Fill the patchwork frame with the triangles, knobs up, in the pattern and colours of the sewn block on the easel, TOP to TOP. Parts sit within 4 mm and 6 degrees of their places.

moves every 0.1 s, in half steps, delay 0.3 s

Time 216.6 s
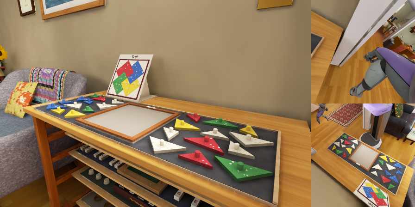C516 R605516311500600500585500553093t515490622i521603619m504605623r487605619l472601598e560465285

R498498499
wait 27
B500502501
B500509505
B501520510
B501533517
B501544522
B500552527
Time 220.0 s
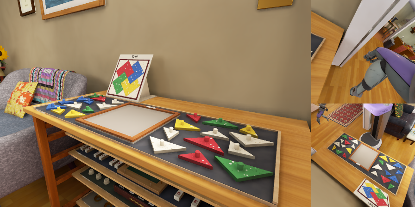C516 R604516315500600500584500554093t515490622i521603619m504605623r487605619l472601598e559465287

B500559530
B500564533
B500566534
B500565534
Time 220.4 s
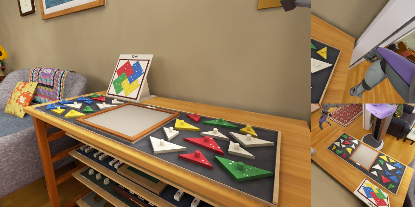C516 R587516344500600500580500559093t515490622i521603619m504605623r487605619l472601598e547465309

B501562533
B501557530
B500549525
B500541521
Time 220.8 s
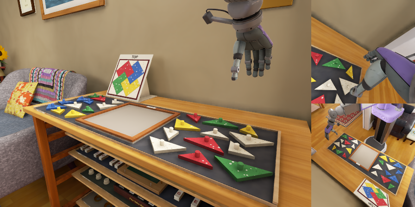C516 R560516383500600500574500567093t515490622i521603619m504605623r487605619l472601598e523465344

B501529516
B501516509
hold
hold
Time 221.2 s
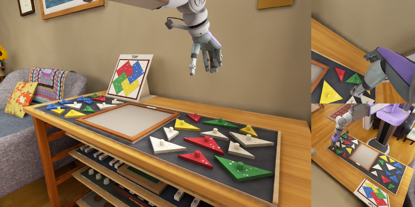C516 R538516409500600500569500572093t515490622i521603619m504605623r487605619l472601598e503465369

hold
hold
R498498499
hold
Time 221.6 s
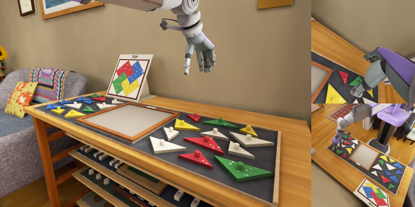C516 R536516411500600500568500573093t515490622i521603619m504605623r487605619l472601598e499465374

hold
hold
hold
hold
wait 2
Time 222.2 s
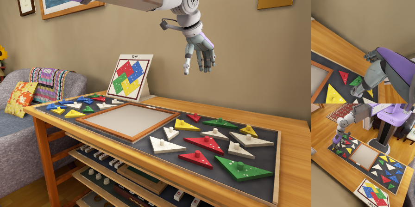C516 R536516412500600500568500573093t515490622i521603619m504605623r487605619l472601598e499465374

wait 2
Ri499500500m500497500
Ri498500500m500484501r500487503l500496502
Ri496500500m500453490r500461499l501477507
Ri495500500m501442474r502436478l506449499
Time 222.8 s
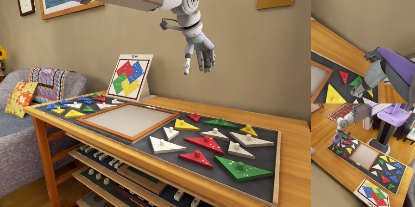C516 R536516412500600500568500573093t515490622i521603619m504605623r487605619l472601598e499465374

Rm502450464r503442462l509441480
Rr503464461l508454468
Rr502487475l505478474
Rm501497495l502494488
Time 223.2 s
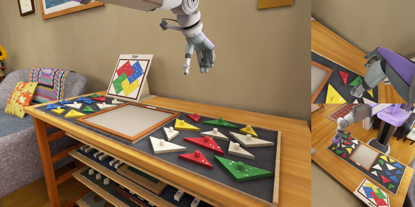C516 R536516412500600500568500573078t515490622i518603619m504563616r488568619l473579605e499465374

Rr501499496
Rr500499498l502499497
hold
hold
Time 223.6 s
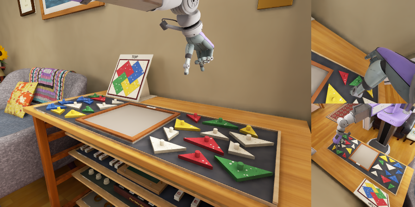C516 R536516412500600500568500573065t515490622i516603619m506537588r491532580l480533575e499465374

Rl501500498
R496498500t500503500i500498501l501500498
R487502501t500506500i500495502
R472506506t500509500i500492502
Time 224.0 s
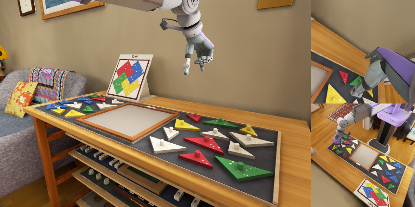C516 R536516412500600500568500573065t515490622i516603619m506537587r491531578l481532573e499465374

R450512515500498500500t500511500i500490503
R427516524t500511500i499490502
R408520529500498500500t500511500
R398524532t500511500i500493501
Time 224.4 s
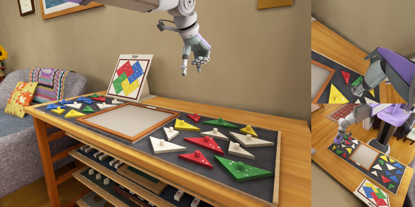C516 R533517412500600500568500573057t515496622i516599620m506537587r491531578l481532571e497465375

R393526533500498500500t500509500i500492501
R392524535t500507500i500489501
R393524533502498501500i500488501
R393526533502498501500t500504500i500488500
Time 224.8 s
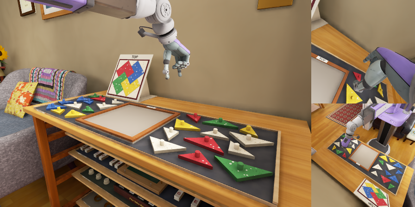C516 R514522419500600500567500574037t515510622i515588622m506537587r491531578l481532571e482469378

R393526533t500504500
R393526533499496502500t500506500i500494500
R395524534t500507500i500496500
R395524534t500507500i500497500
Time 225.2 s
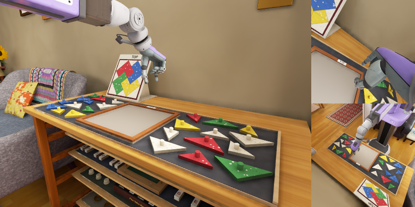C516 R493527426501600500567500574024t515516622i515573623m506537587r491531578l481532571e464473383

R396524533502498501500t500499500i500496500
R396524533t501504499i501492499m500499498r500500497l501500498
R393524533t500502500i500499500m499500500r500500499l501500500
R393526533500498500500i499500500m499500500
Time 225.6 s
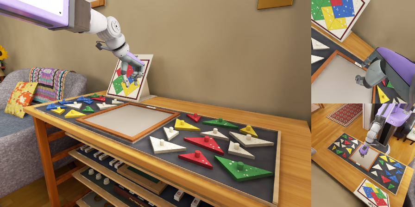C516 R472532433500600499566500575014t515524622i515568623m506537587r491531578l481532571e446477388

R395526534t499503500i499504500m500500501r500500501
R396526533501496503500t500502500
R395524534i500502500
R393524533
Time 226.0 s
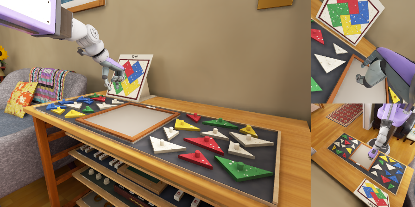C516 R451538441501600500565499576011t515525622i515566623m506536587r491531578l481532570e429481393

R395526534500498500500i500500501
R396526533
R396528533
R398530532501498503500
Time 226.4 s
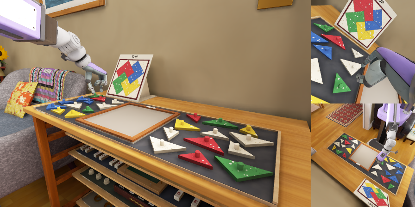C516 R429543448500600500564500577010t515527622i515568623m506536587r491531578l481532571e413486399

R407530530501496503500
R422524526
R444516516
R467510507
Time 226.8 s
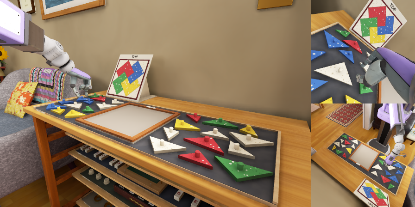C516 R409549455501600500563500578010t515527622i515567623m506536587r491531578l481532571e396491406

R486504503
hold
hold
hold
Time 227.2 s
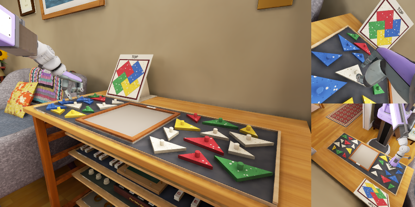C516 R399553458500600500562500579010t515527622i515567623m506536587r491531578l481532571e387495410

hold
hold
R502498497
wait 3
R499506497
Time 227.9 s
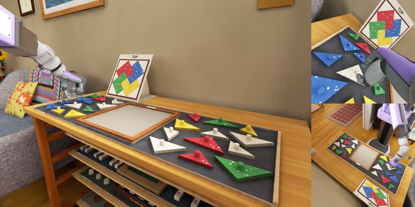C516 R399553458500600500562500579010t515527622i515567623m506536587r491531578l481532571e386495410

R500514496t500502500i500497500
R500526496t500505500i501494499
R502532497t500505500
R501526498t500505500
R501514498t500505500i499506501
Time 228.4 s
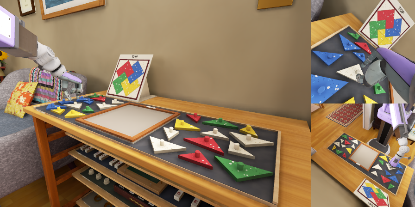C516 R399554458500600500562500579010t515527622i515567623m506536587r491531578l481532571e386496410

Rt500504500i499507501
Rt500504500
Rt500504500
Rt500504500
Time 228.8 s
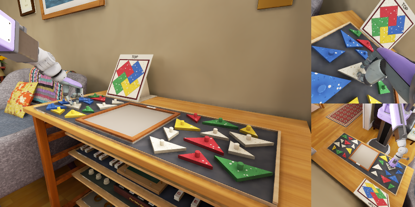C516 R399559458500600500562500579001t515533622i516562622m506536587r491531578l481532571e386500410

Rt500504500
Rt500504500
Rt499504500
Rt499505500
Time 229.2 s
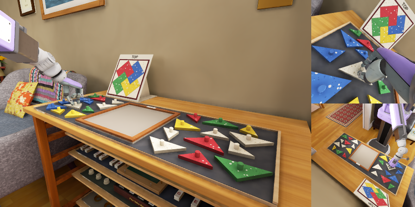C516 R399559458500600500562500579000t516538622i515568623m506536587r491531578l481532571e386500410

Rt500504498i501494499m500500499r500500499l501500499
Rt500505497i501493499m500498496r500499496l501500497
Rt499504499i500497500m500499499r500500499l501500500
Rt500505498
Rt500509496i500495499m500499497r500500498l501500499
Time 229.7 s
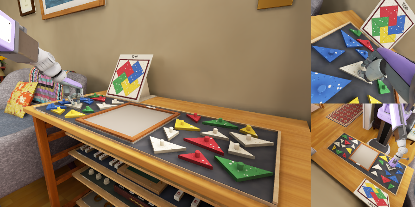C516 R399559458500600500562500579000t516540623i515567623m506537587r491531578l482532571e386500410

Rt501511496i501493499m500498496r500499496l502499496
R501488498501498498500i501492498m500498496
R503476499501494498500i501492499m500498496r500499496l502500496
R511460498500488500500m501498496r500499496l501500496
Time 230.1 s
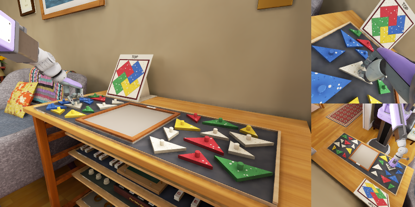C516 R399559458500600500562500579000t516541622i515565623m506536585r491531576l482532569e386500410

R524448496500480500500m501498496r500499496
R551444495500474500500t500510496m501498496r500499496l501499496
R576454492500474500500m500498496r500499496l501500496
R601470491500474500500
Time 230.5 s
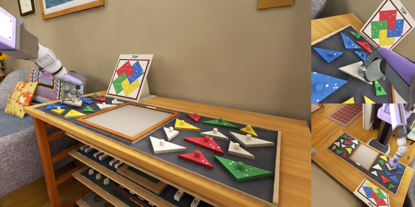C516 R400554457500600500557500582000t516541622i515565623m506536583r492530572l483531563e388497409

R616484489500472500500m500499496r500499496l500500498
R624494489500472500500m500499496r500500496l500500498
R622498488500472500500
R624498489501474498500m500499496r500500497
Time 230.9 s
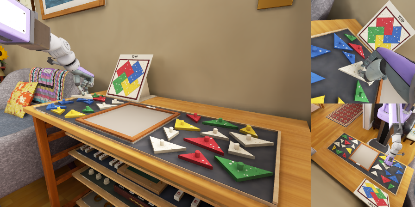C516 R416546456500600500542500591000t516541622i515564623m506535581r492529568l483531559e402490405

R624498489501474498500
R624504489501472498500m500499496r500501497
R619512489499472497500m500499496
R602520490499472497500
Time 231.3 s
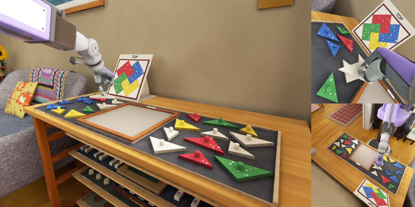C516 R440546454500600500524500597000t516541622i515564623m506535577r492528565l483531557e426489403

R584526492500474500500m501499496
R556524494500478500500
R531520496500484500500
R509510497m500499497
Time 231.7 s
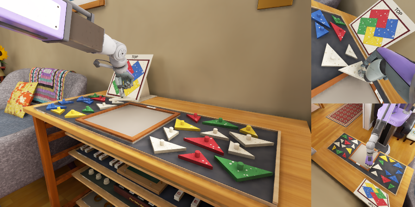C516 R462549452501600500505500600000t515541622i515564623m506534574r492529564l483531556e449492403

R504504498
hold
hold
R499498497
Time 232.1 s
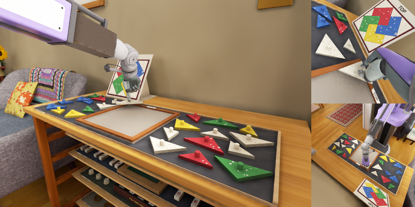C516 R467553452500600500496500600000t515541622i515564623m507533572r492529564l483531556e459496404

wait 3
R499502497504506500500
R499506494507510500500
R499510494
R499512497
R499514502
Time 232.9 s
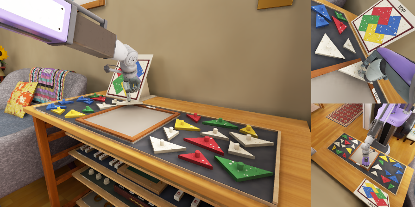C516 R468553452500600501497499600000t515541622i515564623m507533571r492529564l483531556e459496403

R500512504t502507497i501494499m500500499r500500499
R499508502t500502499i500498500m500500499
R501504498t500499500i500501500m500500501r499500500
Rm500500501r499500500
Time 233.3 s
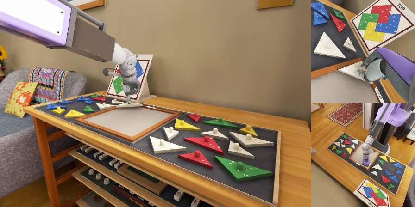C516 R467557452500600503501497600000t515541622i515564623m507533570r492529564l483531556e458499402

Ri500501500m500499500r500500499
Rt500499500i500501500m500500499r500500499
Rt500497500i500503500m500500499
Rt500491499i500508500m500501503r500500503l500500503
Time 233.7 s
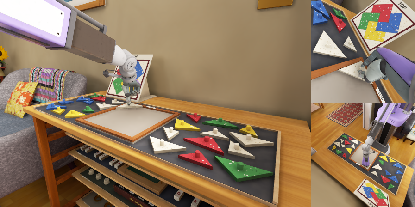C516 R467558452501600503501497600000t515540622i515565623m507533571r492529564l483531556e458500403

Rt500489499i500506500m500499507l500500505
Rt500491500i500503500m500501508r499501509l500501510
Ri500499500m500500508l500501506
Ri500498500m499503510
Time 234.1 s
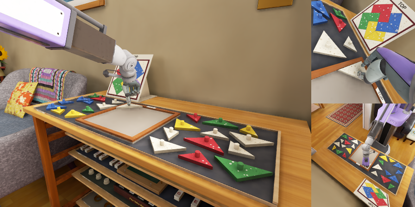C516 R467558452500600503501497600002t515535622i515570623m507533572r492529566l483531558e458500403

R499492497t500499500i500497500r500501503l500500505
R499482497502496501500i500497500m499503505r500501503l500500505
R496470502500490500500r500501503
R486462510500480500500m500501501r500501502
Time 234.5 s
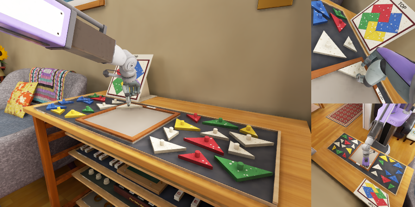C516 R467558452500600503501497600010t515528622i515571623m507533581r492530573l482531565e458500403

R469464525500472500500l500501502
R450474541500468500500r500500501
R431488555498468499500
R416494567498468499500
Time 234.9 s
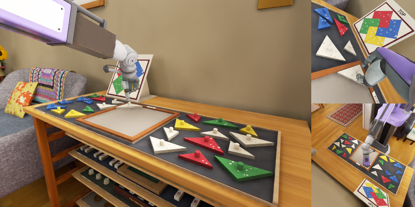C516 R465552454500600503492497600010t515527622i516568623m506536586r492531577l482531569e459496404

R409498575500466500500
R407500578499466502500
R408502576499466502500
R408506576499468502500
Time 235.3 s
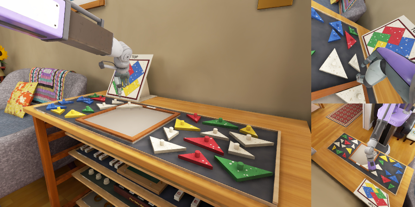C516 R451550466501600502470499595010t515527622i516568623m506536587r492531578l482532570e453494415

R411510571500468500500
R419514567500468500500
R439512551500472500500
R459508533499478502500
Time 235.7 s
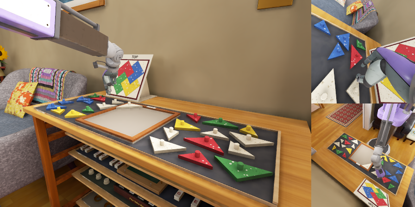C516 R433551481500600500449500586010t515527622i516568623m506536587r492531578l482532570e444494434

R478504516501486503500
R490500505502494501500
R497498501
hold
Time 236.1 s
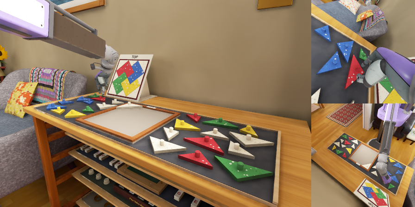C516 R422554491500600500434501575010t515527622i516568623m506536587r492531578l482532570e436497448

R501498498
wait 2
R499504497
R499510497t500502500i500497500
R499520497t500505500i500494499
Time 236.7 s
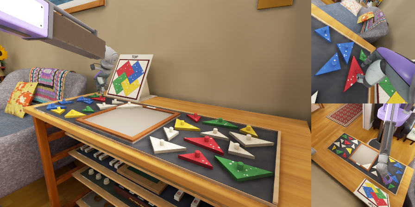C516 R421554492500600500433500574010t515527622i516568623m506536587r492531578l482532570e436498450

R501524498
R499520497t500505500
R499510497t500504500i500501500
R499502497t500504500
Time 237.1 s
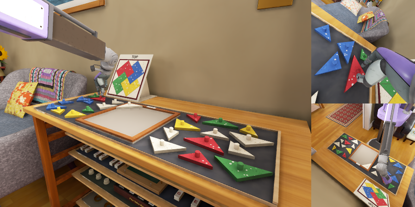C516 R421556492500600500433500574007t515529622i516566623m506536587r492531578l482532570e436500450

Rt500504500
Rt500504500i500501500
Rt500504500
Rt500504500i500506501
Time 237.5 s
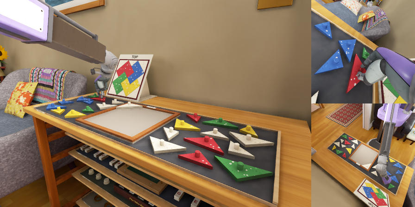C516 R421559492500600500433500574000t515535622i516563622m506536587r492531578l482532570e436502450

Rt500504500
Rt500505500
Ri499502500
Rt500505498i500493499m500499499r500500499
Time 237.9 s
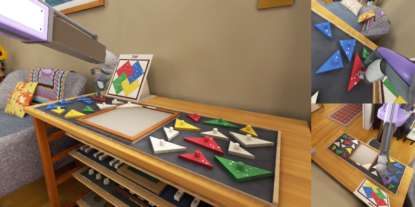C516 R421559492500600500433500574000t515538622i516566622m506537587r492531578l482532570e436502450

Rt500502499i500496499m500499500
Rt499503499i500494499
Rt499503499i500499500m500499500
Rt500508497i500495500m500498497r500499497l501500498
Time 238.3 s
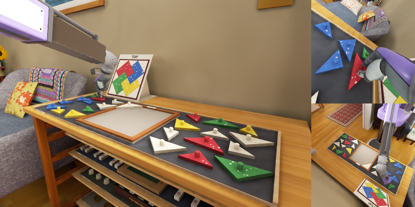C516 R421559492500600500433500574000t516541623i515569623m506537587r492531578l482532570e436502450

Rt501511495i501493499m500498496r500499496l502499496
Rr500499496
Rt500510496i501492499m501498496r500499496l502500496
Rm501498496r500499496l502500496
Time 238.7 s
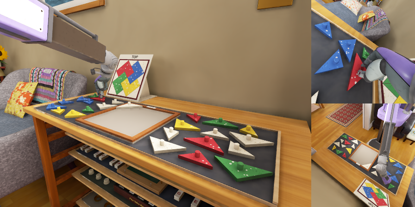C516 R421559492500600500433500574000t516540622i515566623m506537587r492531578l482532570e436502450

Rm500498496r500499496
Rm500498496r500499496l501499496
R499490497500502500500t500511496m500498496r500499496l500499496
R499480497500506500500
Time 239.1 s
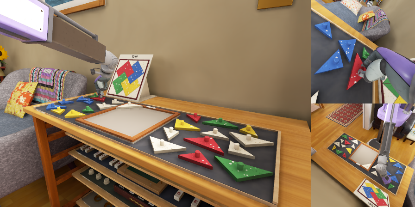C516 R421559492500600500433500574000t516541622i515565623m506536584r492530573l483531564e436502450

R502464497500514500500m500499496r500499496l500500498
R504450493500524500500m500499496r500499496l500501498
R510444485500534500500
R517448478500540500500t501510496m500499496r500500497
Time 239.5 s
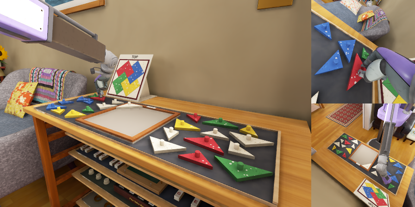C516 R421558492500600500434500575000t516541622i515564623m506535582r492529569l484530560e435501449

R526462471500542500500
R529480466500542500500m501499496r500501498
R530492465500542500500m501499496r500501498
R533496464501542498500
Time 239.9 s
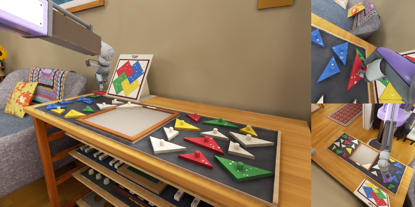C516 R423548489500600500452500587000t516541622i515565623m506535579r492528566l483531557e433493443

R533498464501540498500m500499496r499500498l501500500
R532498461500540500500
R531498463500540500500m500499496
R533496464498542499500
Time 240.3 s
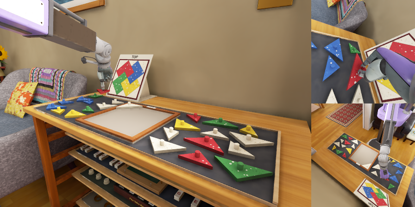C516 R429546483500600500479500598000t516541622i515565623m507534575r492529565l483531557e432490433

R533496464499542497500
R533498464501542498500
R531498463501542498500
R531498463498542499500
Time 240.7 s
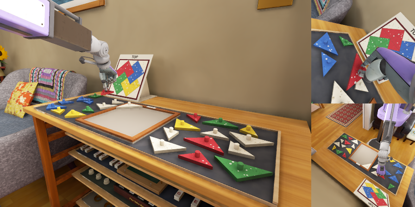C516 R435546476500600500507500600000t516541622i515564623m507533571r492528564l483531556e430490424

R531498463498542499500
R533498464498542499500
R533498464500540500500
R533498464500540500500
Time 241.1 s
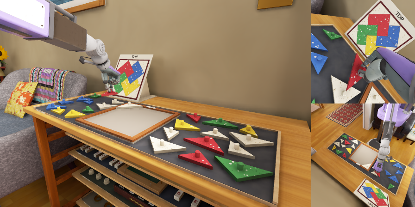C516 R441546469500600500535500594000t516541622i515564623m507533571r492528564l483531556e428490418

R534498462498542499500
R534498462499542497500
R531498463499542497500
R531498463498542499500
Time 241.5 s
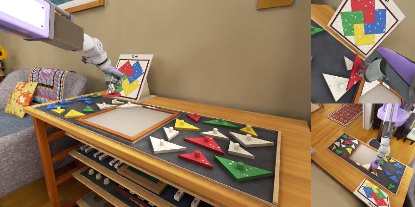C516 R448546462500600500560500580000t516541622i515564623m507533571r492528564l483531556e428490414

R533498464498542499500
R533498464500542500500
R533498464500542500500
R534498462498542499500
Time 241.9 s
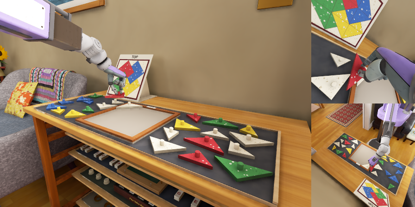C516 R454546455500600500580500560000t516541622i515564623m507533571r492528564l483531556e427490412

R533502464498542499500
R533510464498542499500
R529518466500542500500
R526526471500540500500
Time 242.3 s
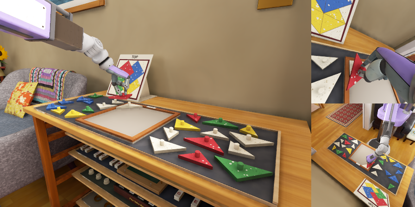C516 R461546448500600500594500535000t516541622i515564623m507533571r492528564l483531556e429489411

R517526480500534500500
R510522488498526499500
R504514493498516499500
R502506497
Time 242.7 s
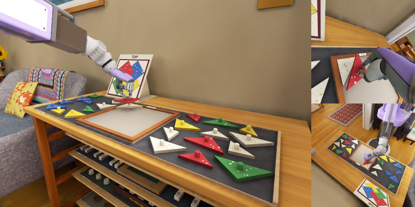C516 R466549442500600500600500510000t516541622i515564623m507533571r492528564l483531556e431493413

R502502497500502500500
hold
hold
hold
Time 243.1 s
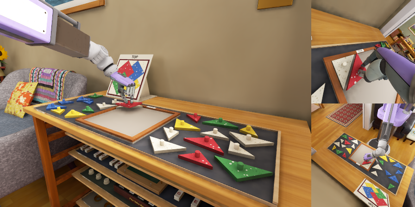C516 R468553440501600499600499494000t516541622i515564623m507533571r492528564l483531556e432496416

R498502499501500498500
R499508497503498495500
R499512497
R499514497
R499512502
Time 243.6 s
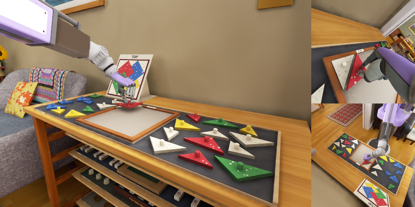C516 R468553440501600499600499493000t516541622i515564623m507533571r492528564l483531556e432496415

R500512504t501507497i501495499l500500501
R501508503t500502499i500498500r500500499l500500501
R500506500t500499500i500499500r501500500l501500500
Ri499500500r501500500l501500500
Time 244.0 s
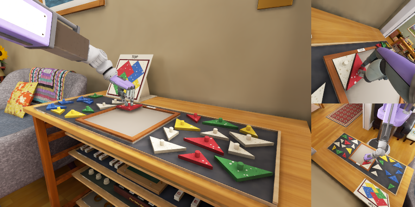C516 R468556440503600501600497494000t516541622i515564623m507533571r492528564l483531556e431499415

Rt500499500i500501500r499500500
Rt500499500r499500500
Rt500497500i500503500
Rt500491500i500506500m500500504r500500503l500500503
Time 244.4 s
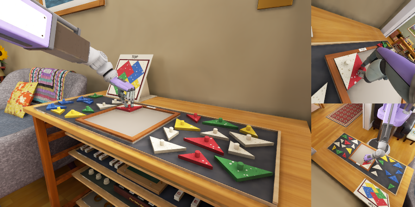C516 R468558441503600501600497494000t516540622i515566623m507533570r493528565l483531556e431501416

Rt500489500m500501506l500500508
Ri500503500m499502511r500502509l500500506
Ri500499500m500501505l500501509
Rm500500507r499501505
R501492498i500497500m500501506r499501503l500501504
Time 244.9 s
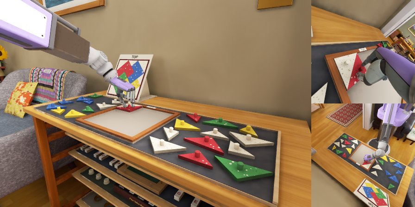C516 R468558441503600501600497494007t516531622i515571623m507533575r492528568l483530561e431501416

R501480498r499501503l500501502
R497468501500498500500i500498500m499502504l500501502
R492460509500496500500r500501502l500501502
R482462524500494500500l500501502
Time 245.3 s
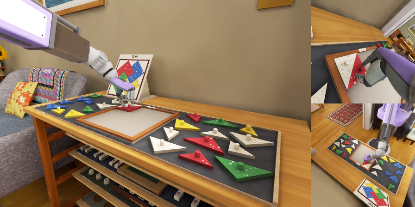C516 R468557441503600501600497494009t516528622i515569623m507534584r491530576l482531567e431500416

R471474541499494502500l500501502
R459488557499494502500l500500502
R448496569501492503500
R444502576501492503500
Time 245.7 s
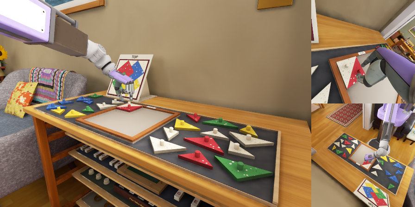C516 R465550444503600500600497497009t516528622i515568623m506536586r491531578l482532569e430495417

R443508577501492503500
R445512574501494503500
R452514567501494503500
R462512552501494503500
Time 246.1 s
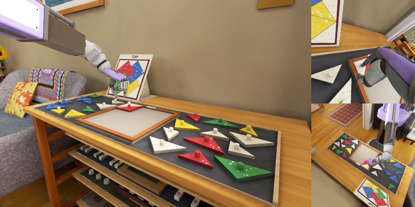C516 R455550458501600500600499502009t516528622i515568623m506536586r491532579l482532570e423494428

R474510533
R485506516
R496502507500498500500
R500498500
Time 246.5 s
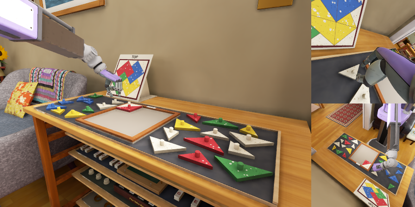C516 R446553471500600500600500506009t516528622i515568623m506536586r491532579l482532570e416496441

hold
hold
R501498498
hold
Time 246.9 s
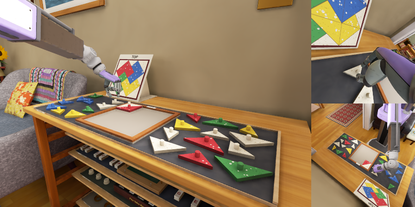C516 R445554473500600499600500507009t516528622i515568623m506536586r491532579l482532570e414497443

hold
R499504497
R499512497t499502500i500497500
R501520498t499505500i500494499
R501524498
R501518498t500505500
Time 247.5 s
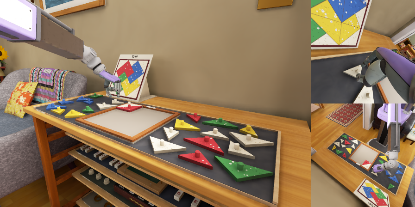C516 R445555473500600499600500507009t516528622i515568623m506536586r491532579l482532570e414497443

R501510498t500505500i500501500
hold
R499500497t500504500
Rt500505500
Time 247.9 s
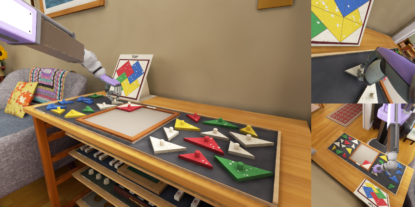C516 R445559473500600500600500507001t515533622i516562622m506536586r491532579l482532570e414501443

Rt500505500
Rt500505500i499505501
Rt500503498i500501500r500500499
Rt501507496i501495499m501498496r500499496l501500497
Rt501510496i501491499l502499496
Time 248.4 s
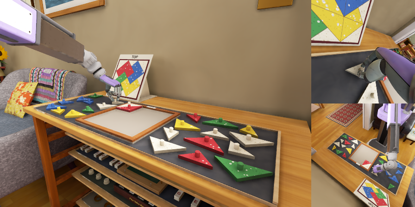C516 R445559473500600500600500507000t515538623i516565622m506536587r491532579l482532570e414502443

Rm501498496r500499496
Rm500498496r500499496l502499496
Ri501493499m500498496r500499496l501499496
Rt500511496m500498496r500499496
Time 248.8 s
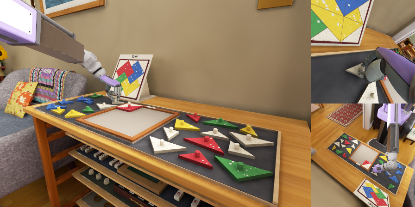C516 R445559473500600499600500507000t516541621i516565623m507536585r491531576l483532567e414502443

Ri501493499m500498496r500499496l501499496
R501492498m500498496r500499496
R501480498
R506466494m500499496r500499496l500500498
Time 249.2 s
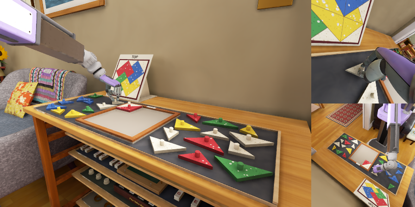C516 R445559473500600499600500507000t516540622i516564622m506535583r492530572l483530563e414502443

R515450488
R531444475502502501500m500499496r500499496l500501499
R549450460m501499496r500500496l500501499
R569462445500504500500
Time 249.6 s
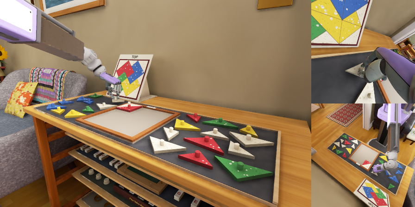C516 R446555472500600499600500507000t515541622i516564622m506534580r492529569l484530559e414499443

R584480435m501499496l500501499
R590492430
R594498428501502498500t501510497m500499496r500501497
R593502426501504498500m500499496
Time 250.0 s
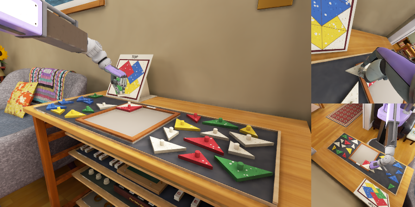C516 R456546464499600500600501505000t515541622i516564622m507534577r492528566l483531557e422491436

R593510426
R584518435498502499500t501510496m500499496l501500501
R571524446498502499500
R552526460
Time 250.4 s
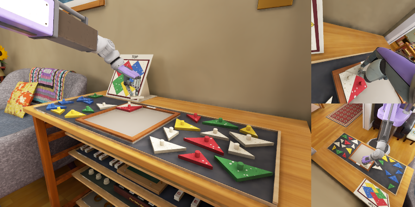C516 R475547450500600500600500504000t515541622i516564622m507533573r492529564l483531556e437490423

R531522475501502498500
R513514487501502498500
hold
R501500498
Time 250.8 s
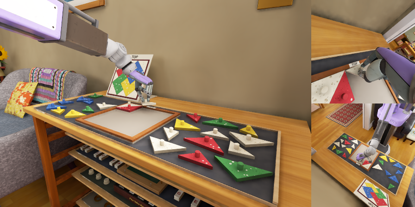C516 R487552440500600500600500503000t515541622i516564622m507533571r492529564l483531556e449494414

R501498498
hold
hold
R499502497503506499500
R499508497504510498500
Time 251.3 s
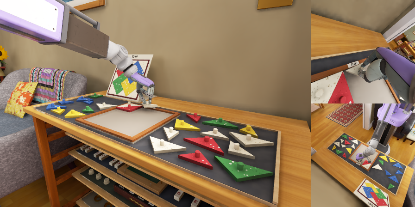C516 R489553439500600500600500502000t515541622i516564622m507533571r492529564l483531556e450496413

R500512500503508499500
R500514500
R500514500
R502510501t501508497i500495499
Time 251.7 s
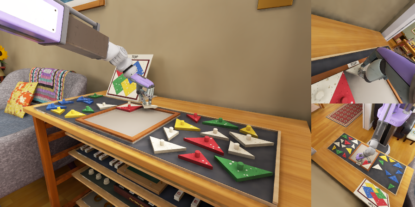C516 R488554439501600501600499498000t515541622i516564622m507533571r492529564l483531556e450497413

R502506501t500503499i500498500r500500499l500500501
R501504498t500499500i500501500m500500501r500500499l500500499
Rm500500501r499500500l501500500
Rt500499500i500501500m500500499r499500500l501500500
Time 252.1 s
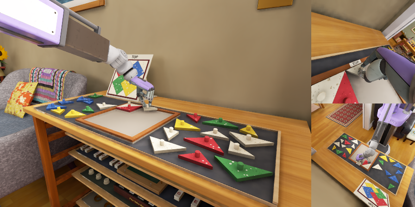C516 R489557440501600501600499497000t515541622i515564622m507533571r492529564l483531556e450499414

Rt500499500i500501500m500500499r500500501l500500501
Rt500497499i500503500r501500500
Rt500491499i499507500m500500504r500500503l500500502
Rt500489500m500501506r499501505l500499506
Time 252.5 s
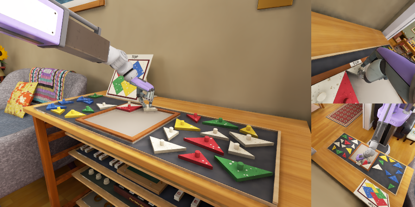C516 R489558440501600501600499497000t515539622i515566623m507533571r492529564l483531556e450500414

Ri500503500m499502511r499501506l500500510
Rm499502507l500501510
Ri500498500m499503505r500500506
R501492498500502500500i500497500m500501503r500500505l500501505
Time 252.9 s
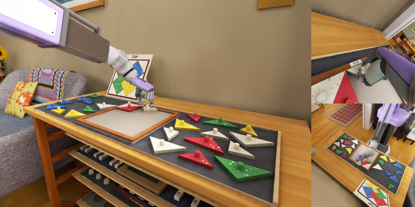C516 R489558440501600501600499497007t515530622i515572623m507533575r492529568l483531560e450500414

R501482498i500497500m500501503r500501504
R504470493500506500500
R508460484502508501500m500501502r500501502l500501502
R519462467502512501500m500501502
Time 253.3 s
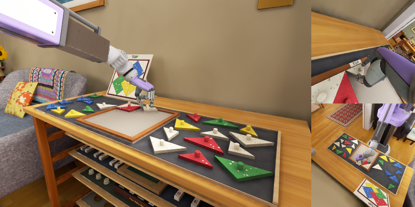C516 R489557440501600501600499496010t515528622i515570623m506536582r492530576l482531568e450500414

R532474447500514500500m500500503
R544488428500514500500
R554496413500514500500
R559498405500514500500
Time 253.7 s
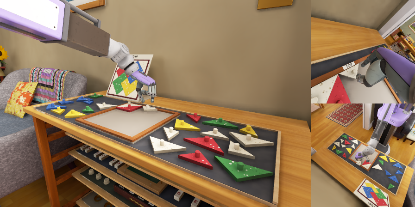C516 R491551436500600502600500490010t515527622i515568623m506536585r492531578l482532570e451494413

R560498403498514499500
R560498403498514499500
R560498403498514499500
R560498403497514501500
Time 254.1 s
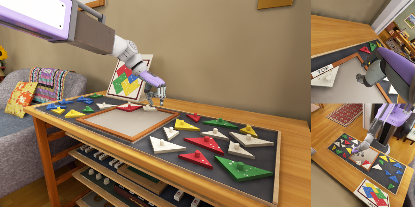C516 R502550419500600502598500481010t515527622i515568623m506536587r492531578l482532570e459493401

R560500403497514501500
R559500405500514500500
R560500403500514500500
R558502402498514499500
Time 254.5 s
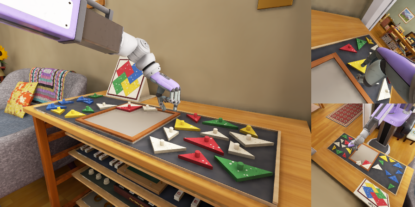C516 R512550402500600501596500473010t515527622i515568623m506536587r492531578l482532570e468493387

R560508403498514499500
R556512410498514499500
R550514418498514499500
R539514435498514499500
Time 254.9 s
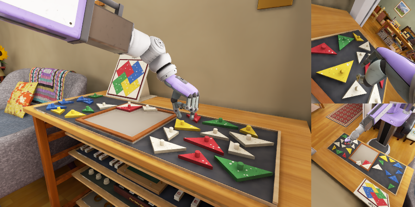C516 R525550381500600501593500463010t515527622i515568623m506536587r492531578l482532570e478493373

R526510455498510499500
R515506476
R508502488500502500500
hold
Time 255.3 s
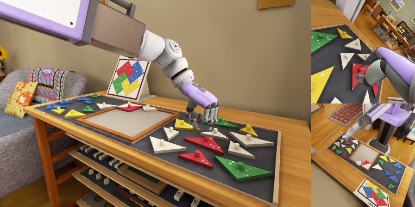C516 R534553366500600501589500454010t515527622i515568623m506536587r492531578l482532570e487495362

hold
hold
hold
hold
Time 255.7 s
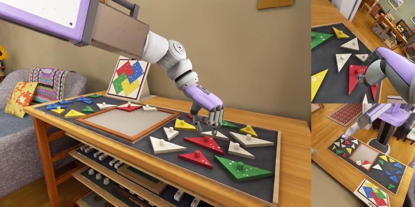C516 R536554364500600501588500453010t515527622i515568623m506536587r492531578l482532570e489496360

R497500501
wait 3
R500506500
R500514500t500503500i500498500
R500522500t500506500i500495500
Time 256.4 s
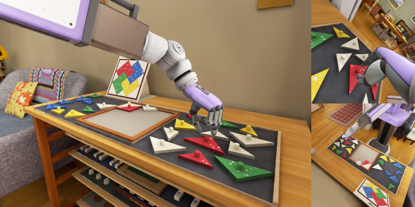C516 R535554364500600500588500453010t515527622i515568623m506536587r492531578l482532570e489496361

R500524500
R500518500t500506500i500495500
R498510499t500505499i501495499
Rt500504500i501495499
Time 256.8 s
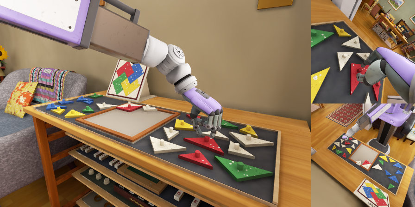C516 R535557364500600500588500453005t515531622i515565623m506536587r492531578l482532570e489498361

Rt500504500
R501500498t500501499i499500500r500500499
Rt501506497i501496499m500499497r500499497l501500498
Rt501508496i501493498m500498496r500499496l502499496
Rt501507497m500498496r500499496
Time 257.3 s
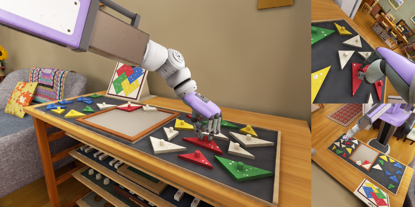C516 R535559364500600500588500453000t515536623i516561622m506536587r492531578l482532570e489501361

R498498499t501507498i501492499m500498496r500499496l502499496
Rm500498496r500499496l501499496
Rm500499496r500499496
Rt501509497i501491498m501499496r500499496l501499496
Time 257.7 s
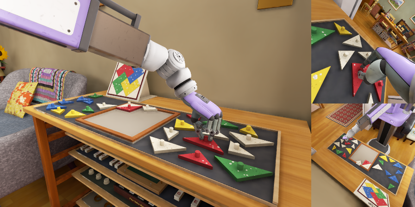C516 R535560364500600500588500453000t515537621i516560622m506534583r492530575l483531566e489501361

Rt501510497m501499496r500499496l501500496
Ri501493498m500499496r500499496
Rm500499496r500499496l500500498
R500492500500498500500m500499496r500499496l500500498
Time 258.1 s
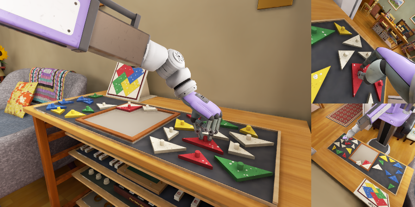C516 R535560364500600500588500453000t515536622i516559622m507533578r492529571l484530562e489501361

R500482500498494499500
R497466501498486499500t501508497i501491498m500500497r500500497l500501499
R495452504500476500500
R488446511502466501500
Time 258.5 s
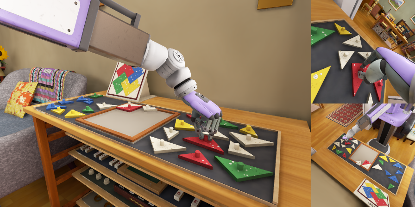C516 R535559364500600500589500454000t515537622i516560622m507531574r492528567l483530558e489500361

R479450522500462500500m500501498r500501498
R472464532500460500500
R468480539500460500500
R465492539502460501500
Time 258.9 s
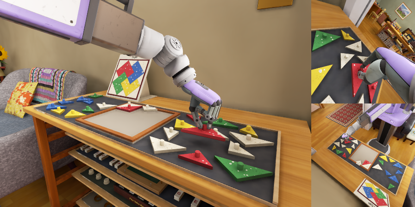C516 R534550366500600500595500470000t515536622i516559622m507532571r492528565l483531557e487493358

R464498541503460499500
R463498543503458499500
R464500541500460500500
R464500541500460500500
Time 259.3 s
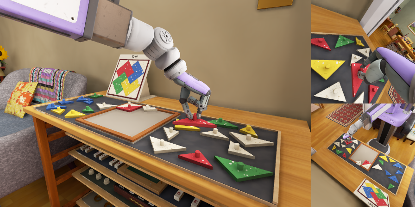C516 R527546374500600500600500497000t515536622i516559622m507532570r492529564l483531557e480489357

R464500541502460501500
R463498543502458501500
R463498543502460501500
R464498541502460501500
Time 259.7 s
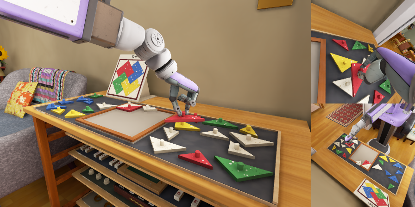C516 R520547382501600499597500525000t515536622i516559622m507532570r492529564l483531557e475489358

R464498541502460501500
R464498541502460501500
R463498543502458501500
R463498543502458501500
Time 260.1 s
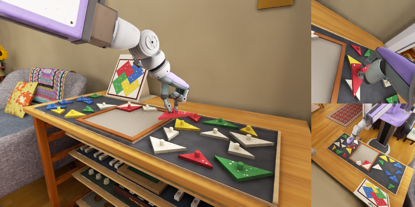C516 R513546391500600500586500551000t515536622i516559622m507532570r492529564l483531557e472489359

R466498542502460501500
R466500542502460501500
R463500543501460503500
R463498543501458503500
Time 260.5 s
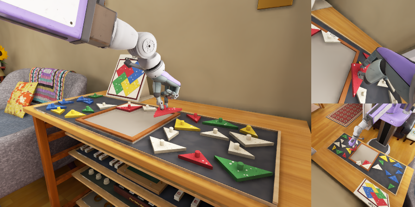C516 R506546400500600500569500573000t515536622i516559622m507532570r492529564l483531557e471489361

R464498541502458501500
R464498541502458501500
R463500543502460501500
R463500543501460503500
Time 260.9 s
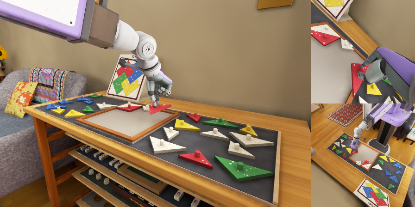C516 R499546409500600500546500589000t515536622i516559622m507532570r492529564l483531557e471489366

R464498541499460502500t502510497i501493498r499500498
R464498541500460500500
R464498541502460501500
R466502542502460501500
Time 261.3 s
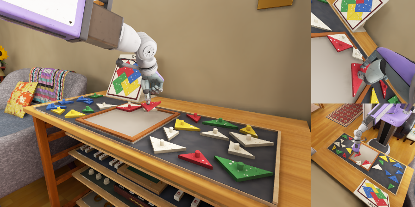C516 R492547417500600500519500598000t515536622i516559622m507532570r492529564l483531557e472490372

R467508540502460501500
R469518537502460501500
R473528530502460501500
R481528521500466500500
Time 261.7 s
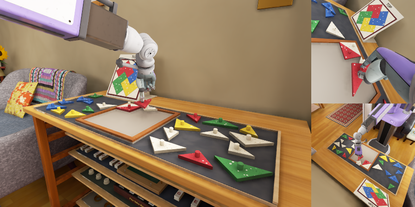C516 R485547426500600500492500600000t515537622i516560622m507533570r492529564l483531557e474490380

R488524511500474500500
R495514504499484502500
R497506501
hold
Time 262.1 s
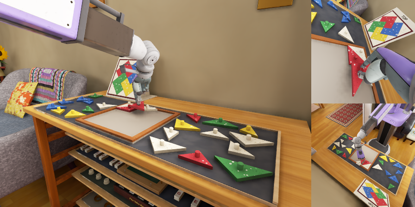C516 R480552432500600500467500594000t515537622i516561622m507533570r492529564l483531557e476494388

R499500497
hold
hold
hold
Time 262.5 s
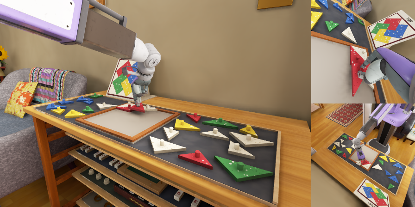C516 R479554432500600500462500593000t515537622i516560622m507533570r492529564l483531557e477496390

hold
hold
R501496498
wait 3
R499502497501500498500
R498504496502500497500
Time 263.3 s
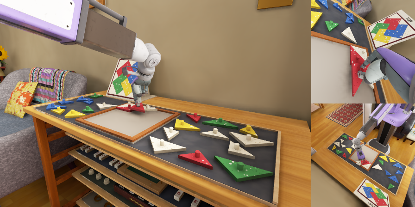C516 R479554432499600500462500593000t515537622i516560622m507533570r492529564l483531557e477496390

R498510496502500497500
R499512497
R503514502
R505510508t501506498i501493499r500500499
R503508507t500502499i500498499
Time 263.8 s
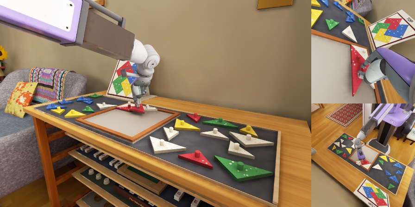C516 R479555432501600501462500593000t515537622i516560622m507533570r492529564l483531557e476497389

R502504501t500499500i500501500r499500500l499500500
R501502498r499500500l499500500
Rt500499500i500501500r500500499l501500500
Ri500501500r501500500l501500500
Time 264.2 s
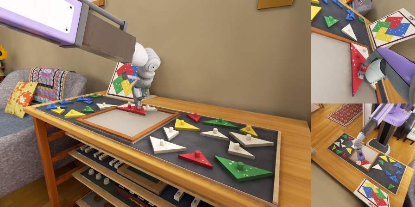C516 R480558433501600501462500593000t515537622i516561622m507533570r492529564l483531557e477500391

Rt500497500i500503500
Ri500504500
Rt501496500m500500503r499500502l500500502
Rt500494500i499504500r499501505l500500504
Ri499504500m500502510r499501505l500500507
Rm500501506r500503507l500501510
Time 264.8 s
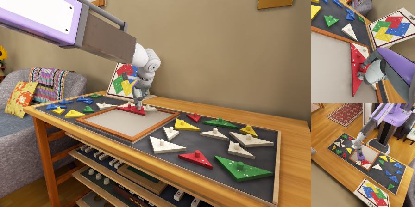C516 R480558433501600501462500593000t515534622i516564623m507533570r492528564l482531556e477500391

R499492497i500501501m499503511r500502508l500501505
R499482497t500499500i500499500r500501507l500501503
R493470500m499502507l500501502
R483460504i500499500r500500502l500501505
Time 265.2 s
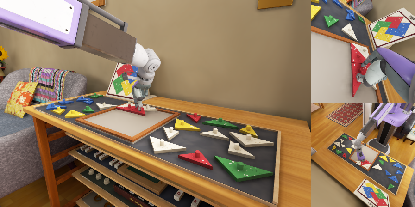C516 R480558433501600501462500593008t515528622i515569622m507534577r492530570l482531563e477500391

R464462512m500501502
R439474520
R414488530
R396494535m500500501
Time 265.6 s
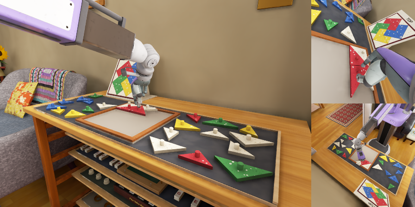C516 R479553434501600501462500593009t515528622i515568623m506536585r492531577l482532567e476496391

R389498540l500500501
R386498541
R386498541
R387498539
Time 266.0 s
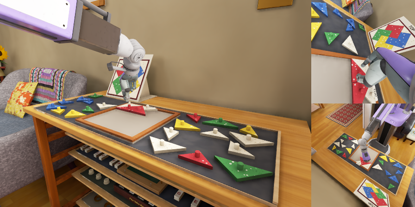C516 R463550439501600500462500593010t515527622i515568623m506536586r492531578l482533570e463493395

R384498540501500503500
R387498539
R386498541
R387498539
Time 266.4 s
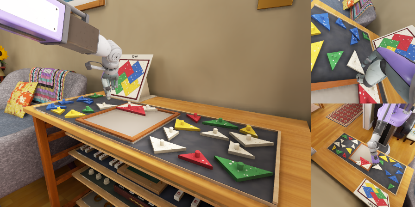C516 R441550448502600500462500593010t515527622i515568623m506536587r492531578l482532570e443492402

R387498539
R387500539
R386502541
R386508541
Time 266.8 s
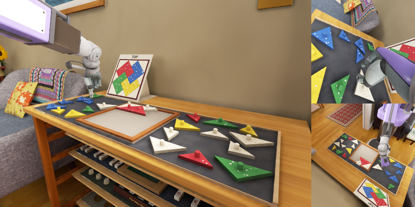C516 R418550457501600500462500593010t515527622i515568623m506536587r492531578l482532570e425492409

R394512539501500503500
R405514534
R423512527
R449508517
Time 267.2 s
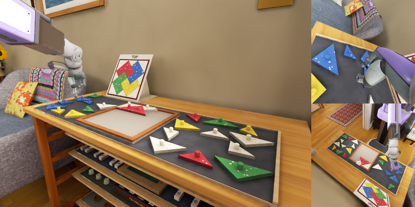C516 R395551465501600500462500593010t515527622i515568623m506536587r492531578l482532570e406493416

R473506509
R489502502
hold
hold
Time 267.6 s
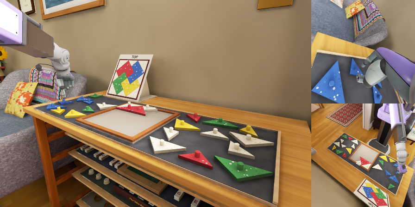C516 R379554471500600500463500593010t515527622i515568623m506536587r492531578l482532570e394496422

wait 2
R501504498
R501512498t500502500i500498500
R501520498t500505500i500495499
R501524498
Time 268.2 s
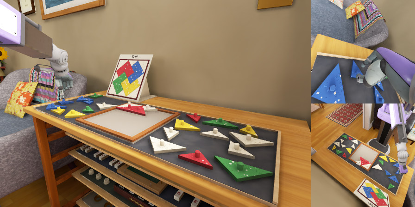C516 R378554471500600500462500593010t515527622i515568623m506536587r492531578l482532570e392497423

R501520498t500505500
R501512498t500504500i500501500
Rt500504500i500502501
Rt500504500
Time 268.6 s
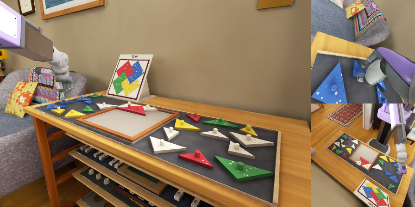C516 R378558471500600500463500593004t515531622i516564622m506536587r492531578l482532570e392500423

R501498498t500504500
Rt500504500i500498500
Rt500504500i500496499
Rt500504500i500495499
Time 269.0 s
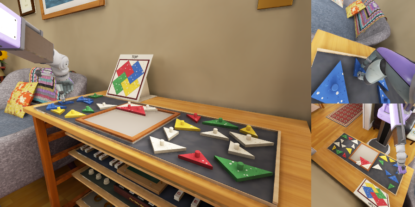C516 R378560471500600500462500593000t515535622i516565622m506536587r492531578l482532570e392501423

Rt500501499i500499500
Rt501506497i501495499m500499498r500500498l501500499
Rt501509495i501491498m500498496r500499496l501499496
Rt501509496m500498496l502499496
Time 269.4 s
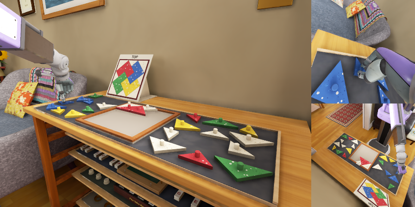C516 R378560471500600500462500593000t515538623i516563622m506536587r492531578l482532570e392501423

Rm500498496r500499496l502499496
R501492498500502500500m500498496r500499496l502500496
R501480498500506500500m501498496r500499496l501499496
R505466496500514500500m501498496r500499496l501499496
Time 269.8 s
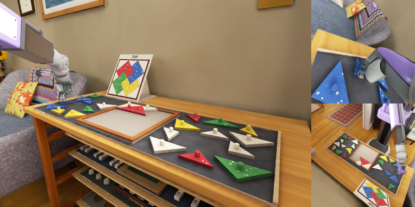C516 R378560471500600500462500593000t515539621i516562622m506535585r492530575l482532567e392501423

R513452494500526500500m501499496r500499496l500499496
R529446488500536500500m500499496r500499496
R548448481500542500500m500499496r500499496l500500497
R567462474500542500500m500499496r500499496
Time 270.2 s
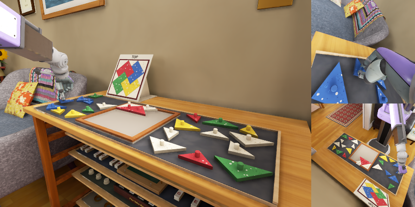C516 R378556471500600500467500594000t516539621i516562622m507534581r492529571l484531562e392499422

R582478469501542498500m500499496r500500496
R587492468501542498500m500499496l500501499
R591498466500544500500t500508497m500499496
R593500467500544500500
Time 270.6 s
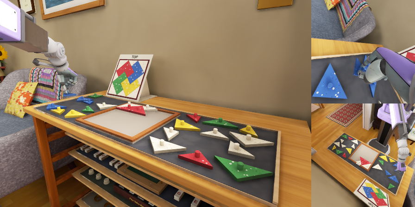C516 R387547468500600500493500600000t516539621i516562622m507533577r492528567l483530558e393490416

R593500467498542499500m500500497r500501498
R591500466499542497500
R591498466499544497500
R591498466499544497500
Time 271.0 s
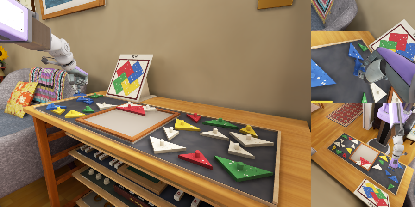C516 R404546462499600500522500598000t515539621i516562622m507532573r492528565l483531557e401490409

R594500465498544499500
R594500465498544499500
R591500466498544499500
R591500466499544497500
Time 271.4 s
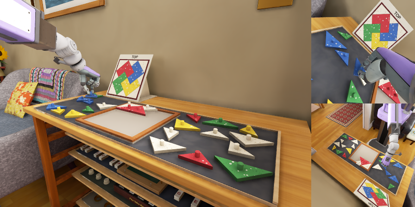C516 R422546455500600501549500587000t515539621i516562622m507532571r492529564l483531557e409489405

R591500466499542497500
R591500466500542500500
R591500466500544500500
R592500464498544499500
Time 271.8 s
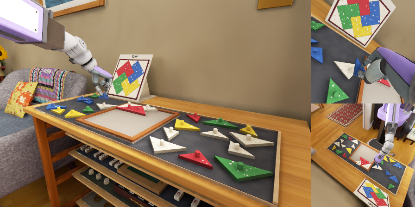C516 R440546449500600500573500569000t515539621i516562622m507532571r492529564l483531557e417489403

R591498466498544499500
R593498467498544499500
R593500467498542499500
R591504466498542499500
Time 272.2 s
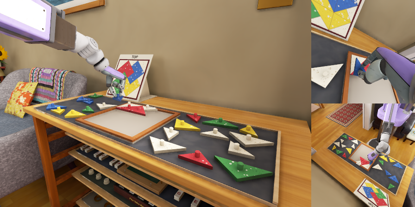C516 R458546442500600501589500545000t515539621i516562622m507532571r492529564l483531557e427489403

R589510465498542499500
R583520468498544499500
R572528473498544499500
R551528480500538500500
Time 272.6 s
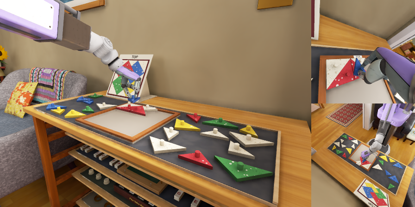C516 R473546437500600500598500521000t515539621i516562622m507532571r492529564l483531557e439490405

R529524488500528500500
R513516494498516499500
R505508496498506499500
hold
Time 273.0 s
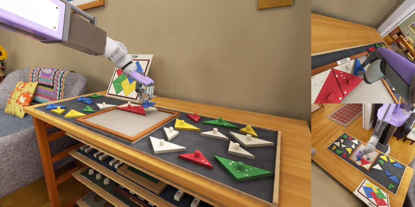C516 R490551431500600500599500488000t515539621i516562622m507532571r492529564l483531557e451494408

Rt500507498m500500499
hold
hold
R499502497502496497500
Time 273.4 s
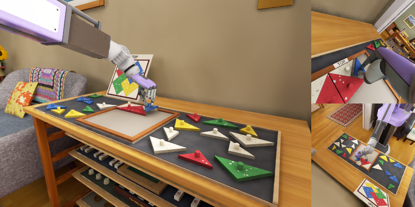C516 R491554430500600500598500481000t515539621i516562622m507532571r492529564l483531557e452496410

R499508497502492494500
R499514497502492494500
R498514499
R497514501
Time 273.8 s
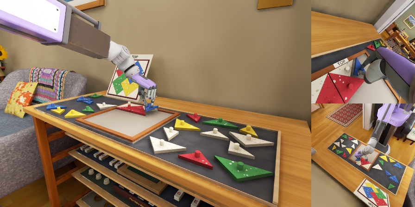C516 R491554430500600500598500482000t515539622i516562622m507532570r492529564l483531557e452497410

R495512504t501505498i501494499
R495508504t500502500i500498500
R497504501t500499500i500501500r500500501
Rr500500501
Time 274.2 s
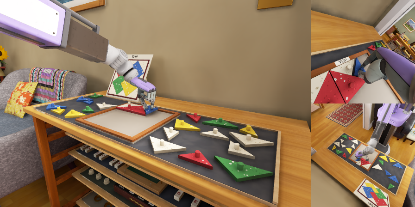C516 R491557430504600501599497486000t515539622i516562622m507532570r492529564l483531557e450500409

R501500498t500499500i500501500r500500499
Rt500498500i500501500r500500499
Rt500496500i500503500
Rt500495500i500504500
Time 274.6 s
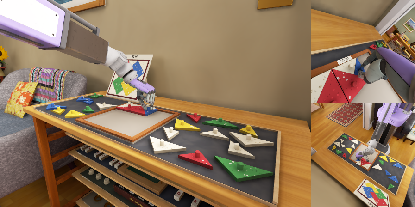C516 R491558431504600501599497486000t515538622i516564622m507532570r492529565l483531557e450501409

Rt500495500i500503500
Rt500495500i500501500
Ri500498500
Ri500497500
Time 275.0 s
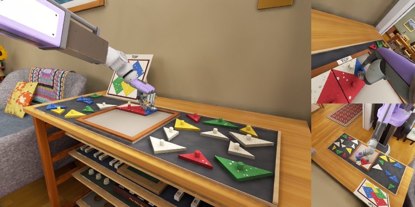C516 R491558431504600501599497486000t515536621i516566623m507532570r493529565l483531557e450501409

R499492497t500499501i500497500
R499482497i500497500
R494468501t500499501m500500503r500500503l500500502
R485458505t500499500i499500500m500500505
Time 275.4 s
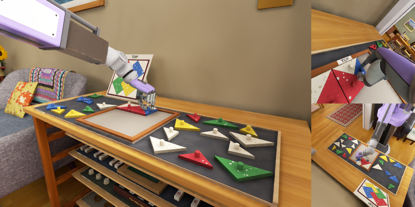C516 R491558431504600501599497486002t515532621i516566623m507532570r493529565l483531557e450501409

R465462513499500502500t500498500i500501500m500500505r499500504l500500502
R442474524t500497500i499503500m499502510r499501507l500500507
R418488535t500497500r499502508l499501507
R402494541501500503500i499503500m500502505r499502507
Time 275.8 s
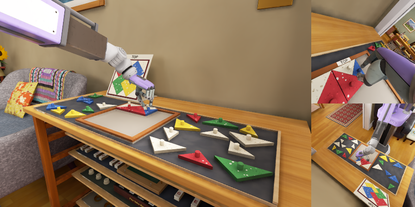C516 R489553431503600501599497486002t515531622i516563622m507532573r493529567l483531558e449497410

R393498545i500502500m500501503r500501503l500501506
R387500546m500501503r500501503l500501505
R387502546501500503500m500501503l500500505
R389506547m500501503l500500502
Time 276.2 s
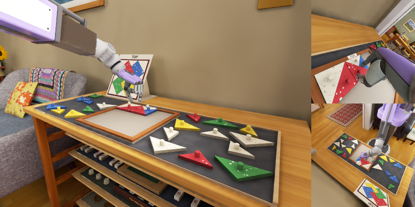C516 R474550438503600500599497486007t515528622i515566622m506534582r491531575l482532565e437494415

R395512544500500504500m500501502l500500502
R406514539m500501502
R426514531
R449510520
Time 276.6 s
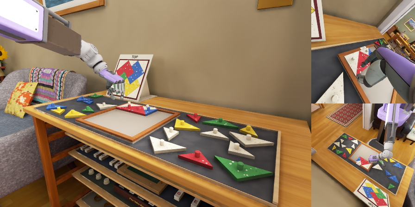C516 R452551448502600500599498485008t515528622i515567623m507535585r491532578l482532570e419494424

R472506510
R488502504
hold
hold
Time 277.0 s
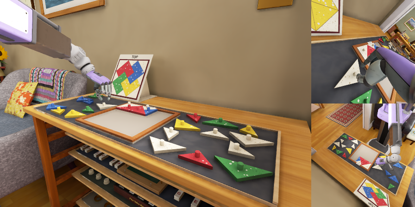C516 R437554454501600500599499485009t515528622i515567623m507536587r491532578l482532570e406497430

hold
R501504498
R501512498t501502500i500502500
R501520498t501505500i500499500
R501524498i500499500
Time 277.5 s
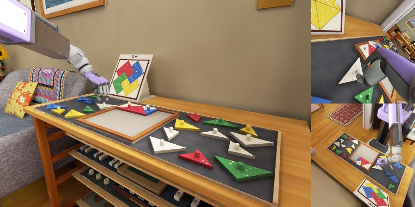C516 R435554455500600500599500485009t515528622i515567623m507536587r491532578l482532571e405497431

R501520498t500505500i500499500
R501510498t500504500i500499500
R499502497t500504500
Rt500503500
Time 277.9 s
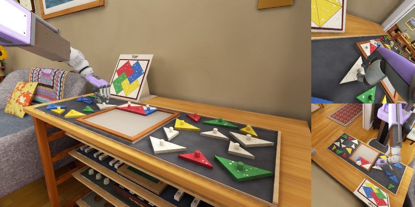C516 R435558455500600500599500485005t515531622i515567623m507536587r491532578l482532571e405500431

Rt500503500i500499500
Rt500504500
Rt499504500i500499500
Rt499504500i500499500
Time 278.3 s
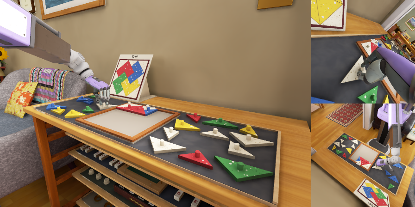C516 R435559455500600500599500485001t516535622i515567623m507536587r491532578l482532571e405502431

Rt499504500i500498500
Rt500505500
Ri500497500
Rt500504498i500498500m500499499l501500500
Rt501509495i501494499m500498496r500499496l501500497
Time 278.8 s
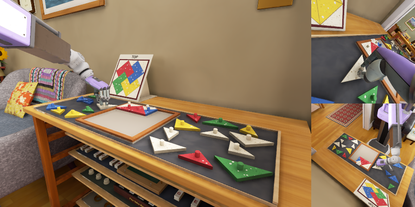C516 R435559455500600500599500485000t515539623i515566623m506537587r491532578l482532571e405502431

R500494500t501510495i501493499l502499496
R501482498500496500500t500511496i501491499m500498496r500499496
R504466498500486500500m500498496r500499496l502499496
R510450495500474500500m500498496r500499496l501499496
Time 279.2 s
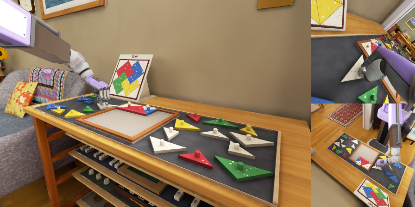C516 R435559455500600500599500485000t515540623i515565623m506537587r492531578l482532570e405502431

R521444490500466500500t501511496i501493499m500498496r500499496
R532450483500462500500m500498496r500499496l501499496
R545462479502460501500m500498496r500499496
R555480474502460501500
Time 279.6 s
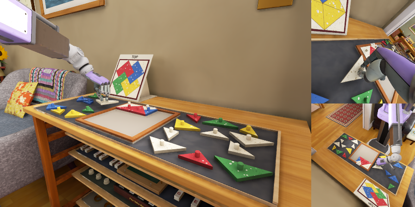C516 R436552455500600500600500497000t515540622i516563622m506536584r492530573l483530564e406497429

R559492471500460500500m501499496r500499496l501501498
R559498471501460498500
R561498472501460498500m500499496r500499496
R562498471502460501500m500499496r500500496l500501499
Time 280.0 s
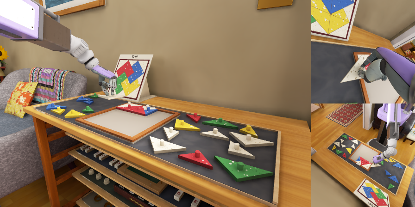C516 R444546451499600500598501521000t515540622i516563622m506535581r492529569l484529560e414490418

R562498471502460501500
R562498471501460498500m500499496l500500499
R561498472501460498500m500499496r500500497
R561498472501460498500
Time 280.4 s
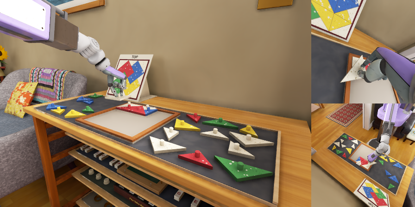C516 R457546445499600500587501550000t515540622i516563622m507534577r492528566l483531558e426490406

R562498471500458500500m500499496
R562498471500460500500
R562498471500460500500m500499496
R562498471503460499500
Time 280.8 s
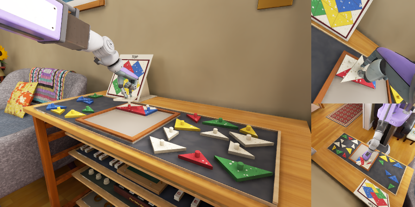C516 R469547440500600500570500572000t515540622i516563622m507533574r492528564l483531557e440490397

R562498471503458499500
R561498472500458500500
R561498472500458500500
R561498472500458500500
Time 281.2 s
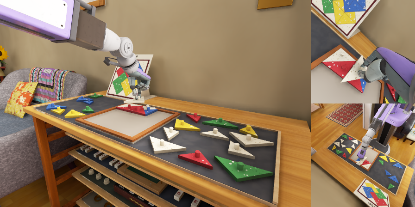C516 R481547435500600501548500588000t515540622i516563622m507532570r492528564l483530556e455490389

R562498471500458500500
R561498472500460500500
R562502471501460498500
R559510471501460498500
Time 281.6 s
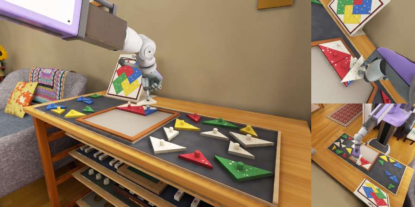C516 R493546430499600501521500598000t515540622i516563622m507532570r492528564l483530556e472490384

R555518474500458500500
R546526480500460500500
R533528486500466500500
R519524489500474500500
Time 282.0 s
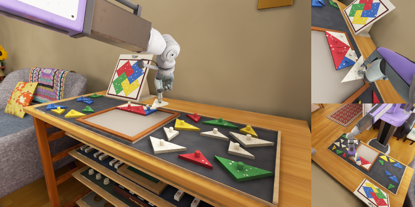C516 R505548424500600501493499600000t515540622i516563622m507532570r492528564l483530556e490491381

R509514494500484500500
hold
R501500498
R498498499498500499500
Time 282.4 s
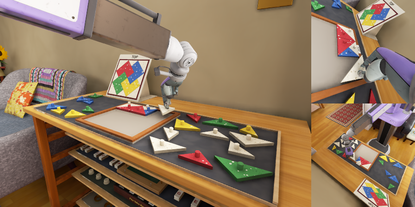C516 R511553422499600501472499596000t515540622i516563622m507532570r492528564l483530556e503496381

hold
hold
hold
R499502497
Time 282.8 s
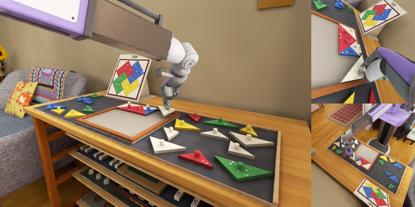C516 R511554422500600500470499595000t515540622i516563622m507532570r492528564l483530556e504497381

R498506499501498498500
R500512500
R500514500
R500514500
R500510500t501508497i501495499
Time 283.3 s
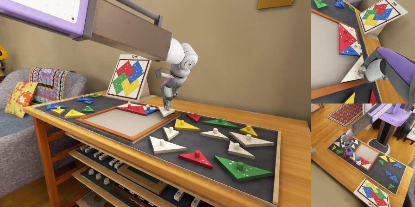C516 R511555422500600501469500595000t515540622i516563622m507532570r492528564l483530556e504498381

R500508500t500503499i500498500r500500499
Rt500499500i500501500r499500500
R499502497r499500500
Rt500499500i500501500r500500499
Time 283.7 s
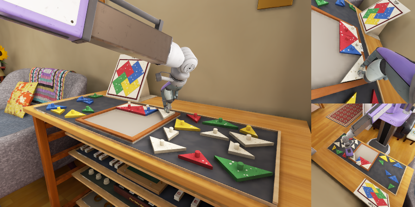C516 R511557422500600501469500595000t515540622i516563622m507532570r492528564l483530556e504500382

Rt500499500i500501500r500500499
Rt500497500i499503500
Rt500490499i499507500m500500504r500500503l500500503
Rt500486499m500501507l500500508
Rt500487499i500504500m500500509r499502509l500500507
Rt500495500i501500500m500502510r499501506l500501509
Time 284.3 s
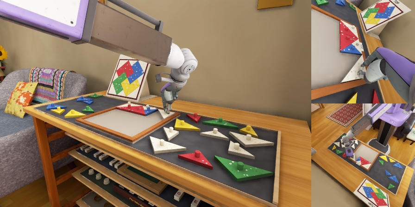C516 R511558422500600501469499595000t515538622i515566623m507532570r492528564l483530557e504501382

Rt500500501i500498500m500502506
R500492500i500497500m500503505r500501503l500501505
R500480500500502500500t500502500m500502504r500501503l500502504
R493468500500506500500l500501502
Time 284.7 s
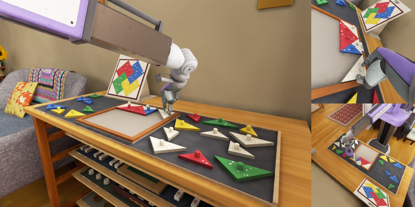C516 R511558422500600501469500595012t515525621i515571623m507533579r492529572l482530564e504501382

R483460501500512500500m500501503r500501502l500501502
R463464505500516500500l500501502
R439474510500516500500
R414486516500516500500
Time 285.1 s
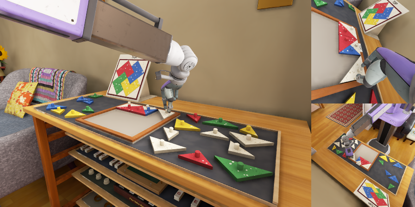C516 R511555422500600501471500596010t515527622i515568623m507536585r492530577l482532569e503498382

R395494518500518500500
R386498522502518501500
R383498522502518501500
R386498522502518501500
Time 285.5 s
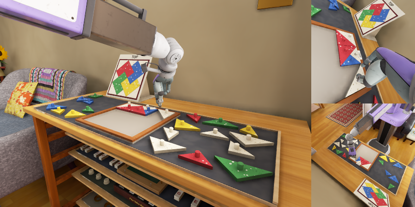C516 R500550424501600500481500598010t515527622i515568623m507536586r492531578l482532570e490493382

R384498521500518500500
R383498522500518500500
R383498522500518500500
R383498522502518501500
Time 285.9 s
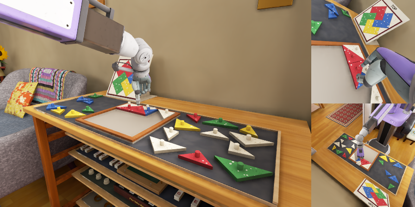C516 R478550429500600500494500600010t515527622i515568623m507536586r492531578l482533570e467493383

R384498521501518503500
R386498522501518503500
R385498523502518501500
R386498522502518501500
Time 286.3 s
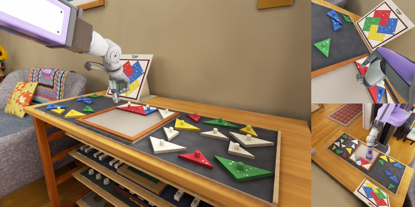C516 R455550434501600500507500600010t515527622i515568623m507536586r492531578l482533570e444492385

R383498522500518500500
R383498522499518502500
R386498522501518503500
R389498521501518503500
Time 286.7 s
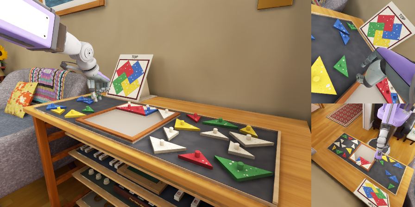C516 R432550439501600500519500598010t515527622i515568623m507536586r492531578l482533570e423492388

R386500522502518501500
R383502522502518501500
R385508523501518503500
R393512522501518503500
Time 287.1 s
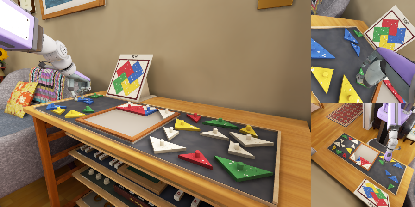C516 R409550444501600500531500595010t515527622i515568623m507536586r492531578l482533570e402491392

R402514520499518502500
R422512514500516500500
R449510510499512502500
R473506504501508503500
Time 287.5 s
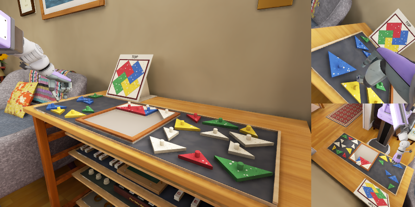C516 R386551449500600500542500591010t515527622i515568623m507536586r492531578l482533570e381493398

R490502501
R498500499
hold
hold
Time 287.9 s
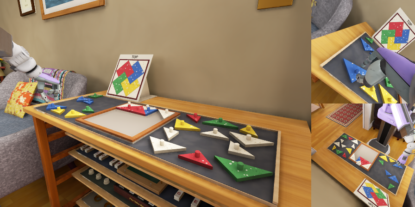C516 R374554451500600500550500586010t515527622i515568623m507536586r492531578l482533570e370495402

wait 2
R501504498
R501512498t500501500i500497500
R501520498t500504500i501494499
R503526499
R503520499t500504500
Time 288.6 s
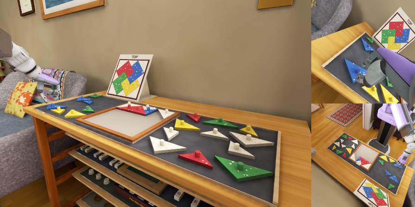C516 R374554451500600500550500586010t515527622i515568623m507536586r492531578l482533570e369496402

R501512498t500504500i500501500
Ri499503500
R501500498t499504500
Rt499504500
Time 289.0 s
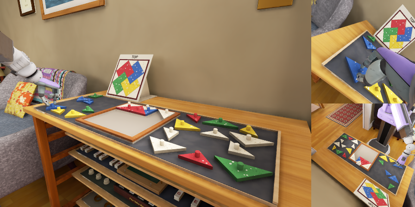C516 R374559451500600500550500586003t515531622i516562622m507536586r492531578l482533570e369500402

Rt500504500i500502501
Rt500504500i499507501
Rt500504500
Rt500504500i500505500
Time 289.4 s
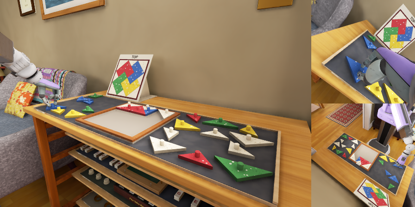C516 R374560451500600500550500586000t515535622i515565622m507536586r492531578l482533570e369500402

Rt500504500
Rt500504500
Rt500504500
Rt500503498i500492499l501500500
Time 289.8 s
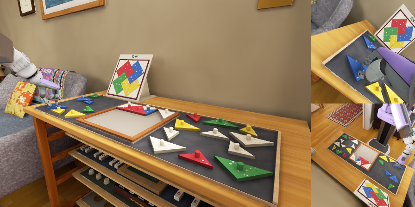C516 R374560451500600500550500586000t515539622i515571623m507537587r492531578l482533570e369500402

Rt501505498i501490499m500498496r500499496l501499497
Rl501499496
Rt500505498i501494499m500498496r500499496
Rt501509496i501492499m500498496r500499496l501499496
Rm500498496r500499496l502500496
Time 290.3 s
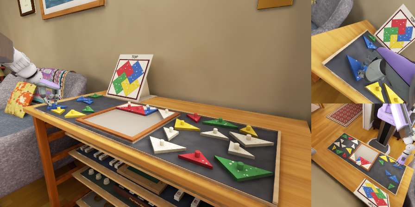C516 R374560451500600500550500586000t516541622i515566623m507537586r492531576l482532569e369500402

Rm500498496r500499496
R501494498t500509497m500498496r500499496l501500496
R501484498500504500500m500499496r500499496l501500496
R504470498500508500500m500499496r500499496
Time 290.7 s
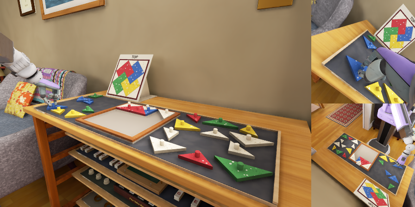C516 R374560451500600500550500586000t516541622i516564623m506535583r492530572l483531564e369500402

R515454495500514500500t501510496m500499496r500499496l500500497
R533446490500518500500m500499496r500500496
R559446486500522500500m500499496l500500498
R582460479500524500500m501499496r500500497
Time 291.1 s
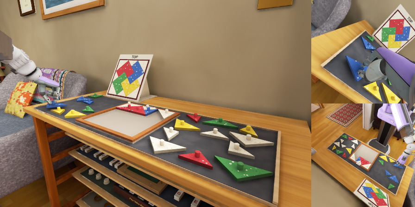C516 R375556451500600500553500585000t515541622i516564622m506535579r492528568l484531559e369498402

R600478474500524500500t501509497m501499496r499500497
R612490470501524498500m500499496
R617496470501524498500m500499496
R617500470499524497500
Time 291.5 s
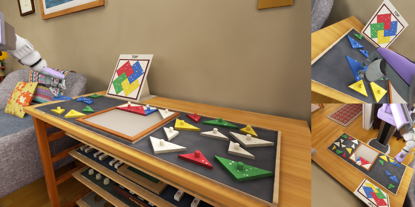C516 R387547448499600500566500576000t516541622i516564623m507534575r492528565l483531557e375490401

R617500470498524499500
R617500470498524499500
R617498470501524498500
R618500472501524498500
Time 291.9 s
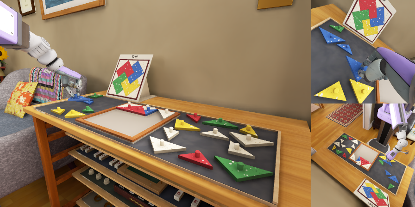C516 R410546442500600500577500564000t516541622i516564623m507533571r492528564l483531556e390489397

R618500472501524498500
R619498470498524499500
R617498470499524497500
R614498471499524497500
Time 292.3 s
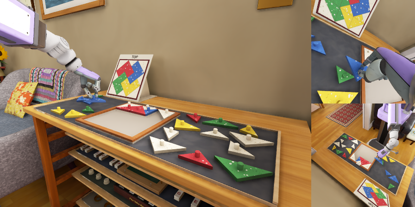C516 R432546437499600501586500551000t516541622i516564623m507533571r492528564l483531556e405489395

R617500470499524497500
R617500470498524499500
R618500472501524498500
R616502472501524498500
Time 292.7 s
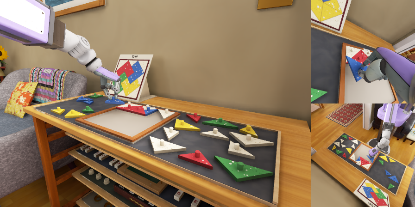C516 R455546431499600500593500536000t516541622i516564623m507533571r492528564l483531556e422489394

R617508470499524497500
R610516473499524497500
R592526476499524497500
R569528482500522500500
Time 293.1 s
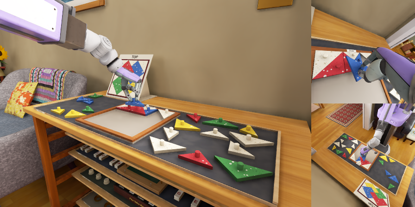C516 R478547425499600500598501520000t516541622i516564623m507533571r492528564l483531556e439489394

R543526489500518500500
R523518494501512498500
hold
hold
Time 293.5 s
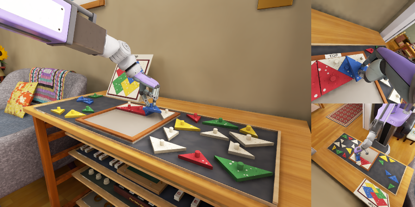C516 R495552421499600500600501505000t516541622i516564623m507533571r492528564l483531556e453493395

hold
R501504498501504498500
R501508498502506497500t502510496m500500499r500501499
R499512497
R499514497
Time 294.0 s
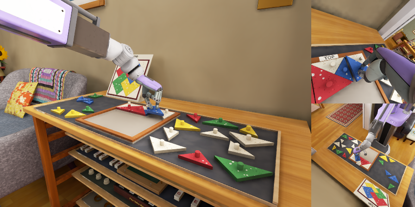C516 R496553420500600500600500501000t516541622i516564623m507533571r492528564l483531556e456496396

R501514498
R502512501t501507497i500495499
R502508501t500502499i500498500
R500504500t500499500i500501500r500499500
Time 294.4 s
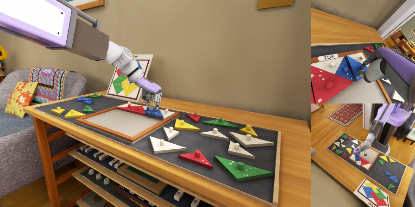C516 R496556420502600501600498499000t516541622i516564623m507533571r492529564l483531556e455498396

Rr500499500
Rt500499500i500501500r500500499
Ri500501500r500501500
Rt500497500i500503500
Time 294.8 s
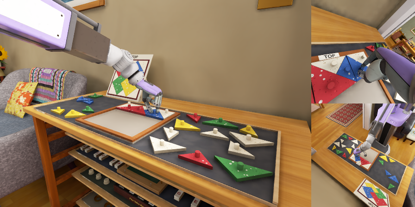C516 R497558421502600501600498499000t516540622i515565623m507533570r492529564l483531556e455500396

Rt500491500i500507500m500500505r500500503l500499503
Rt500489500i500506500m500501506r499501507l499500505
Ri499503500m499502511r499501505l500501510
Rt499495500i499499500m500502507r499501504l500501506
Rm500502506r500502507l500501505
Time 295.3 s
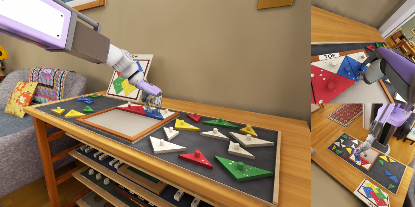C516 R497558421502600501600498499002t516534622i516570623m507533572r492529566l483531558e455500396

R501492498500502500500i500497500m500501503r500500505l500501504
R501482498502506501500i500497500m500501503r500501504l500501502
R503470492502512501500m499501503r500501503l500501505
R506460483500520500500i500499500m500501503
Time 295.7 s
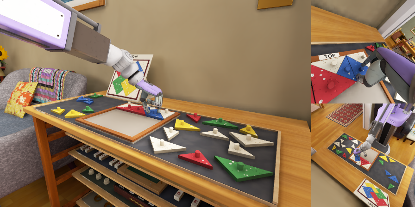C516 R497558421502600501600498499010t515528622i515570623m507535581r492530574l482531565e455500396

R514464464500526500500m500501503
R522476440499530502500
R530488417499534502500
R538494401499534502500
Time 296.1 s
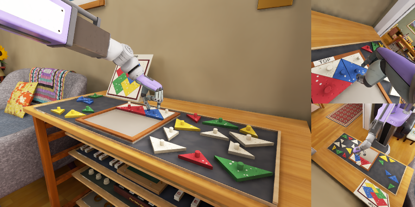C516 R497552419502600502599499489010t515527622i515568623m506536585r492531578l482532570e456496397

R542498391500534500500
R541498388500532500500
R541500388498532499500
R541498388497534501500
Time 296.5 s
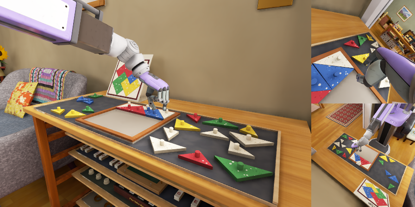C516 R504550402501600501594500467010t515527622i515568623m507536586r492532579l482532570e460493390

R542500391497534501500
R543500389499534502500
R542504391500532500500
R541508388497532501500
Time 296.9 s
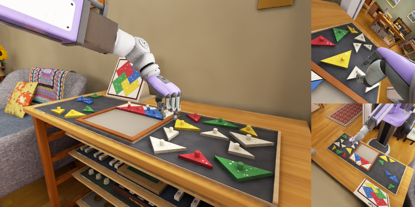C516 R511550380501600501584500446010t515527622i515568623m507536586r492532579l482532570e468492376

R539512395497534501500
R536514404497534501500
R529514426498528499500
R518512450498520499500
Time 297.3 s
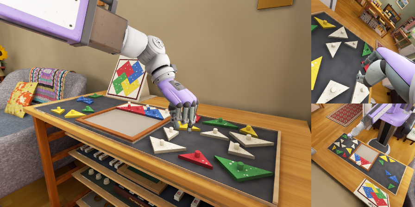C516 R519551359500600501570501429010t515527622i515568623m507536586r492532579l482532570e477493363

R511506472498512499500
R506502487
hold
hold
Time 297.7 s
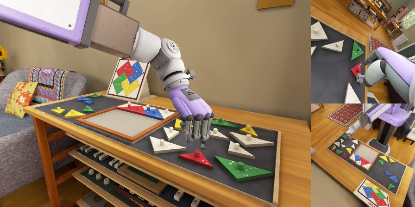C516 R524554346500600501558501419010t515527622i515568623m507536586r492532579l482532570e484495354

hold
hold
hold
R498500499500502500500
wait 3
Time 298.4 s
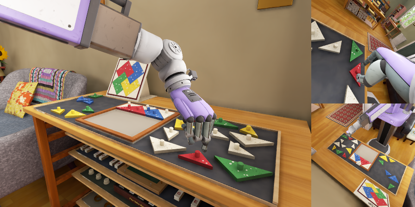C516 R525554345500600500556500417010t515527622i515568623m507536586r492532579l482532570e485496353

R500506500
R500512500t500502500i500497500
R500522500t500505500i501494499
R500526500t500505500
R500522500t500505500
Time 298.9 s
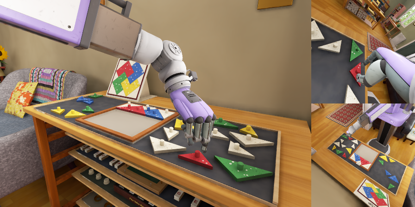C516 R525555345500600500555500417010t515527622i515568623m507536586r492532579l482532570e486496354

R500512500t500505500i500501500
Rt500505500i500503501
Rt500504500
R498498499t500505500
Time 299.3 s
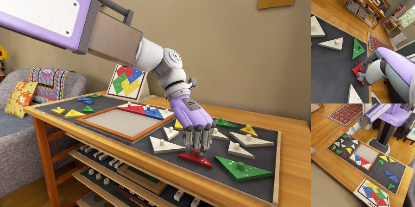C516 R525559345500600500555500417002t515532622i516562622m507536586r492532579l482532570e486500354

Rt500505500i500498500
Rt500505500i500496500
Rt500505499i500495499
Rt500504498r500499499
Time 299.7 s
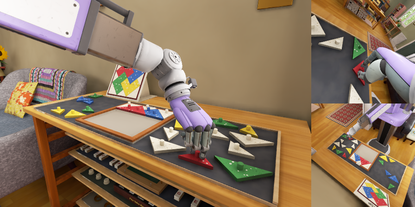C516 R525560345500600500555500417000t515538622i516565623m507537586r492532579l482532570e486501354

Rt501509496i501492499m500498496r500499496l501499497
Rt501510495i501492498
Rm500498496r500499496l502499496
Ri501492498m500498496r500499496l502499496
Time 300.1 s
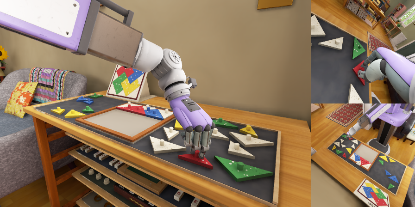C516 R524560345500600500555500417000t515539623i516563622m507537587r492531579l482532570e486500354

R500492500500498500500t500509497m500498496r500499496
R500482500500494500500m500498496r500499496l501499496
R499466502500486500500m500499496r500499496l501499496
R497452508500476500500m500499496r500499496
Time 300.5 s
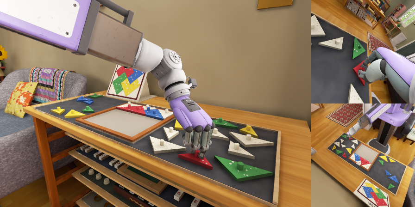C516 R524560345500600500555500417000t515540622i516563622m506535583r492530574l483531565e486500354

R494448517500466500500m500499496r500499496l500500497
R491450532500460500500m500499496r500499496
R488464545500458500500m500499496r500499496
R485480552500458500500m500499496r500500496l500501498
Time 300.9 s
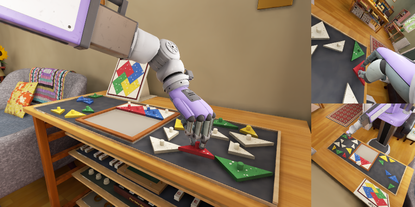C516 R524554346500600500563500422000t515540622i516563622m506534580r492529570l484530561e484496353

R483494556503458499500m500499496
R480498556503458499500m500499496r500500497
R479500555500458500500m501499496r500500497
R479498555500458500500
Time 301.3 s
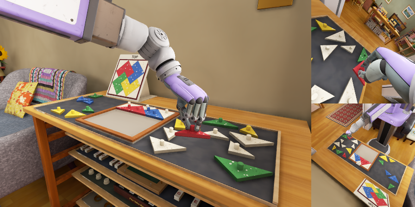C516 R522546355500600499584500445000t515540622i516563622m506533575r492528566l483530558e477489354

R479498555502458501500
R477498554503458499500
R476500551503458499500
R475500553502458501500
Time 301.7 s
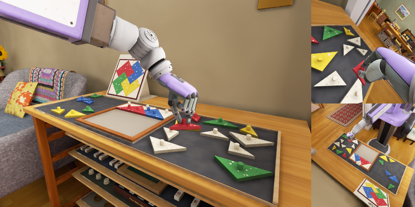C516 R518546367500600499596500472000t515540622i516563622m507533571r492528564l483531557e472489357

R475498550502458501500
R473498549500458500500
R471498548500458500500
R471500548502458501500
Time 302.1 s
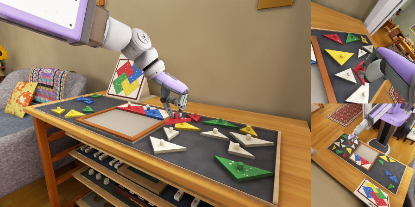C516 R513547378500600499600500500000t515540622i516563622m507532571r492528564l483531557e467489358

R472500546502458501500
R471498545502458501500
R468498546502458501500
R468498546502460501500
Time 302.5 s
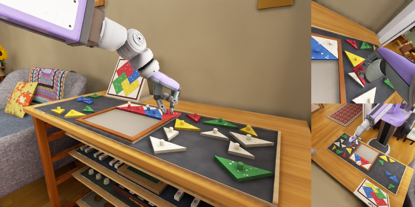C516 R508546386500600499597500525000t515540622i516563622m507532571r492528564l483531557e464489360

R467500543502460501500
R467500543502458501500
R466498542502458501500
R464498541502458501500
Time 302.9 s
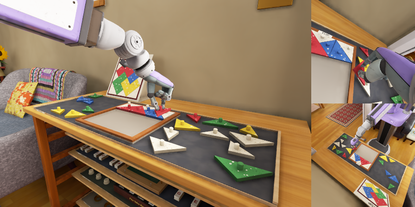C516 R502546397500600499584500554000t515540622i516563622m507532571r492528564l483531557e463489362

R462498540502458501500
R462498540502458501500
R462498537501458503500
R460500536501458503500
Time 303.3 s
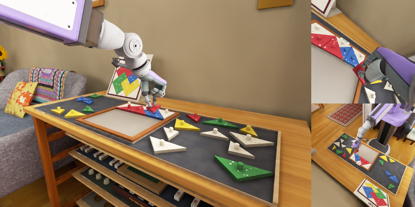C516 R495546406501600499565500576000t515540622i516563622m507532571r492528564l483531557e462489365

R459500538501458503500
R458498535502458501500
R458498535502458501500
R457500534501458503500
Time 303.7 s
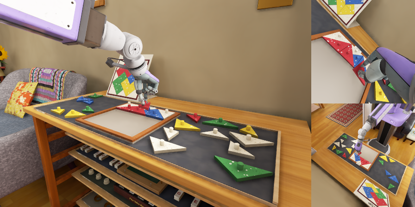C516 R487546413501600500540500591000t515540622i516563622m507532571r492528564l483531557e462489369

R455500533501458503500
R453498532501458503500
R453498532500458500500
R452498531500458500500
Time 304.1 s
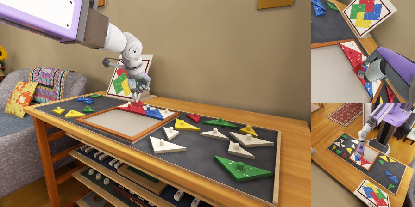C516 R479546421500600500513500599000t515540622i516563622m507532571r492528564l483531557e462489374

R453502529501458503500
R452510526501458503500
R456518524501458503500
R461526520500458500500
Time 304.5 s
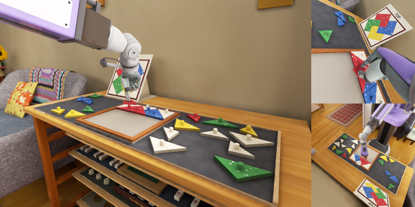C516 R469546427501600500484500599000t515540622i516563622m507532571r492528564l483531557e462489381

R472524513500468500500
R487514506
R498502499501494503500
R501498498
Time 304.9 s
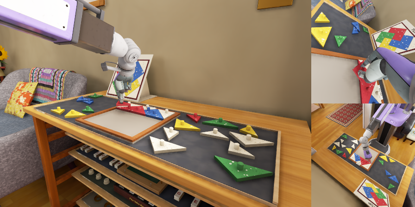C516 R461551432501600500457500590000t515540622i516563622m507532571r492528564l483531557e462492389

hold
hold
hold
R502498497
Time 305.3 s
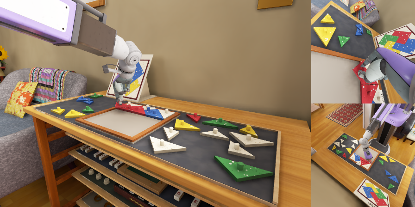C516 R460552433500600500453500588000t515540622i516563622m507532571r492528564l483531557e462494391

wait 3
R498504499500494500500
R496510500500490500500
R496510500500490500500
hold
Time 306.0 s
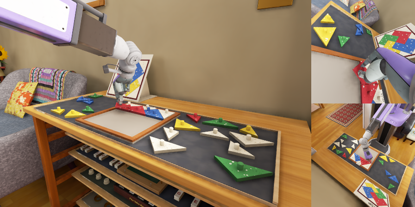C516 R460552433500600500453500588000t515540622i516563622m507532571r492528564l483531557e462494391

hold
hold
R501502498501500498500
R499508497504498498500
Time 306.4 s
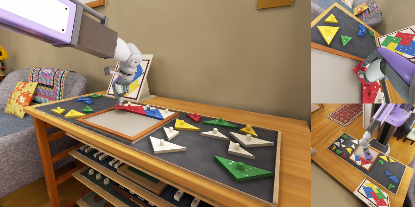C516 R459554433500600500448500585000t515540622i516563622m507532571r492528564l483531557e463496392

R499514497
R499514497
R500514500
R501510503t501506498i501493499m500500499
R501508503t500502499i500498499r500500499
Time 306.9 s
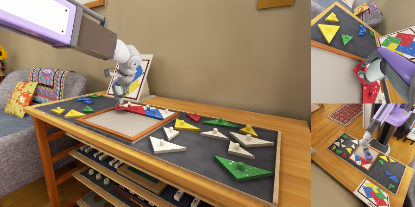C516 R459555433501600501447499585000t515540622i516563622m507532571r492528564l483531557e463497391

R502504501t500499500i500501500m500500501r500500501
Rm500500501r499500500
Rt500499500i500501500r500500499
Rt500499500i500501500r500500499
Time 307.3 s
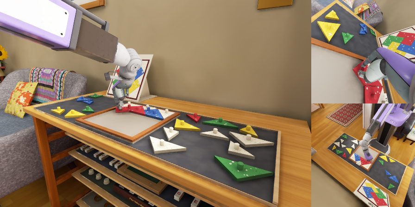C516 R459558434501600501447499585000t515540622i516564622m507533571r492528564l483531557e463500392

Rt500496500i500503500
Rt500495500i500503500
hold
Rt500498500i499500500
Rt500496500i500501500m499502505r500500503l500500506
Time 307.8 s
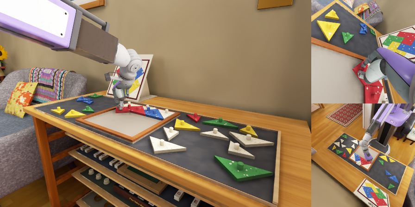C516 R460558434501600501447499585000t515538622i516566622m507533572r492528565l483531557e463500392

Rt500494500i500502500m499502507r499502507l500500505
R499492497500502500500t500494500m499501506r499502507l499501510
R499482497500504500500i499500501m500500508r499501505l500501505
R503470495500510500500m500501507r500501503
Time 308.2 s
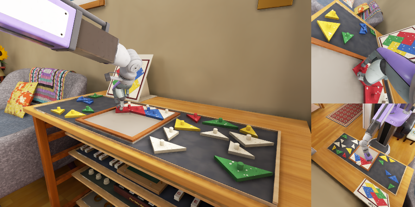C516 R460558434501600501447499585002t515534622i515568622m507533572r493528565l483531558e463500392

R510460488500516500500i500498500r500501503l500501502
R525462473500522500500r500501503l500501502
R541474455500526500500m500501503l500501502
R558486440500528500500m500501503r500501503l500500504
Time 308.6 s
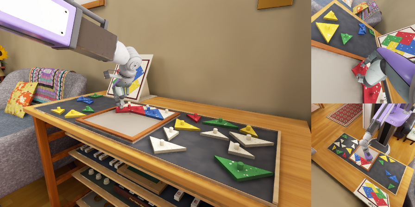C516 R460555433501600501450499586009t515528622i515569623m507534582r492530573l482531565e462497391

R569494430500528500500l500500504
R573498423500526500500
R575498420500526500500
R578498419500528500500
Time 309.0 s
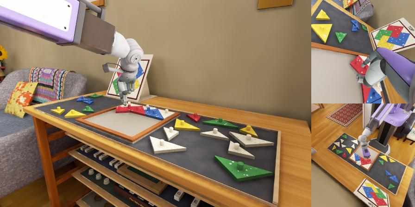C516 R467550426501600501465499594009t515528622i515568623m507536586r492531576l482532568e464493382

R578500419497528501500
R577500421497528501500
R574500422498528499500
R575504420498528499500
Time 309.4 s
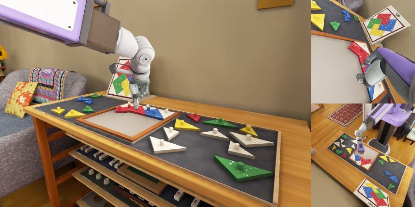C516 R482550411500600502483498599009t515528622i515568623m507536587r492532578l482532570e472492367

R577510421498528499500
R572514425498526499500
R565516432498526499500
R551514447498524499500
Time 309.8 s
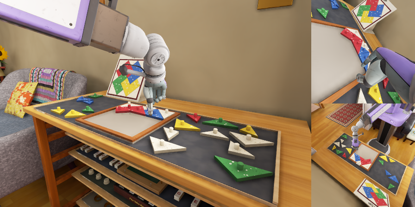C516 R497550395500600501502499600009t515528622i515568623m507536587r492532578l482532570e480492354

R534510465498518499500
R519506481498510499500
R508502491
hold
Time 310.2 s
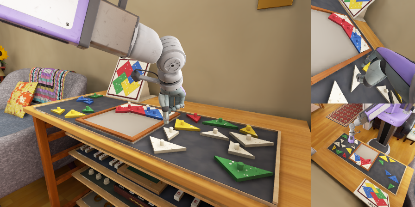C516 R509553382500600501520499598009t515528622i515568623m507536587r492532578l482532570e486495343

R499500497500500500500
hold
hold
R500498500
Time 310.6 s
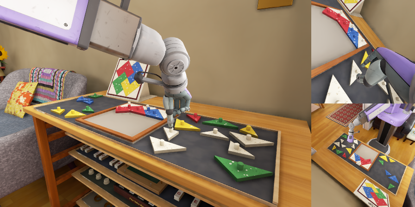C516 R512554379500600500524500597009t515528622i515568623m507536587r492532578l482532570e487495341

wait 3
R499500502
hold
hold
R499498497
hold
hold
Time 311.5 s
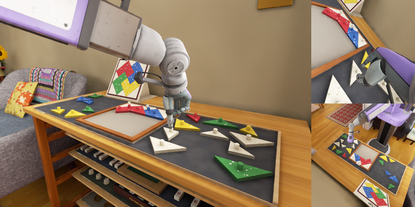C516 R512554379500600500524500597009t515528622i515568623m507536587r492532578l482532570e487496342

R500504500
R500512500t500501500i499502500
R500522500t501505500i500499500
R498526499
R498520499t500504500i500499500
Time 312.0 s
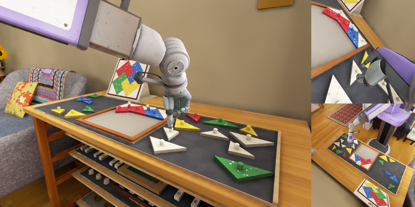C516 R512554379500600500524500597009t515528622i515568623m507536587r492532578l482532570e487496342

R500510500t500504500i500499500
R500504500t500504500i500499500
hold
Rt500503500i500499500
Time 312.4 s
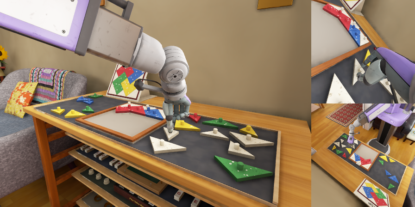C516 R512559379500600500524500597004t515532622i515567623m507536587r492532578l482532570e487500342

Rt499503500i500499500
Rt499503500i500498500
Rt500503500
Rt500504500i500498500
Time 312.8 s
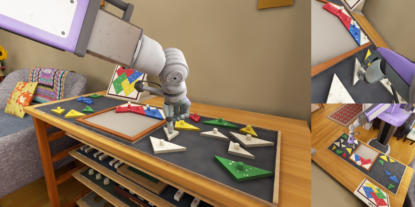C516 R512560379500600500524500597000t515536622i515566623m507536587r492532578l482532570e487500342

Ri500496499
Rt500500499i501495499
Rt500503498i500497499m500500499r500499499
Rt501509496i501493499m500498496r500499496l501500497
R499492497500502500500t501511496i501493499m500498496l502499496
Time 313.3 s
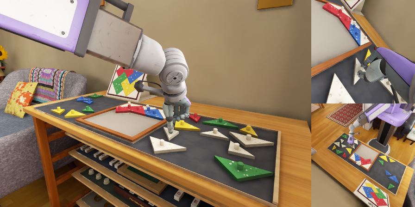C516 R512559379500600500524500597000t515538623i515564622m507536587r492532578l482532570e487500342

R499482497500504500500m500498496r500499496
R497466505500508500500t501509497m500498496r500499496l502499496
R492452516500514500500m500498496r500499496l501499496
R483446534500518500500m500498496r500499496
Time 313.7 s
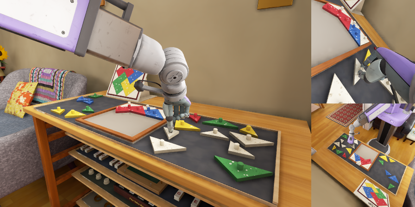C516 R512559379500600500525500597000t515539621i516563622m507535585r492531575l483531567e487500342

R470450554500522500500m500498496r500499496l501499496
R458464573500524500500m500499496r500499496l501500496
R446480584500524500500m500499496r500499496
R438492589501522498500m500499496r500499496
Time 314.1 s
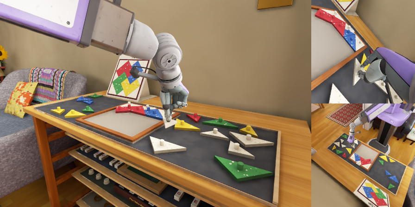C516 R510550384500600500535500594000t515539622i516562622m506534582r492530572l483530563e483493344

R432496587503522499500m500499496r500499496l500501498
R426498581503524499500m500499496r500500496
R424498574502524501500m501499496
R420500570502524501500m501499496r499500497l500500499
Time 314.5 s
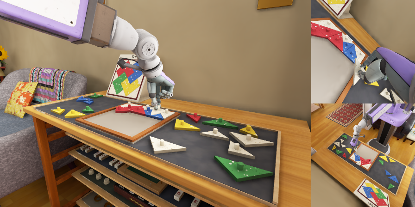C516 R499546401500600499549501587000t515539622i516562622m506533578r492528568l484530559e472489358

R414500563502524501500
R411498557502524501500m500500497r500500498
R406498554502524501500
R405502548502522501500
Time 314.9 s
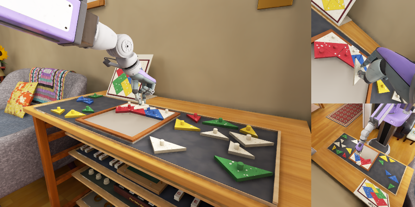C516 R486546414500600499561500579000t515539622i516562622m507532574r492528565l483531557e456489372

R402510541502522501500
R406518535502524501500
R417526525500524500500
R440528516499520502500
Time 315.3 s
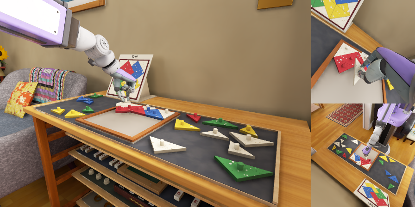C516 R465547426500600500574500567000t515539622i516562622m507532571r492528564l483531556e438489382

R464522508501514503500
R484514502501510503500
R496506500
R498502499
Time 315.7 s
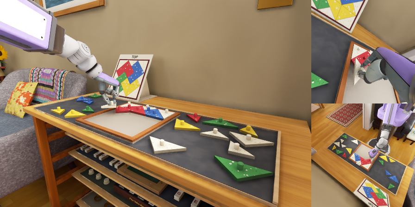C516 R451551431501600500582499557000t515539622i516562622m507532571r492528564l483531556e423493390

hold
hold
hold
hold
hold
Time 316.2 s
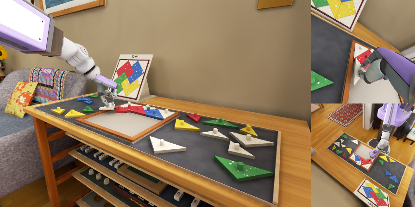C516 R449554432500600500585500553000t515539622i516562622m507532571r492528564l483531556e421495391

R502498497
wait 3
R501502498503498495500
R502508497507498493500
R499512497
R499514497
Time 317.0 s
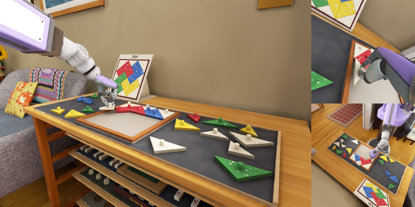C516 R449554431500600500585500553000t515539622i516562622m507532571r492528564l483531556e421495391

R501514503
R503512507t501507498i501494499m500500499
R504508505t500502499i500498499
R502504501t500499500i500501500m500500501r500500499
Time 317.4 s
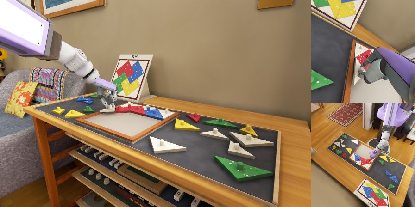C516 R449556431503600503584496554000t515539622i516562622m507532571r492528564l483531556e420497389

Rm500500501r500500499
Ri500501500r499500500
Rt500499500i500501500r499500500
Rt500497500i499503501r500501500
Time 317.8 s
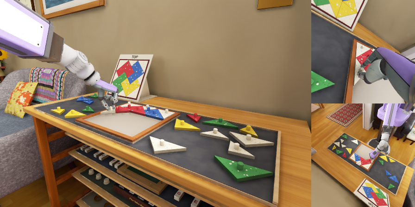C516 R449558433503600503584496554000t515538622i516563622m507532571r492528564l483531556e420499391

Rt500490500i499507501m500501503r500500503l500500504
Rm500502506r500499505l500500509
Ri500503500m500501506r499501509l500500507
Ri500499500m499500508l500501509
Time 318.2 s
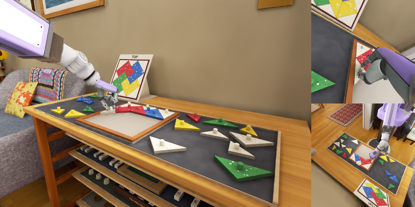C516 R449558433503600503584496554000t515536622i515565623m507532572r492529565l483531556e420499391

Rm499501507
R501494498m499501506r500501503l500501505
R501482498500498500500m500501503r500501503
R508470495500496500500m500501503
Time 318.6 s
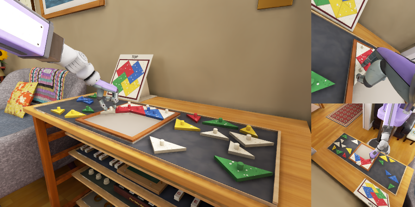C516 R449558433503600503584496554009t515528622i515569623m507534578r492529573l483531564e420499391

R518460490500494500500m500501503r500501501l500501502
R536464481500492500500l500501502
R559474471500492500500m500501501
R579486458500490500500
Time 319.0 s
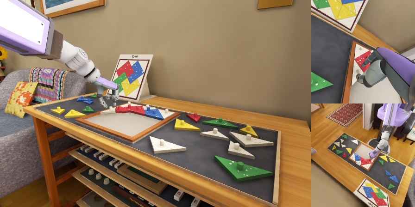C516 R450554432503600503583496555009t515527622i515568623m506535585r491531577l482531569e420497390

R595494449500490500500
R601498443500492500500
R600500441500492500500
R597500439498490499500
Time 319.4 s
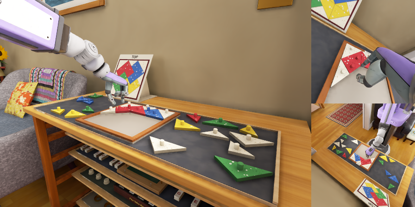C516 R462550426502600503580496560010t515527622i515568623m506536586r492531578l482532570e430492384

R595498437498490499500
R593498434498490499500
R589498431498492499500
R587498428498492499500
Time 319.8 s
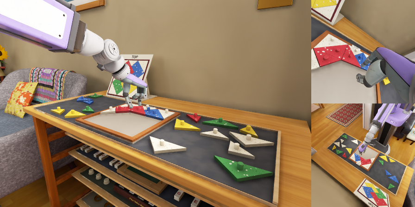C516 R481550415502600502576497565010t515527622i515568623m506536586r492531578l482532570e446492374

R583498427498490499500
R579498425498490499500
R579498422498490499500
R574500422500490500500
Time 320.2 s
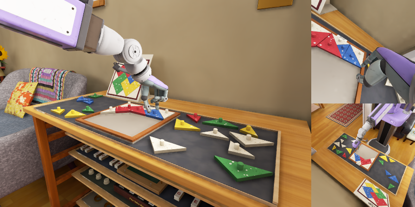C516 R499550401501600502572498570010t515527622i515568623m506536586r492531578l482532570e462492363

R572500418500490500500
R569500416498492499500
R567498415498492499500
R564498412497490501500
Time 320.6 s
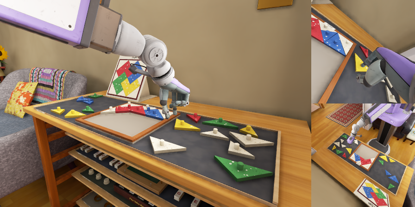C516 R514550386501600502566498575010t515527622i515568623m506536586r492531578l482532570e476492351

R561500409497490501500
R558500406497490501500
R556500405498492499500
R552502405498492499500
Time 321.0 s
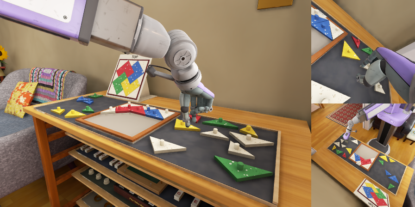C516 R527550369501600501561499579010t515527622i515568623m506536586r492531578l482532570e489492337

R549508401497490501500
R543512407499490502500
R539514413499492502500
R527514432498492499500
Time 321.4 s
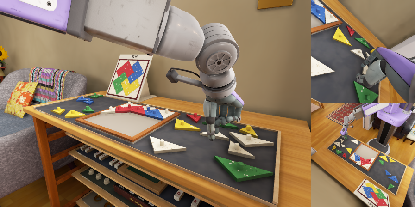C516 R537550352501600501557499582010t515527622i515568623m506536586r492531578l482532570e500493322

R519512453498494499500
R508506472
R503502488
hold
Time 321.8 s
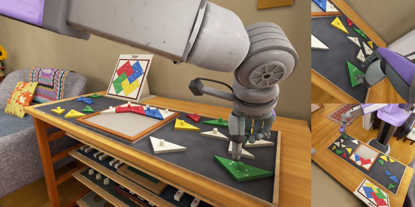C516 R545553334500600501551499586010t515527622i515568623m506536586r492531578l482532570e509496307

hold
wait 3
R499500502
hold
hold
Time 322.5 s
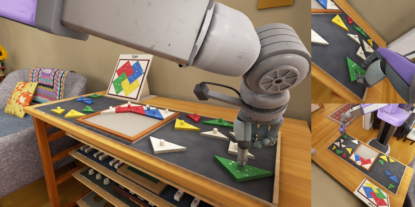C516 R546554332500600500550500586010t515527622i515568623m506536586r492531578l482532570e511496304

hold
R498504499
R499512502t500502500i500497500
R499522502t500505500i501494499
R500526500
R498520499t500505500
R498510499t500504500i500501500
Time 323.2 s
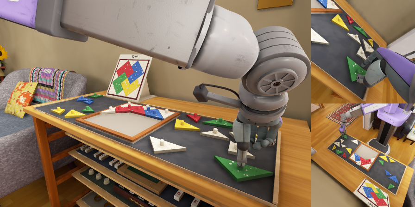C516 R545555332500600500550500586009t515528622i515568623m506536586r492531578l482532570e511497305

R498504499t500504500i499502501
Rt500504500i499503501
R500500500t500504500i500501500
Rt500504500i500498500
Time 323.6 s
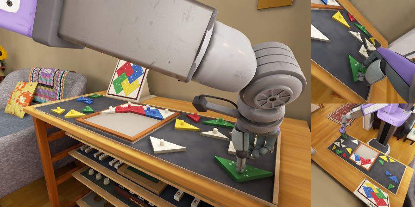C516 R545559332500600500551500586001t515533622i516562622m506536586r492531578l482532570e511501305

Rt500504500
Rt500504500i500499500
Rt500501499i500502500
Rt500506497i500497499m500500499r500500498l500500499
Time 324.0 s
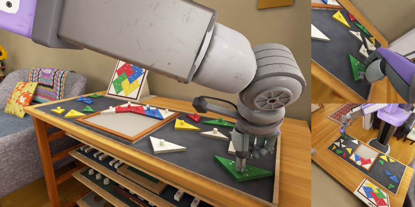C516 R545560332500600500551500586000t515537622i515565622m506536586r492531578l482532570e511501305

Rt501509496i501493499m500498496r500499496l501499496
Rm500498496l502499496
Rm500498496r500499496l502500496
Rt500508497i501492498m500498496r500499496l502500496
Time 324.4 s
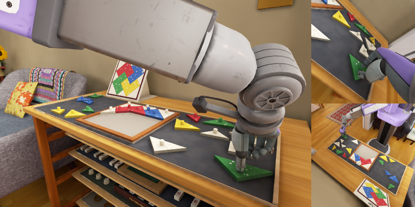C516 R545560332500600500551500586000t515539621i515564622m506536586r492531577l482532569e511501305

Rt500509497m500498496r500499496l501499496
Rm500498496r500499496l501499496
R500496500m501499496r500499496l500499496
R500486500500498500500
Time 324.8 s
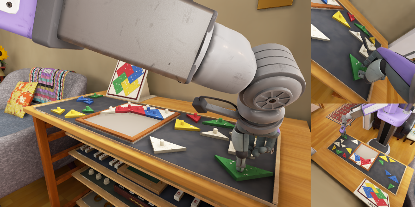C516 R546560332500600500551500586000t515540621i516563622m506534582r492530573l484531564e511501305

R497474501500496500500t501509497m500499496r500499496l500500498
R490458508500490500500m500499496r500499496l500501498
R481448519500484500500
R463446536500480500500m500499496r500500496
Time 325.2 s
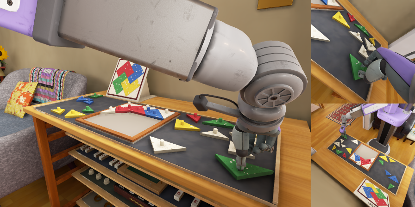C516 R546558332500600500550500587000t515540621i516563622m507534580r492529569l483530559e511501305

R445454552500478500500m500499496
R430472569500478500500
R420486579502478501500m500499496r500501498l501500500
R416496582502478501500
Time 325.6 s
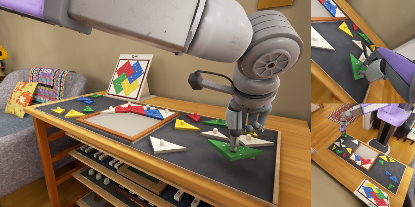C516 R541549337500600500540500592000t516540621i516564622m507533576r492528566l483531557e509493307

R415498583502478501500m500500496
R415500583500478500500
R416500582502478501500
R415500583502478501500
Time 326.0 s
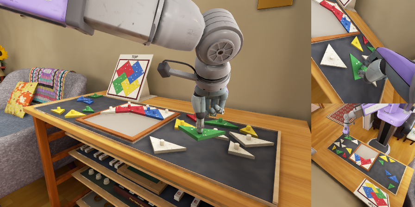C516 R525546352500600500526500597000t516540621i516564622m507532572r492529565l483531556e499489318

R415500583502478501500
R415500583502478501500
R415498583502478501500
R415498583502478501500
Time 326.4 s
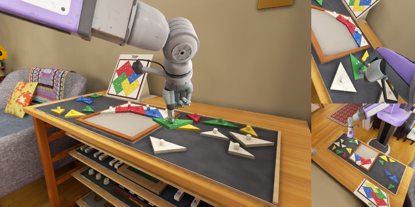C516 R509546369501600500511500599000t516541621i516564622m507533570r492529564l483531556e488489331

R415500583502478501500
R416500582502478501500
R415498583502480501500
R417498585502482501500
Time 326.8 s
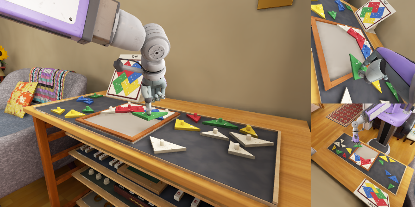C516 R492546386501600500496500600000t516541621i516564622m507533570r492529564l483531556e477489345

R414500585502486501500
R415506583502492501500
R420514579502496501500
R431524570
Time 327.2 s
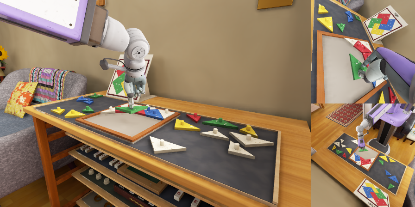C516 R475546402501600500482501598000t516541621i516564622m507533570r492529564l483531556e467489358

R444530557
R463528536
R481520519
R494510506
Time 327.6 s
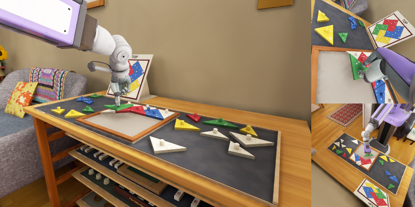C516 R460550417501600499479501598000t516541621i516564622m507533570r492529564l483531556e455491371

R499504502
hold
hold
hold
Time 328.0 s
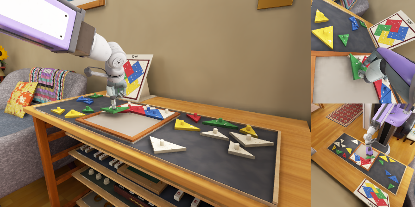C516 R457554421500600500480500598000t516541621i516564622m507533570r492529564l483531556e452495376

hold
hold
R502498497
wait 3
R499504497500496500500
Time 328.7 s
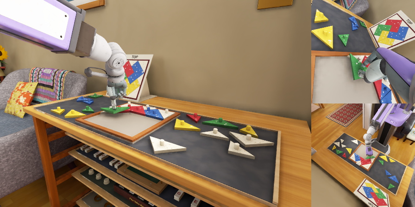C516 R457554421500600500480500598000t516541621i516564622m507533570r492529564l483531556e452495376

R502508497502490501500
R502512497
R501514498
R499514502
R500512504t500506498i501493499
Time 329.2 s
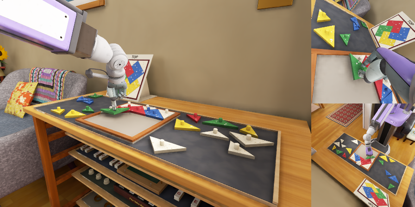C516 R457555421500600501476499597000t516541621i516564622m507533570r492529564l483531556e453496376

R499508502t500502500i500498500r500500499
R500504500t500499500i500500499r500500501
Ri500501500r499500500
R501500498t500499500r500500499
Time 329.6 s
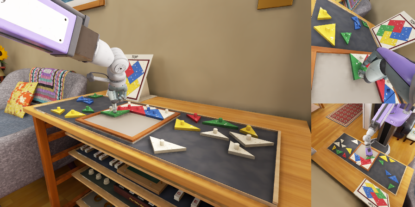C516 R457558422500600501475499597000t515540622i515564622m507533570r492529564l483531556e453498376

Ri500501500r500500499
Rt500497500i500503500
Rt500496500i500504500
hold
Rt500496500i500500499
Ri500498500
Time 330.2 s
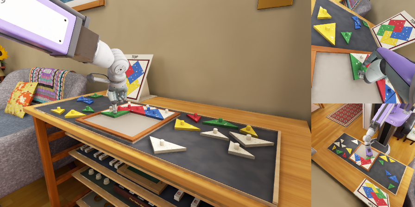C516 R457558422500600501475499597000t515538622i515567623m507533570r493529565l484531557e453499377

Ri500497500
R499492497i500497500
R499482497
R507468497500498500500t500499500m500500503r500500503l500500502
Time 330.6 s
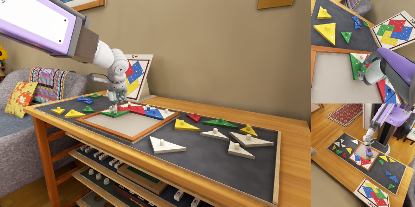C516 R457558422500600501475499597000t515535621i516568623m507533570r493529565l484531557e453499377

R518460497
R540462497500496500500t500497500i500501500l499500502
R564474493500496500500t500494500m500502510r499500503l499500508
R589488491500496500500i500502500m500502508r499502508l499501507
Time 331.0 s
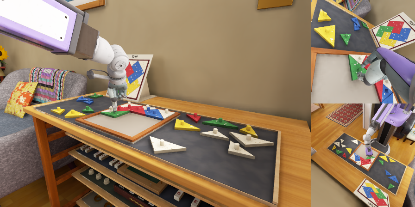C516 R458554421500600501475499597000t515534622i516565622m507532571r493529566l483531557e453496376

R606496490500496500500m500501506r499502508
R616498489500494500500i499501500m500501503l500502504
R621498490m500501503r500501503l500501505
R620498487498496499500m499502504r500501502
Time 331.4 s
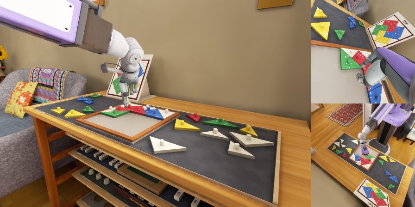C516 R468550420500600501473499596006t515529622i516566622m507534579r492529571l482531563e464492376

R619500489498496499500l500500504
R619500489498494499500m500501503l500500501
R619500489l500500501
R617502488501496498500m500501502l500500501
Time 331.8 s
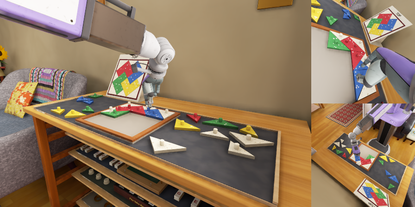C516 R495550418499600500469499595009t515528621i515567623m506535583r492531578l482533569e486493377

R617508488501496498500m500500502
R614512490498496499500
R604514491498496499500m500500501
R579512492
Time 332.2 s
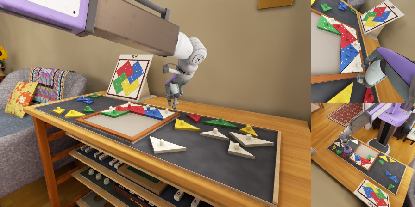C516 R518551416500600501466499594009t515528621i515567623m506536586r492532578l482532570e508494377

R552508493501498498500
R528504497501498498500
hold
hold
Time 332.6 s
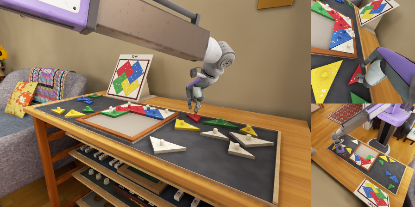C516 R537554414499600500464500593009t515528621i515567623m506536587r492532578l482532570e529497377

R498498499
hold
hold
hold
hold
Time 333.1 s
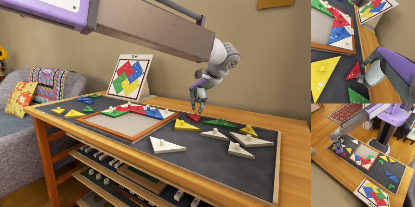C516 R540554414500600500463500593009t515528621i515567623m506536587r492532578l482532570e532498377

R498498499
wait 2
R498504499
R498510499t500501500i500502500
R498520499t500504500i500499500
R498524499
R498520499i500499500
R498510499t500503500i500499500
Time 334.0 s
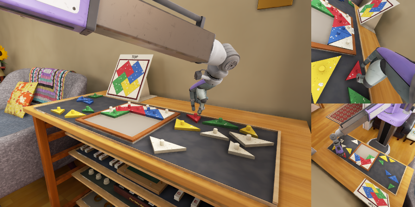C516 R540555414500600500463500593009t515528621i515568623m506536587r492532578l482532570e532499378

R499502497t500503500i500499500
hold
R499498497t500503501i500498500
R498498499t499503501
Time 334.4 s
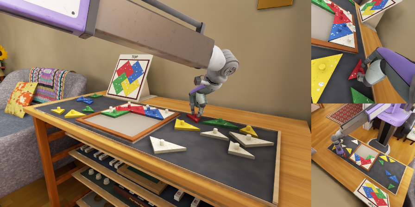C516 R539559414500600500463500593005t515532621i515567623m506536587r492532578l482532570e532503378

Ri500498500
R498498499499500502500t500505500i501496500
Rt500505499i501495499
R498498499500500500500t501505499i501495499
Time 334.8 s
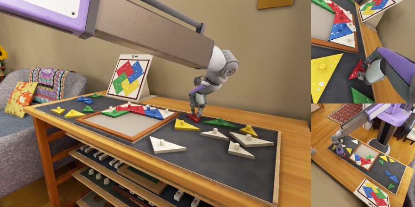C516 R539560414500600500463500593000t515535622i515565623m506536587r492532578l482532570e532503378

Rt500503498i500497499
R499492497500502500500t501508497i501493499m500499497r500499497l501500498
R501480498500506500500t501510496i501491498m500498496r500499496l502499496
R498466499500514500500m500498496
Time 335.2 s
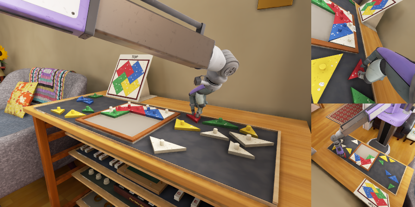C516 R539560414500600500463500593000t515538623i516562622m506536587r492532578l482532570e532503378

R493452500500524500500t501509497m500498496r500499496l502499496
R484446499500534500500m500498496r500499496l501499496
R477448499501540498500m500498496r500499496l501499496
R468462501501542498500m500499496r500499496l501499496
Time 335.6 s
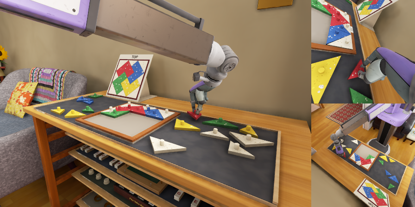C516 R539555414499600500469500595000t515538622i516561622m506535584r492531575l483531566e531500377

R462478504500542500500m500499496r500499496l501500496
R459492505500540500500m500499496r500499496
R460498503500540500500m500499496r500499496
R458498502501540498500m501499496r500499496l500500498
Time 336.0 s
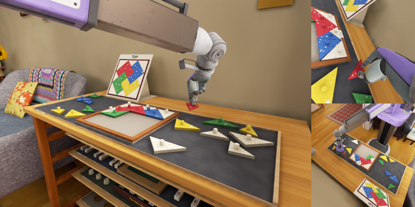C516 R535547415500600500495500600000t515538622i516561622m506534580r492529571l484530561e520492375

R458498502501540498500m501499496r500500496
R458498502500540500500m500499496r500500496l500501499
R459498505500542500500
R459498505500542500500m500500497r500500497
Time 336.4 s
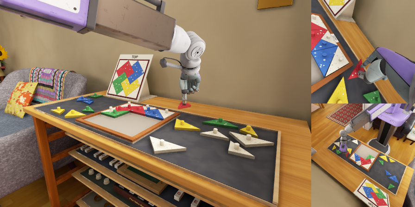C516 R527546416500600500523500597000t515538622i516561622m507533576r492528567l484530558e506490374

R460498503501540498500
R458498502500540500500
R460498503500542500500
R459498505500542500500
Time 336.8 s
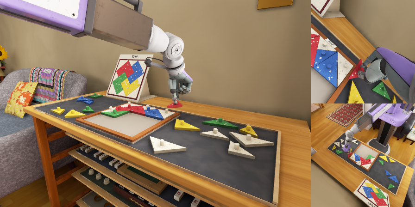C516 R519546417500600500550500587000t515538622i516561622m507532572r492528565l483531557e491490375

R459498505500542500500
R458498502500542500500
R460498503500542500500
R460498503500542500500
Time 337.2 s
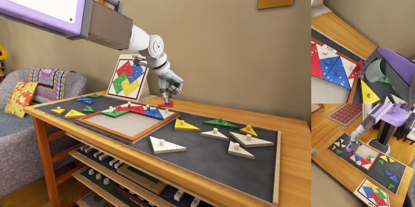C516 R511546418500600500572500570000t515538622i516561622m507532571r492528564l483531557e478490378

R460498503500542500500
R460498503500542500500
R459498505500542500500
R460498503500540500500
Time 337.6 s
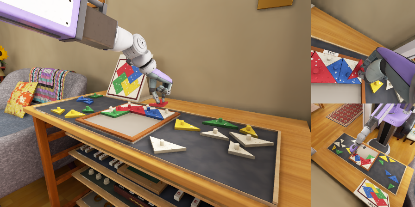C516 R503546418500600500588500547000t515538622i516561622m507532571r492528564l483531557e466490383

R460498503502542501500
R460498503502542501500
R460498503500542500500
R460498503500540500500
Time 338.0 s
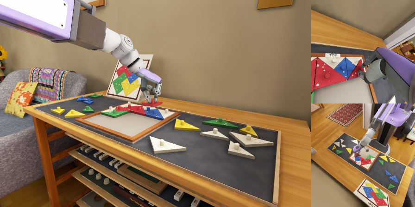C516 R496546419500600500597500523000t515538622i516561622m507532571r492528564l483531557e456489389

R460500503499540502500
R460504503499542502500
R462510504499542502500
R465518503500542500500
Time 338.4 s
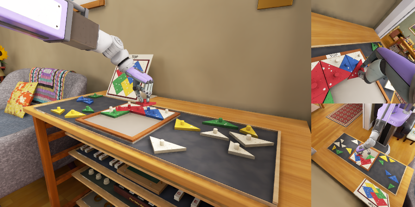C516 R487546420501600501600499492000t515538622i516561622m507532571r492528564l483531557e448490396

R470526502500540500500
R478528500499534502500
R488524500499526502500
R494516498499516502500
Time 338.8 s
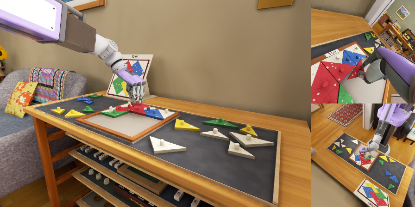C516 R479549421501600501593500464000t515538622i516561622m507532571r492528564l483531557e442491404

hold
hold
R501498498
hold
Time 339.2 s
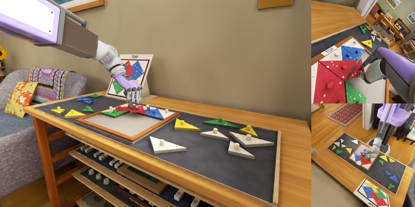C516 R477554421500600500586500449000t515538622i516561622m507532571r492528564l483531557e441496410

hold
hold
hold
R502498497
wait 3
R501504498503498499500
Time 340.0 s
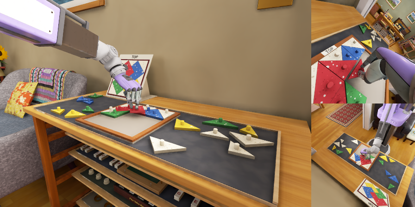C516 R477554421500600500586500449000t515538622i516561622m507532571r492528564l483531557e441496410

R501508498503496499500
R501512498503496499500
R501512498
R498514499
R497512501t500506498i501494499m500500499
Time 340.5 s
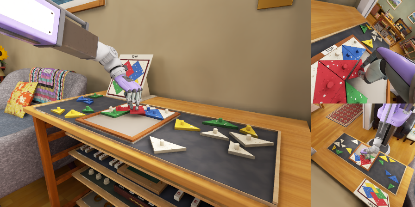C516 R477555421500600501587500451000t515538622i516561622m507532571r492528564l483531557e441497409

R499508502t500502499i500498499r500500499l500500501
R500504500t500499500i500501500m500500501r500500501l501500500
Rm500500501r499500500l501500500
Rt500499500i500501500r500500499l501500500
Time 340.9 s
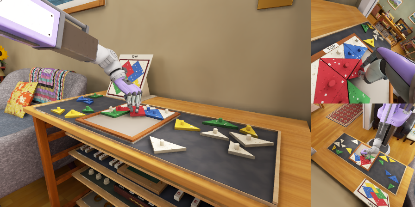C516 R477558422500600501587500451000t515538622i516562622m507532571r492528564l483531557e441499409

Ri500501500r500500499l499500500
Rt500497500i500503500l499500500
Rt501493500i500506500m500501503r500500503l500499504
Rt500491500i499507501m500502506r500499505l500500505
Rm500501506r499502509l500501507
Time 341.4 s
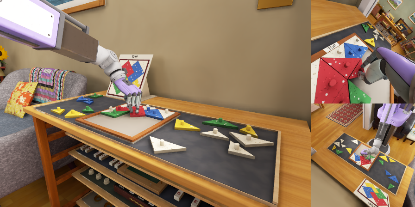C516 R477558422500600501587500451000t515536622i516563622m507532572r492528565l483531556e441500410

Ri500502500m499500508r499501506l500501505
Rt500499500i500499500m499501507r499502507l500501509
R501494498500498500500i500498500m499501506r500502505
R501482498500496500500i500498500m500501503r500501503l500500505
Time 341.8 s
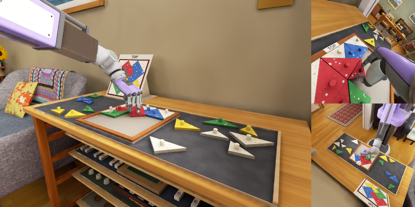C516 R477558422500600501587500451009t515528622i515570623m507534576r492528570l483531561e441500410

R496470502500488500500m500501503r500501502l500501502
R488460511500478500500m500501503l500501502
R474462529500470500500m500502503
R459474549500468500500
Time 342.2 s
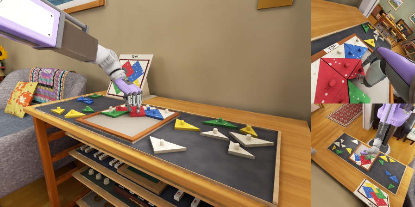C516 R477557422500600501588500452009t515527622i515569623m506534584r492531577l482531569e441499409

R442488567500466500500
R431496582500464500500
R424498589500464500500
R422498592500464500500
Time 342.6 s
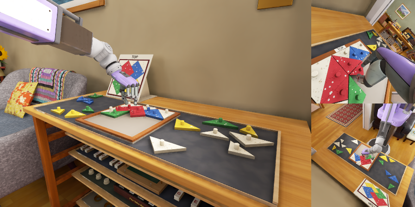C516 R472550428500600501595500468010t515527622i515568623m506536587r492531579l482532570e436493410

R420498594502464501500
R423498593502464501500
R422498592502464501500
R422498592502464501500
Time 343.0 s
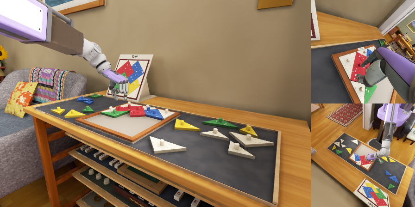C516 R458550445501600500600499492010t515527622i515568623m506536587r492531579l482532570e424493420

R422498592502464501500
R422498592502466501500
R422498592502466501500
R422498592502464501500
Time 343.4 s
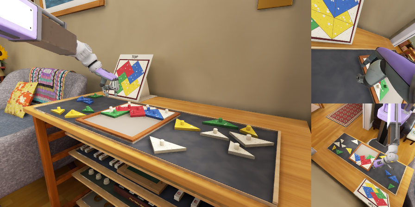C516 R442550464501600500599500517010t515527622i515568623m506536587r492531579l482532570e412494431

R423502593502464501500
R422506592502464501500
R426512588500464500500
R434514581502464501500
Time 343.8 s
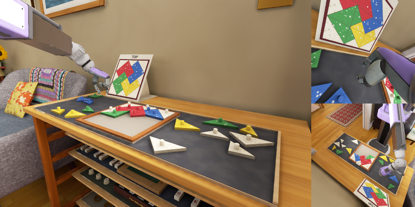C516 R429550480501600500593500537010t515527622i515568623m506536587r492531579l482532570e401494443

R447514564501470503500
R464510541502478501500
R481504521502486501500
R493500507
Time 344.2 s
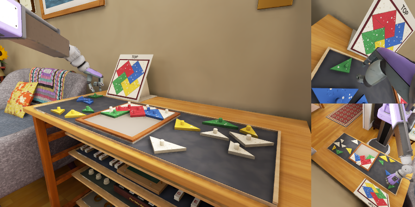C516 R412552500501600499580500561010t515527622i515568623m506536587r492531579l482532570e392496456

hold
R501498498
hold
hold
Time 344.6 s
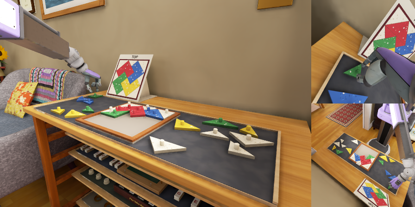C516 R407554506500600500572500569010t515527622i515568623m506536587r492531579l482532570e390498460

R501504498
R501512498t500502500i500497500
R501520498t500506500i500494499
R501524498
R501520498t500505500
R499512497t500505500i500501500
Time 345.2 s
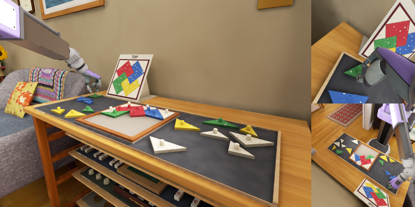C516 R407555506500600500572500569009t515528622i515567623m506536587r492531579l482532570e390499460

Rt500504500
Rt500504500
Rt501505500
Rt500505500i500501501
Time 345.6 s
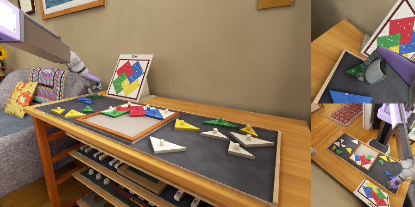C516 R407560507500600500572500569000t515534622i516562622m506537587r492531579l482532570e390503460

Rt500501499i499504500
Rt500505498i500498500m500499498r500500497l500500499
Rt501508496i501494499m500498496r500499496l501499496
R501498498t501509497i501492499m500498496r500499496
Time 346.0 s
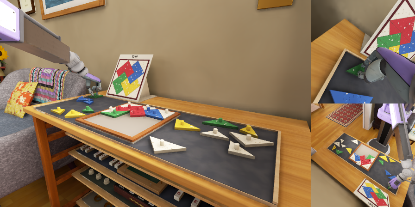C516 R407560506500600500572500569000t515538622i516565622m506537587r492531579l482532570e390503460

Rt501509497i501492499m500498496r500499496l502499496
Rm500498496r500499496l502500496
Rt501509497m500498496r500499496l501500496
R501492498500498500500m500498496r500499496l501499496
R501480498500496500500m500498496r500499496l500499496
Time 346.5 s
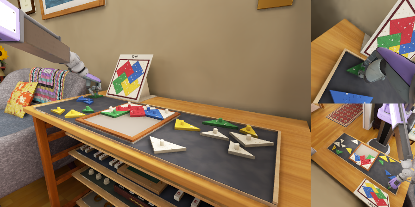C516 R407560506500600500572500569000t515540621i516564623m506536585r492530575l483531566e390503460

R505464492500492500500m501499496r500499496l500499496
R511450483500488500500m501499496r500499496
R523446465500484500500m501499496r500499496l500501498
R539448444500480500500m500499496r500500496
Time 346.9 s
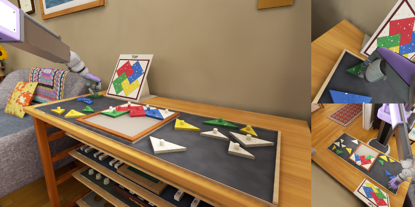C516 R407559507500600500571500570000t516540621i516564622m506534581r492529571l484530561e390502460

R554460420500478500500m500499496
R565478406500478500500m500499496r500500497
R571492398500480500500m500499496r500500497
R573498395500480500500m500499496
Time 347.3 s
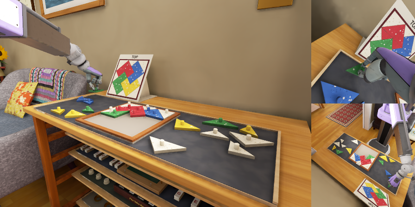C516 R411549500500600500564500577000t516540621i516564622m507534578r492528567l483531557e396493452

R571500393500480500500t500509497m500499496
R571498393500478500500
R573498395500478500500
R573498395500478500500
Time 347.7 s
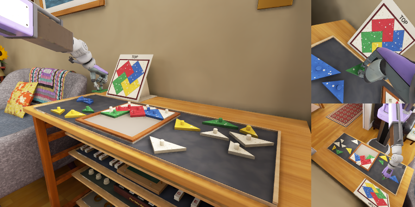C516 R424546481500600500552500586000t516540621i516564622m507533574r492528565l483531557e410490431

R573498395498480499500
R572498396498480499500
R573498395498478499500
R573498395500478500500
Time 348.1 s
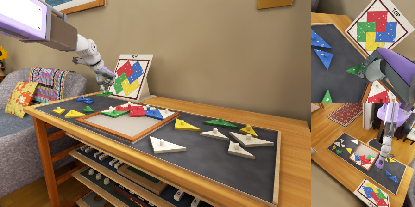C516 R438547461500600501538499592000t515541622i516564622m507532571r492528564l483531557e425490409

R573504395500478500500
R572510396498478499500
R564518408498478499500
R554526420498478499500
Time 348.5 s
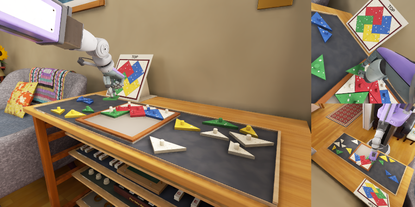C516 R452546440500600501525499597000t515541622i516564622m507532571r492528564l483531557e438489390

R540530442498482499500
R524524466498486499500
R511516483
R503508492
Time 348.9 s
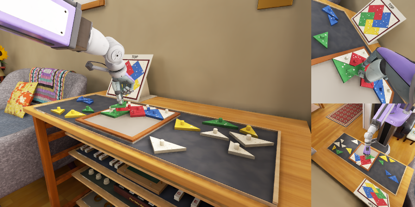C516 R463549423500600501512499599000t515541622i516564622m507532571r492528564l483531557e451492374

hold
hold
Rt502510497m500500498
hold
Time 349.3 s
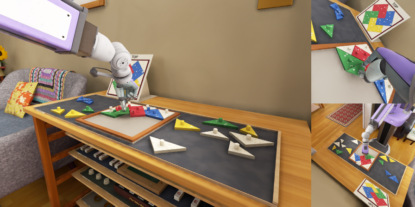C516 R468554417500600500504500600000t515541622i516564622m507532571r492528564l483531557e455495371

hold
R501502498502502501500
R501506498503504502500
R501512498
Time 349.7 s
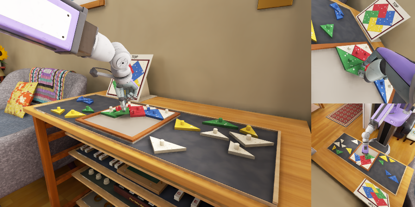C516 R468554417500600500504500600000t516541622i516564622m507533570r492528564l483531557e455495371

R500514500
R501514506
R502512511t501507497i501495499
R502508508t500503499i500498500m500500499r500500499l501500500
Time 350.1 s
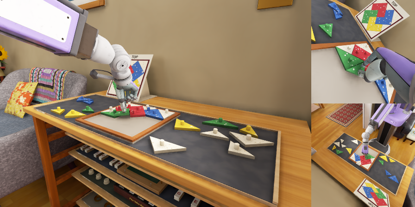C516 R468556417500600501506499600000t516541622i516564622m507533570r492528564l483531557e455496370

R501504503t500499500i500501500m500500501r500500501l501500500
R500502500m500500501r499500500l500500501
Rt500499500i500501500m500500501r500500499l499500500
Rt500498500i500501500m500500499r500500499
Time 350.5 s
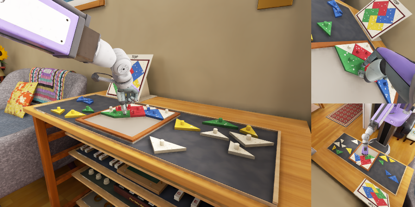C516 R468558419500600501506499600000t515540622i516564623m507533570r492528564l483531556e455499372

Rt500496500i499503500m500500499
Rt500489500i499507500m500501503r500500503l500500502
Rt500485500m500501510r500499505l500500508
Rt500484500i500503500m500501507r499502509l500501510
Rt500493500m499502510l500501510
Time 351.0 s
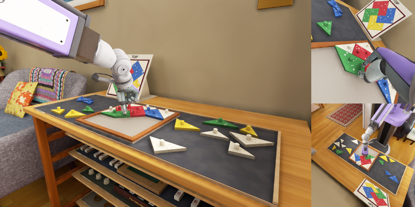C516 R468558419500600501506499600000t515539622i515566623m507533570r492528565l482531556e455499372

Rt499500500i501498500m499502507r500502504
R499492497t500503500i500498500m499502507r500501503l500500504
R499480497500504500500t500503500i500497500m500501503r500501503l500501504
R496468502500512500500m500501502l500501502
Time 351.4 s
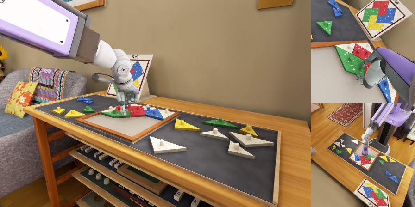C516 R468558419500600501506499600014t515524622i515571623m507534579r492529573l482532565e455499372

R488460511500520500500l500501502
R472464525500526500500
R454474542500530500500m500500501
R437488557500532500500
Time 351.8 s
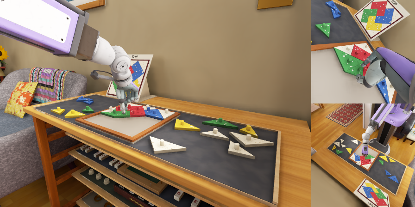C516 R468555419500600501509499600010t515527622i515568623m506536585r492531577l482532570e454496372

R424494570500534500500
R417496577502534501500
R414498578502534501500
R414498578502532501500
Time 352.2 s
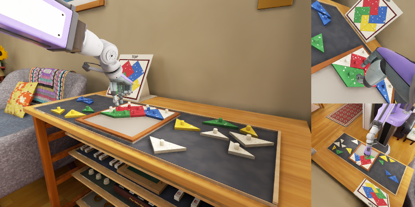C516 R460550427500600501528499596010t515527622i515568623m506536587r492531578l482532570e443492378

R416498579500532500500
R417498577500534500500
R417500577500534500500
R417502577502534501500
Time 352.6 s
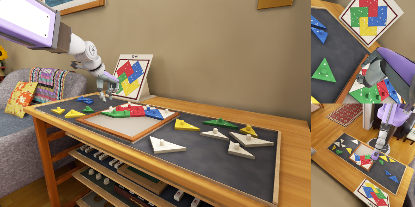C516 R443550442500600501549499587010t515527622i515568623m506536587r492531578l482532570e425492393

R417506577501532503500
R419512574501532503500
R426514567500532500500
R443512551500528500500
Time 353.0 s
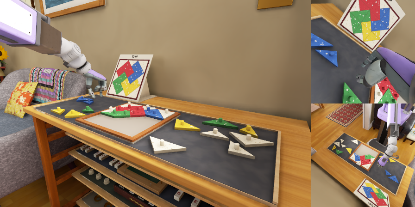C516 R426550458501600500568499574010t515527622i515568623m506536587r492531578l482532570e407493411

R463510536500522500500
R481506519500512500500
R491502506500506500500
hold
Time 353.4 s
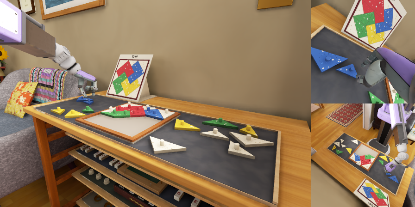C516 R412553472500600500582500558010t515527622i515568623m506536587r492531578l482532570e392496428

R501498498
hold
hold
R501504498
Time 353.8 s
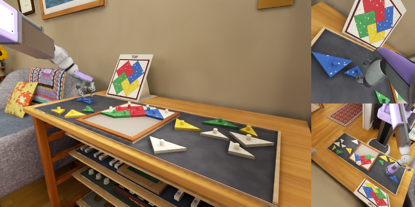C516 R409554475500600500585500552010t515527622i515568623m506536587r492531578l482532570e388497432

R501512498t500502500i500497500
R501522498t500505500i501494499
R501526498
R501520498t500504500
R501510498t500504500i500501500
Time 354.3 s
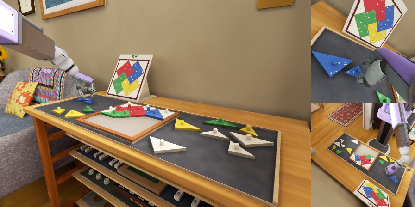C516 R409556475500600500585500553009t515528622i515567623m506536587r492531578l482532570e389498432

Rt500504500i500503501
Rt499504500i499503501
Rt500504500
Rt500504500i500498500
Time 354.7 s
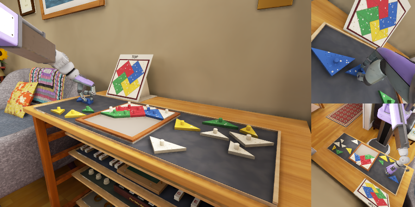C516 R409560475500600500585500553001t515533622i516563622m506536587r492531578l482532570e389502433

Rt500504500i500496499
Rt500504500i501495499
Rt500501500i500501500
Rt500504498i500497500m500500499r500500499l501500500
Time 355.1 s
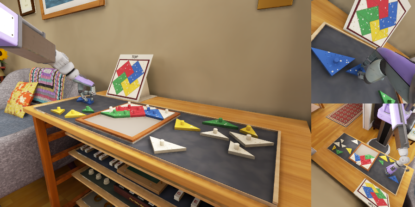C516 R409560475500600500585500553000t515538622i516564623m506536587r492531578l482532570e389502433

Rt501509496i501492499m500498496r500499496l501499496
Rt501508496l502499496
Rt501508497i502491498m500498496r500499496
Rt501509497i501492498m500498496r500499496l502500496
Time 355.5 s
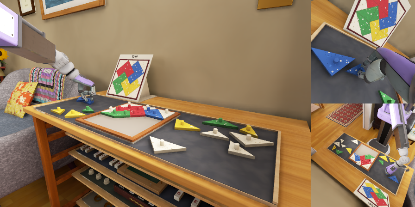C516 R409560475500600500585500553000t515538622i516564622m506536587r492531578l482532570e389502433

Rm501498496r500499496l501499496
R501492498500498500500m501498496r500499496
R501480498500494500500m501499496r500499496l501499496
R503466495500486500500m500499496r500499496l501500496
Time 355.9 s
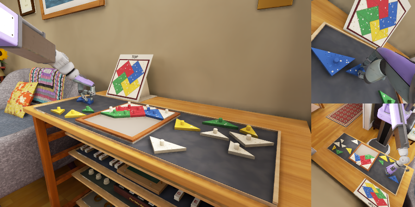C516 R409560475500600500585500553000t515539622i516562622m506534582r492530573l483531564e389502433

R509452489500476500500
R523446479502466501500m500499496r500499496l500500498
R538448467502462501500
R551460454500460500500m500499496r500500496l500501499
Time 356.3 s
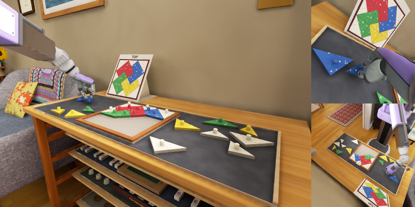C516 R410557474500600500583500556000t516539622i516562622m507533579r492529569l484530560e389499432

R559478445500460500500m500499496l500501499
R565492440500460500500
R568498439500460500500t500509497m500500496r500501498
R568498439500460500500
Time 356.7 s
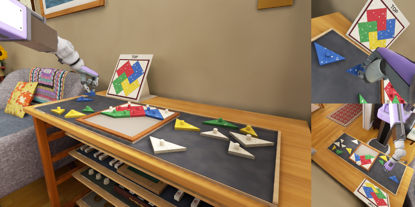C516 R417547467500600500564500577000t516539622i516562622m507533575r492528566l483531557e399491421

R567498441500460500500
R567498441500460500500
R568498439500460500500
R568500439500460500500
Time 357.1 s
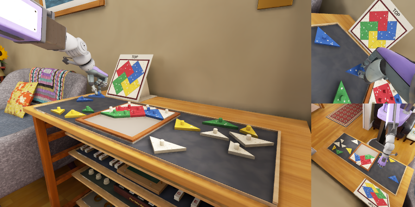C516 R430546456500600500541500591000t515539622i516562622m507532571r492529564l483531556e415489407

R568500439500460500500
R568500439500458500500
R568498439500458500500
R567498441500458500500
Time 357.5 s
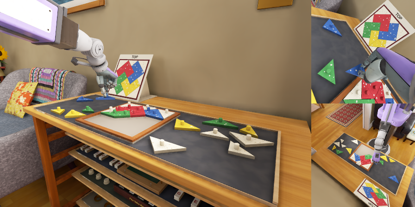C516 R443546444500600500515500599000t515539622i516562622m507533571r492529564l483531556e432489395

R567498441500460500500
R567498441500460500500
R568500439500460500500
R568504439498460499500
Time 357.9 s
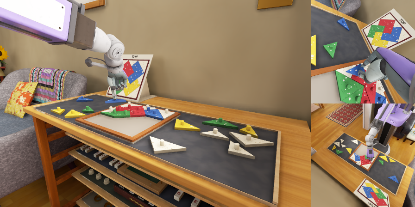C516 R457546432499600500486500599000t515539622i516562622m507533571r492529564l483531556e449489386

R568510439498458499500
R559518445498460499500
R551526454500460500500
R536528466498466499500
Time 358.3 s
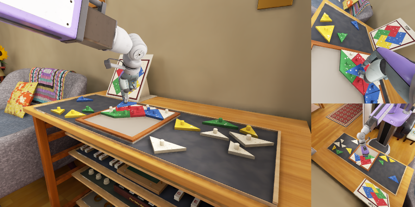C516 R468547422499600501463499593000t515539622i516562622m507533571r492529564l483531556e466490379

R522524481498474499500
R509516489498484499500
hold
R501502498
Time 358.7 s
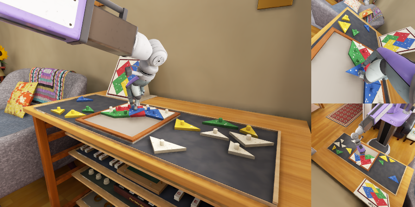C516 R479552412500600501438499579000t515539622i516562622m507533571r492529564l483531556e480494376

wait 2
R499498497500498500500
hold
Rt502509497m500500499r499500498
hold
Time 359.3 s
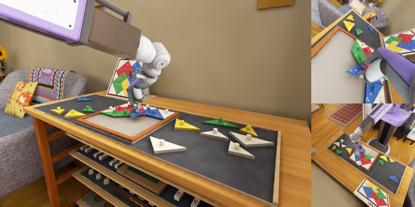C516 R480554412500600500435500576000t515539622i516562622m507533571r492529564l483531556e483496377

R500502500
R498506499503500499500
R498512499
R499514497
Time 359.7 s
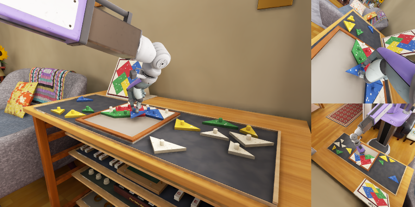C516 R480554411500600500434500575000t515539622i516562622m507533570r492529564l483531556e483496377

R500514500
R499512502t501506498i501493499r500500499
R499508502t500502499i500498499
R500504500t500499500i500501500r499500500
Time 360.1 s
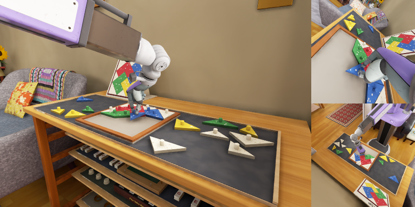C516 R479556412500600501434499575000t516539622i516562622m507533570r492529564l483531556e483498377

Rr499500500
Rt500499500i500501500r500500499
Rt500499500i500501500r500500499
Rt500497500i500503500
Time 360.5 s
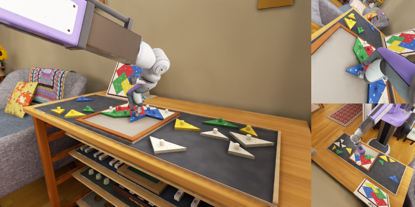C516 R479558412500600501434499575000t515538622i516563622m507533570r492529564l483531556e483500377

Rt500496500i500504500
Ri500503500
Rt500498500i500501500
Ri500499500
Rt500496500i499500500m500501508r500500504l500501504
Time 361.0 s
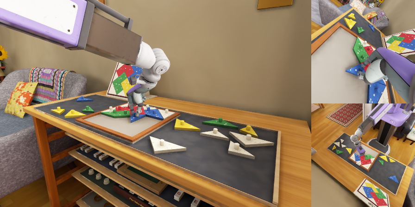C516 R479558412500600501434499575000t515536622i516566623m507533570r492529564l483531556e483500377

R498494499t500494500i500501500m500501506r500501510l500500505
R498482499t500494500m499502511l500500507
R494470501r500502508l500500509
R484460502m500502506r500502505l500501509
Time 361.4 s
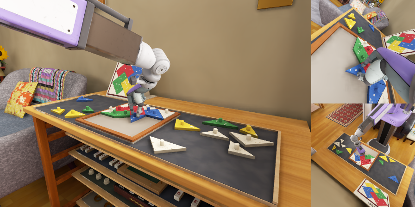C516 R479558412500600501434499575003t515532622i515567623m507533574r492529566l483532558e483500377

R464464508i499500500m500501503
R441474514m500501503l500501502
R418488521m500501503l500500502
R398494525m500501503r499500500
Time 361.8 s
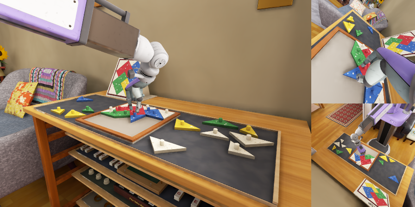C516 R477552413500600501434499575009t515528622i516568623m506535582r492531577l482532568e481496377

R390498527l500500502
R389498528m500501502
R386498529
R386498529
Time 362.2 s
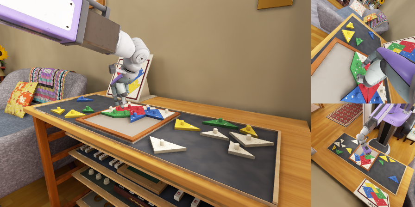C516 R460550417500600501434500575010t515528622i515568623m506536586r491531578l482532570e468493380

R387498527499498502500
R387498527
R389500528
R389500528
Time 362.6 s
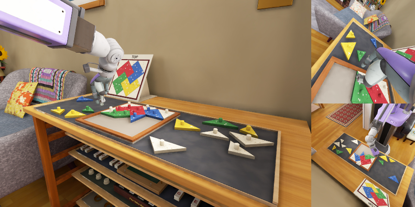C516 R438550423501600501434500575010t515528622i515568623m507537587r491531578l482532570e449492384

R389504528
R389508528
R394512527
R403514525
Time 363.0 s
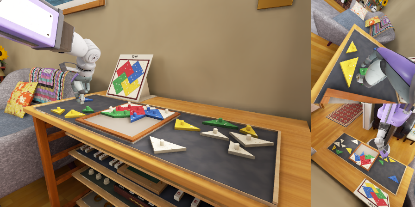C516 R416550429501600500433501575010t515528622i515568623m507537587r491531578l482532570e431492388

R426512519
R449510512
R472506506
hold
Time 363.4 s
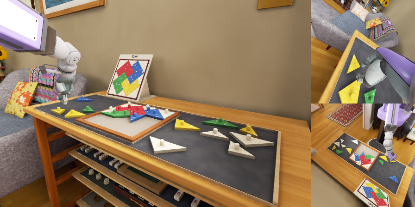C516 R396553435501600500433501575010t515528622i515568623m507537587r491531578l482532570e414494393

hold
hold
R501506498
R500512500t500502500i500501500
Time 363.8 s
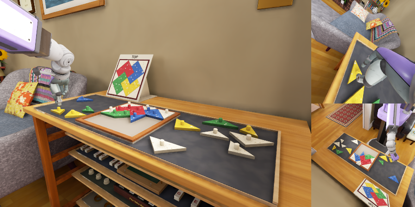C516 R390554436500600500433500575010t515528622i515568623m507537587r491531578l482532570e408495395

R500520500t500505500i500498500
R501524498
R501520498t500505500
R501512498t500504500i501497500
Rt500504500
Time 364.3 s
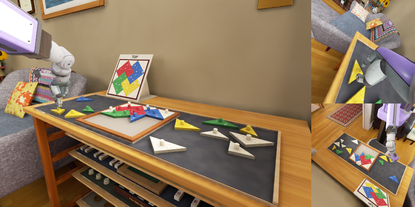C516 R390556437500600500433500575008t515529622i515568623m507537587r491531578l482532570e408497395

Rt500504500i501497500
Rt500504500i500496499
Rt500504500i500495499
Rt500504500
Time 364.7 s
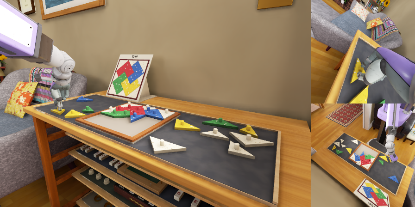C516 R390560436500600500433500575001t515535622i516565623m507537587r491531578l482532570e408500395

Rt500503498i500499500m500499499
Rt501507496i501495499m500498496r501499496l501500497
Rt501508496i501493499l502499496
Ri501491498m500498496r500499496
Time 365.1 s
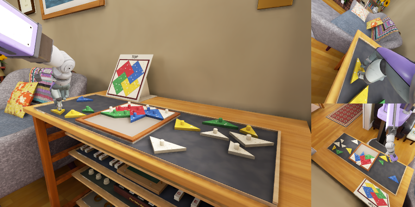C516 R390560436500600500433500575000t515537622i516562622m507537587r491531578l482532570e408500395

Rt500507498m500498496r500499496l502499496
Rt500508498m500498496r500499496l501499496
R501492498m500498496r500499496
R501482498m500499496r500499496l501499496
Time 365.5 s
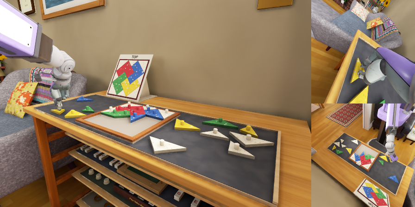C516 R390560436500600500433500575000t516539621i516562622m506535584r492531576l483531567e408500395

R507466497t501509497m500499496r500499496
R516452494m500499496r500499496l501500497
R535446487m500499496r500499496
R555450481500498500500m500499496r500499496l500501499
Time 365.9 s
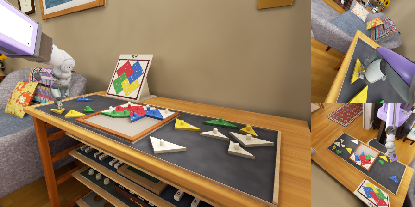C516 R391558436500600500433500575000t515538622i516561622m506533580r492529571l483530562e408499395

R578464474m501499496r500500496l500501499
R594480468
R601492465m500500497r500500497l500501499
R605498463500498500500
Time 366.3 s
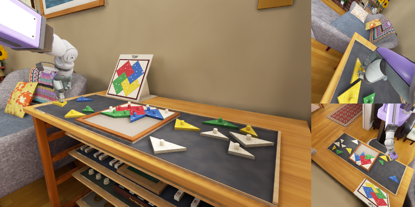C516 R397549434500600500433500574000t515538622i516562622m506532575r492528568l484530559e413491393

R607500464
R605500466m500500498r500501498
R605500466
R605500466498498499500
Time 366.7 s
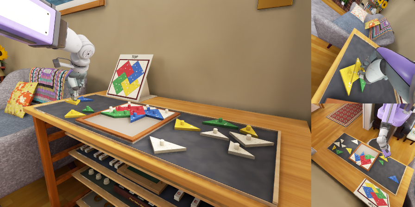C516 R416546428499600501432499574000t515538622i516562622m507532572r492528565l483531557e429489387

R605500466
R605500466
R605504463
R604510465
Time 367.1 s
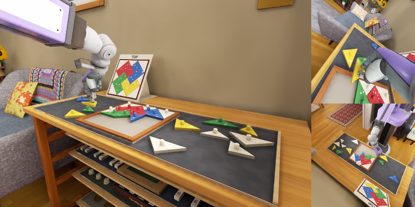C516 R436546421499600501432499573000t515538622i516562622m507532570r492529564l483531557e446489382

R594518468
R581528474501498498500
R558530480
R534524488498498499500
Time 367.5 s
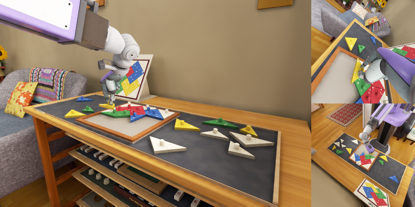C516 R457547414499600501431499573000t515538622i516562622m507532570r492529564l483531557e463490378

R516514494
R505508496
hold
hold
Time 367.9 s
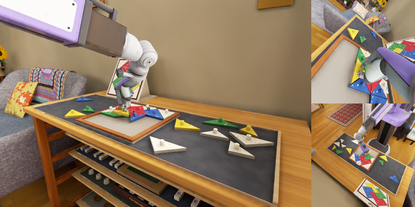C516 R469553410499600501431499572000t515538622i516562622m507532570r492529564l483531557e474495376

hold
R500502500501504498500
R498506499502506497500
R498510499
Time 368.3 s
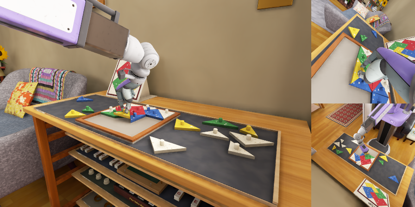C516 R470554410500600500430500572000t515538622i516562622m507532570r492529564l483531557e475496376

R499512497
R503514502
R505512503t501506498i501494499
R503508502t500502499i500498499
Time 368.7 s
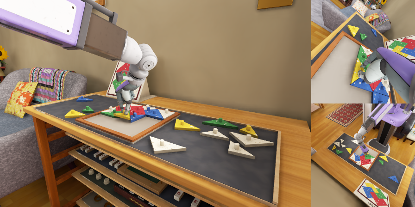C516 R469556410501600501432500574000t515538622i516562622m507532570r492529564l483531557e473497375

R501504498t500499500i500501500r499500500
Rr499500500
R500500500t500499500i500501500r501500500
Rt500499500i500501500r501500500
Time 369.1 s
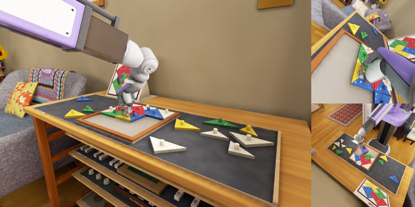C516 R470558411501600501432500574000t515538622i516562622m507532570r492529564l483531557e474499376

Rt500497500i499503500
Rt500491500i499506501m500500503r499500503l500500503
Rt500491500m500501507r499501507l500500504
Rm500500509r499501505l499500509
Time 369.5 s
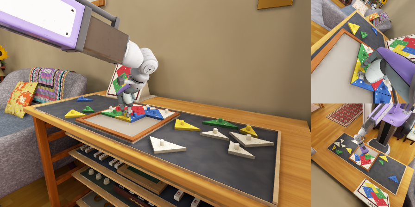C516 R470558411501600501432500574000t515536622i516563622m507532570r493529565l483531557e474499376

Rt500497500i500501500m499503510l500499508
Ri500499500r499501503l500500506
R499492497m500502505r499501503l500500504
R499482497m500501503r499501503
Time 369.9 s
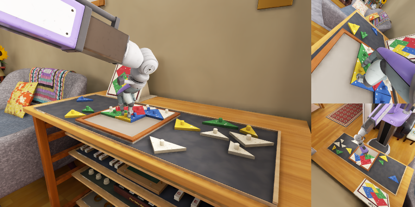C516 R470558411501600501432500574008t515528622i515569623m507532578r492530571l482531563e474499376

R496470502m500501503r500501503l501501502
R488460511m500501503r500501503l501501502
R474462526l501501502
R455474545r500500502
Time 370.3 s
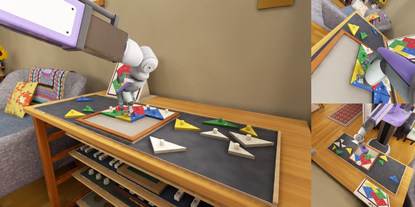C516 R470557411501600501432500574009t515527622i515568623m506535584r491531574l482530567e474498376

R438488563m500501501l500501502
R425496576
R418498583
R415498583
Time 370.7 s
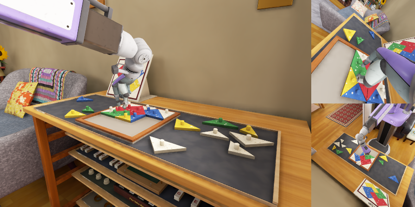C516 R464550417501600501432500574010t515527622i515568623m506536586r491531578l482531569e470493380

R415498583501502503500
R417498585
R416498586
R416498586
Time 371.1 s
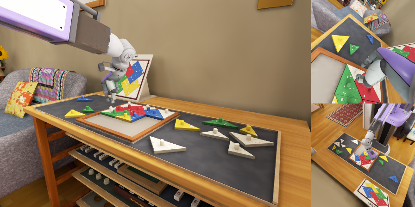C516 R448550434502600500432501574010t515527622i515568623m506537587r491531578l482532570e457492393

R415498583
R415498583
R416498586
R416498586
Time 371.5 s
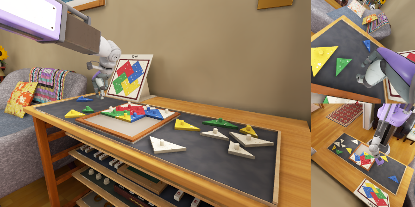C516 R431550451501600500433501574010t515527622i515568623m506537587r491531578l482532570e444493409

R417502585
R417508585
R421512582
R428514575
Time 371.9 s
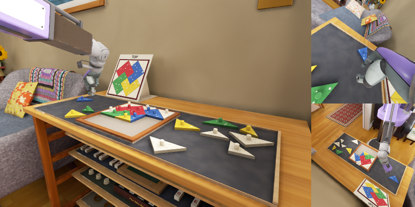C516 R415550468501600500433501574010t515527622i515568623m506537587r491531578l482532570e431493425

R444512557
R462510537501502503500
R478506519
hold
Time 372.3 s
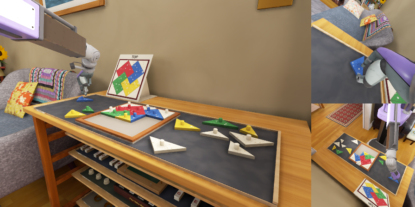C516 R400553484501600500433501574010t515527622i515568623m506537587r491531578l482532570e418495440

hold
R501498498
hold
hold
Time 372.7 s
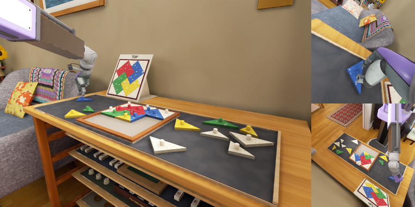C516 R396554488500600500433500575010t515527622i515568623m506537587r491531578l482532570e414497446

R501504498
R501512498t500502500i500497500
R501520498t500505500i501494499
R501524498t500505500
R500520500t500505500
R499510497t500505500i500501500
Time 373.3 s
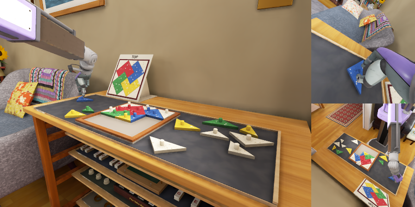C516 R396555488500600500433500575010t515527622i515567623m506537587r491531578l482532570e414499446

R499502497t500504500i499503501
Rt500504500
Rt500504500i500501500
Rt500504500i500498500
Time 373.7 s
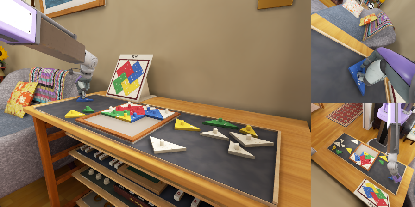C516 R396560488500600500433500575001t515533622i516562622m506537587r491531578l482532570e414502446

Rt500504500
Rt500505500i500499500
Rt500502499i500501500
Rt501506497i501496499m500499497r500499497l501500498
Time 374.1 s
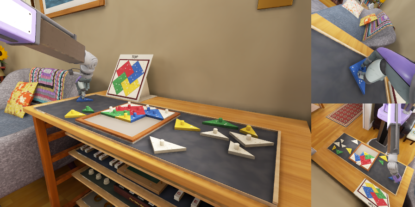C516 R396560488500600500433500575000t515538622i515564622m506537587r491531578l482532570e414502446

Rt501508496i501493499m500498496r500499496l502499496
R501492498500502500500m500498496r500499496
R501480498500506500500m500498496r500499496l502500496
R503466495500514500500t500508497i501492498m500498496r500499496l502500496
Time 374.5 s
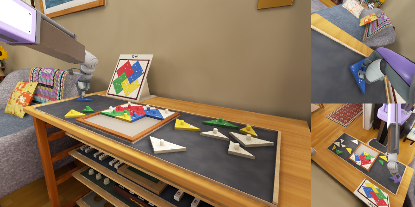C516 R396560488500600500433500575000t515540622i516564622m506537586r492531577l482532569e414502446

R509450489500526500500t500509497m500498496r500499496
R520444480500534500500i501492498m500498496r500499496l501499496
R534446470501540498500m500499496r500499496l500499496
R548462459501542498500
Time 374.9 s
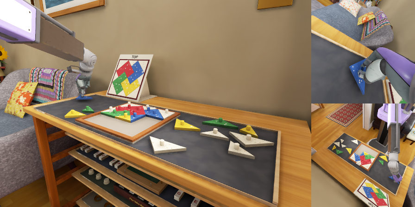C516 R396556488500600500438500579000t515540621i516563622m506535582r492530573l484531564e413500445

R557478451500544500500m501499496r500499496l500500497
R564492446500542500500m501499496r500499496
R566496445500542500500
R567498443501542498500m500499496r500500497l500501499
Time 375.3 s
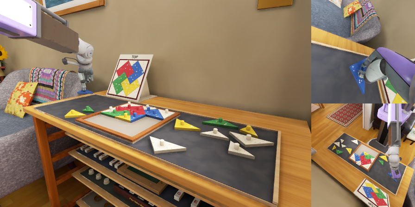C516 R403547482500600500462500592000t515540622i516563622m506534579r492529569l483530560e413491435

R566498445501542498500m500499496r500500497
R564498446498542499500
R565498444498542499500t501509497m500499496r500501498
R565500444498542499500
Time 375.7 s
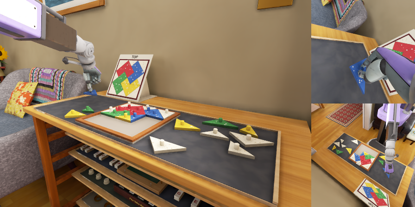C516 R415546472499600500487500599000t515540622i516563622m507534576r492528566l483530557e418490421

R565500444499542497500
R566500445499544497500
R566498445499542497500
R566498445500542500500
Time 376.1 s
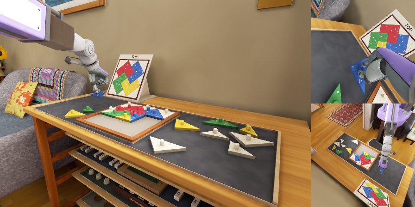C516 R429546460499600500519500598000t515540622i516563622m507532572r492529565l483531557e421490410

R566500445500542500500
R564500446498542499500
R566500445498544499500
R566500445498544499500
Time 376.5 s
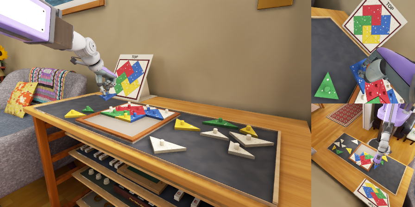C516 R442546450499600501547500588000t515540622i516563622m507532571r492529565l483531557e425489401

R567500443498544499500
R565500444499542497500
R567500443499542497500
R566500445498542499500
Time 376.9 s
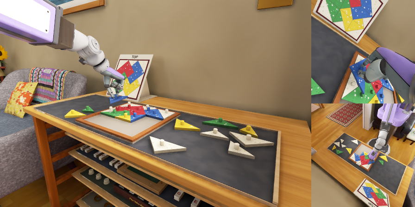C516 R454546439499600501570500571000t515540622i516563622m507532571r492529565l483531557e429489394

R567500443498544499500
R565500444498544499500
R567500443498544499500
R566502445498542499500
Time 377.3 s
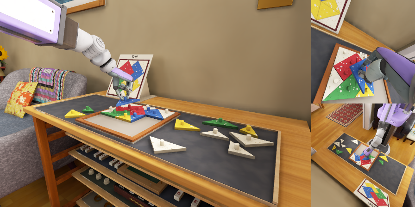C516 R467546429500600501588500548000t515540622i516563622m507532571r492529565l483531557e434489390

R565510447498542499500
R559518450498544499500
R550526459498542499500
R536528471498536499500
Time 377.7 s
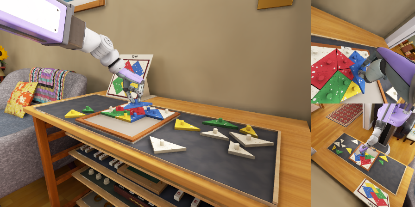C516 R480547418500600501598499521000t515540622i516563622m507532571r492529565l483531557e441489387

R521524482498528499500
R511516490498518499500
hold
R502502497
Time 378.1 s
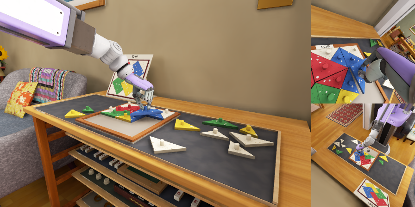C516 R489552410501600501600499494000t515540622i516563622m507532571r492529565l483531557e448493387

hold
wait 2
R500500500499498502500
R501504498499496502500
R501506498
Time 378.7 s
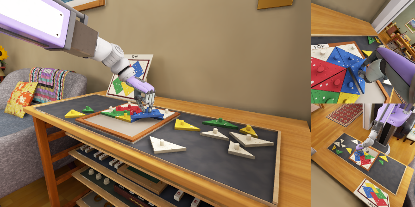C516 R490554410501600500599499489000t515540622i516563622m507532571r492529565l483531557e449495389

R499506497
R499510497
R499514497
R500514500
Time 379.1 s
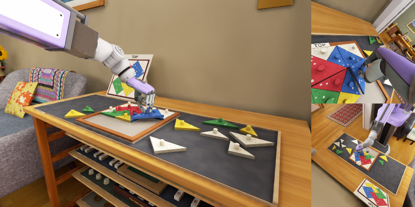C516 R490555410501600499600499490000t515540622i516563622m507532571r492529565l483531557e449496389

R499512502t501506498i501493499m500500499
R499508502t500502500i500498500
R500504500t500499500i500500499m500500501r500500501
Ri500501500m500500501r500500501
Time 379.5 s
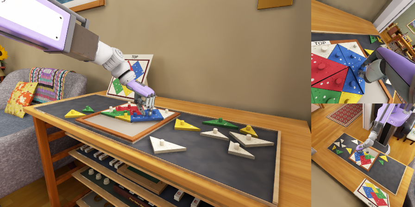C516 R490557410501600499600499490000t515540622i516563622m507532571r492529565l483531557e449498389

R501500498t500499500r500500499
Rt500499500i500501500r500500499
Rt500496500i500503500
Rt500495500
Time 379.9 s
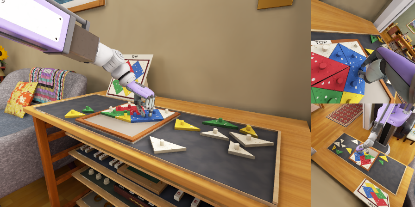C516 R489558410501600499600499490000t515539622i515565622m507532572r492529565l483531557e449499389

Rt500495500
Ri500499500
Rt500497500
Ri500498500
R501492498i500498500
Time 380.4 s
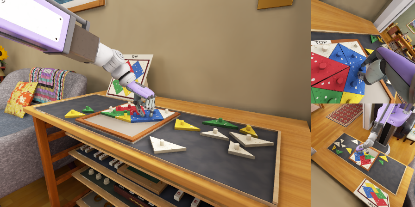C516 R490558410501600499600499490000t515535622i516568622m507532572r492529565l483531557e449499389

R501482498i500497500
R505470496t500499500i500498500m500501503r500500503l500500503
R514460490t500496500i499500500m500501507r499501507l500500504
R530462479500498500500t500495500i499502500m500501506r499501506l500500509
R551474469i499503500m499500507l500500505
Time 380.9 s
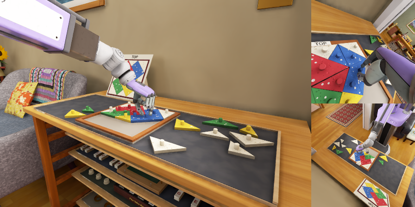C516 R490556410501600499600499490001t515533622i516565623m507532572r492529565l483531557e449498389

R572488458i500502500m499500506r500501503l500500506
R586496451i500502500m499501506r500501503l500500505
R594498446m500501503r500501503
R598498444m500501503r500501503
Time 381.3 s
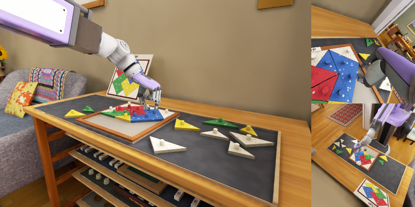C516 R497550406500600499600500491006t515528622i515566623m507533580r492530572l483531564e453493386

R598498444500498500500m500501502r500501503l500501502
R598500444m500501502l500501502
R596504443m500502501
R595508445501500498500m500501501l500501502
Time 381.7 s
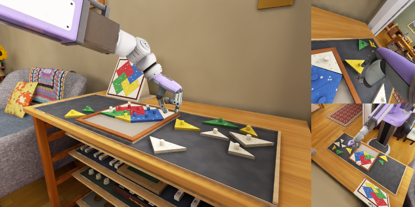C516 R515550396500600499600500492008t515528621i515568623m506534585r492531577l482531568e468492378

R590512449m500501501
R582514453
R565514461
R542510475
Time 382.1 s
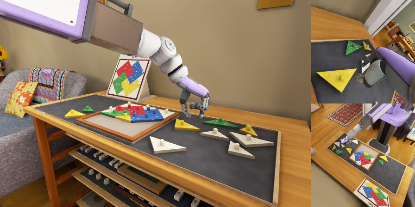C516 R534551385499600500600501493009t515528621i515568623m506536586r492532578l482532570e485493370

R521506485
R509502494
hold
hold
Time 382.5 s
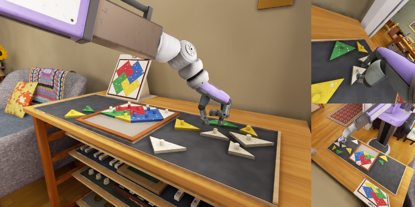C516 R546554378500600500600500493009t515528621i515568623m506536587r492532579l482532570e497496364

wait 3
R498498499
hold
hold
R498506499
R498512499t500501500i500502500
R500520500t500504500i500499500
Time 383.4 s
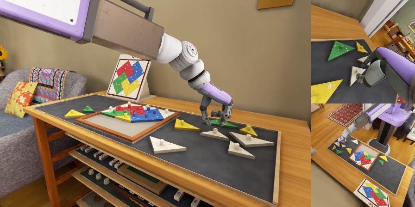C516 R546554378500600500600500492009t515528621i515568623m506536587r492532579l482532570e498497363

R500524500
R498520499i500499500
R498512499t500503500i500499500
Rt500503500i500499500
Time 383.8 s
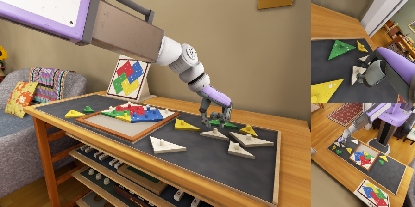C516 R546556378500600500600500492009t515529621i515569623m506536587r492532579l482532570e498499364

hold
Rt500503500i500499500
Rt500503501i500498500
hold
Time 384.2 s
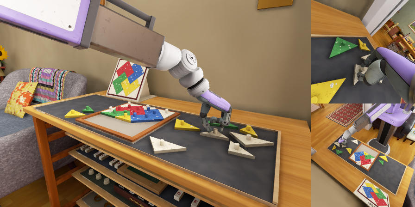C516 R546560378500600500600500493003t515534621i515567623m506536587r492532579l482532570e498501364

Rt500503500i500498500
Rt500504500i500497500
Rt500505499i501495499
Rt500504500
Rt500503499i500497500r500499499
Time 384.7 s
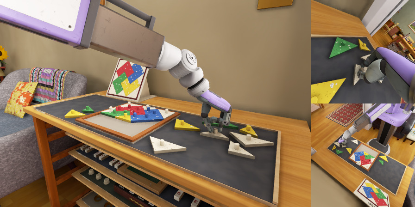C516 R546559378500600500600500492000t515537622i515565623m506536587r492532579l482532570e498501364

R499500497t501507497i501493499m500499497r500499496l501500498
R499494497500498500500t501509495i501491498m500498496l501499496
R499482497500494500500t501510496m500498496r500499496l502499496
R497466501500486500500i501491498m500498496r500499496l502499496
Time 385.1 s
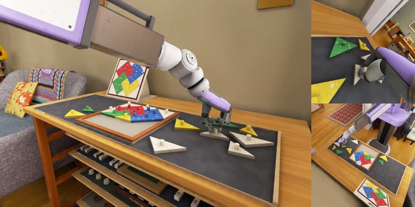C516 R546559378500600500600500492000t515538623i516563622m506536587r492532578l482532570e498501364

R492452502500476500500m500498496r500499496l502499496
R481446507500468500500m500498496r500499496l501499496
R466450512502462501500m500498496r500499496l501499496
R454464516502460501500m500499496r500499496l500500497
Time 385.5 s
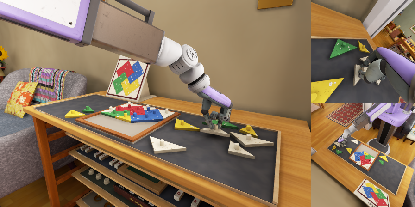C516 R546555378500600500600500499000t515539622i516562622m506535583r492530574l483531565e498499363

R447480520500460500500m501499496r500499496l500500497
R443492523500460500500m501499496r500499496
R440496523502460501500m500499496r500499496l500501498
R441498521502460501500m500499496r500500496
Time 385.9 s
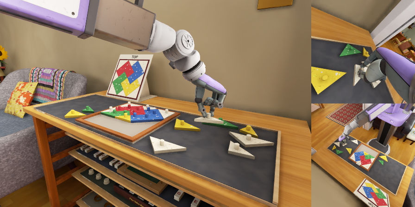C516 R539547381500600500597500524000t515539622i516562622m506533579r492529570l484530560e493491358

R441498521502460501500m500499496l500501499
R441500521502460501500m500499496r500500497
R439500520502460501500
R439500520500460500500m500500497r500500497
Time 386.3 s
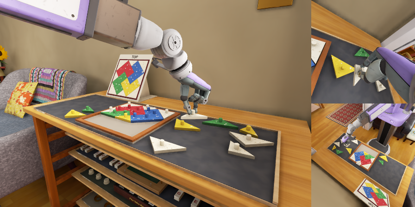C516 R528546386500600500587500550000t515539622i516562622m507533575r492528566l483531558e485489356

R441500521500460500500
R441500521502460501500
R441500521502462501500
R441504521501462503500
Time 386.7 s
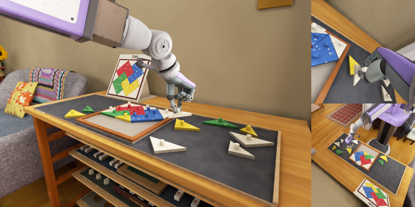C516 R516546390501600500570500571000t515539622i516562622m507532572r492528564l483531557e479489354

R441510521501460503500
R447518520502460501500
R456526517500460500500
R468528513499466502500
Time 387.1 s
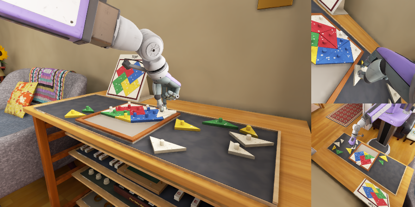C516 R504547395501600500549500587000t515539622i516562622m507532571r492528564l483531557e474489355

R481524507501474503500
R492516502502484501500
R497508498
R498502499
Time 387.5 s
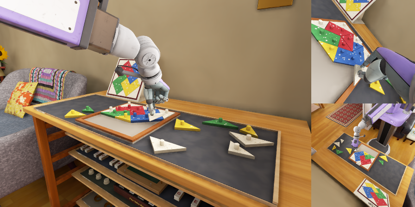C516 R496552398501600500526500597000t515539622i516562622m507532571r492528564l483531557e473493356

hold
hold
hold
R498502499499502497500
R498506499500504496500
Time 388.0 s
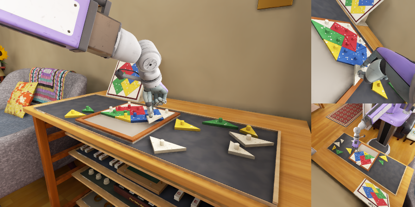C516 R495554398500600501521499598000t515539622i516562622m507532571r492528564l483531557e474495356

R497512501500504496500
R500514500
R503514502
R507510504t501507498i501494499m500500499
R504508505t500502499i500498499r500500499
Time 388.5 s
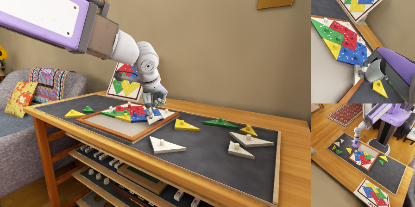C516 R495555398502600501523499597000t515539622i516562622m507532571r492528564l483531557e472496356

R502506501t500499500i500501500m500500501r500500501l501500500
Rm500500501r499500500l500500499
Ri500501500r500500499l499500500
Rt500499499i500501500r500500499l500500501
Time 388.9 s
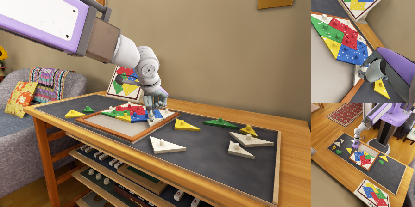C516 R496557399503600501523499597000t515539622i516562622m507532570r493528564l483531557e473498357

Rt500497499i499503500l500500501
Rt500491500i499507501m500501503r500500503l501500504
Rt500491500m500502506r499501506l500501505
Ri500503500m500501506l500501507
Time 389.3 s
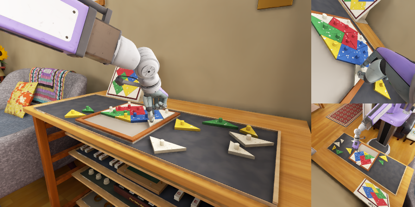C516 R496558399503600501523499597000t515537622i516563622m507532571r492528564l482531556e473499357

Rt500497500m500500508r499502509l500501509
Ri500498500m500501507
R500492500m500501506r500502506l500501504
R500482500l500501502
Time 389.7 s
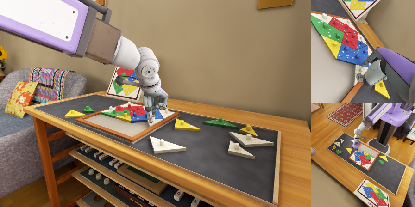C516 R496558399503600501523499597008t515528622i515569623m507534576r492529569l482532561e473499357

R506470499m499501503l500501502
R515462495m499502503r500500501l500500503
R537464491500498500500
R562476485
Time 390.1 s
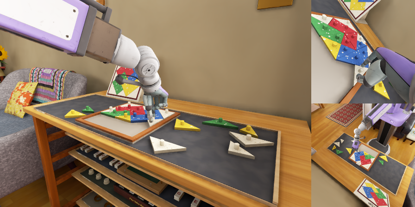C516 R496557399503600501523499597009t515527622i515568623m507534584r492531577l482532568e473498357

R588488481500498500500
R606496480499498502500
R614498478
R618498476500498500500
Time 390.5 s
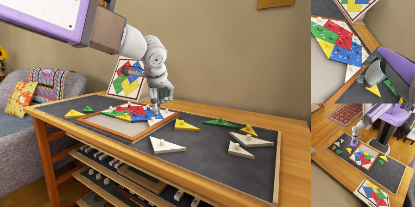C516 R503550398503600501522499597010t515527622i515568623m506536586r492531578l482532570e479493356

R613500475500498500500
R616500475500498500500
R615498477500498500500
R615500477500498500500
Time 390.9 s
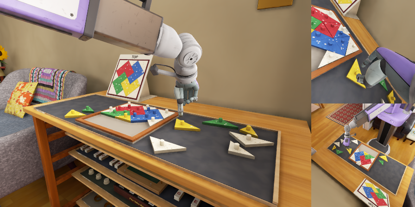C516 R524550394501600500521499598010t515527622i515568623m506536586r492531578l482532570e500493354

R612504477500498500500
R615508477500498500500
R609510478500498500500
R598514480
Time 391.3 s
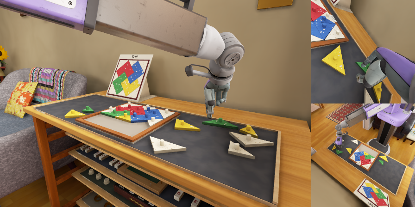C516 R547550389501600500519500598010t515527622i515568623m506536586r492531578l482532570e522494352

R577512483
R550510489500498500500
R526504493
R509502497
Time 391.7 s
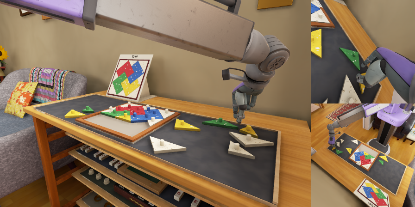C516 R569553385500600500518500598010t515527622i515568623m506536586r492531578l482532570e545497349

R502498497
hold
hold
hold
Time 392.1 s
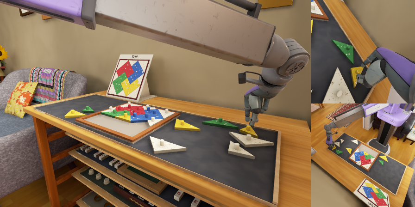C516 R576554383499600500517500599010t515527622i515568623m506536586r492531578l482532570e552498348

R497504501
R497512501t500501500i500497500
R498520499t500504500i501494499
R500524500
R498520499t500504500
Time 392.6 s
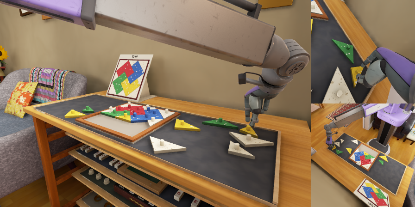C516 R576555383500600500517500599010t515527622i515568623m506536586r492531578l482532570e552499348

R498512499t500504500i500501500
Rt500504500i499503500
Rt500504500
Rt500504500
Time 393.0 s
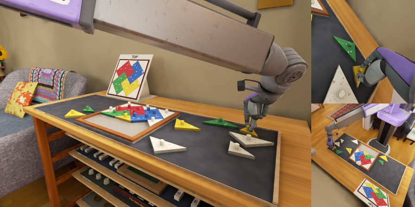C516 R576559383500600500517500599003t515532622i516562622m506536586r492531578l482532570e552503348

Rt500504500i500502501
Rt500504500i500507501
Rt500504500i500507501
Rt500504500
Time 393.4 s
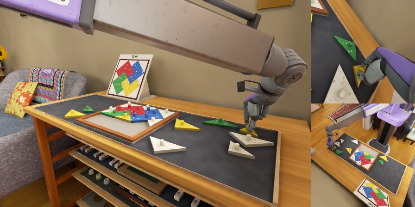C516 R576560383500600500517500599000t515536622i515564622m506537587r492531578l482532570e552503348

Rt500504500
Rt500504500
Rt500504500
Rt500503498i500492499m500499499r500500499
Rt500504498i500491499m501498496r500499496l501500497
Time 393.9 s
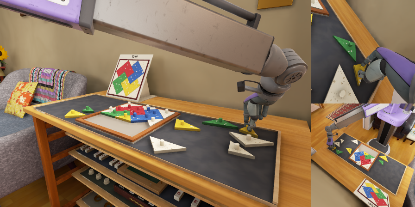C516 R576560383500600500517500599000t515540622i515571623m506537587r492531578l482532570e552503348

Ri500491499l501499496
Rt500505498m500498496r500499496
Rt500509496i501491498m500498496r500499496l501499496
Rm500498496r500499496l501499496
Rm500498496r500499496
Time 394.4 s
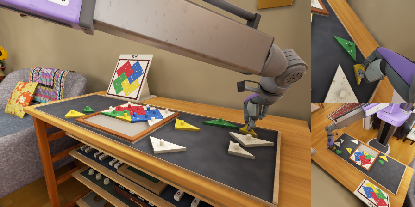C516 R576560383500600500517500599000t516541622i515566623m506536585r492531576l482532568e552503348

R498492499t501509497i501493499m500498496r500499496l501500496
R498482499500504500500m500498496r500499496l501500496
R496468500500512500500m500499496r500499496
R490454501500524500500m501499496r500499496l501500497
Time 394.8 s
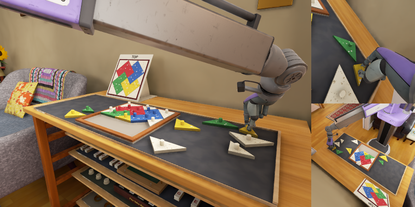C516 R576560383500600500517500599000t515541621i515564622m506535583r492530572l483531563e552503348

R477446502500534500500m501499496r500500496l500500498
R461446506500540500500m501499496
R442458508498542499500
R429476511498542499500m500499496r500500497
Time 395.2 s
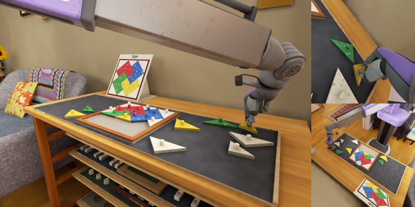C516 R576556383500600500522500598000t516541622i515564623m506534580r492529568l484531559e549499348

R423490512500542500500
R420496513500544500500m500499496
R420498513500544500500m500499496
R421498511500542500500
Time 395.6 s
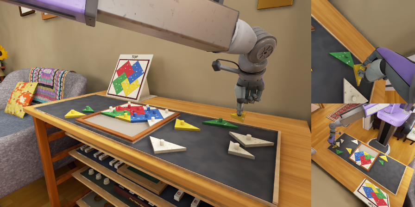C516 R566547385500600500551500586000t516541622i515564623m507534576r492529565l483531557e532491350

R421498511500542500500i501493499m500499497
R420498513500542500500
R420498513500544500500
R420498513500544500500
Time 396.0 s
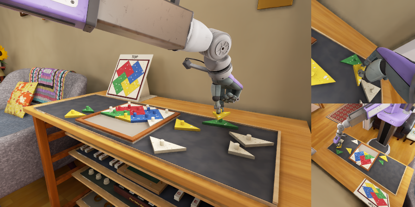C516 R551547387500600500574500568000t516541622i515564623m507533572r492528564l483531557e511490355

R421498511500544500500
R421500511500542500500
R421500511500542500500
R423498512500542500500
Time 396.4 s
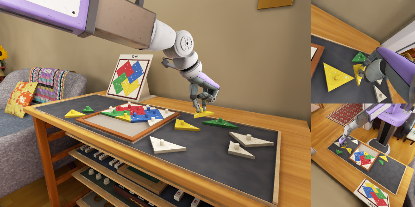C516 R535546390500600500590500543000t516541622i515564623m507532571r492528564l483531557e491490362

R423498512500544500500
R421498511499544502500
R421498511499544502500
R421498511499544502500
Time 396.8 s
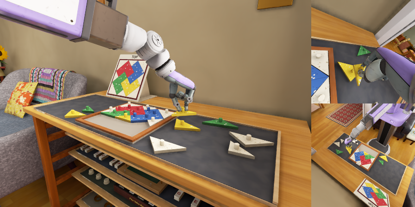C516 R519547393501600500599499516000t516541622i515564623m507532571r492528564l483531557e474490369

R423502512500544500500
R424510511502544501500
R429520511501542503500
R440528509501542503500
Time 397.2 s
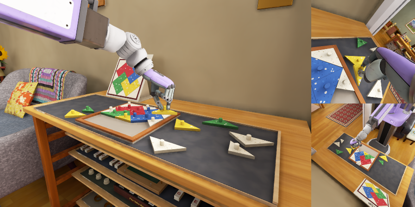C516 R504546395501600500599499486000t516541622i515564623m507532571r492528564l483531557e460489377

R455530507499538502500
R472526503499530502500
R484520502501520503500
R496510500501510503500
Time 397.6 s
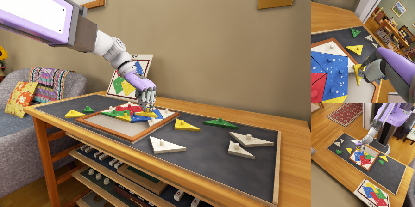C516 R490550398501600500591499458000t516541622i515564623m507532571r492528564l483531557e450492386

hold
hold
hold
hold
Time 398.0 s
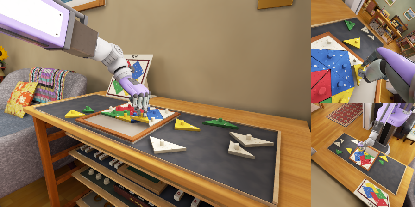C516 R486554398501600500583499445000t516541622i515564623m507532571r492528564l483531557e448496390

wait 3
R499502497500502500500
R499508497502504501500
R499512497
R501514498
R503514499
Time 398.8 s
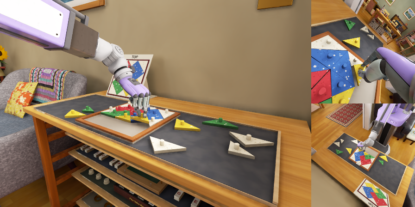C516 R486554398500600500583500444000t516541622i515564623m507532571r492528564l483531557e449496390

R503512502t500507497i501494499
R503508502t500502499i500498500r500500499
R502506501t500499500i500501500r500500499
R501502498r499500500
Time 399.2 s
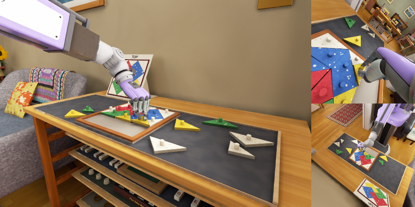C516 R486557398500600500582500443000t516541622i515564623m507532571r492528564l483531557e449498391

Rt500499500i500501500r499500500
Ri500501500r500500499
Rt500497500i499503500r500500499
Rt500491500i499507500m500500503r500500503l500500503
Rt500489500i500506500m500501507l500500505
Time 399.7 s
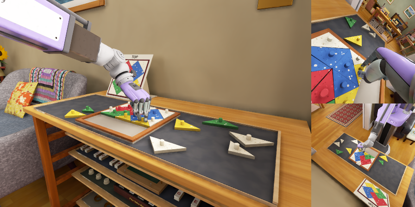C516 R486558399500600500582500443000t515539622i515566623m507532571r492528565l483531557e449499391

Ri500503500m500500509r499502508l500501510
Ri500499500m499503510r499501506
Ri500497500m499502506l500501504
R501492498500498500500i500497500m499503506r500501503l500501502
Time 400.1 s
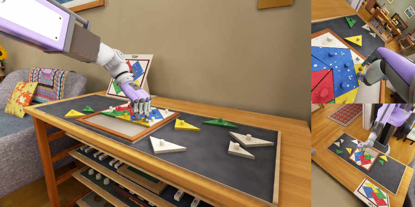C516 R486558399500600500582500443006t515531622i515571623m507533575r492528568l483530560e449499391

R501482498500496500500m500501503r500501503l500501502
R505470496500490500500i500499500m500501503
R514462493500484500500i500499500m500501503r500501503l500501504
R533462486500478500500m500501502l500501502
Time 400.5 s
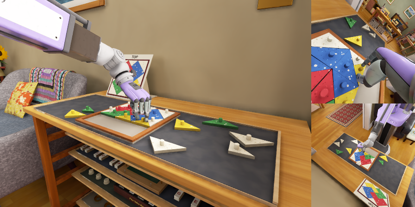C516 R487557399500600500583500444009t515528622i515569623m506535584r492530575l482531566e449499391

R556474476500474500500l500501502
R575488468500474500500l500500502
R591496461501474498500
R600498460501474498500
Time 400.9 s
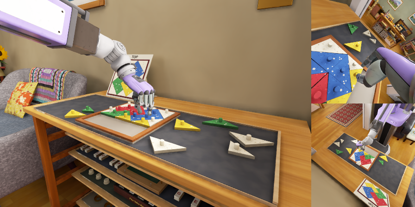C516 R491551397500600500589500454009t515528622i515568623m506536587r492531578l482532569e451493388

R604498457501472498500
R604498457501472498500
R604498457501472498500
R603500459501474498500
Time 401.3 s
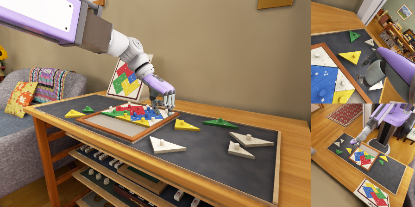C516 R509550390499600500596501471009t515528622i515568623m506536587r492531579l482532571e463492378

R604500457499474497500
R604500457499474497500
R603500459501474498500
R603504459501474498500
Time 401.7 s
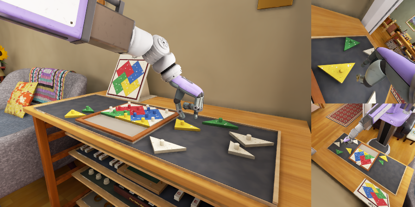C516 R529550382499600500599501489009t515528622i515568623m506536587r492531579l482532571e480492367

R603508459501474498500
R598512459501474498500
R588514464501474498500
R569512471499476497500
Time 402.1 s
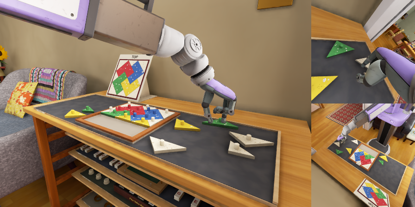C516 R549551374499600500600501508009t515528622i515568623m506536587r492531579l482532571e498493358

R546510480498482499500
R524506489500490500500
R509502497
hold
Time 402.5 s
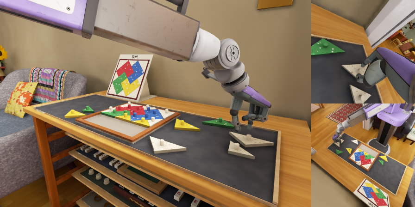C516 R565553367500600500597500524009t515528622i515568623m506536587r492531579l482532571e515496348

hold
hold
hold
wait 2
R498498499
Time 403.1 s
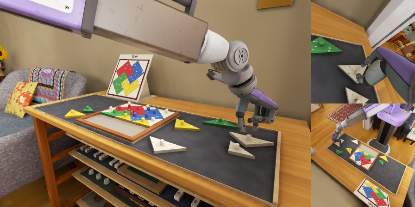C516 R567554366500600500596500527009t515528622i515568623m506536587r492531579l482532571e519497347

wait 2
R498506499
R497512501t500501500i500498500
R497520501t500505500i501494499
R498524499
R499520497
R498512499t500504500i500501500
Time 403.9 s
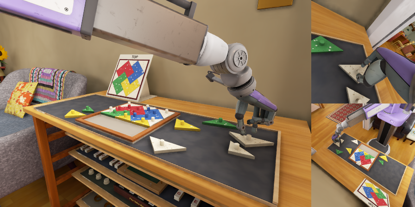C516 R567556367500600500596500527009t515528622i515567623m506536587r492531579l482532571e519498347

Rt499504500
R500500500i499503501
Rt500504500
Rt500504500
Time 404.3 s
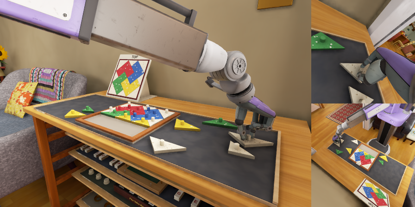C516 R567560366500600500596500527001t515533622i516563622m506536587r492531579l482532571e519502347

R498498499t500504500i500497500
Rt500504500i501496499
Rt500504500i501495499
Rt500501499i500501500
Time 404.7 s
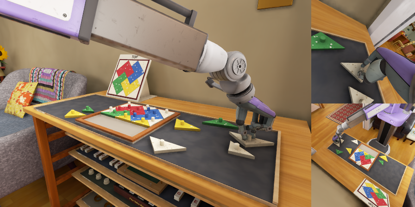C516 R567560367500600500596500527000t515538622i515565623m506536587r492531579l482532571e519502347

Rt500505498i500497500m500499499r500500498l500500499
Rt501509496i501492499m500498496r500499496l501499496
Rl502499496
Ri501491498m500498496r500499496l502499496
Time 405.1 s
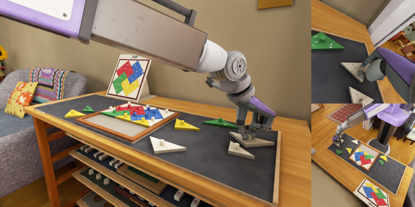C516 R567560367500600500596500527000t515538622i516564622m506537587r492531579l482532571e519502347

Rt501510496m500498496r500499496l502500496
R498492499m500498496r500499496l501499496
R498480499500502500500m501498496r500499496l501499496
R494466501500508500500t501509497m501499496r500499496l501499496
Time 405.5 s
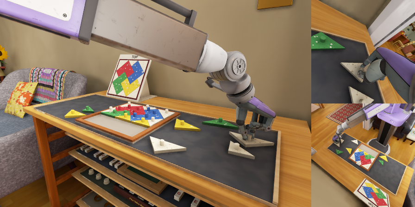C516 R567560367500600500596500527000t515539622i516562622m506535584r492530575l483531566e519502347

R483452504500512500500m501499496r500499496
R462448511500516500500m500499496r500499496l500500498
R438448519500518500500m500499496r500499496l500500498
R413462527500520500500m500499496r500499496
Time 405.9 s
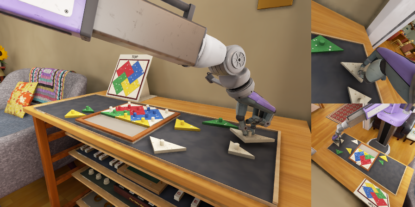C516 R567555367500600500597500524000t515540622i516563622m507534581r492529570l484530561e518499347

R396480533500520500500m500499496r500500496l500501499
R389492536500520500500m500499496l500501499
R386498536500520500500m500499496
R384500537500520500500m500499496r500501498
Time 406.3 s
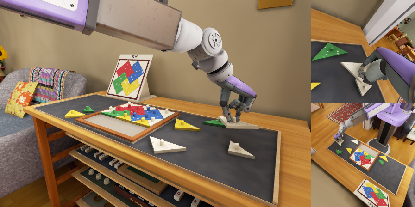C516 R553547371500600500599500511000t515540622i516563622m507534577r492528567l484530558e507491352

R386500536499520502500m500499496r500501498
R386498536501520503500
R386498536501520503500
R384498537502520501500
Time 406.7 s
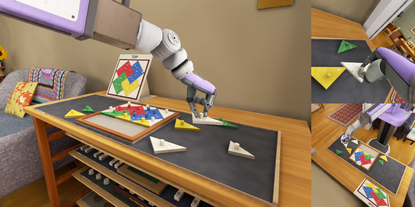C516 R534547378501600500600499499000t515540622i516563622m507533573r492528565l483531557e485490360

R386500536499518502500
R386500536499518502500
R387500539501520503500
R388500537501520503500
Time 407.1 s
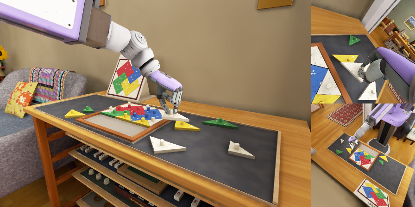C516 R508546386501600500599499484000t515540622i516563622m507532571r492529564l483531557e465489368

R388500537501520503500
R386500536501520503500
R385500538501520503500
R385500538501518503500
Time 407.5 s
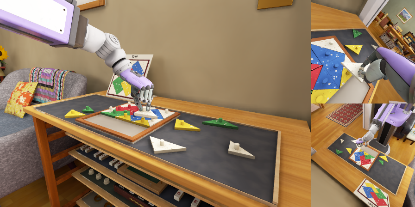C516 R489546393501600500596499473000t515540622i516563622m507532571r492529564l483531556e447489377

R385500538500514504500
R385504538500510504500
R388512537
R397520534
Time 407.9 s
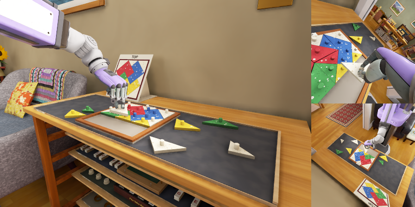C516 R466546400502600500592499460000t515540622i516563622m507532571r492529564l483531556e429489385

R412528529
R438530519
R464526512
R484516506
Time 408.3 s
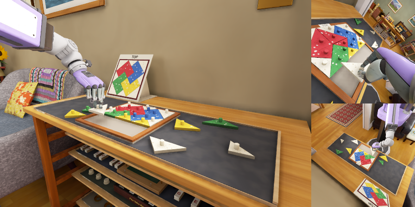C516 R442549408501600500590499456000t515540622i516563622m507532571r492529564l483531557e413491393

R494508501
hold
hold
hold
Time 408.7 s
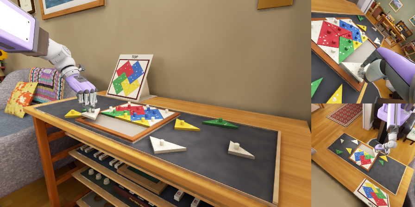C516 R435554410500600500590500456000t515540622i516563622m507532571r492529564l483531557e406495396

hold
hold
hold
R503500499
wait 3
R499502497501498498500
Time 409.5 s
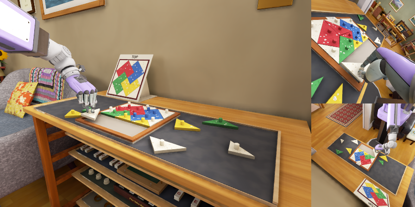C516 R435554411500600500590500456000t515540622i516563622m507532571r492529564l483531557e406495396

R499506497
R499512497501498498500
R501514498
R501514498
R500510500t500506498i501493499m500500499
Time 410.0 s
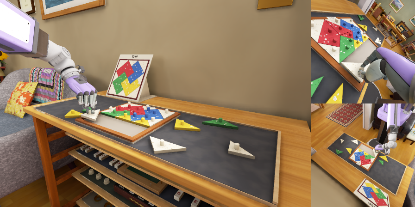C516 R435555410500600500590500457000t515540622i516563622m507532571r492529564l483531557e406496395

R500508500t500502499i500498499m500500499
R501506498t500499500i500501500m500500501r500500501
Rm500500501r500500501
R501500498t500499500i500501500r500500499
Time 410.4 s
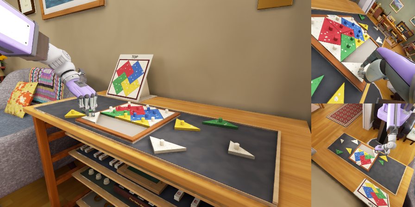C516 R435558411501600501590499457000t515540622i516563622m507532570r492529564l483531557e405498395

Rt500499500i500501500r500500499
Rt500496500i500503500
Rt500495500i500504500
Rt500494500
Ri500501500
Rt500496501i500499500
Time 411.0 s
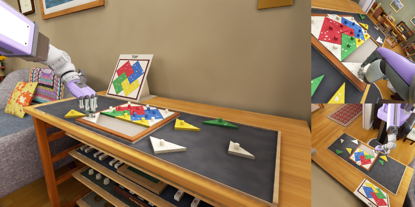C516 R435558411501600501590500457000t515537622i516566623m507532571r493529565l483531557e405499396

Ri500498500
R501492498500498500500i500497500
R501482498500496500500i500497500
R507470497500492500500i500498500m500501503r500500503l500500502
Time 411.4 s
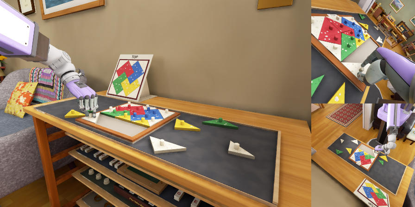C516 R435558411501600501590500457002t515533621i516567623m507532571r493529565l483531557e405499396

R517460496498484499500t500496500i499501500m500501507r499500503l500499505
R538462496501478498500i499502500m500501506r499501509l499501507
R563474495501474498500i499503500m499502510l500500508
R585488493500474500500i500502500r499501506l500501508
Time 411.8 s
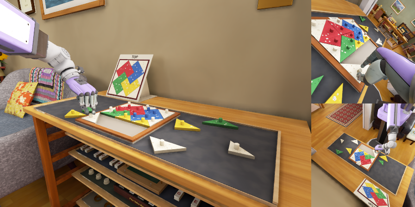C516 R436554410501600500592499461002t515531622i516564623m507533572r493529566l483531558e405496395

R601496491500474500500m500502507r500502505l500501506
R612498492500474500500m500501503r500501503l500501502
R616498489501472498500m500501503r500501502l500501502
R615498491501474498500m500501502l500501502
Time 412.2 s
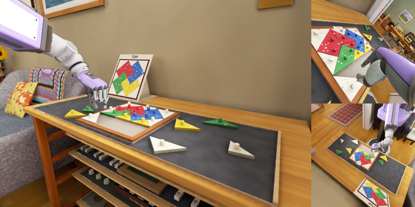C516 R449550410501600500597499477008t515528622i515567623m506534583r491530575l482531566e413492390

R615500491501474498500l500501503
R618500490501474498500
R616500489501474498500
R616498489501474498500
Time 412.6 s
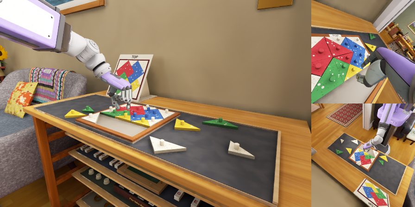C516 R471550408500600500600500495009t515528622i515567623m506536586r491531578l482532569e431492384

R615498491501474498500
R616498489501472498500
R616500489501472498500
R618500490501474498500
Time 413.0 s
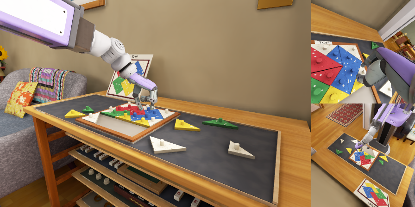C516 R494550406500600500599500513009t515528622i515567623m507536587r491532578l482532570e450492380

R617500492501474498500
R615498491501474498500
R615500491500474500500
R616504489500474500500
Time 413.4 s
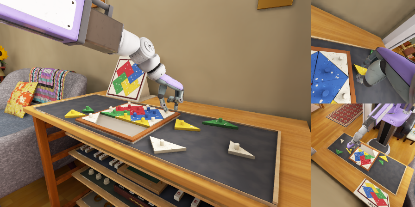C516 R516550404500600500595500531009t515528622i515567623m507536587r491532578l482532570e471493376

R616508489501474498500
R609510489501474498500
R598514492501474498500
R578512493501478498500
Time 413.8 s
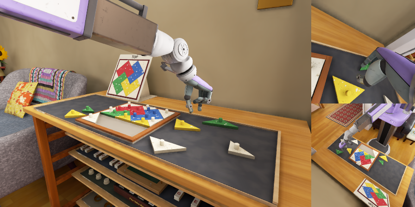C516 R536551403499600500589501546009t515528622i515567623m507536587r491532578l482532570e494493372

R553510496501482498500
R527506496
R509502497498496499500
hold
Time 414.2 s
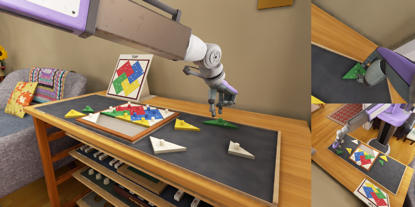C516 R557553401500600500579500561009t515528622i515567623m507536587r491532578l482532570e515497369

hold
hold
hold
hold
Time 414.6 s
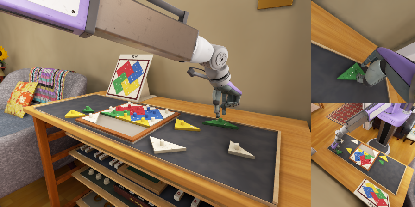C516 R559554401500600500577500564009t515528622i515567623m507536587r491532578l482532570e519497369

hold
R498498499
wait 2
R498504499
R498512499t500502500i500501500
R498522499t500506500i500498500
R500524500
R500520500t500505500
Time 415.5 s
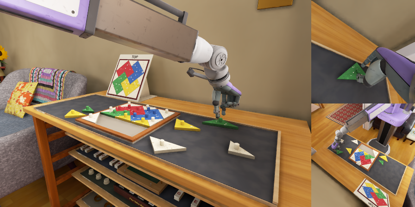C516 R559555401500600500577500564009t515528622i515567623m507536587r491532578l482532570e519498369

R498512499t500505500i500497500
Rt500504500i501496500
Rt500504500i501496500
Rt500505500i500499500
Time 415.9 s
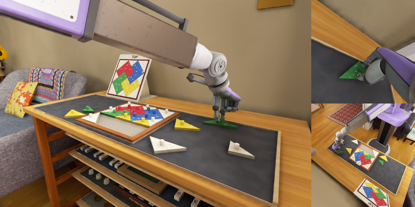C516 R559559401500600500577500564002t515534622i515566623m507536587r491532578l482532570e519502369

Rt500505500
Rt500505500
Rt500503498i500495499
Rt501507496i502490498m500499496r500499496l501499497
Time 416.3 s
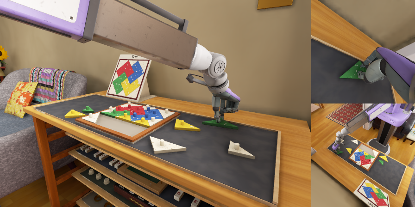C516 R559560401500600500577500564000t515538623i516564622m507536587r491532578l482532570e519502369

Rt501509496i502489498m500498496l501499496
Rm500498496r500499496l502499496
R498492499i501491498m500498496r500499496l502499496
R498482499502502501500t500506498i500495499m500498496r500499496l501499496
R494466498502508501500t500505498i500498499m500498496r500499496
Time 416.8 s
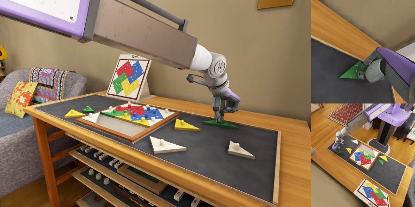C516 R559560401500600500577500564000t515539622i516562622m506535584r492531576l482531567e519502369

R484450499500516500500m500499496r500499496l500500498
R463444502500522500500l500501500
R437448505500524500500r500500497
R412462507500524500500
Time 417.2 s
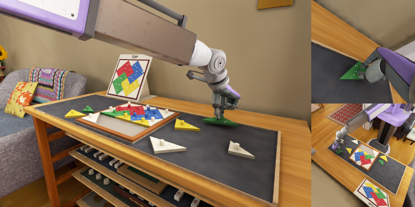C516 R558556401499600500579500561000t515537622i516562622m506533580r492530572l483530563e518500369

R396478509498524499500t501506498i501495499m500500499
R386490510500524500500t501507498i501494499m500500498r500500497l501500500
R385498509500524500500t501508497i501493498m500500497l501500499
R385498509500524500500t501509497i501492498m500499496r500499496l501500498
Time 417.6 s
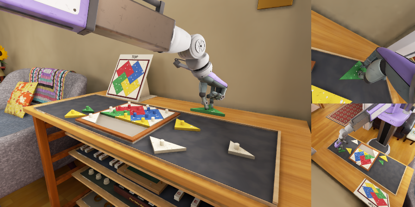C516 R545547403500600500588500547000t515538622i516562622m506533578r492529570l483531562e505491372

R385500509499524502500m500499496r500499496l501500497
R385498509499524502500m500499496r500500496
R385498509499524502500m500500497r500500496l500500498
R384498511502526501500
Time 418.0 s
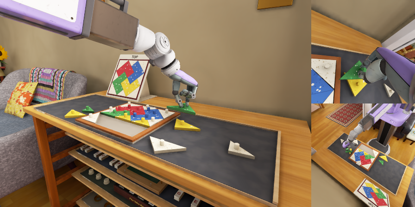C516 R522546405501600500595499532000t515538622i516562622m506533575r492529568l483531560e482490376

R384500511502526501500
R385500509499524502500
R385500509499524502500
R384500511499524502500m500500499r499500498
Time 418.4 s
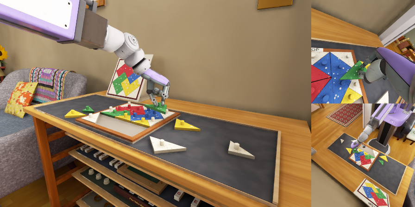C516 R499546407501600500599499516000t515538622i516562622m507533571r492529565l483531557e460489379

R384500511501526503500
R386504510501526503500
R386510510501524503500
R395520508498524503500
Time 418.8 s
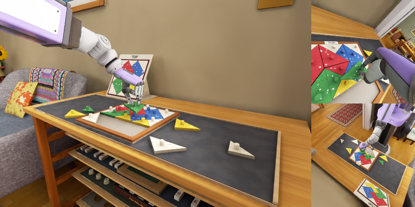C516 R476546409501600500600499499000t515538622i516562622m507533571r492529564l483531557e439489384

R412528507498524503500
R436530507500522504500
R462526504501516503500
R483518501501510503500
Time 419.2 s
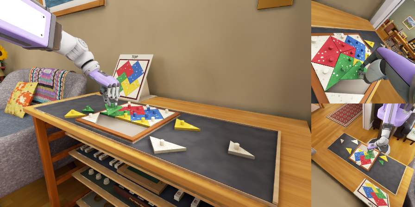C516 R455549411501600500598499482000t515538622i516562622m507533570r492529564l483531557e421490389

hold
hold
R501500498499500502500
hold
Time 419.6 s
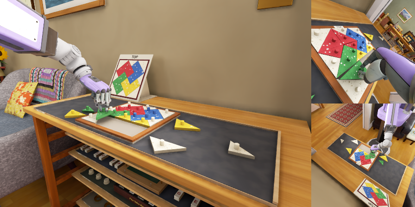C516 R448554412501600500596499472000t515538622i516562622m507533570r492529564l483531557e415495393

hold
R500498500
hold
R501500498501506498500
R502504497502512497500
R501506498
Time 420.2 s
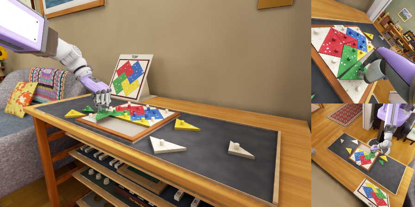C516 R448554412500600499596500472000t515538622i516562622m507533570r492529564l483531557e415495393

R501506498
R501508498
R501512498t502509497l501500500
R500514500
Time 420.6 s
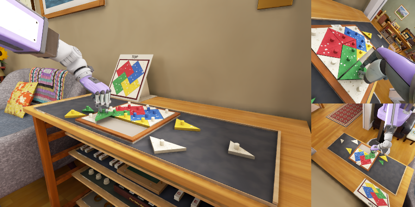C516 R448555412501600500594499467000t515538622i516562622m507533570r492529564l483531557e415496395

R502512501t502506498i501494499r500500499
R502508501t500502499i500498499l500500501
R501504498t500499500i500500499r500500501
Ri500501500r499500500
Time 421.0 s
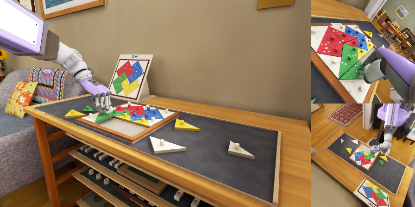C516 R448557412501600500594499467000t515539622i516562622m507533570r492528564l483531556e415498395

R501500498t500499500r499500500
Rt499498500i500501500r500500499
Rt499496500i500502500
Rt500495500i500503500
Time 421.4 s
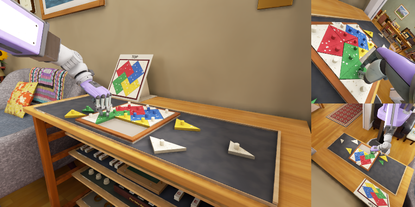C516 R448558413501600500594499467000t515538622i516563622m507533570r492528565l482531557e415499395

Rt500495500i500502500
Rt500495500
Rt500496501i500499500
Ri500498500
Ri500497500
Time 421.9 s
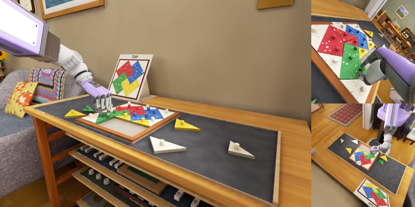C516 R448558413501600500594499467000t515535621i516566622m507533570r492528565l482531557e415499395

R499498497i500497500
R501488498502498501500i500497500
R500476500500492500500t499499501
R494464506500482500500t500501500i500498500
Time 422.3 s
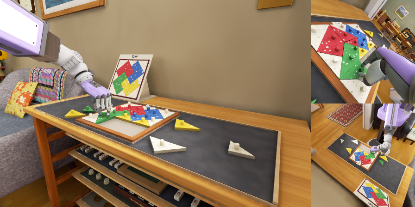C516 R448558413501600500594499467002t515532622i516565622m507533570r492528565l482531557e415499395

R484458514500470500500t500502500
R471466527500464500500t500501499i499501500m500500503r500500503l500500502
R457480541500460500500t500497499i499503500m500500507l500500504
R444494554500460500500t500495500i499505501m500502511r500502509l500501509
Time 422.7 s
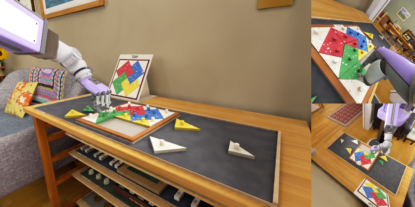C516 R447555413501600500596499472002t515531623i516562622m507533570r492528565l482531557e414496394

R436500563501460503500m500502507r500501506l500500505
R432506565501460503500i500503500m500501504l500501508
R432510565501460503500m500502507r499501503
R438512560502460501500i500501500r499502504l500501506
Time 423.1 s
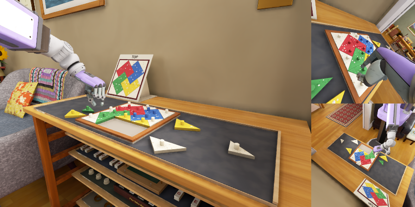C516 R441550419501600500600499495002t515531622i516563622m507533575r492528567l482531559e408492394

R445514552502462501500r500501503
R462512537502470501500r500501503
R476508523501480503500
R489504510501490503500
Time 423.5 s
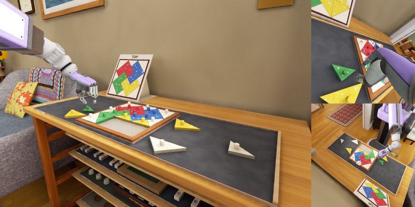C516 R428552433501600500598500522009t515527622i515567623m507535583r492530574l482531567e399494400

hold
hold
hold
hold
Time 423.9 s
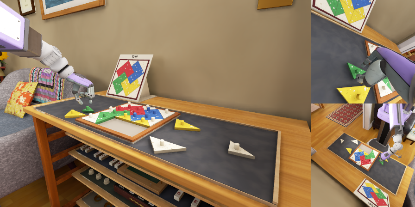C516 R420554440500600500592500540010t515527622i515567623m507536586r492531578l482532570e396495401

hold
R503500499
R504500498
hold
R501498498
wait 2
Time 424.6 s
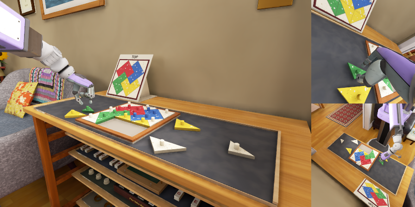C516 R421554440500600500592500540010t515527622i515567623m507536586r491531578l482532570e396495401

R501504498
R501512498t500503500i500497500
R501522498t500506500i500494499
R501526498
R501520498t500505500
R501510498t500505500i500501500
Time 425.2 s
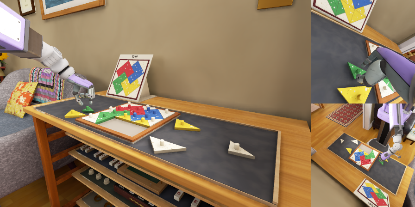C516 R421555440500600500592500540009t515528622i515567623m507536586r491531578l482532570e396496401

Rt500504500
Rt500504500
Rt500505500
Rt500505499i500501500
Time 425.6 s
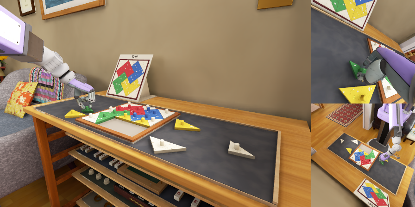C516 R421559440500600500592500540000t515534622i516562622m507536586r491531578l482532570e396500402

Rt500503500i499506501
Rt500504498i500501500m500500499r500500499l501500500
Rt501509496i501494499m500498496r500499496l501500497
Rt501510496i501491499l502499496
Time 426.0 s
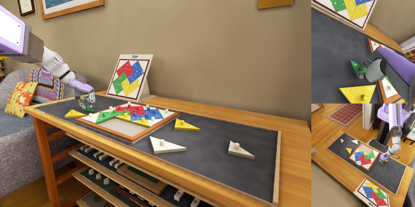C516 R421560440500600500592500540000t515538623i516564622m507536587r491531578l482532570e396500402

Rm500498496r500499496
Rt500507497m500498496r500499496l502500496
Rt500509497i501493499m500498496r500499496l502500496
Ri501493499m500498496r500499496
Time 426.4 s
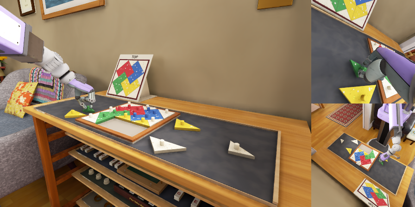C516 R421560440500600500592500540000t516541621i516565622m507536585r492531576l482532568e396500402

Rt501510497m500498496r500499496l501499496
R500492500501498498500
R500482500501494498500m500499496r500499496l500499497
R503466499500486500500m500499496r500499496l500500498
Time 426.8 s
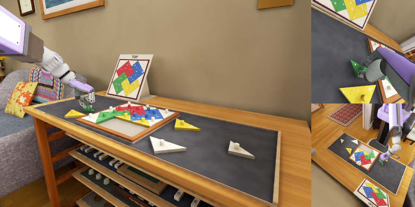C516 R421560440500600500592500540000t515540622i516564622m506535582r492530572l484531563e396500402

R508452498500476500500
R516446501500466500500m501499496r500500496l500501498
R527448503500460500500m501499496
R537462505500458500500
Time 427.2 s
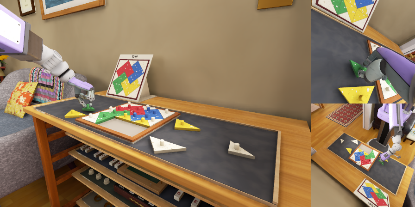C516 R421557440500600500590500544000t516541622i516564622m506534579r492528568l483530559e397498401

R543480504500458500500m500499496r500500497
R545492500502458501500
R543496497502458501500m500499496
R541498491500458500500m500499496
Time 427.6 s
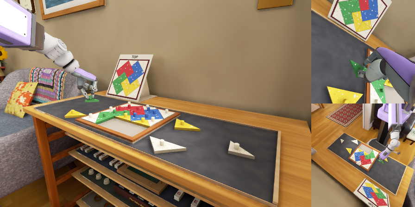C516 R425547441500600500576500565000t516541622i516564622m507533576r492528566l483531557e404490396

R541498488501458498500
R540498483501458498500
R539498480500458500500
R538498474500458500500
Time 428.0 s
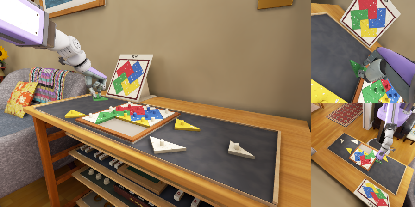C516 R434546441500600500554500584000t516541622i516564622m507533572r492528564l483531557e416489392

R536498471500458500500
R533498467500458500500
R531498463500458500500
R529498459500456500500
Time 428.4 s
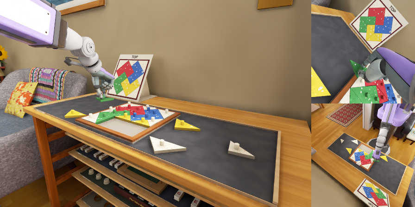C516 R441546437500600500528500596000t516541622i516564622m507532571r492528564l483531557e428489387

R529500455500456500500
R527500451500458500500
R525498447500458500500
R523498441500458500500
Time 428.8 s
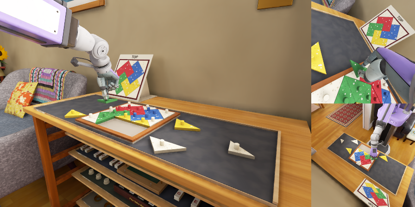C516 R447546430500600500500500600000t516541622i516564622m507532571r492528564l483531557e439489381

R523498439500458500500
R522504433497458501500
R520510432497458501500
R516520434497458501500
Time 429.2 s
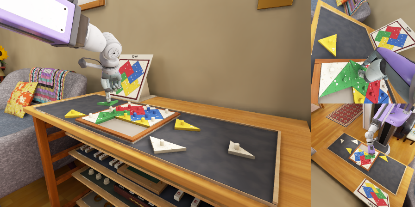C516 R452546420500600501471500596000t516541622i516564622m507532571r492528564l483531557e449489375

R514528442500458500500
R509530456498464499500
R506524473497472501500
R501516487497484501500
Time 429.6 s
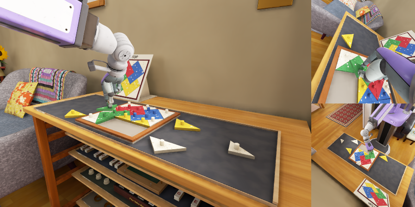C516 R456548407500600500445500584000t516541622i516564622m507532571r492528564l483531557e458490368

hold
R499504497498498499500
hold
hold
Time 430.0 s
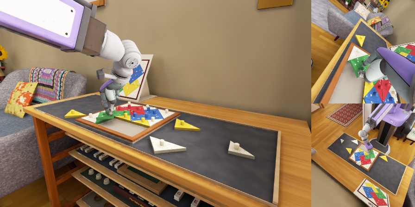C516 R457553401500600500430500571000t516541622i516564622m507532571r492528564l483531557e463494367

R501498498
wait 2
R499502497503502502500
R499506497504504505500
R499512497
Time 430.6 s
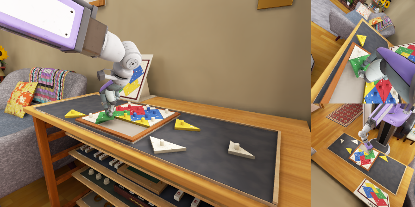C516 R457554401500600499429500571000t516541622i516564622m507532571r492528564l483531557e463495367

R500514500
R499514502
R497510501t501507497i501495499
R497508501t500503499i500498500r500500499
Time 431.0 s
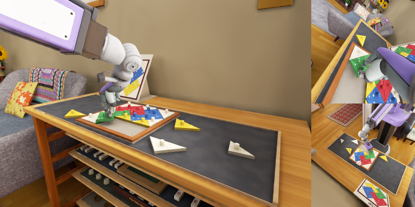C516 R457555401498600501431498572000t516541622i516564622m507532571r492528564l483531557e463496366

R498506499t500499500i500501500r500499500
Rr499500500
Rt500499500i500501500r500500499
Rt500499500i500501500r500501500
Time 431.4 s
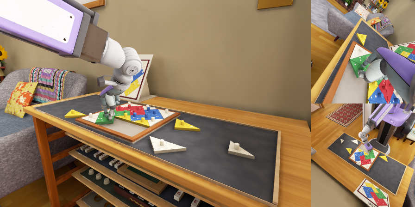C516 R456557401498600501431498572000t516541622i516564622m507532571r492528564l483531557e463499367

Rt500497500i499503500
Rt500491500i499507500m500500504r500500503l500500503
Rt500489500i500506500m500501507l500500505
Ri500503500m500500509r499502509l499501510
Ri500499500m499503509l499501506
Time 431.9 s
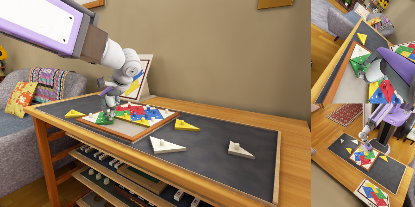C516 R456558401498600501431498572000t515538622i515566623m507532570r492528565l483531557e463499367

Ri500498500r499501505
R501492498i500497500m499503506r500501503l500501502
R501482498500502500500m500501504r500501504l500501505
R506470494500506500500m500501503
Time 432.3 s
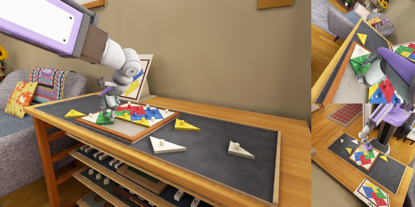C516 R456558401498600501431498572009t515528622i515571623m507533579r492530573l482531565e463499367

R514462490500512500500m500501502l500500504
R534464481500518500500
R559476471500520500500
R581488459500520500500m500500501
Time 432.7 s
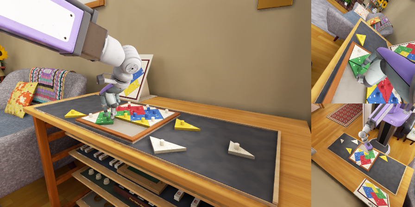C516 R457555401498600501432498573010t515527622i515568623m506535585r492531577l482532569e463497366

R598494451500520500500
R606498447498520499500
R610500447498520499500
R611500446498520499500
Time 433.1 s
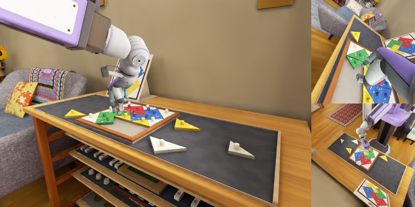C516 R467550396498600501442498581010t515527622i515568623m506536586r492531578l482532570e469492360

R611500446499520497500
R610500444499520497500
R608498446498520499500
R611498446498522499500
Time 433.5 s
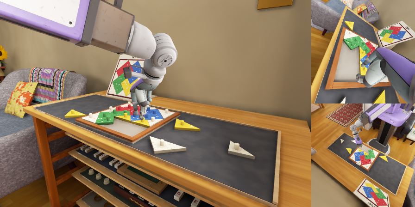C516 R488550385498600501453498588010t515527622i515568623m506536587r492531578l482532570e485493350

R611498446498522499500
R608500446499520497500
R610502447498520496500
R610504447498520496500
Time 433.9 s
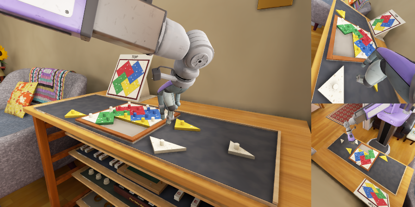C516 R510550374498600501466498594010t515527622i515568623m506536587r492531578l482532570e501493340

R608508446498520499500
R602512449498520499500
R594516454498520499500
R573514464499518497500
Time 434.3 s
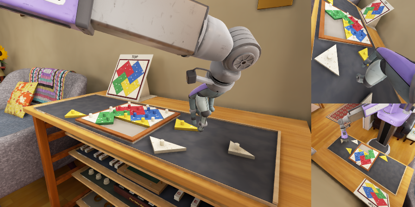C516 R532550364499600501480499598010t515527622i515568623m506536587r492531578l482532570e518494331

R548510476499514497500
R526506486
hold
hold
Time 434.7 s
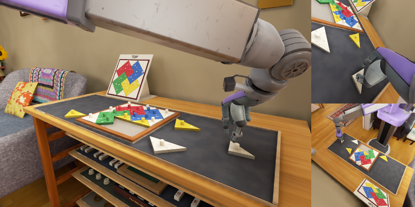C516 R550553355499600500493500600010t515527622i515568623m506536587r492531578l482532570e532497323

hold
R500498500
hold
hold
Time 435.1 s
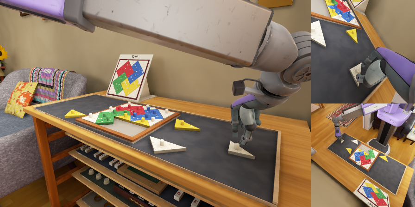C516 R554554353500600500496500600010t515527622i515568623m506536587r492531578l482532570e534497321

R497498501
hold
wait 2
R499504502
R499512502t500502500i500497500
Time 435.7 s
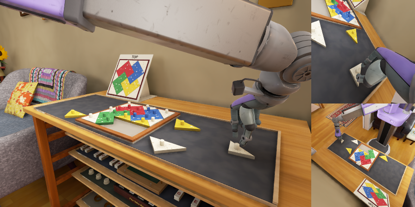C516 R554554353500600500496500600010t515527622i515568623m506536587r492531578l482532570e534497321

R499522502t500505500i501494499
R498526499t500505500
R498520499t500505500
R498510499t500505500i500501500
Rt500505500i499503501
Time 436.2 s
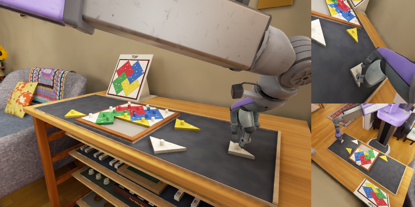C516 R554556353500600500496500600007t515529622i515566623m506536587r492531578l482532570e534499322

R498500499t500504500
Rt500505500i500501500
Ri500498500
Rt499505500i500497500
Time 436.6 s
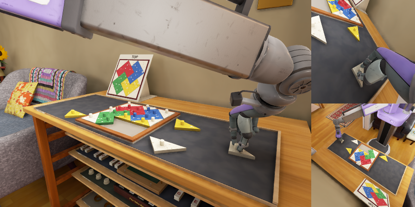C516 R553559353500600500496500600000t515535622i516564622m506536587r492531578l482532570e534502322

Rt500503500i500499500
Rt500504498m500500499r500500499
Rt501508496i501495499m500498496r500499496l501500497
Rt501509496i501494499l502499496
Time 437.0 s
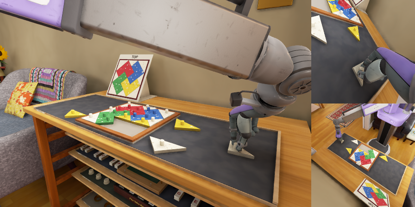C516 R553560353500600500496500600000t515539623i515564623m506536587r492531578l482532570e534502322

R500492500500502500500t500510496i501491498m500498496r500499496
R500482500500506500500t500509497m501498496r500499496l502500496
R499466502500514500500m501498496r500499496l501499496
R494452506502524501500m500498496r500499496
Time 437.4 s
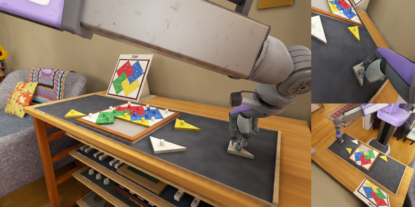C516 R553560353500600500496500600000t516540622i516564622m506536585r492531576l482532568e534502322

R490446515500534500500i501493499m500498496r500499496l501499496
R484448525500540500500m500498496r500499496l501500496
R477462535500542500500
R471480541501540498500i501492499m500499496r500499496l500500498
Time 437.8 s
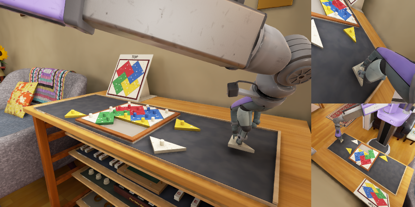C516 R553555353500600500503500600000t515540622i516563622m507535583r492530573l483531564e532497322

R466492545501540498500
R465498544501542498500t501510497m500499496r500500496l500500498
R461498542500542500500m501499496
R460498541500540500500
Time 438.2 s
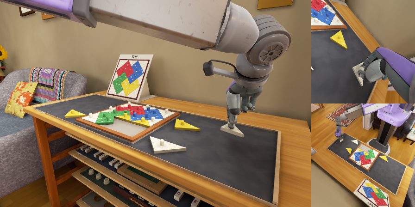C516 R549546360500600500532500595000t515540622i516563622m506534581r492528568l484530559e520490327

R456498538500540500500m501499496r500500497
R456498536500542500500
R452498533500542500500m500499496r500501498
R451498532501540498500m500499496
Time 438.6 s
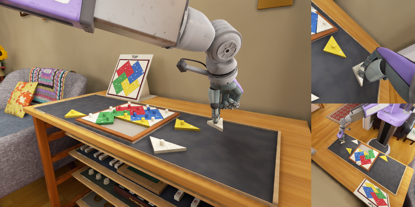C516 R542546369500600500558500582000t516540622i516563622m507534577r492528565l483530557e506490336

R448498533501540498500
R447498530500542500500t500510496m500500496
R444498528500542500500
R442500527500542500500
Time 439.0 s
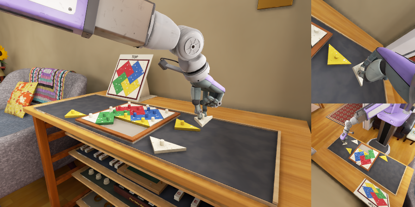C516 R533546376500600500578500562000t516540622i516563622m507533574r492529564l483530556e492489345

R438500526502542501500
R437500524501542503500
R437498521500542500500
R435498520500542500500
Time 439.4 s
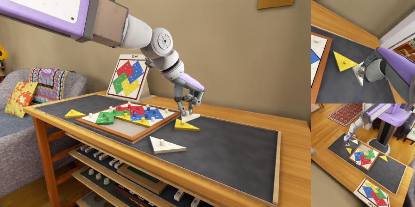C516 R522546382501600500592500538000t515540622i516563622m507533571r492529564l483530556e477489354

R430498519500540500500
R427498517500540500500
R424498515499542502500
R424500515501542503500
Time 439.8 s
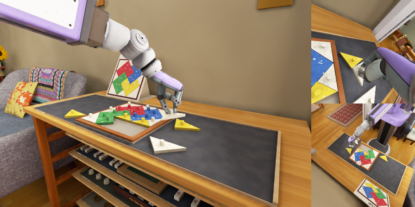C516 R509546386500600500599500510000t515540622i516563622m507533571r492529564l483530556e464489364

R420500513501542503500
R417500511501542503500
R416500508499542502500
R414500509499542502500
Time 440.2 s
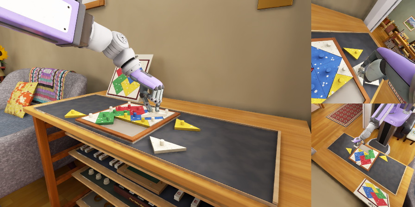C516 R495546390501600500598499482000t515540622i516563622m507533570r492529564l483530556e452489372

R412504507501542503500
R409510505501542503500
R416520501501540503500
R428528501500540504500
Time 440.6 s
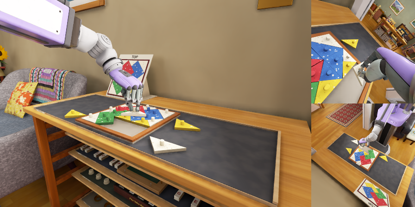C516 R478546392501600500590499455000t515540622i516563622m507533570r492529564l483530556e439489380

R448530500500536504500
R468526501500528504500
R486516500501518503500
R496508500
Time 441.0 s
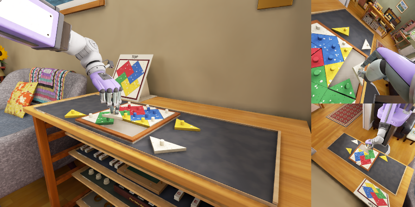C516 R462550393501600500574499432000t515540622i516563622m507533570r492529564l483530556e429492387

hold
hold
hold
hold
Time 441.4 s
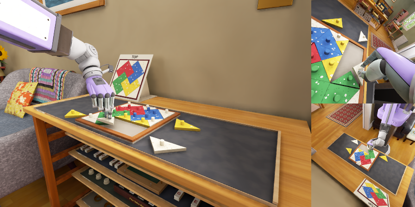C516 R457553394500600500564500423000t515540622i516563622m507533570r492529564l483530556e428495390

hold
R500500496
hold
Rt502510496
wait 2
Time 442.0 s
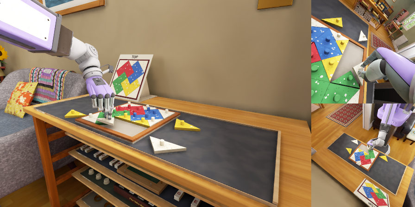C516 R457553393500600500564500423000t515540622i516563622m507533570r492529564l483530556e428495390

R501502498
R501508498500498500500
R501512498
R500514500
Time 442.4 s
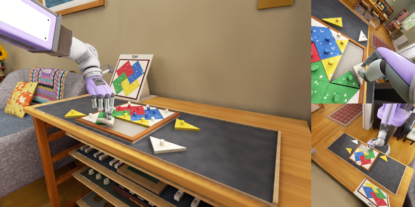C516 R457554393500600500564500423000t516540622i516563622m507533570r492529564l483530556e428495390

R496512500
R492512502t501508497i501495499
R494508501t500503499i500498500
R498506499t500499500i500501500r500500501
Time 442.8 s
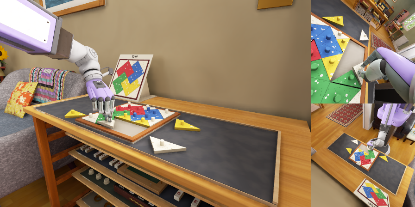C516 R457556393500600500564500423000t516540622i516563622m507533570r492529564l483530556e428497390

Rr500500501
Rt500499500i500501500r500500499
Rt500499500i500501500r500500499
Rt500497499i499503500
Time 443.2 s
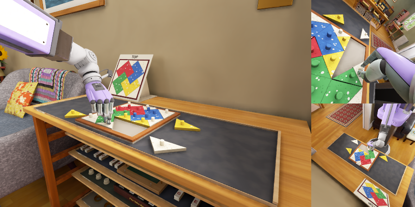C516 R456558394500600500564500423000t516539622i515564623m507533570r493529565l483530557e427498391

Rt500491499i499506500m500500504r500500503l500500502
Rt500489499i500506500m500501506r499501507l500501508
Rt500491500i500503500m499502511r499501505l500500507
Rm500501506r499500503l499502510
Ri500498500m500500507r499501503
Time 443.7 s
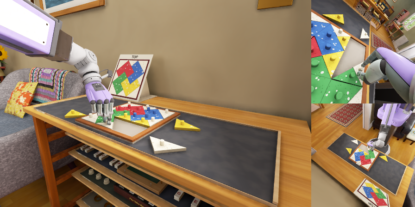C516 R456558394500600500564500423002t516534622i515569623m507533572r493529566l483530558e427498390

R500492500i500498500m500501506r500501503l500501505
R501482498500496500500i500498500r500501503l501501504
R496470502500490500500r500501503l501501502
R488462507500484500500m500502502l500501502
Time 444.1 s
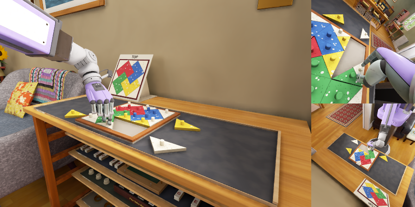C516 R456558394500600500564500423010t515527622i515570623m507534581r492530573l481532567e427498390

R471464519500478500500r500500502
R451476532500476500500
R432488547500474500500l501500501
R419494555502474501500
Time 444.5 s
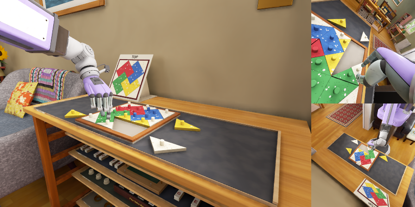C516 R455553395500600500569500427010t515527622i515568623m507535586r492531577l482532569e425494390

R411498561502474501500
R407500564502474501500
R407504564502474501500
R408508562502472501500
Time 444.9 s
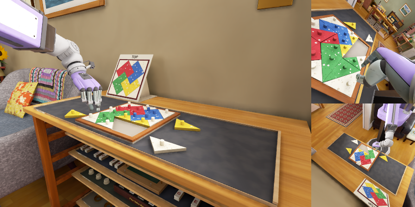C516 R443550403500600500580499440011t515527622i515568623m507537587r492531578l482532570e413492393

R414512559502474501500
R422516554501474503500
R437516543501478503500
R457512530501482503500
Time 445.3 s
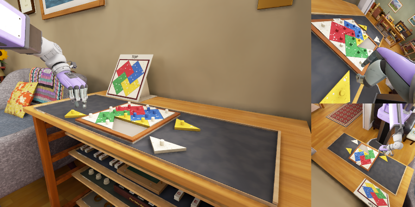C516 R422551417501600500591499458011t515527622i515568623m507537587r492531578l482532570e397493401

R479506515500490500500
R491502506
R497500501502498501500
hold
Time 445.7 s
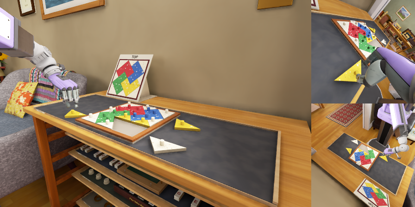C516 R412554425500600500595500470011t515527622i515568623m507537587r492531578l482532570e386495406

hold
hold
R503504499
R501512498t499501500i500497500
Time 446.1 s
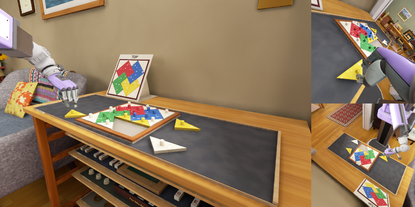C516 R410554426500600500596500472011t515527622i515568623m507537587r492531578l482532570e385496406

R501522498t500505500i501494499
R501526498
R501520498
R501510498t500504500i500501500
R501504498t499504500i499503500
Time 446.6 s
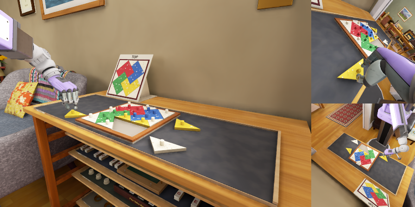C516 R410556426500600501596500472008t515528622i515565623m507537587r492531578l482532570e385498406

Ri499503501
Rt500504500
Rt500504500
Rt500504500i500498500
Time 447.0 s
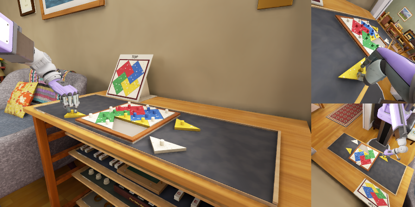C516 R410560426500600500596500472002t515533622i516563622m507537587r492531578l482532570e385500406

Rt500504500i501496499
Rt500504500i501495499
Rt500500499i500499500
Rt501505497i501496499m500499498r500500498l500500499
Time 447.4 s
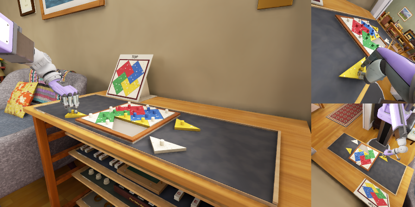C516 R410560426500600500596500472000t515538622i515565623m507537587r492531578l482532570e385500406

Rt501508496i501492498m500498496r500499496l501499496
Rm500498496l502499496
Rm500498496r500499496l502500496
Ri501493499m500498496r500499496l502500496
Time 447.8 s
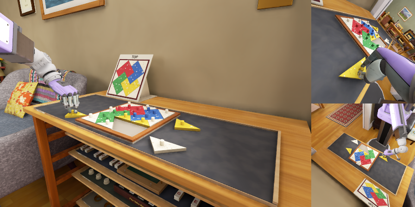C516 R410560426500600500596500472000t515538622i516564622m507537587r492531578l482532570e385500406

R501492498500498500500m500498496r500499496l501499496
R501480498500496500500m500499496r500499496l501499496
R504466500500486500500i501492498m500499496r500499496l500499496
R510452506500474500500t501509497m500499496r500499496
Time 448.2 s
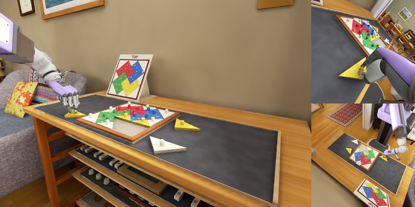C516 R410560426500600500596500472000t515539621i516563622m507535582r492530574l483531565e385500406

R521446511500464500500m500499496r500499496l500500497
R535448520500460500500m500499496r500499496
R548462526500458500500m500499496r500500496l501501498
R557480530501458498500t501508497m500499496
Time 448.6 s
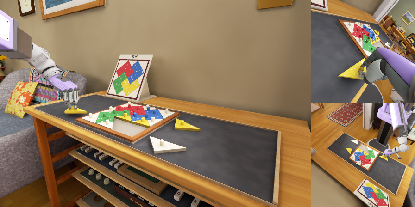C516 R411554426500600500598500481000t515539621i516562622m507533578r492529569l483530560e385496404

R558494528503458499500
R559498523503458499500m500500497r499500497
R558498521500456500500
R556500517500458500500
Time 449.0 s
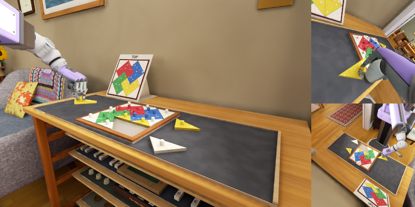C516 R419546431500600500600500509000t515540621i516563622m507532573r492528566l484531557e393489401

R553500513501458498500
R551500506503458499500
R551500502503458499500
R549500498502458501500
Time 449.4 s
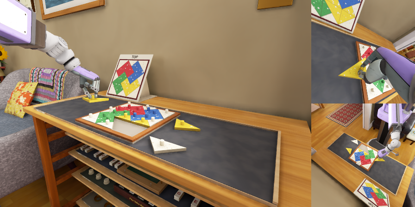C516 R431546436499600499593501538000t515540621i516563622m507532570r492528565l483531557e404489398

R547498494500458500500
R544498490501458498500
R543498485501456498500
R541498481502458501500
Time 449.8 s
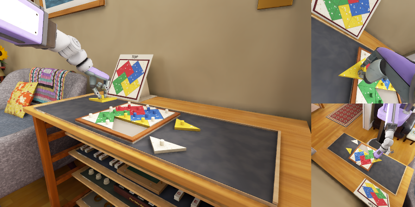C516 R441546437500600500578501563000t515540621i516563622m507532570r492528565l483531557e416489393

R540498478502458501500
R538498474500458500500
R537498469500456500500
R533498464500456500500
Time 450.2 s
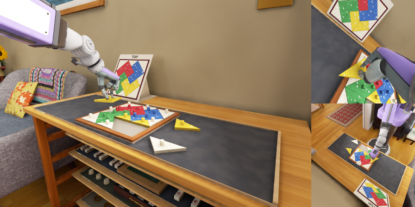C516 R448546435500600500559500580000t515540621i516563622m507532570r492528565l483531557e428489387

R533498460500456500500
R531498456500458500500
R529498452500458500500
R526500448500458500500
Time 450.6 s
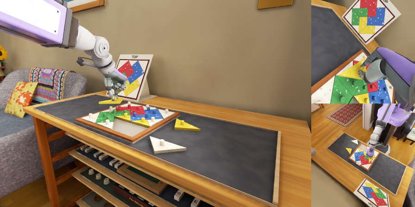C516 R456546429499600500531500595000t515540621i516563622m507532570r492528565l483531557e440489381

R525500442500456500500
R526498438500456500500
R523502434500456500500
R521510430500456500500
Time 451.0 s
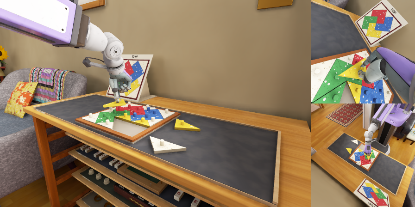C516 R462546420499600500502500600000t515540621i516563622m507532570r492528565l483531557e450489373

R516520434498458499500
R512528441497458501500
R509530456497464501500
R506524473499472502500
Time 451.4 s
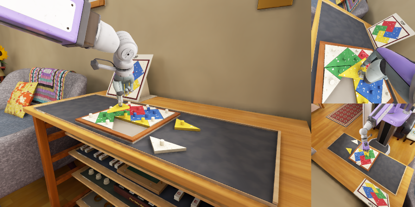C516 R466547408500600501473499596000t515540621i516563622m507532570r492528565l483531557e460489365

R503516485498482499500
R502508494
R499504497
hold
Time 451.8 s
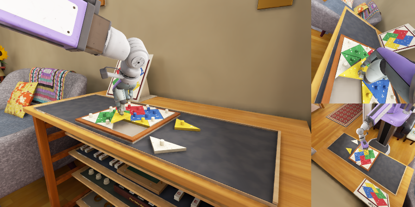C516 R468552399499600501450499587000t515540621i516563622m507532570r492528565l483531557e467494361

hold
hold
R501500498502496504500
R501502498506492506500
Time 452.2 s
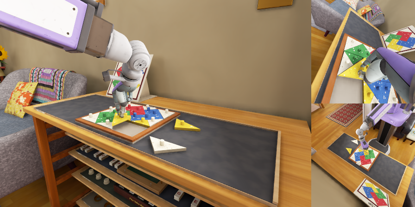C516 R468554398500600500447500585000t515540621i516563622m507532570r492528565l483531557e468495361

R501504498507492504500
R501506498
R500510500t501507498i501491498r500501498
R500514500
R497514501
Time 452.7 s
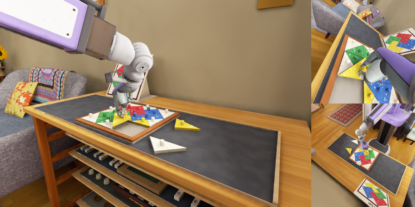C516 R468554398497600502444497583000t515540621i516563622m507532570r492528565l483531557e470496361

R497510501t501506498i501494499r500500499
R497508501t500502499i500498500l500500501
R500506500t500500499i500501500r500499500l499500500
Rt500499500l500500499
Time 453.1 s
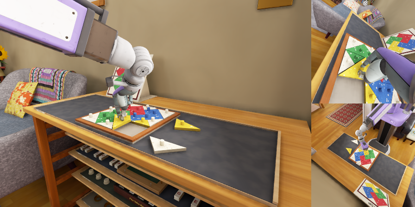C516 R468557398497600503444496582000t515539622i516562622m507532570r492529564l484531557e470499361

Rt500499500i500501500l501500500
Rt500499500i500501500l501500500
Rt500496500i500503500r500501500
Rt500496500i500504500
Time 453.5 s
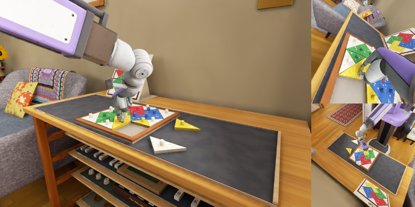C516 R468558399497600503444496582000t515538621i516564623m507532570r492528565l483531556e470500362

Rt500496500i500503500
Rt500496500i500500499
Ri500498500
Ri500497500
R501492498500502500500t500499501i500497500
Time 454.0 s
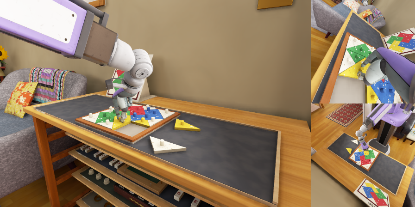C516 R468558399497600503444496582000t515535621i516567623m507532570r492529565l483531556e470500362

R501482498500504500500t500500501
R506470499500512500500m500500503r500500502l500500502
R514460497499522502500
R535462497497528501500t500497500i500501500r499501505l500500506
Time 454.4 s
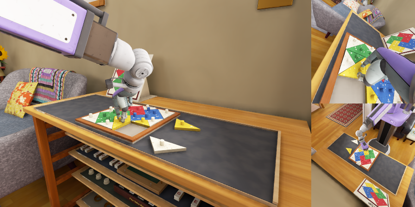C516 R468558399497600503444496583001t515532621i516565623m507532570r492529565l483531556e470499362

R561474494498532499500t500495500i500503500m500502510r499501506l500500504
R585488493498534499500i499503500m500503507l499501508
R601494491498536499500t500497500i499503501m500501506l499500504
R611498490498536499500m500501503r500501503l500500506
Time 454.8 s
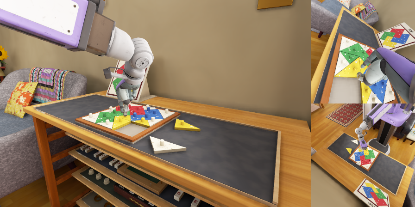C516 R472551398497600502457497590002t515532622i516564622m507532573r492529569l483531560e470494359

R612502489498536499500m500501503r500501503l500500505
R614504490498534496500m500501503r500501503l500501506
R611508490498534496500m499502505r500501503l500501502
R605512492499534497500l500501502
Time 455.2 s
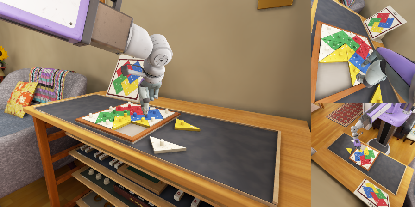C516 R492550397498600501480498598008t515528622i515568623m507534581r492530574l482531566e481493357

R595516492499534497500
R575514494499530497500
R551510495499524497500
R528506497499514497500
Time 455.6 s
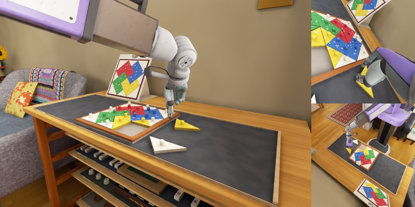C516 R514552395499600501503499600009t515528622i515568623m506536586r492531577l482532569e495494355

hold
R503500499
hold
hold
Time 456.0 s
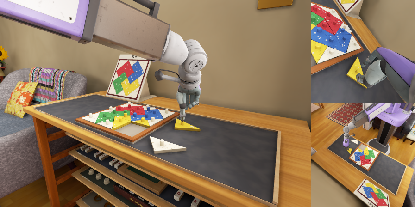C516 R523554394499600500517500599009t515528622i515568623m506536586r492531578l482532570e501496355

hold
hold
R498498499
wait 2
R498506499
R497512501t500502500i500497500
R499520502t500505500i501494499
R500524500
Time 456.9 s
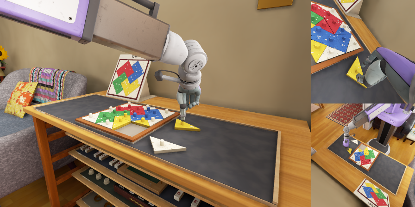C516 R523554394500600500517500598009t515528622i515568623m506536586r492531578l482532570e501497355

R499522497t500505500
R499512497t500504500i500501500
Rt500504500i500503501
Rt500504500
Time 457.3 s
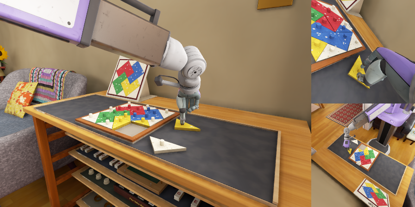C516 R523558394500600500517500599002t515532622i516562622m506536586r492531578l482532570e501500355

Rt500504500
Rt500504500i500498500
Rt500504500i500496499
Rt500504500i500495499
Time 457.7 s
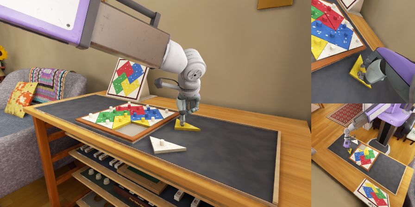C516 R523559394500600500517500599000t515536622i516565623m506536586r492531578l482532570e501501355

Rt500503499i500497500
Rt501507497i501493499m500499497r500499497l501500498
Rt501509495i501491498m501498496r500499496l502499496
Rt500510496i501490498m501498496r500499496
Rm501498496r500499496l502500496
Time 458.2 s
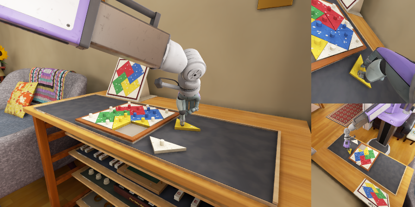C516 R523559394500600500517500599000t515539623i516564622m506537587r492531578l482532570e501501355

R498492499500502500500m500498496r500499496l501500496
R498482499500506500500m500498496r500499496
R498466499500514500500t501510496i501493498m500499496r500499496l501499496
R496452500500526500500m500499496r500499496l501500496
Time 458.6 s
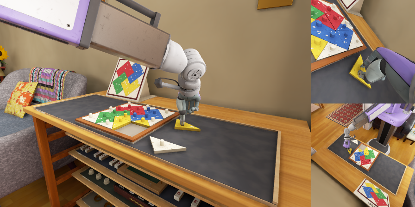C516 R523559394500600500517500598000t515539622i516562622m507535583r492530574l483531565e501501355

R490446501500536500500
R483450504500540500500i501491498m500499496r500499496l500500497
R478464505500542500500m500499496r500499496l500500498
R474480507500542500500
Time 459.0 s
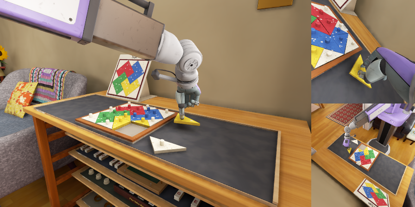C516 R523552394500600500530500595000t515539622i516562622m507534579r492529569l484531560e498496355

R470492507500542500500m500499496r500500497
R469498504500542500500m500499496
R467498503500542500500
R467498503500542500500m500500497r500501498
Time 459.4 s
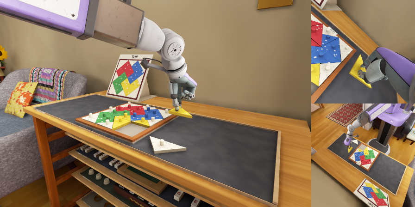C516 R518546396500600500556500583000t515539622i516562622m507533575r492528566l483531557e487490357

R466500502500544500500
R464500501500544500500
R462498499500544500500
R462498499498542499500
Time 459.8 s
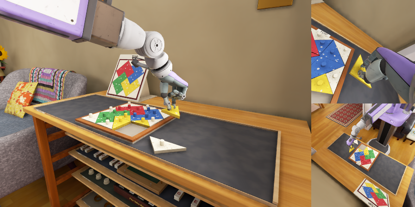C516 R512546396500600500577500564000t515539622i516562622m507532571r492528565l483531557e475489360

R462498497498542499500
R462498497500542500500
R460498496500544500500
R458500495500544500500
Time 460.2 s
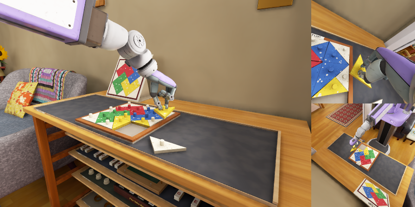C516 R504546397500600499592500539000t515539622i516562622m507533571r493529565l483531557e464489365

R457500493500544500500
R455498492500544500500
R453498491500542500500
R453498491500542500500
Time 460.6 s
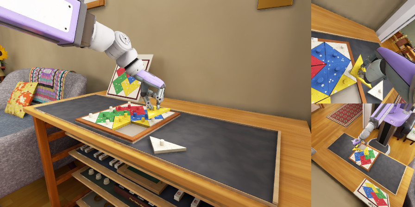C516 R496546396500600500599500510000t515539622i516562622m507533570r493529565l483531557e455489370

R453504489499544502500
R453510489499544502500
R456520491499542502500
R463528491500540500500
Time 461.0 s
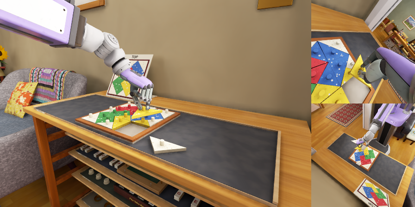C516 R487546394501600500598499481000t515539622i516562622m507533570r493529565l483531557e446489375

R472530492501536503500
R483524494501528503500
R492514497499518502500
R498508499
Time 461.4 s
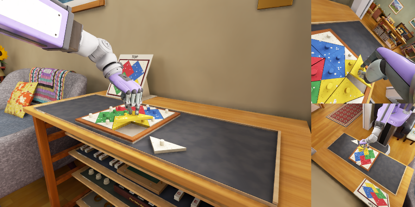C516 R479551393501600499589499454000t515539622i516562622m507533570r493529565l483531557e441492381

hold
hold
hold
hold
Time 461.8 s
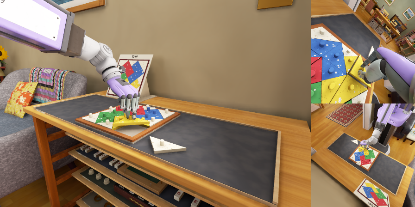C516 R477553392500600499583499445000t515539622i516562622m507533570r493529565l483531557e441495384

R500500500499502497500
R500504500496502495500
R498506499
R498506499
R501508498
R501512498
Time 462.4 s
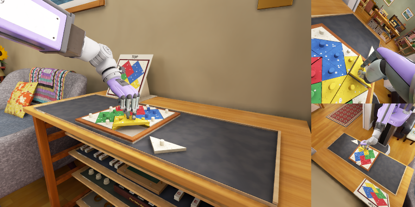C516 R477554392502600498583497444000t515539622i516562622m507533570r493529565l483531557e440496385

R501512498
R498510499
R498506499
R498504499
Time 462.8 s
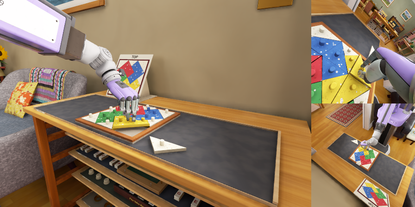C516 R477556392502600497583496444000t515539622i516562622m507533570r493529565l483531557e440498386

hold
hold
R501500498
hold
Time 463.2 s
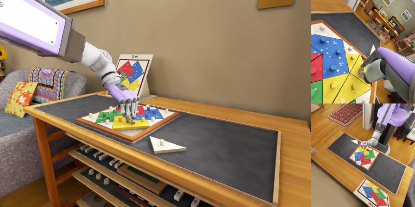C516 R477558393502600497583496444000t515539622i516562622m507533570r493529565l483531557e440499386

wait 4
R501498498
hold
hold
R501500498t501505499i501495499
R501500498500502500500t499500500i500499500r500500499
Rt500499500i500501500r500501500
R501500498r499500500
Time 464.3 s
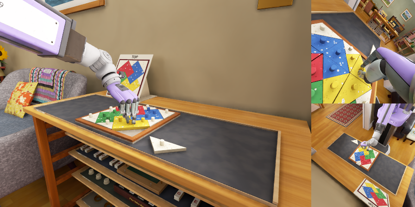C516 R477558393502600497583496444000t515539622i516562622m507533570r493529565l483531557e440499386

Rt500499499i500501500r499500500
Ri500501500r500500499
Rt501495500i500505500m500500501r501500500l500500501
Rt500491500i499506500m500502505r500501504l500500502
R501498498m500502507r499501506l499500508
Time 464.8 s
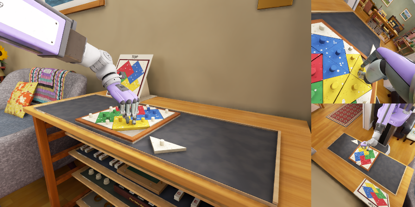C516 R477558393502600497582496443000t515537622i516564622m507532570r492529565l483531557e440499386

Rt500494500m500500509l500500506
Rm500502509r499501508l500500505
R501492498501502498500i500499500m500502506r499501507l500500505
R501482498501504498500i500498500m499503505r500500505l500500505
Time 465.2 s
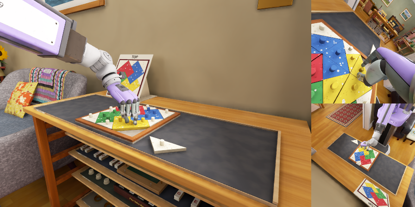C516 R477558393502600497582496443006t515530621i515569622m507534574r492530568l483531559e440499386

R503470495500514500500r500501503l500502506
R506462490502526501500l500502504
R515464481502534501500m500500502l500501502
R525474469503540499500l500501502
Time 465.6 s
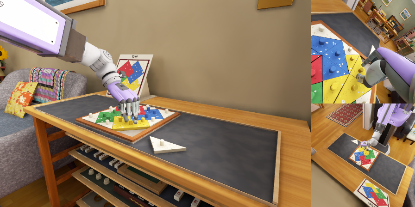C516 R477557393503600497582496442010t515528621i515569623m507536583r491530577l482530566e440498386

R534488458501542498500
R541496448500542500500m500500501
R543498444502540501500
R547498442502542501500
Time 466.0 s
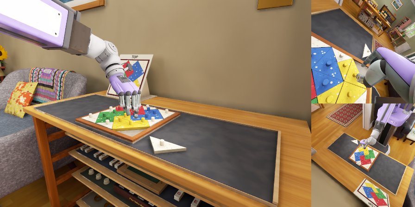C516 R480550389502600498568497427010t515528621i515568623m506536586r491531578l482532570e445493387

R547500442502542501500
R546500444500542500500
R546504444500542500500
R547508442500542500500
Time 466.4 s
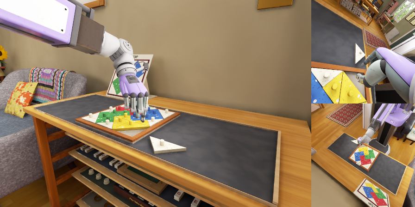C516 R488550379501600499544498410010t515528621i515568623m506536587r491532579l482532570e457493383

R543512444502540501500
R539514451502540501500
R529514462500536500500
R522510474500528500500
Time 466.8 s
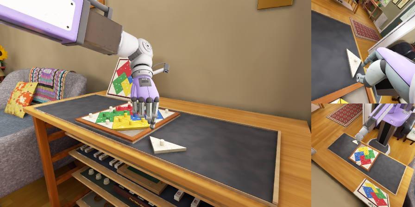C516 R496551369501600499520499402010t515528621i515568623m506536587r491532579l482532570e472493378

R511506486500516500500
R504502493
hold
hold
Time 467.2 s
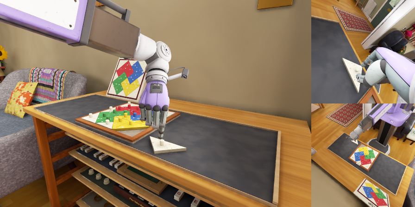C516 R503554360500600500492500400010t515528621i515568623m506536587r491532579l482532570e483496373

hold
R501506498
R500512500i500503500
R500520500t500504500i500499500
R500524500i500499500
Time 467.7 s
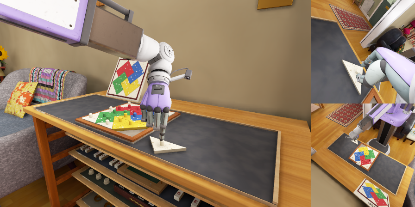C516 R504554359500600500489500401010t515528621i515568623m506536587r491532579l482532570e484496372

R499520497i500499500
R501512498t500503500i500499500
Rt500503500
hold
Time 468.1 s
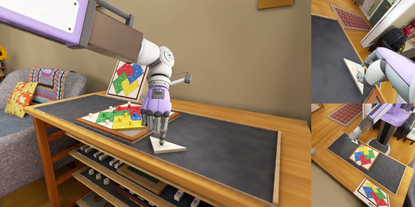C516 R504558359500600500490500401007t515530621i515568623m506536587r491532579l482532570e485499372

R498498499t500503500i500499500
Rt500503500i500499500
hold
Rt500502500i500499500
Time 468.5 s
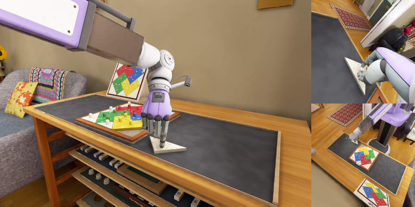C516 R504559359500600500490500401003t515534621i515567623m506536587r491532579l482532570e485501372

Rt499502500i500499500
Rt499502500i500499500
Rt499503501i500498500
hold
Rt500503500i500498500
Rt500505499i500496499
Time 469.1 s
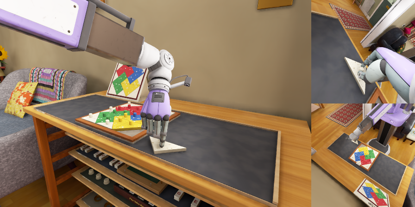C516 R504559359500600500490500401000t515538622i515566623m506536587r491532579l482532570e485501372

Ri501495499
Rt501504498i501497499r500500499
Rt501509496i501493499m500498496r500499496l501499497
Rt501510496i501492499l501499496
R501490498500498500500m500498496r500499496l502499496
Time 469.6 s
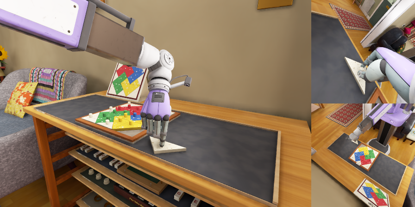C516 R504559359500600500490500401000t515539623i516564622m506537587r491532579l482532570e485501372

R498476499500492500500i501491498m500498496r500499496l502499496
R493460503500482500500m500498496r500499496l501499496
R486448510500472500500m501498496r500499496l501499496
R471448522500464500500m501498496r500499496l501499496
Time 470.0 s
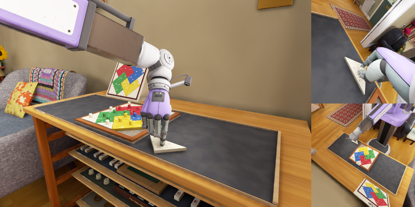C516 R504558359500600500491500400000t515540622i516563622m506536584r492531575l483531566e485500372

R458454532500460500500m501499496r500499496l501500497
R446470544500458500500
R438486548500458500500m500499496r500499496l500500498
R436504551500460500500
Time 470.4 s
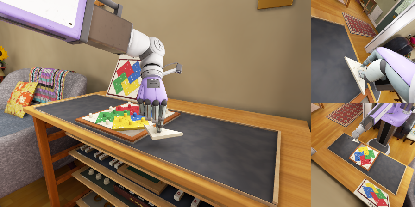C516 R500549362500600500510500401000t515540622i516563622m507534581r492529571l484530561e478493373

R436514551500460500500m500499496r500499496l500500498
R442524546502460501500m500499496r500500496l500501499
R453528536502460501500
R470526524502468501500m500499496l500501500
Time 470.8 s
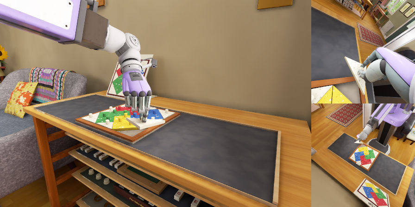C516 R488547372500600499538499408000t515540622i516563622m507534578r492528568l484530558e461490378

R485520512502478501500m500499496r500500497
R495510504502488501500
R498504499m500500496r500501498
hold
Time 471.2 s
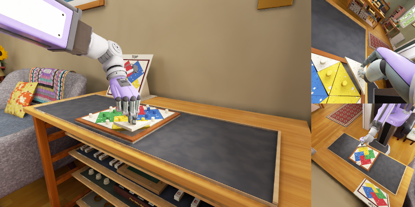C516 R480552379500600499558499418000t515540622i516563622m507533575r492528565l483531557e448494380

hold
R499504497501498498500
R499508497499496497500
R498512499
R500514500
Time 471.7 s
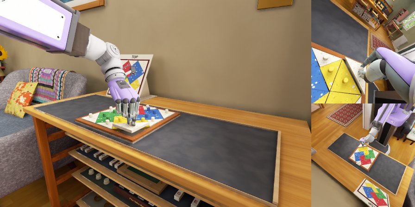C516 R479554380500600500562500422000t515540622i516563622m507533570r492529564l483531557e446495379

R500514500501500498500
R501512498t501507498i501494499
R501508498t500502499i500498499r500500499
R501504498t500499500i500500499r500500499
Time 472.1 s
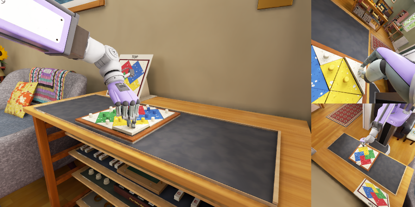C516 R479556380501600499564499423000t515540622i516563622m507533570r492529564l483531557e446497379

Ri500501500r499500500
Rt500499500r499500500
Rt500499500i500501500r500500499
Rt500497500i500503500r500500499
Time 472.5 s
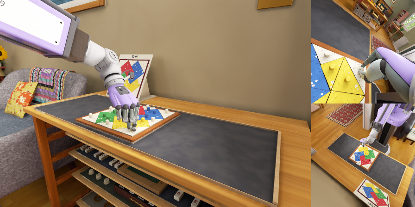C516 R479558380502600500564499423000t515539622i516564622m507533570r492529564l483531557e445499379

Rt500494500i500506500m500500504r500500503l500500504
Rt500491499i499507500m500501506r499501506
Rt500492500m500502511l500500509
Ri499502500m500501506
Ri500499500m500500507r500501503l500501508
R500494500t500494500i500504500m499501506r500501503
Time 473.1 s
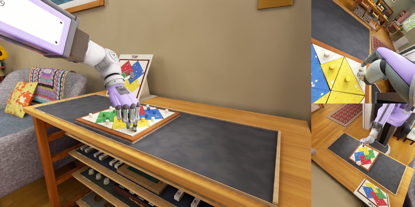C516 R479558380502600500564499423003t515533622i515569623m507533573r492529568l483531559e445499379

R500484500t500492500i500506500r500501503l500502506
R499466497i500505500r500501503l500501502
R499446497i500501500m500501502r500500502l500501502
R504430498m500501502r500500502l500500502
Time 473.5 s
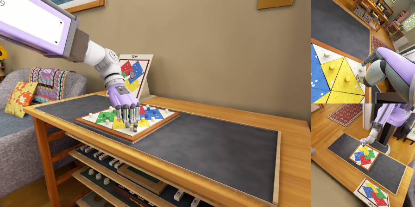C516 R479558380502600500564499423010t515528622i515571623m507534581r492530573l482531566e445498379

R509420497
R525416490
R546414480499500502500
R565422473
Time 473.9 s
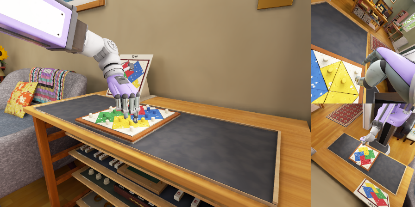C516 R479548380502600500564499423020t514520622i515576623m506536586r492531578l482532570e445491379

R576434471501500503500
R569454473
R552472479
R528488487
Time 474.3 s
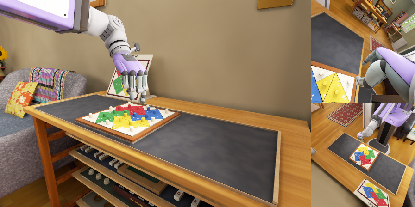C516 R487532377501600500564499423021t514520622i515575623m506536587r492531578l482532571e452477376

R512496493
hold
hold
hold
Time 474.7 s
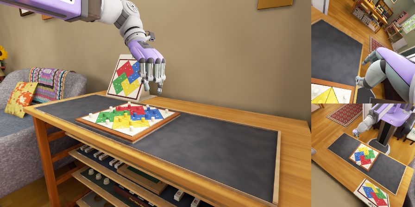C516 R498525373499600500564500423021t514520622i515575623m506536587r492531578l482532571e461472373

hold
hold
hold
hold
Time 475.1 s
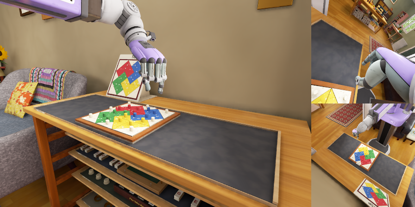C516 R498525372500600500564500423021t514520622i515575623m506536587r492531578l482532571e461472373

hold
hold
hold
hold
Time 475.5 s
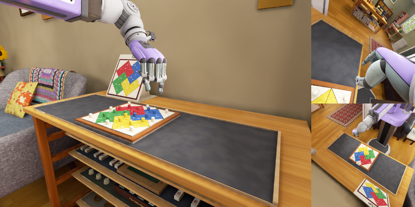C516 R498525372500600500564500423021t514520622i515575623m506536587r492531578l482532571e461472373

done
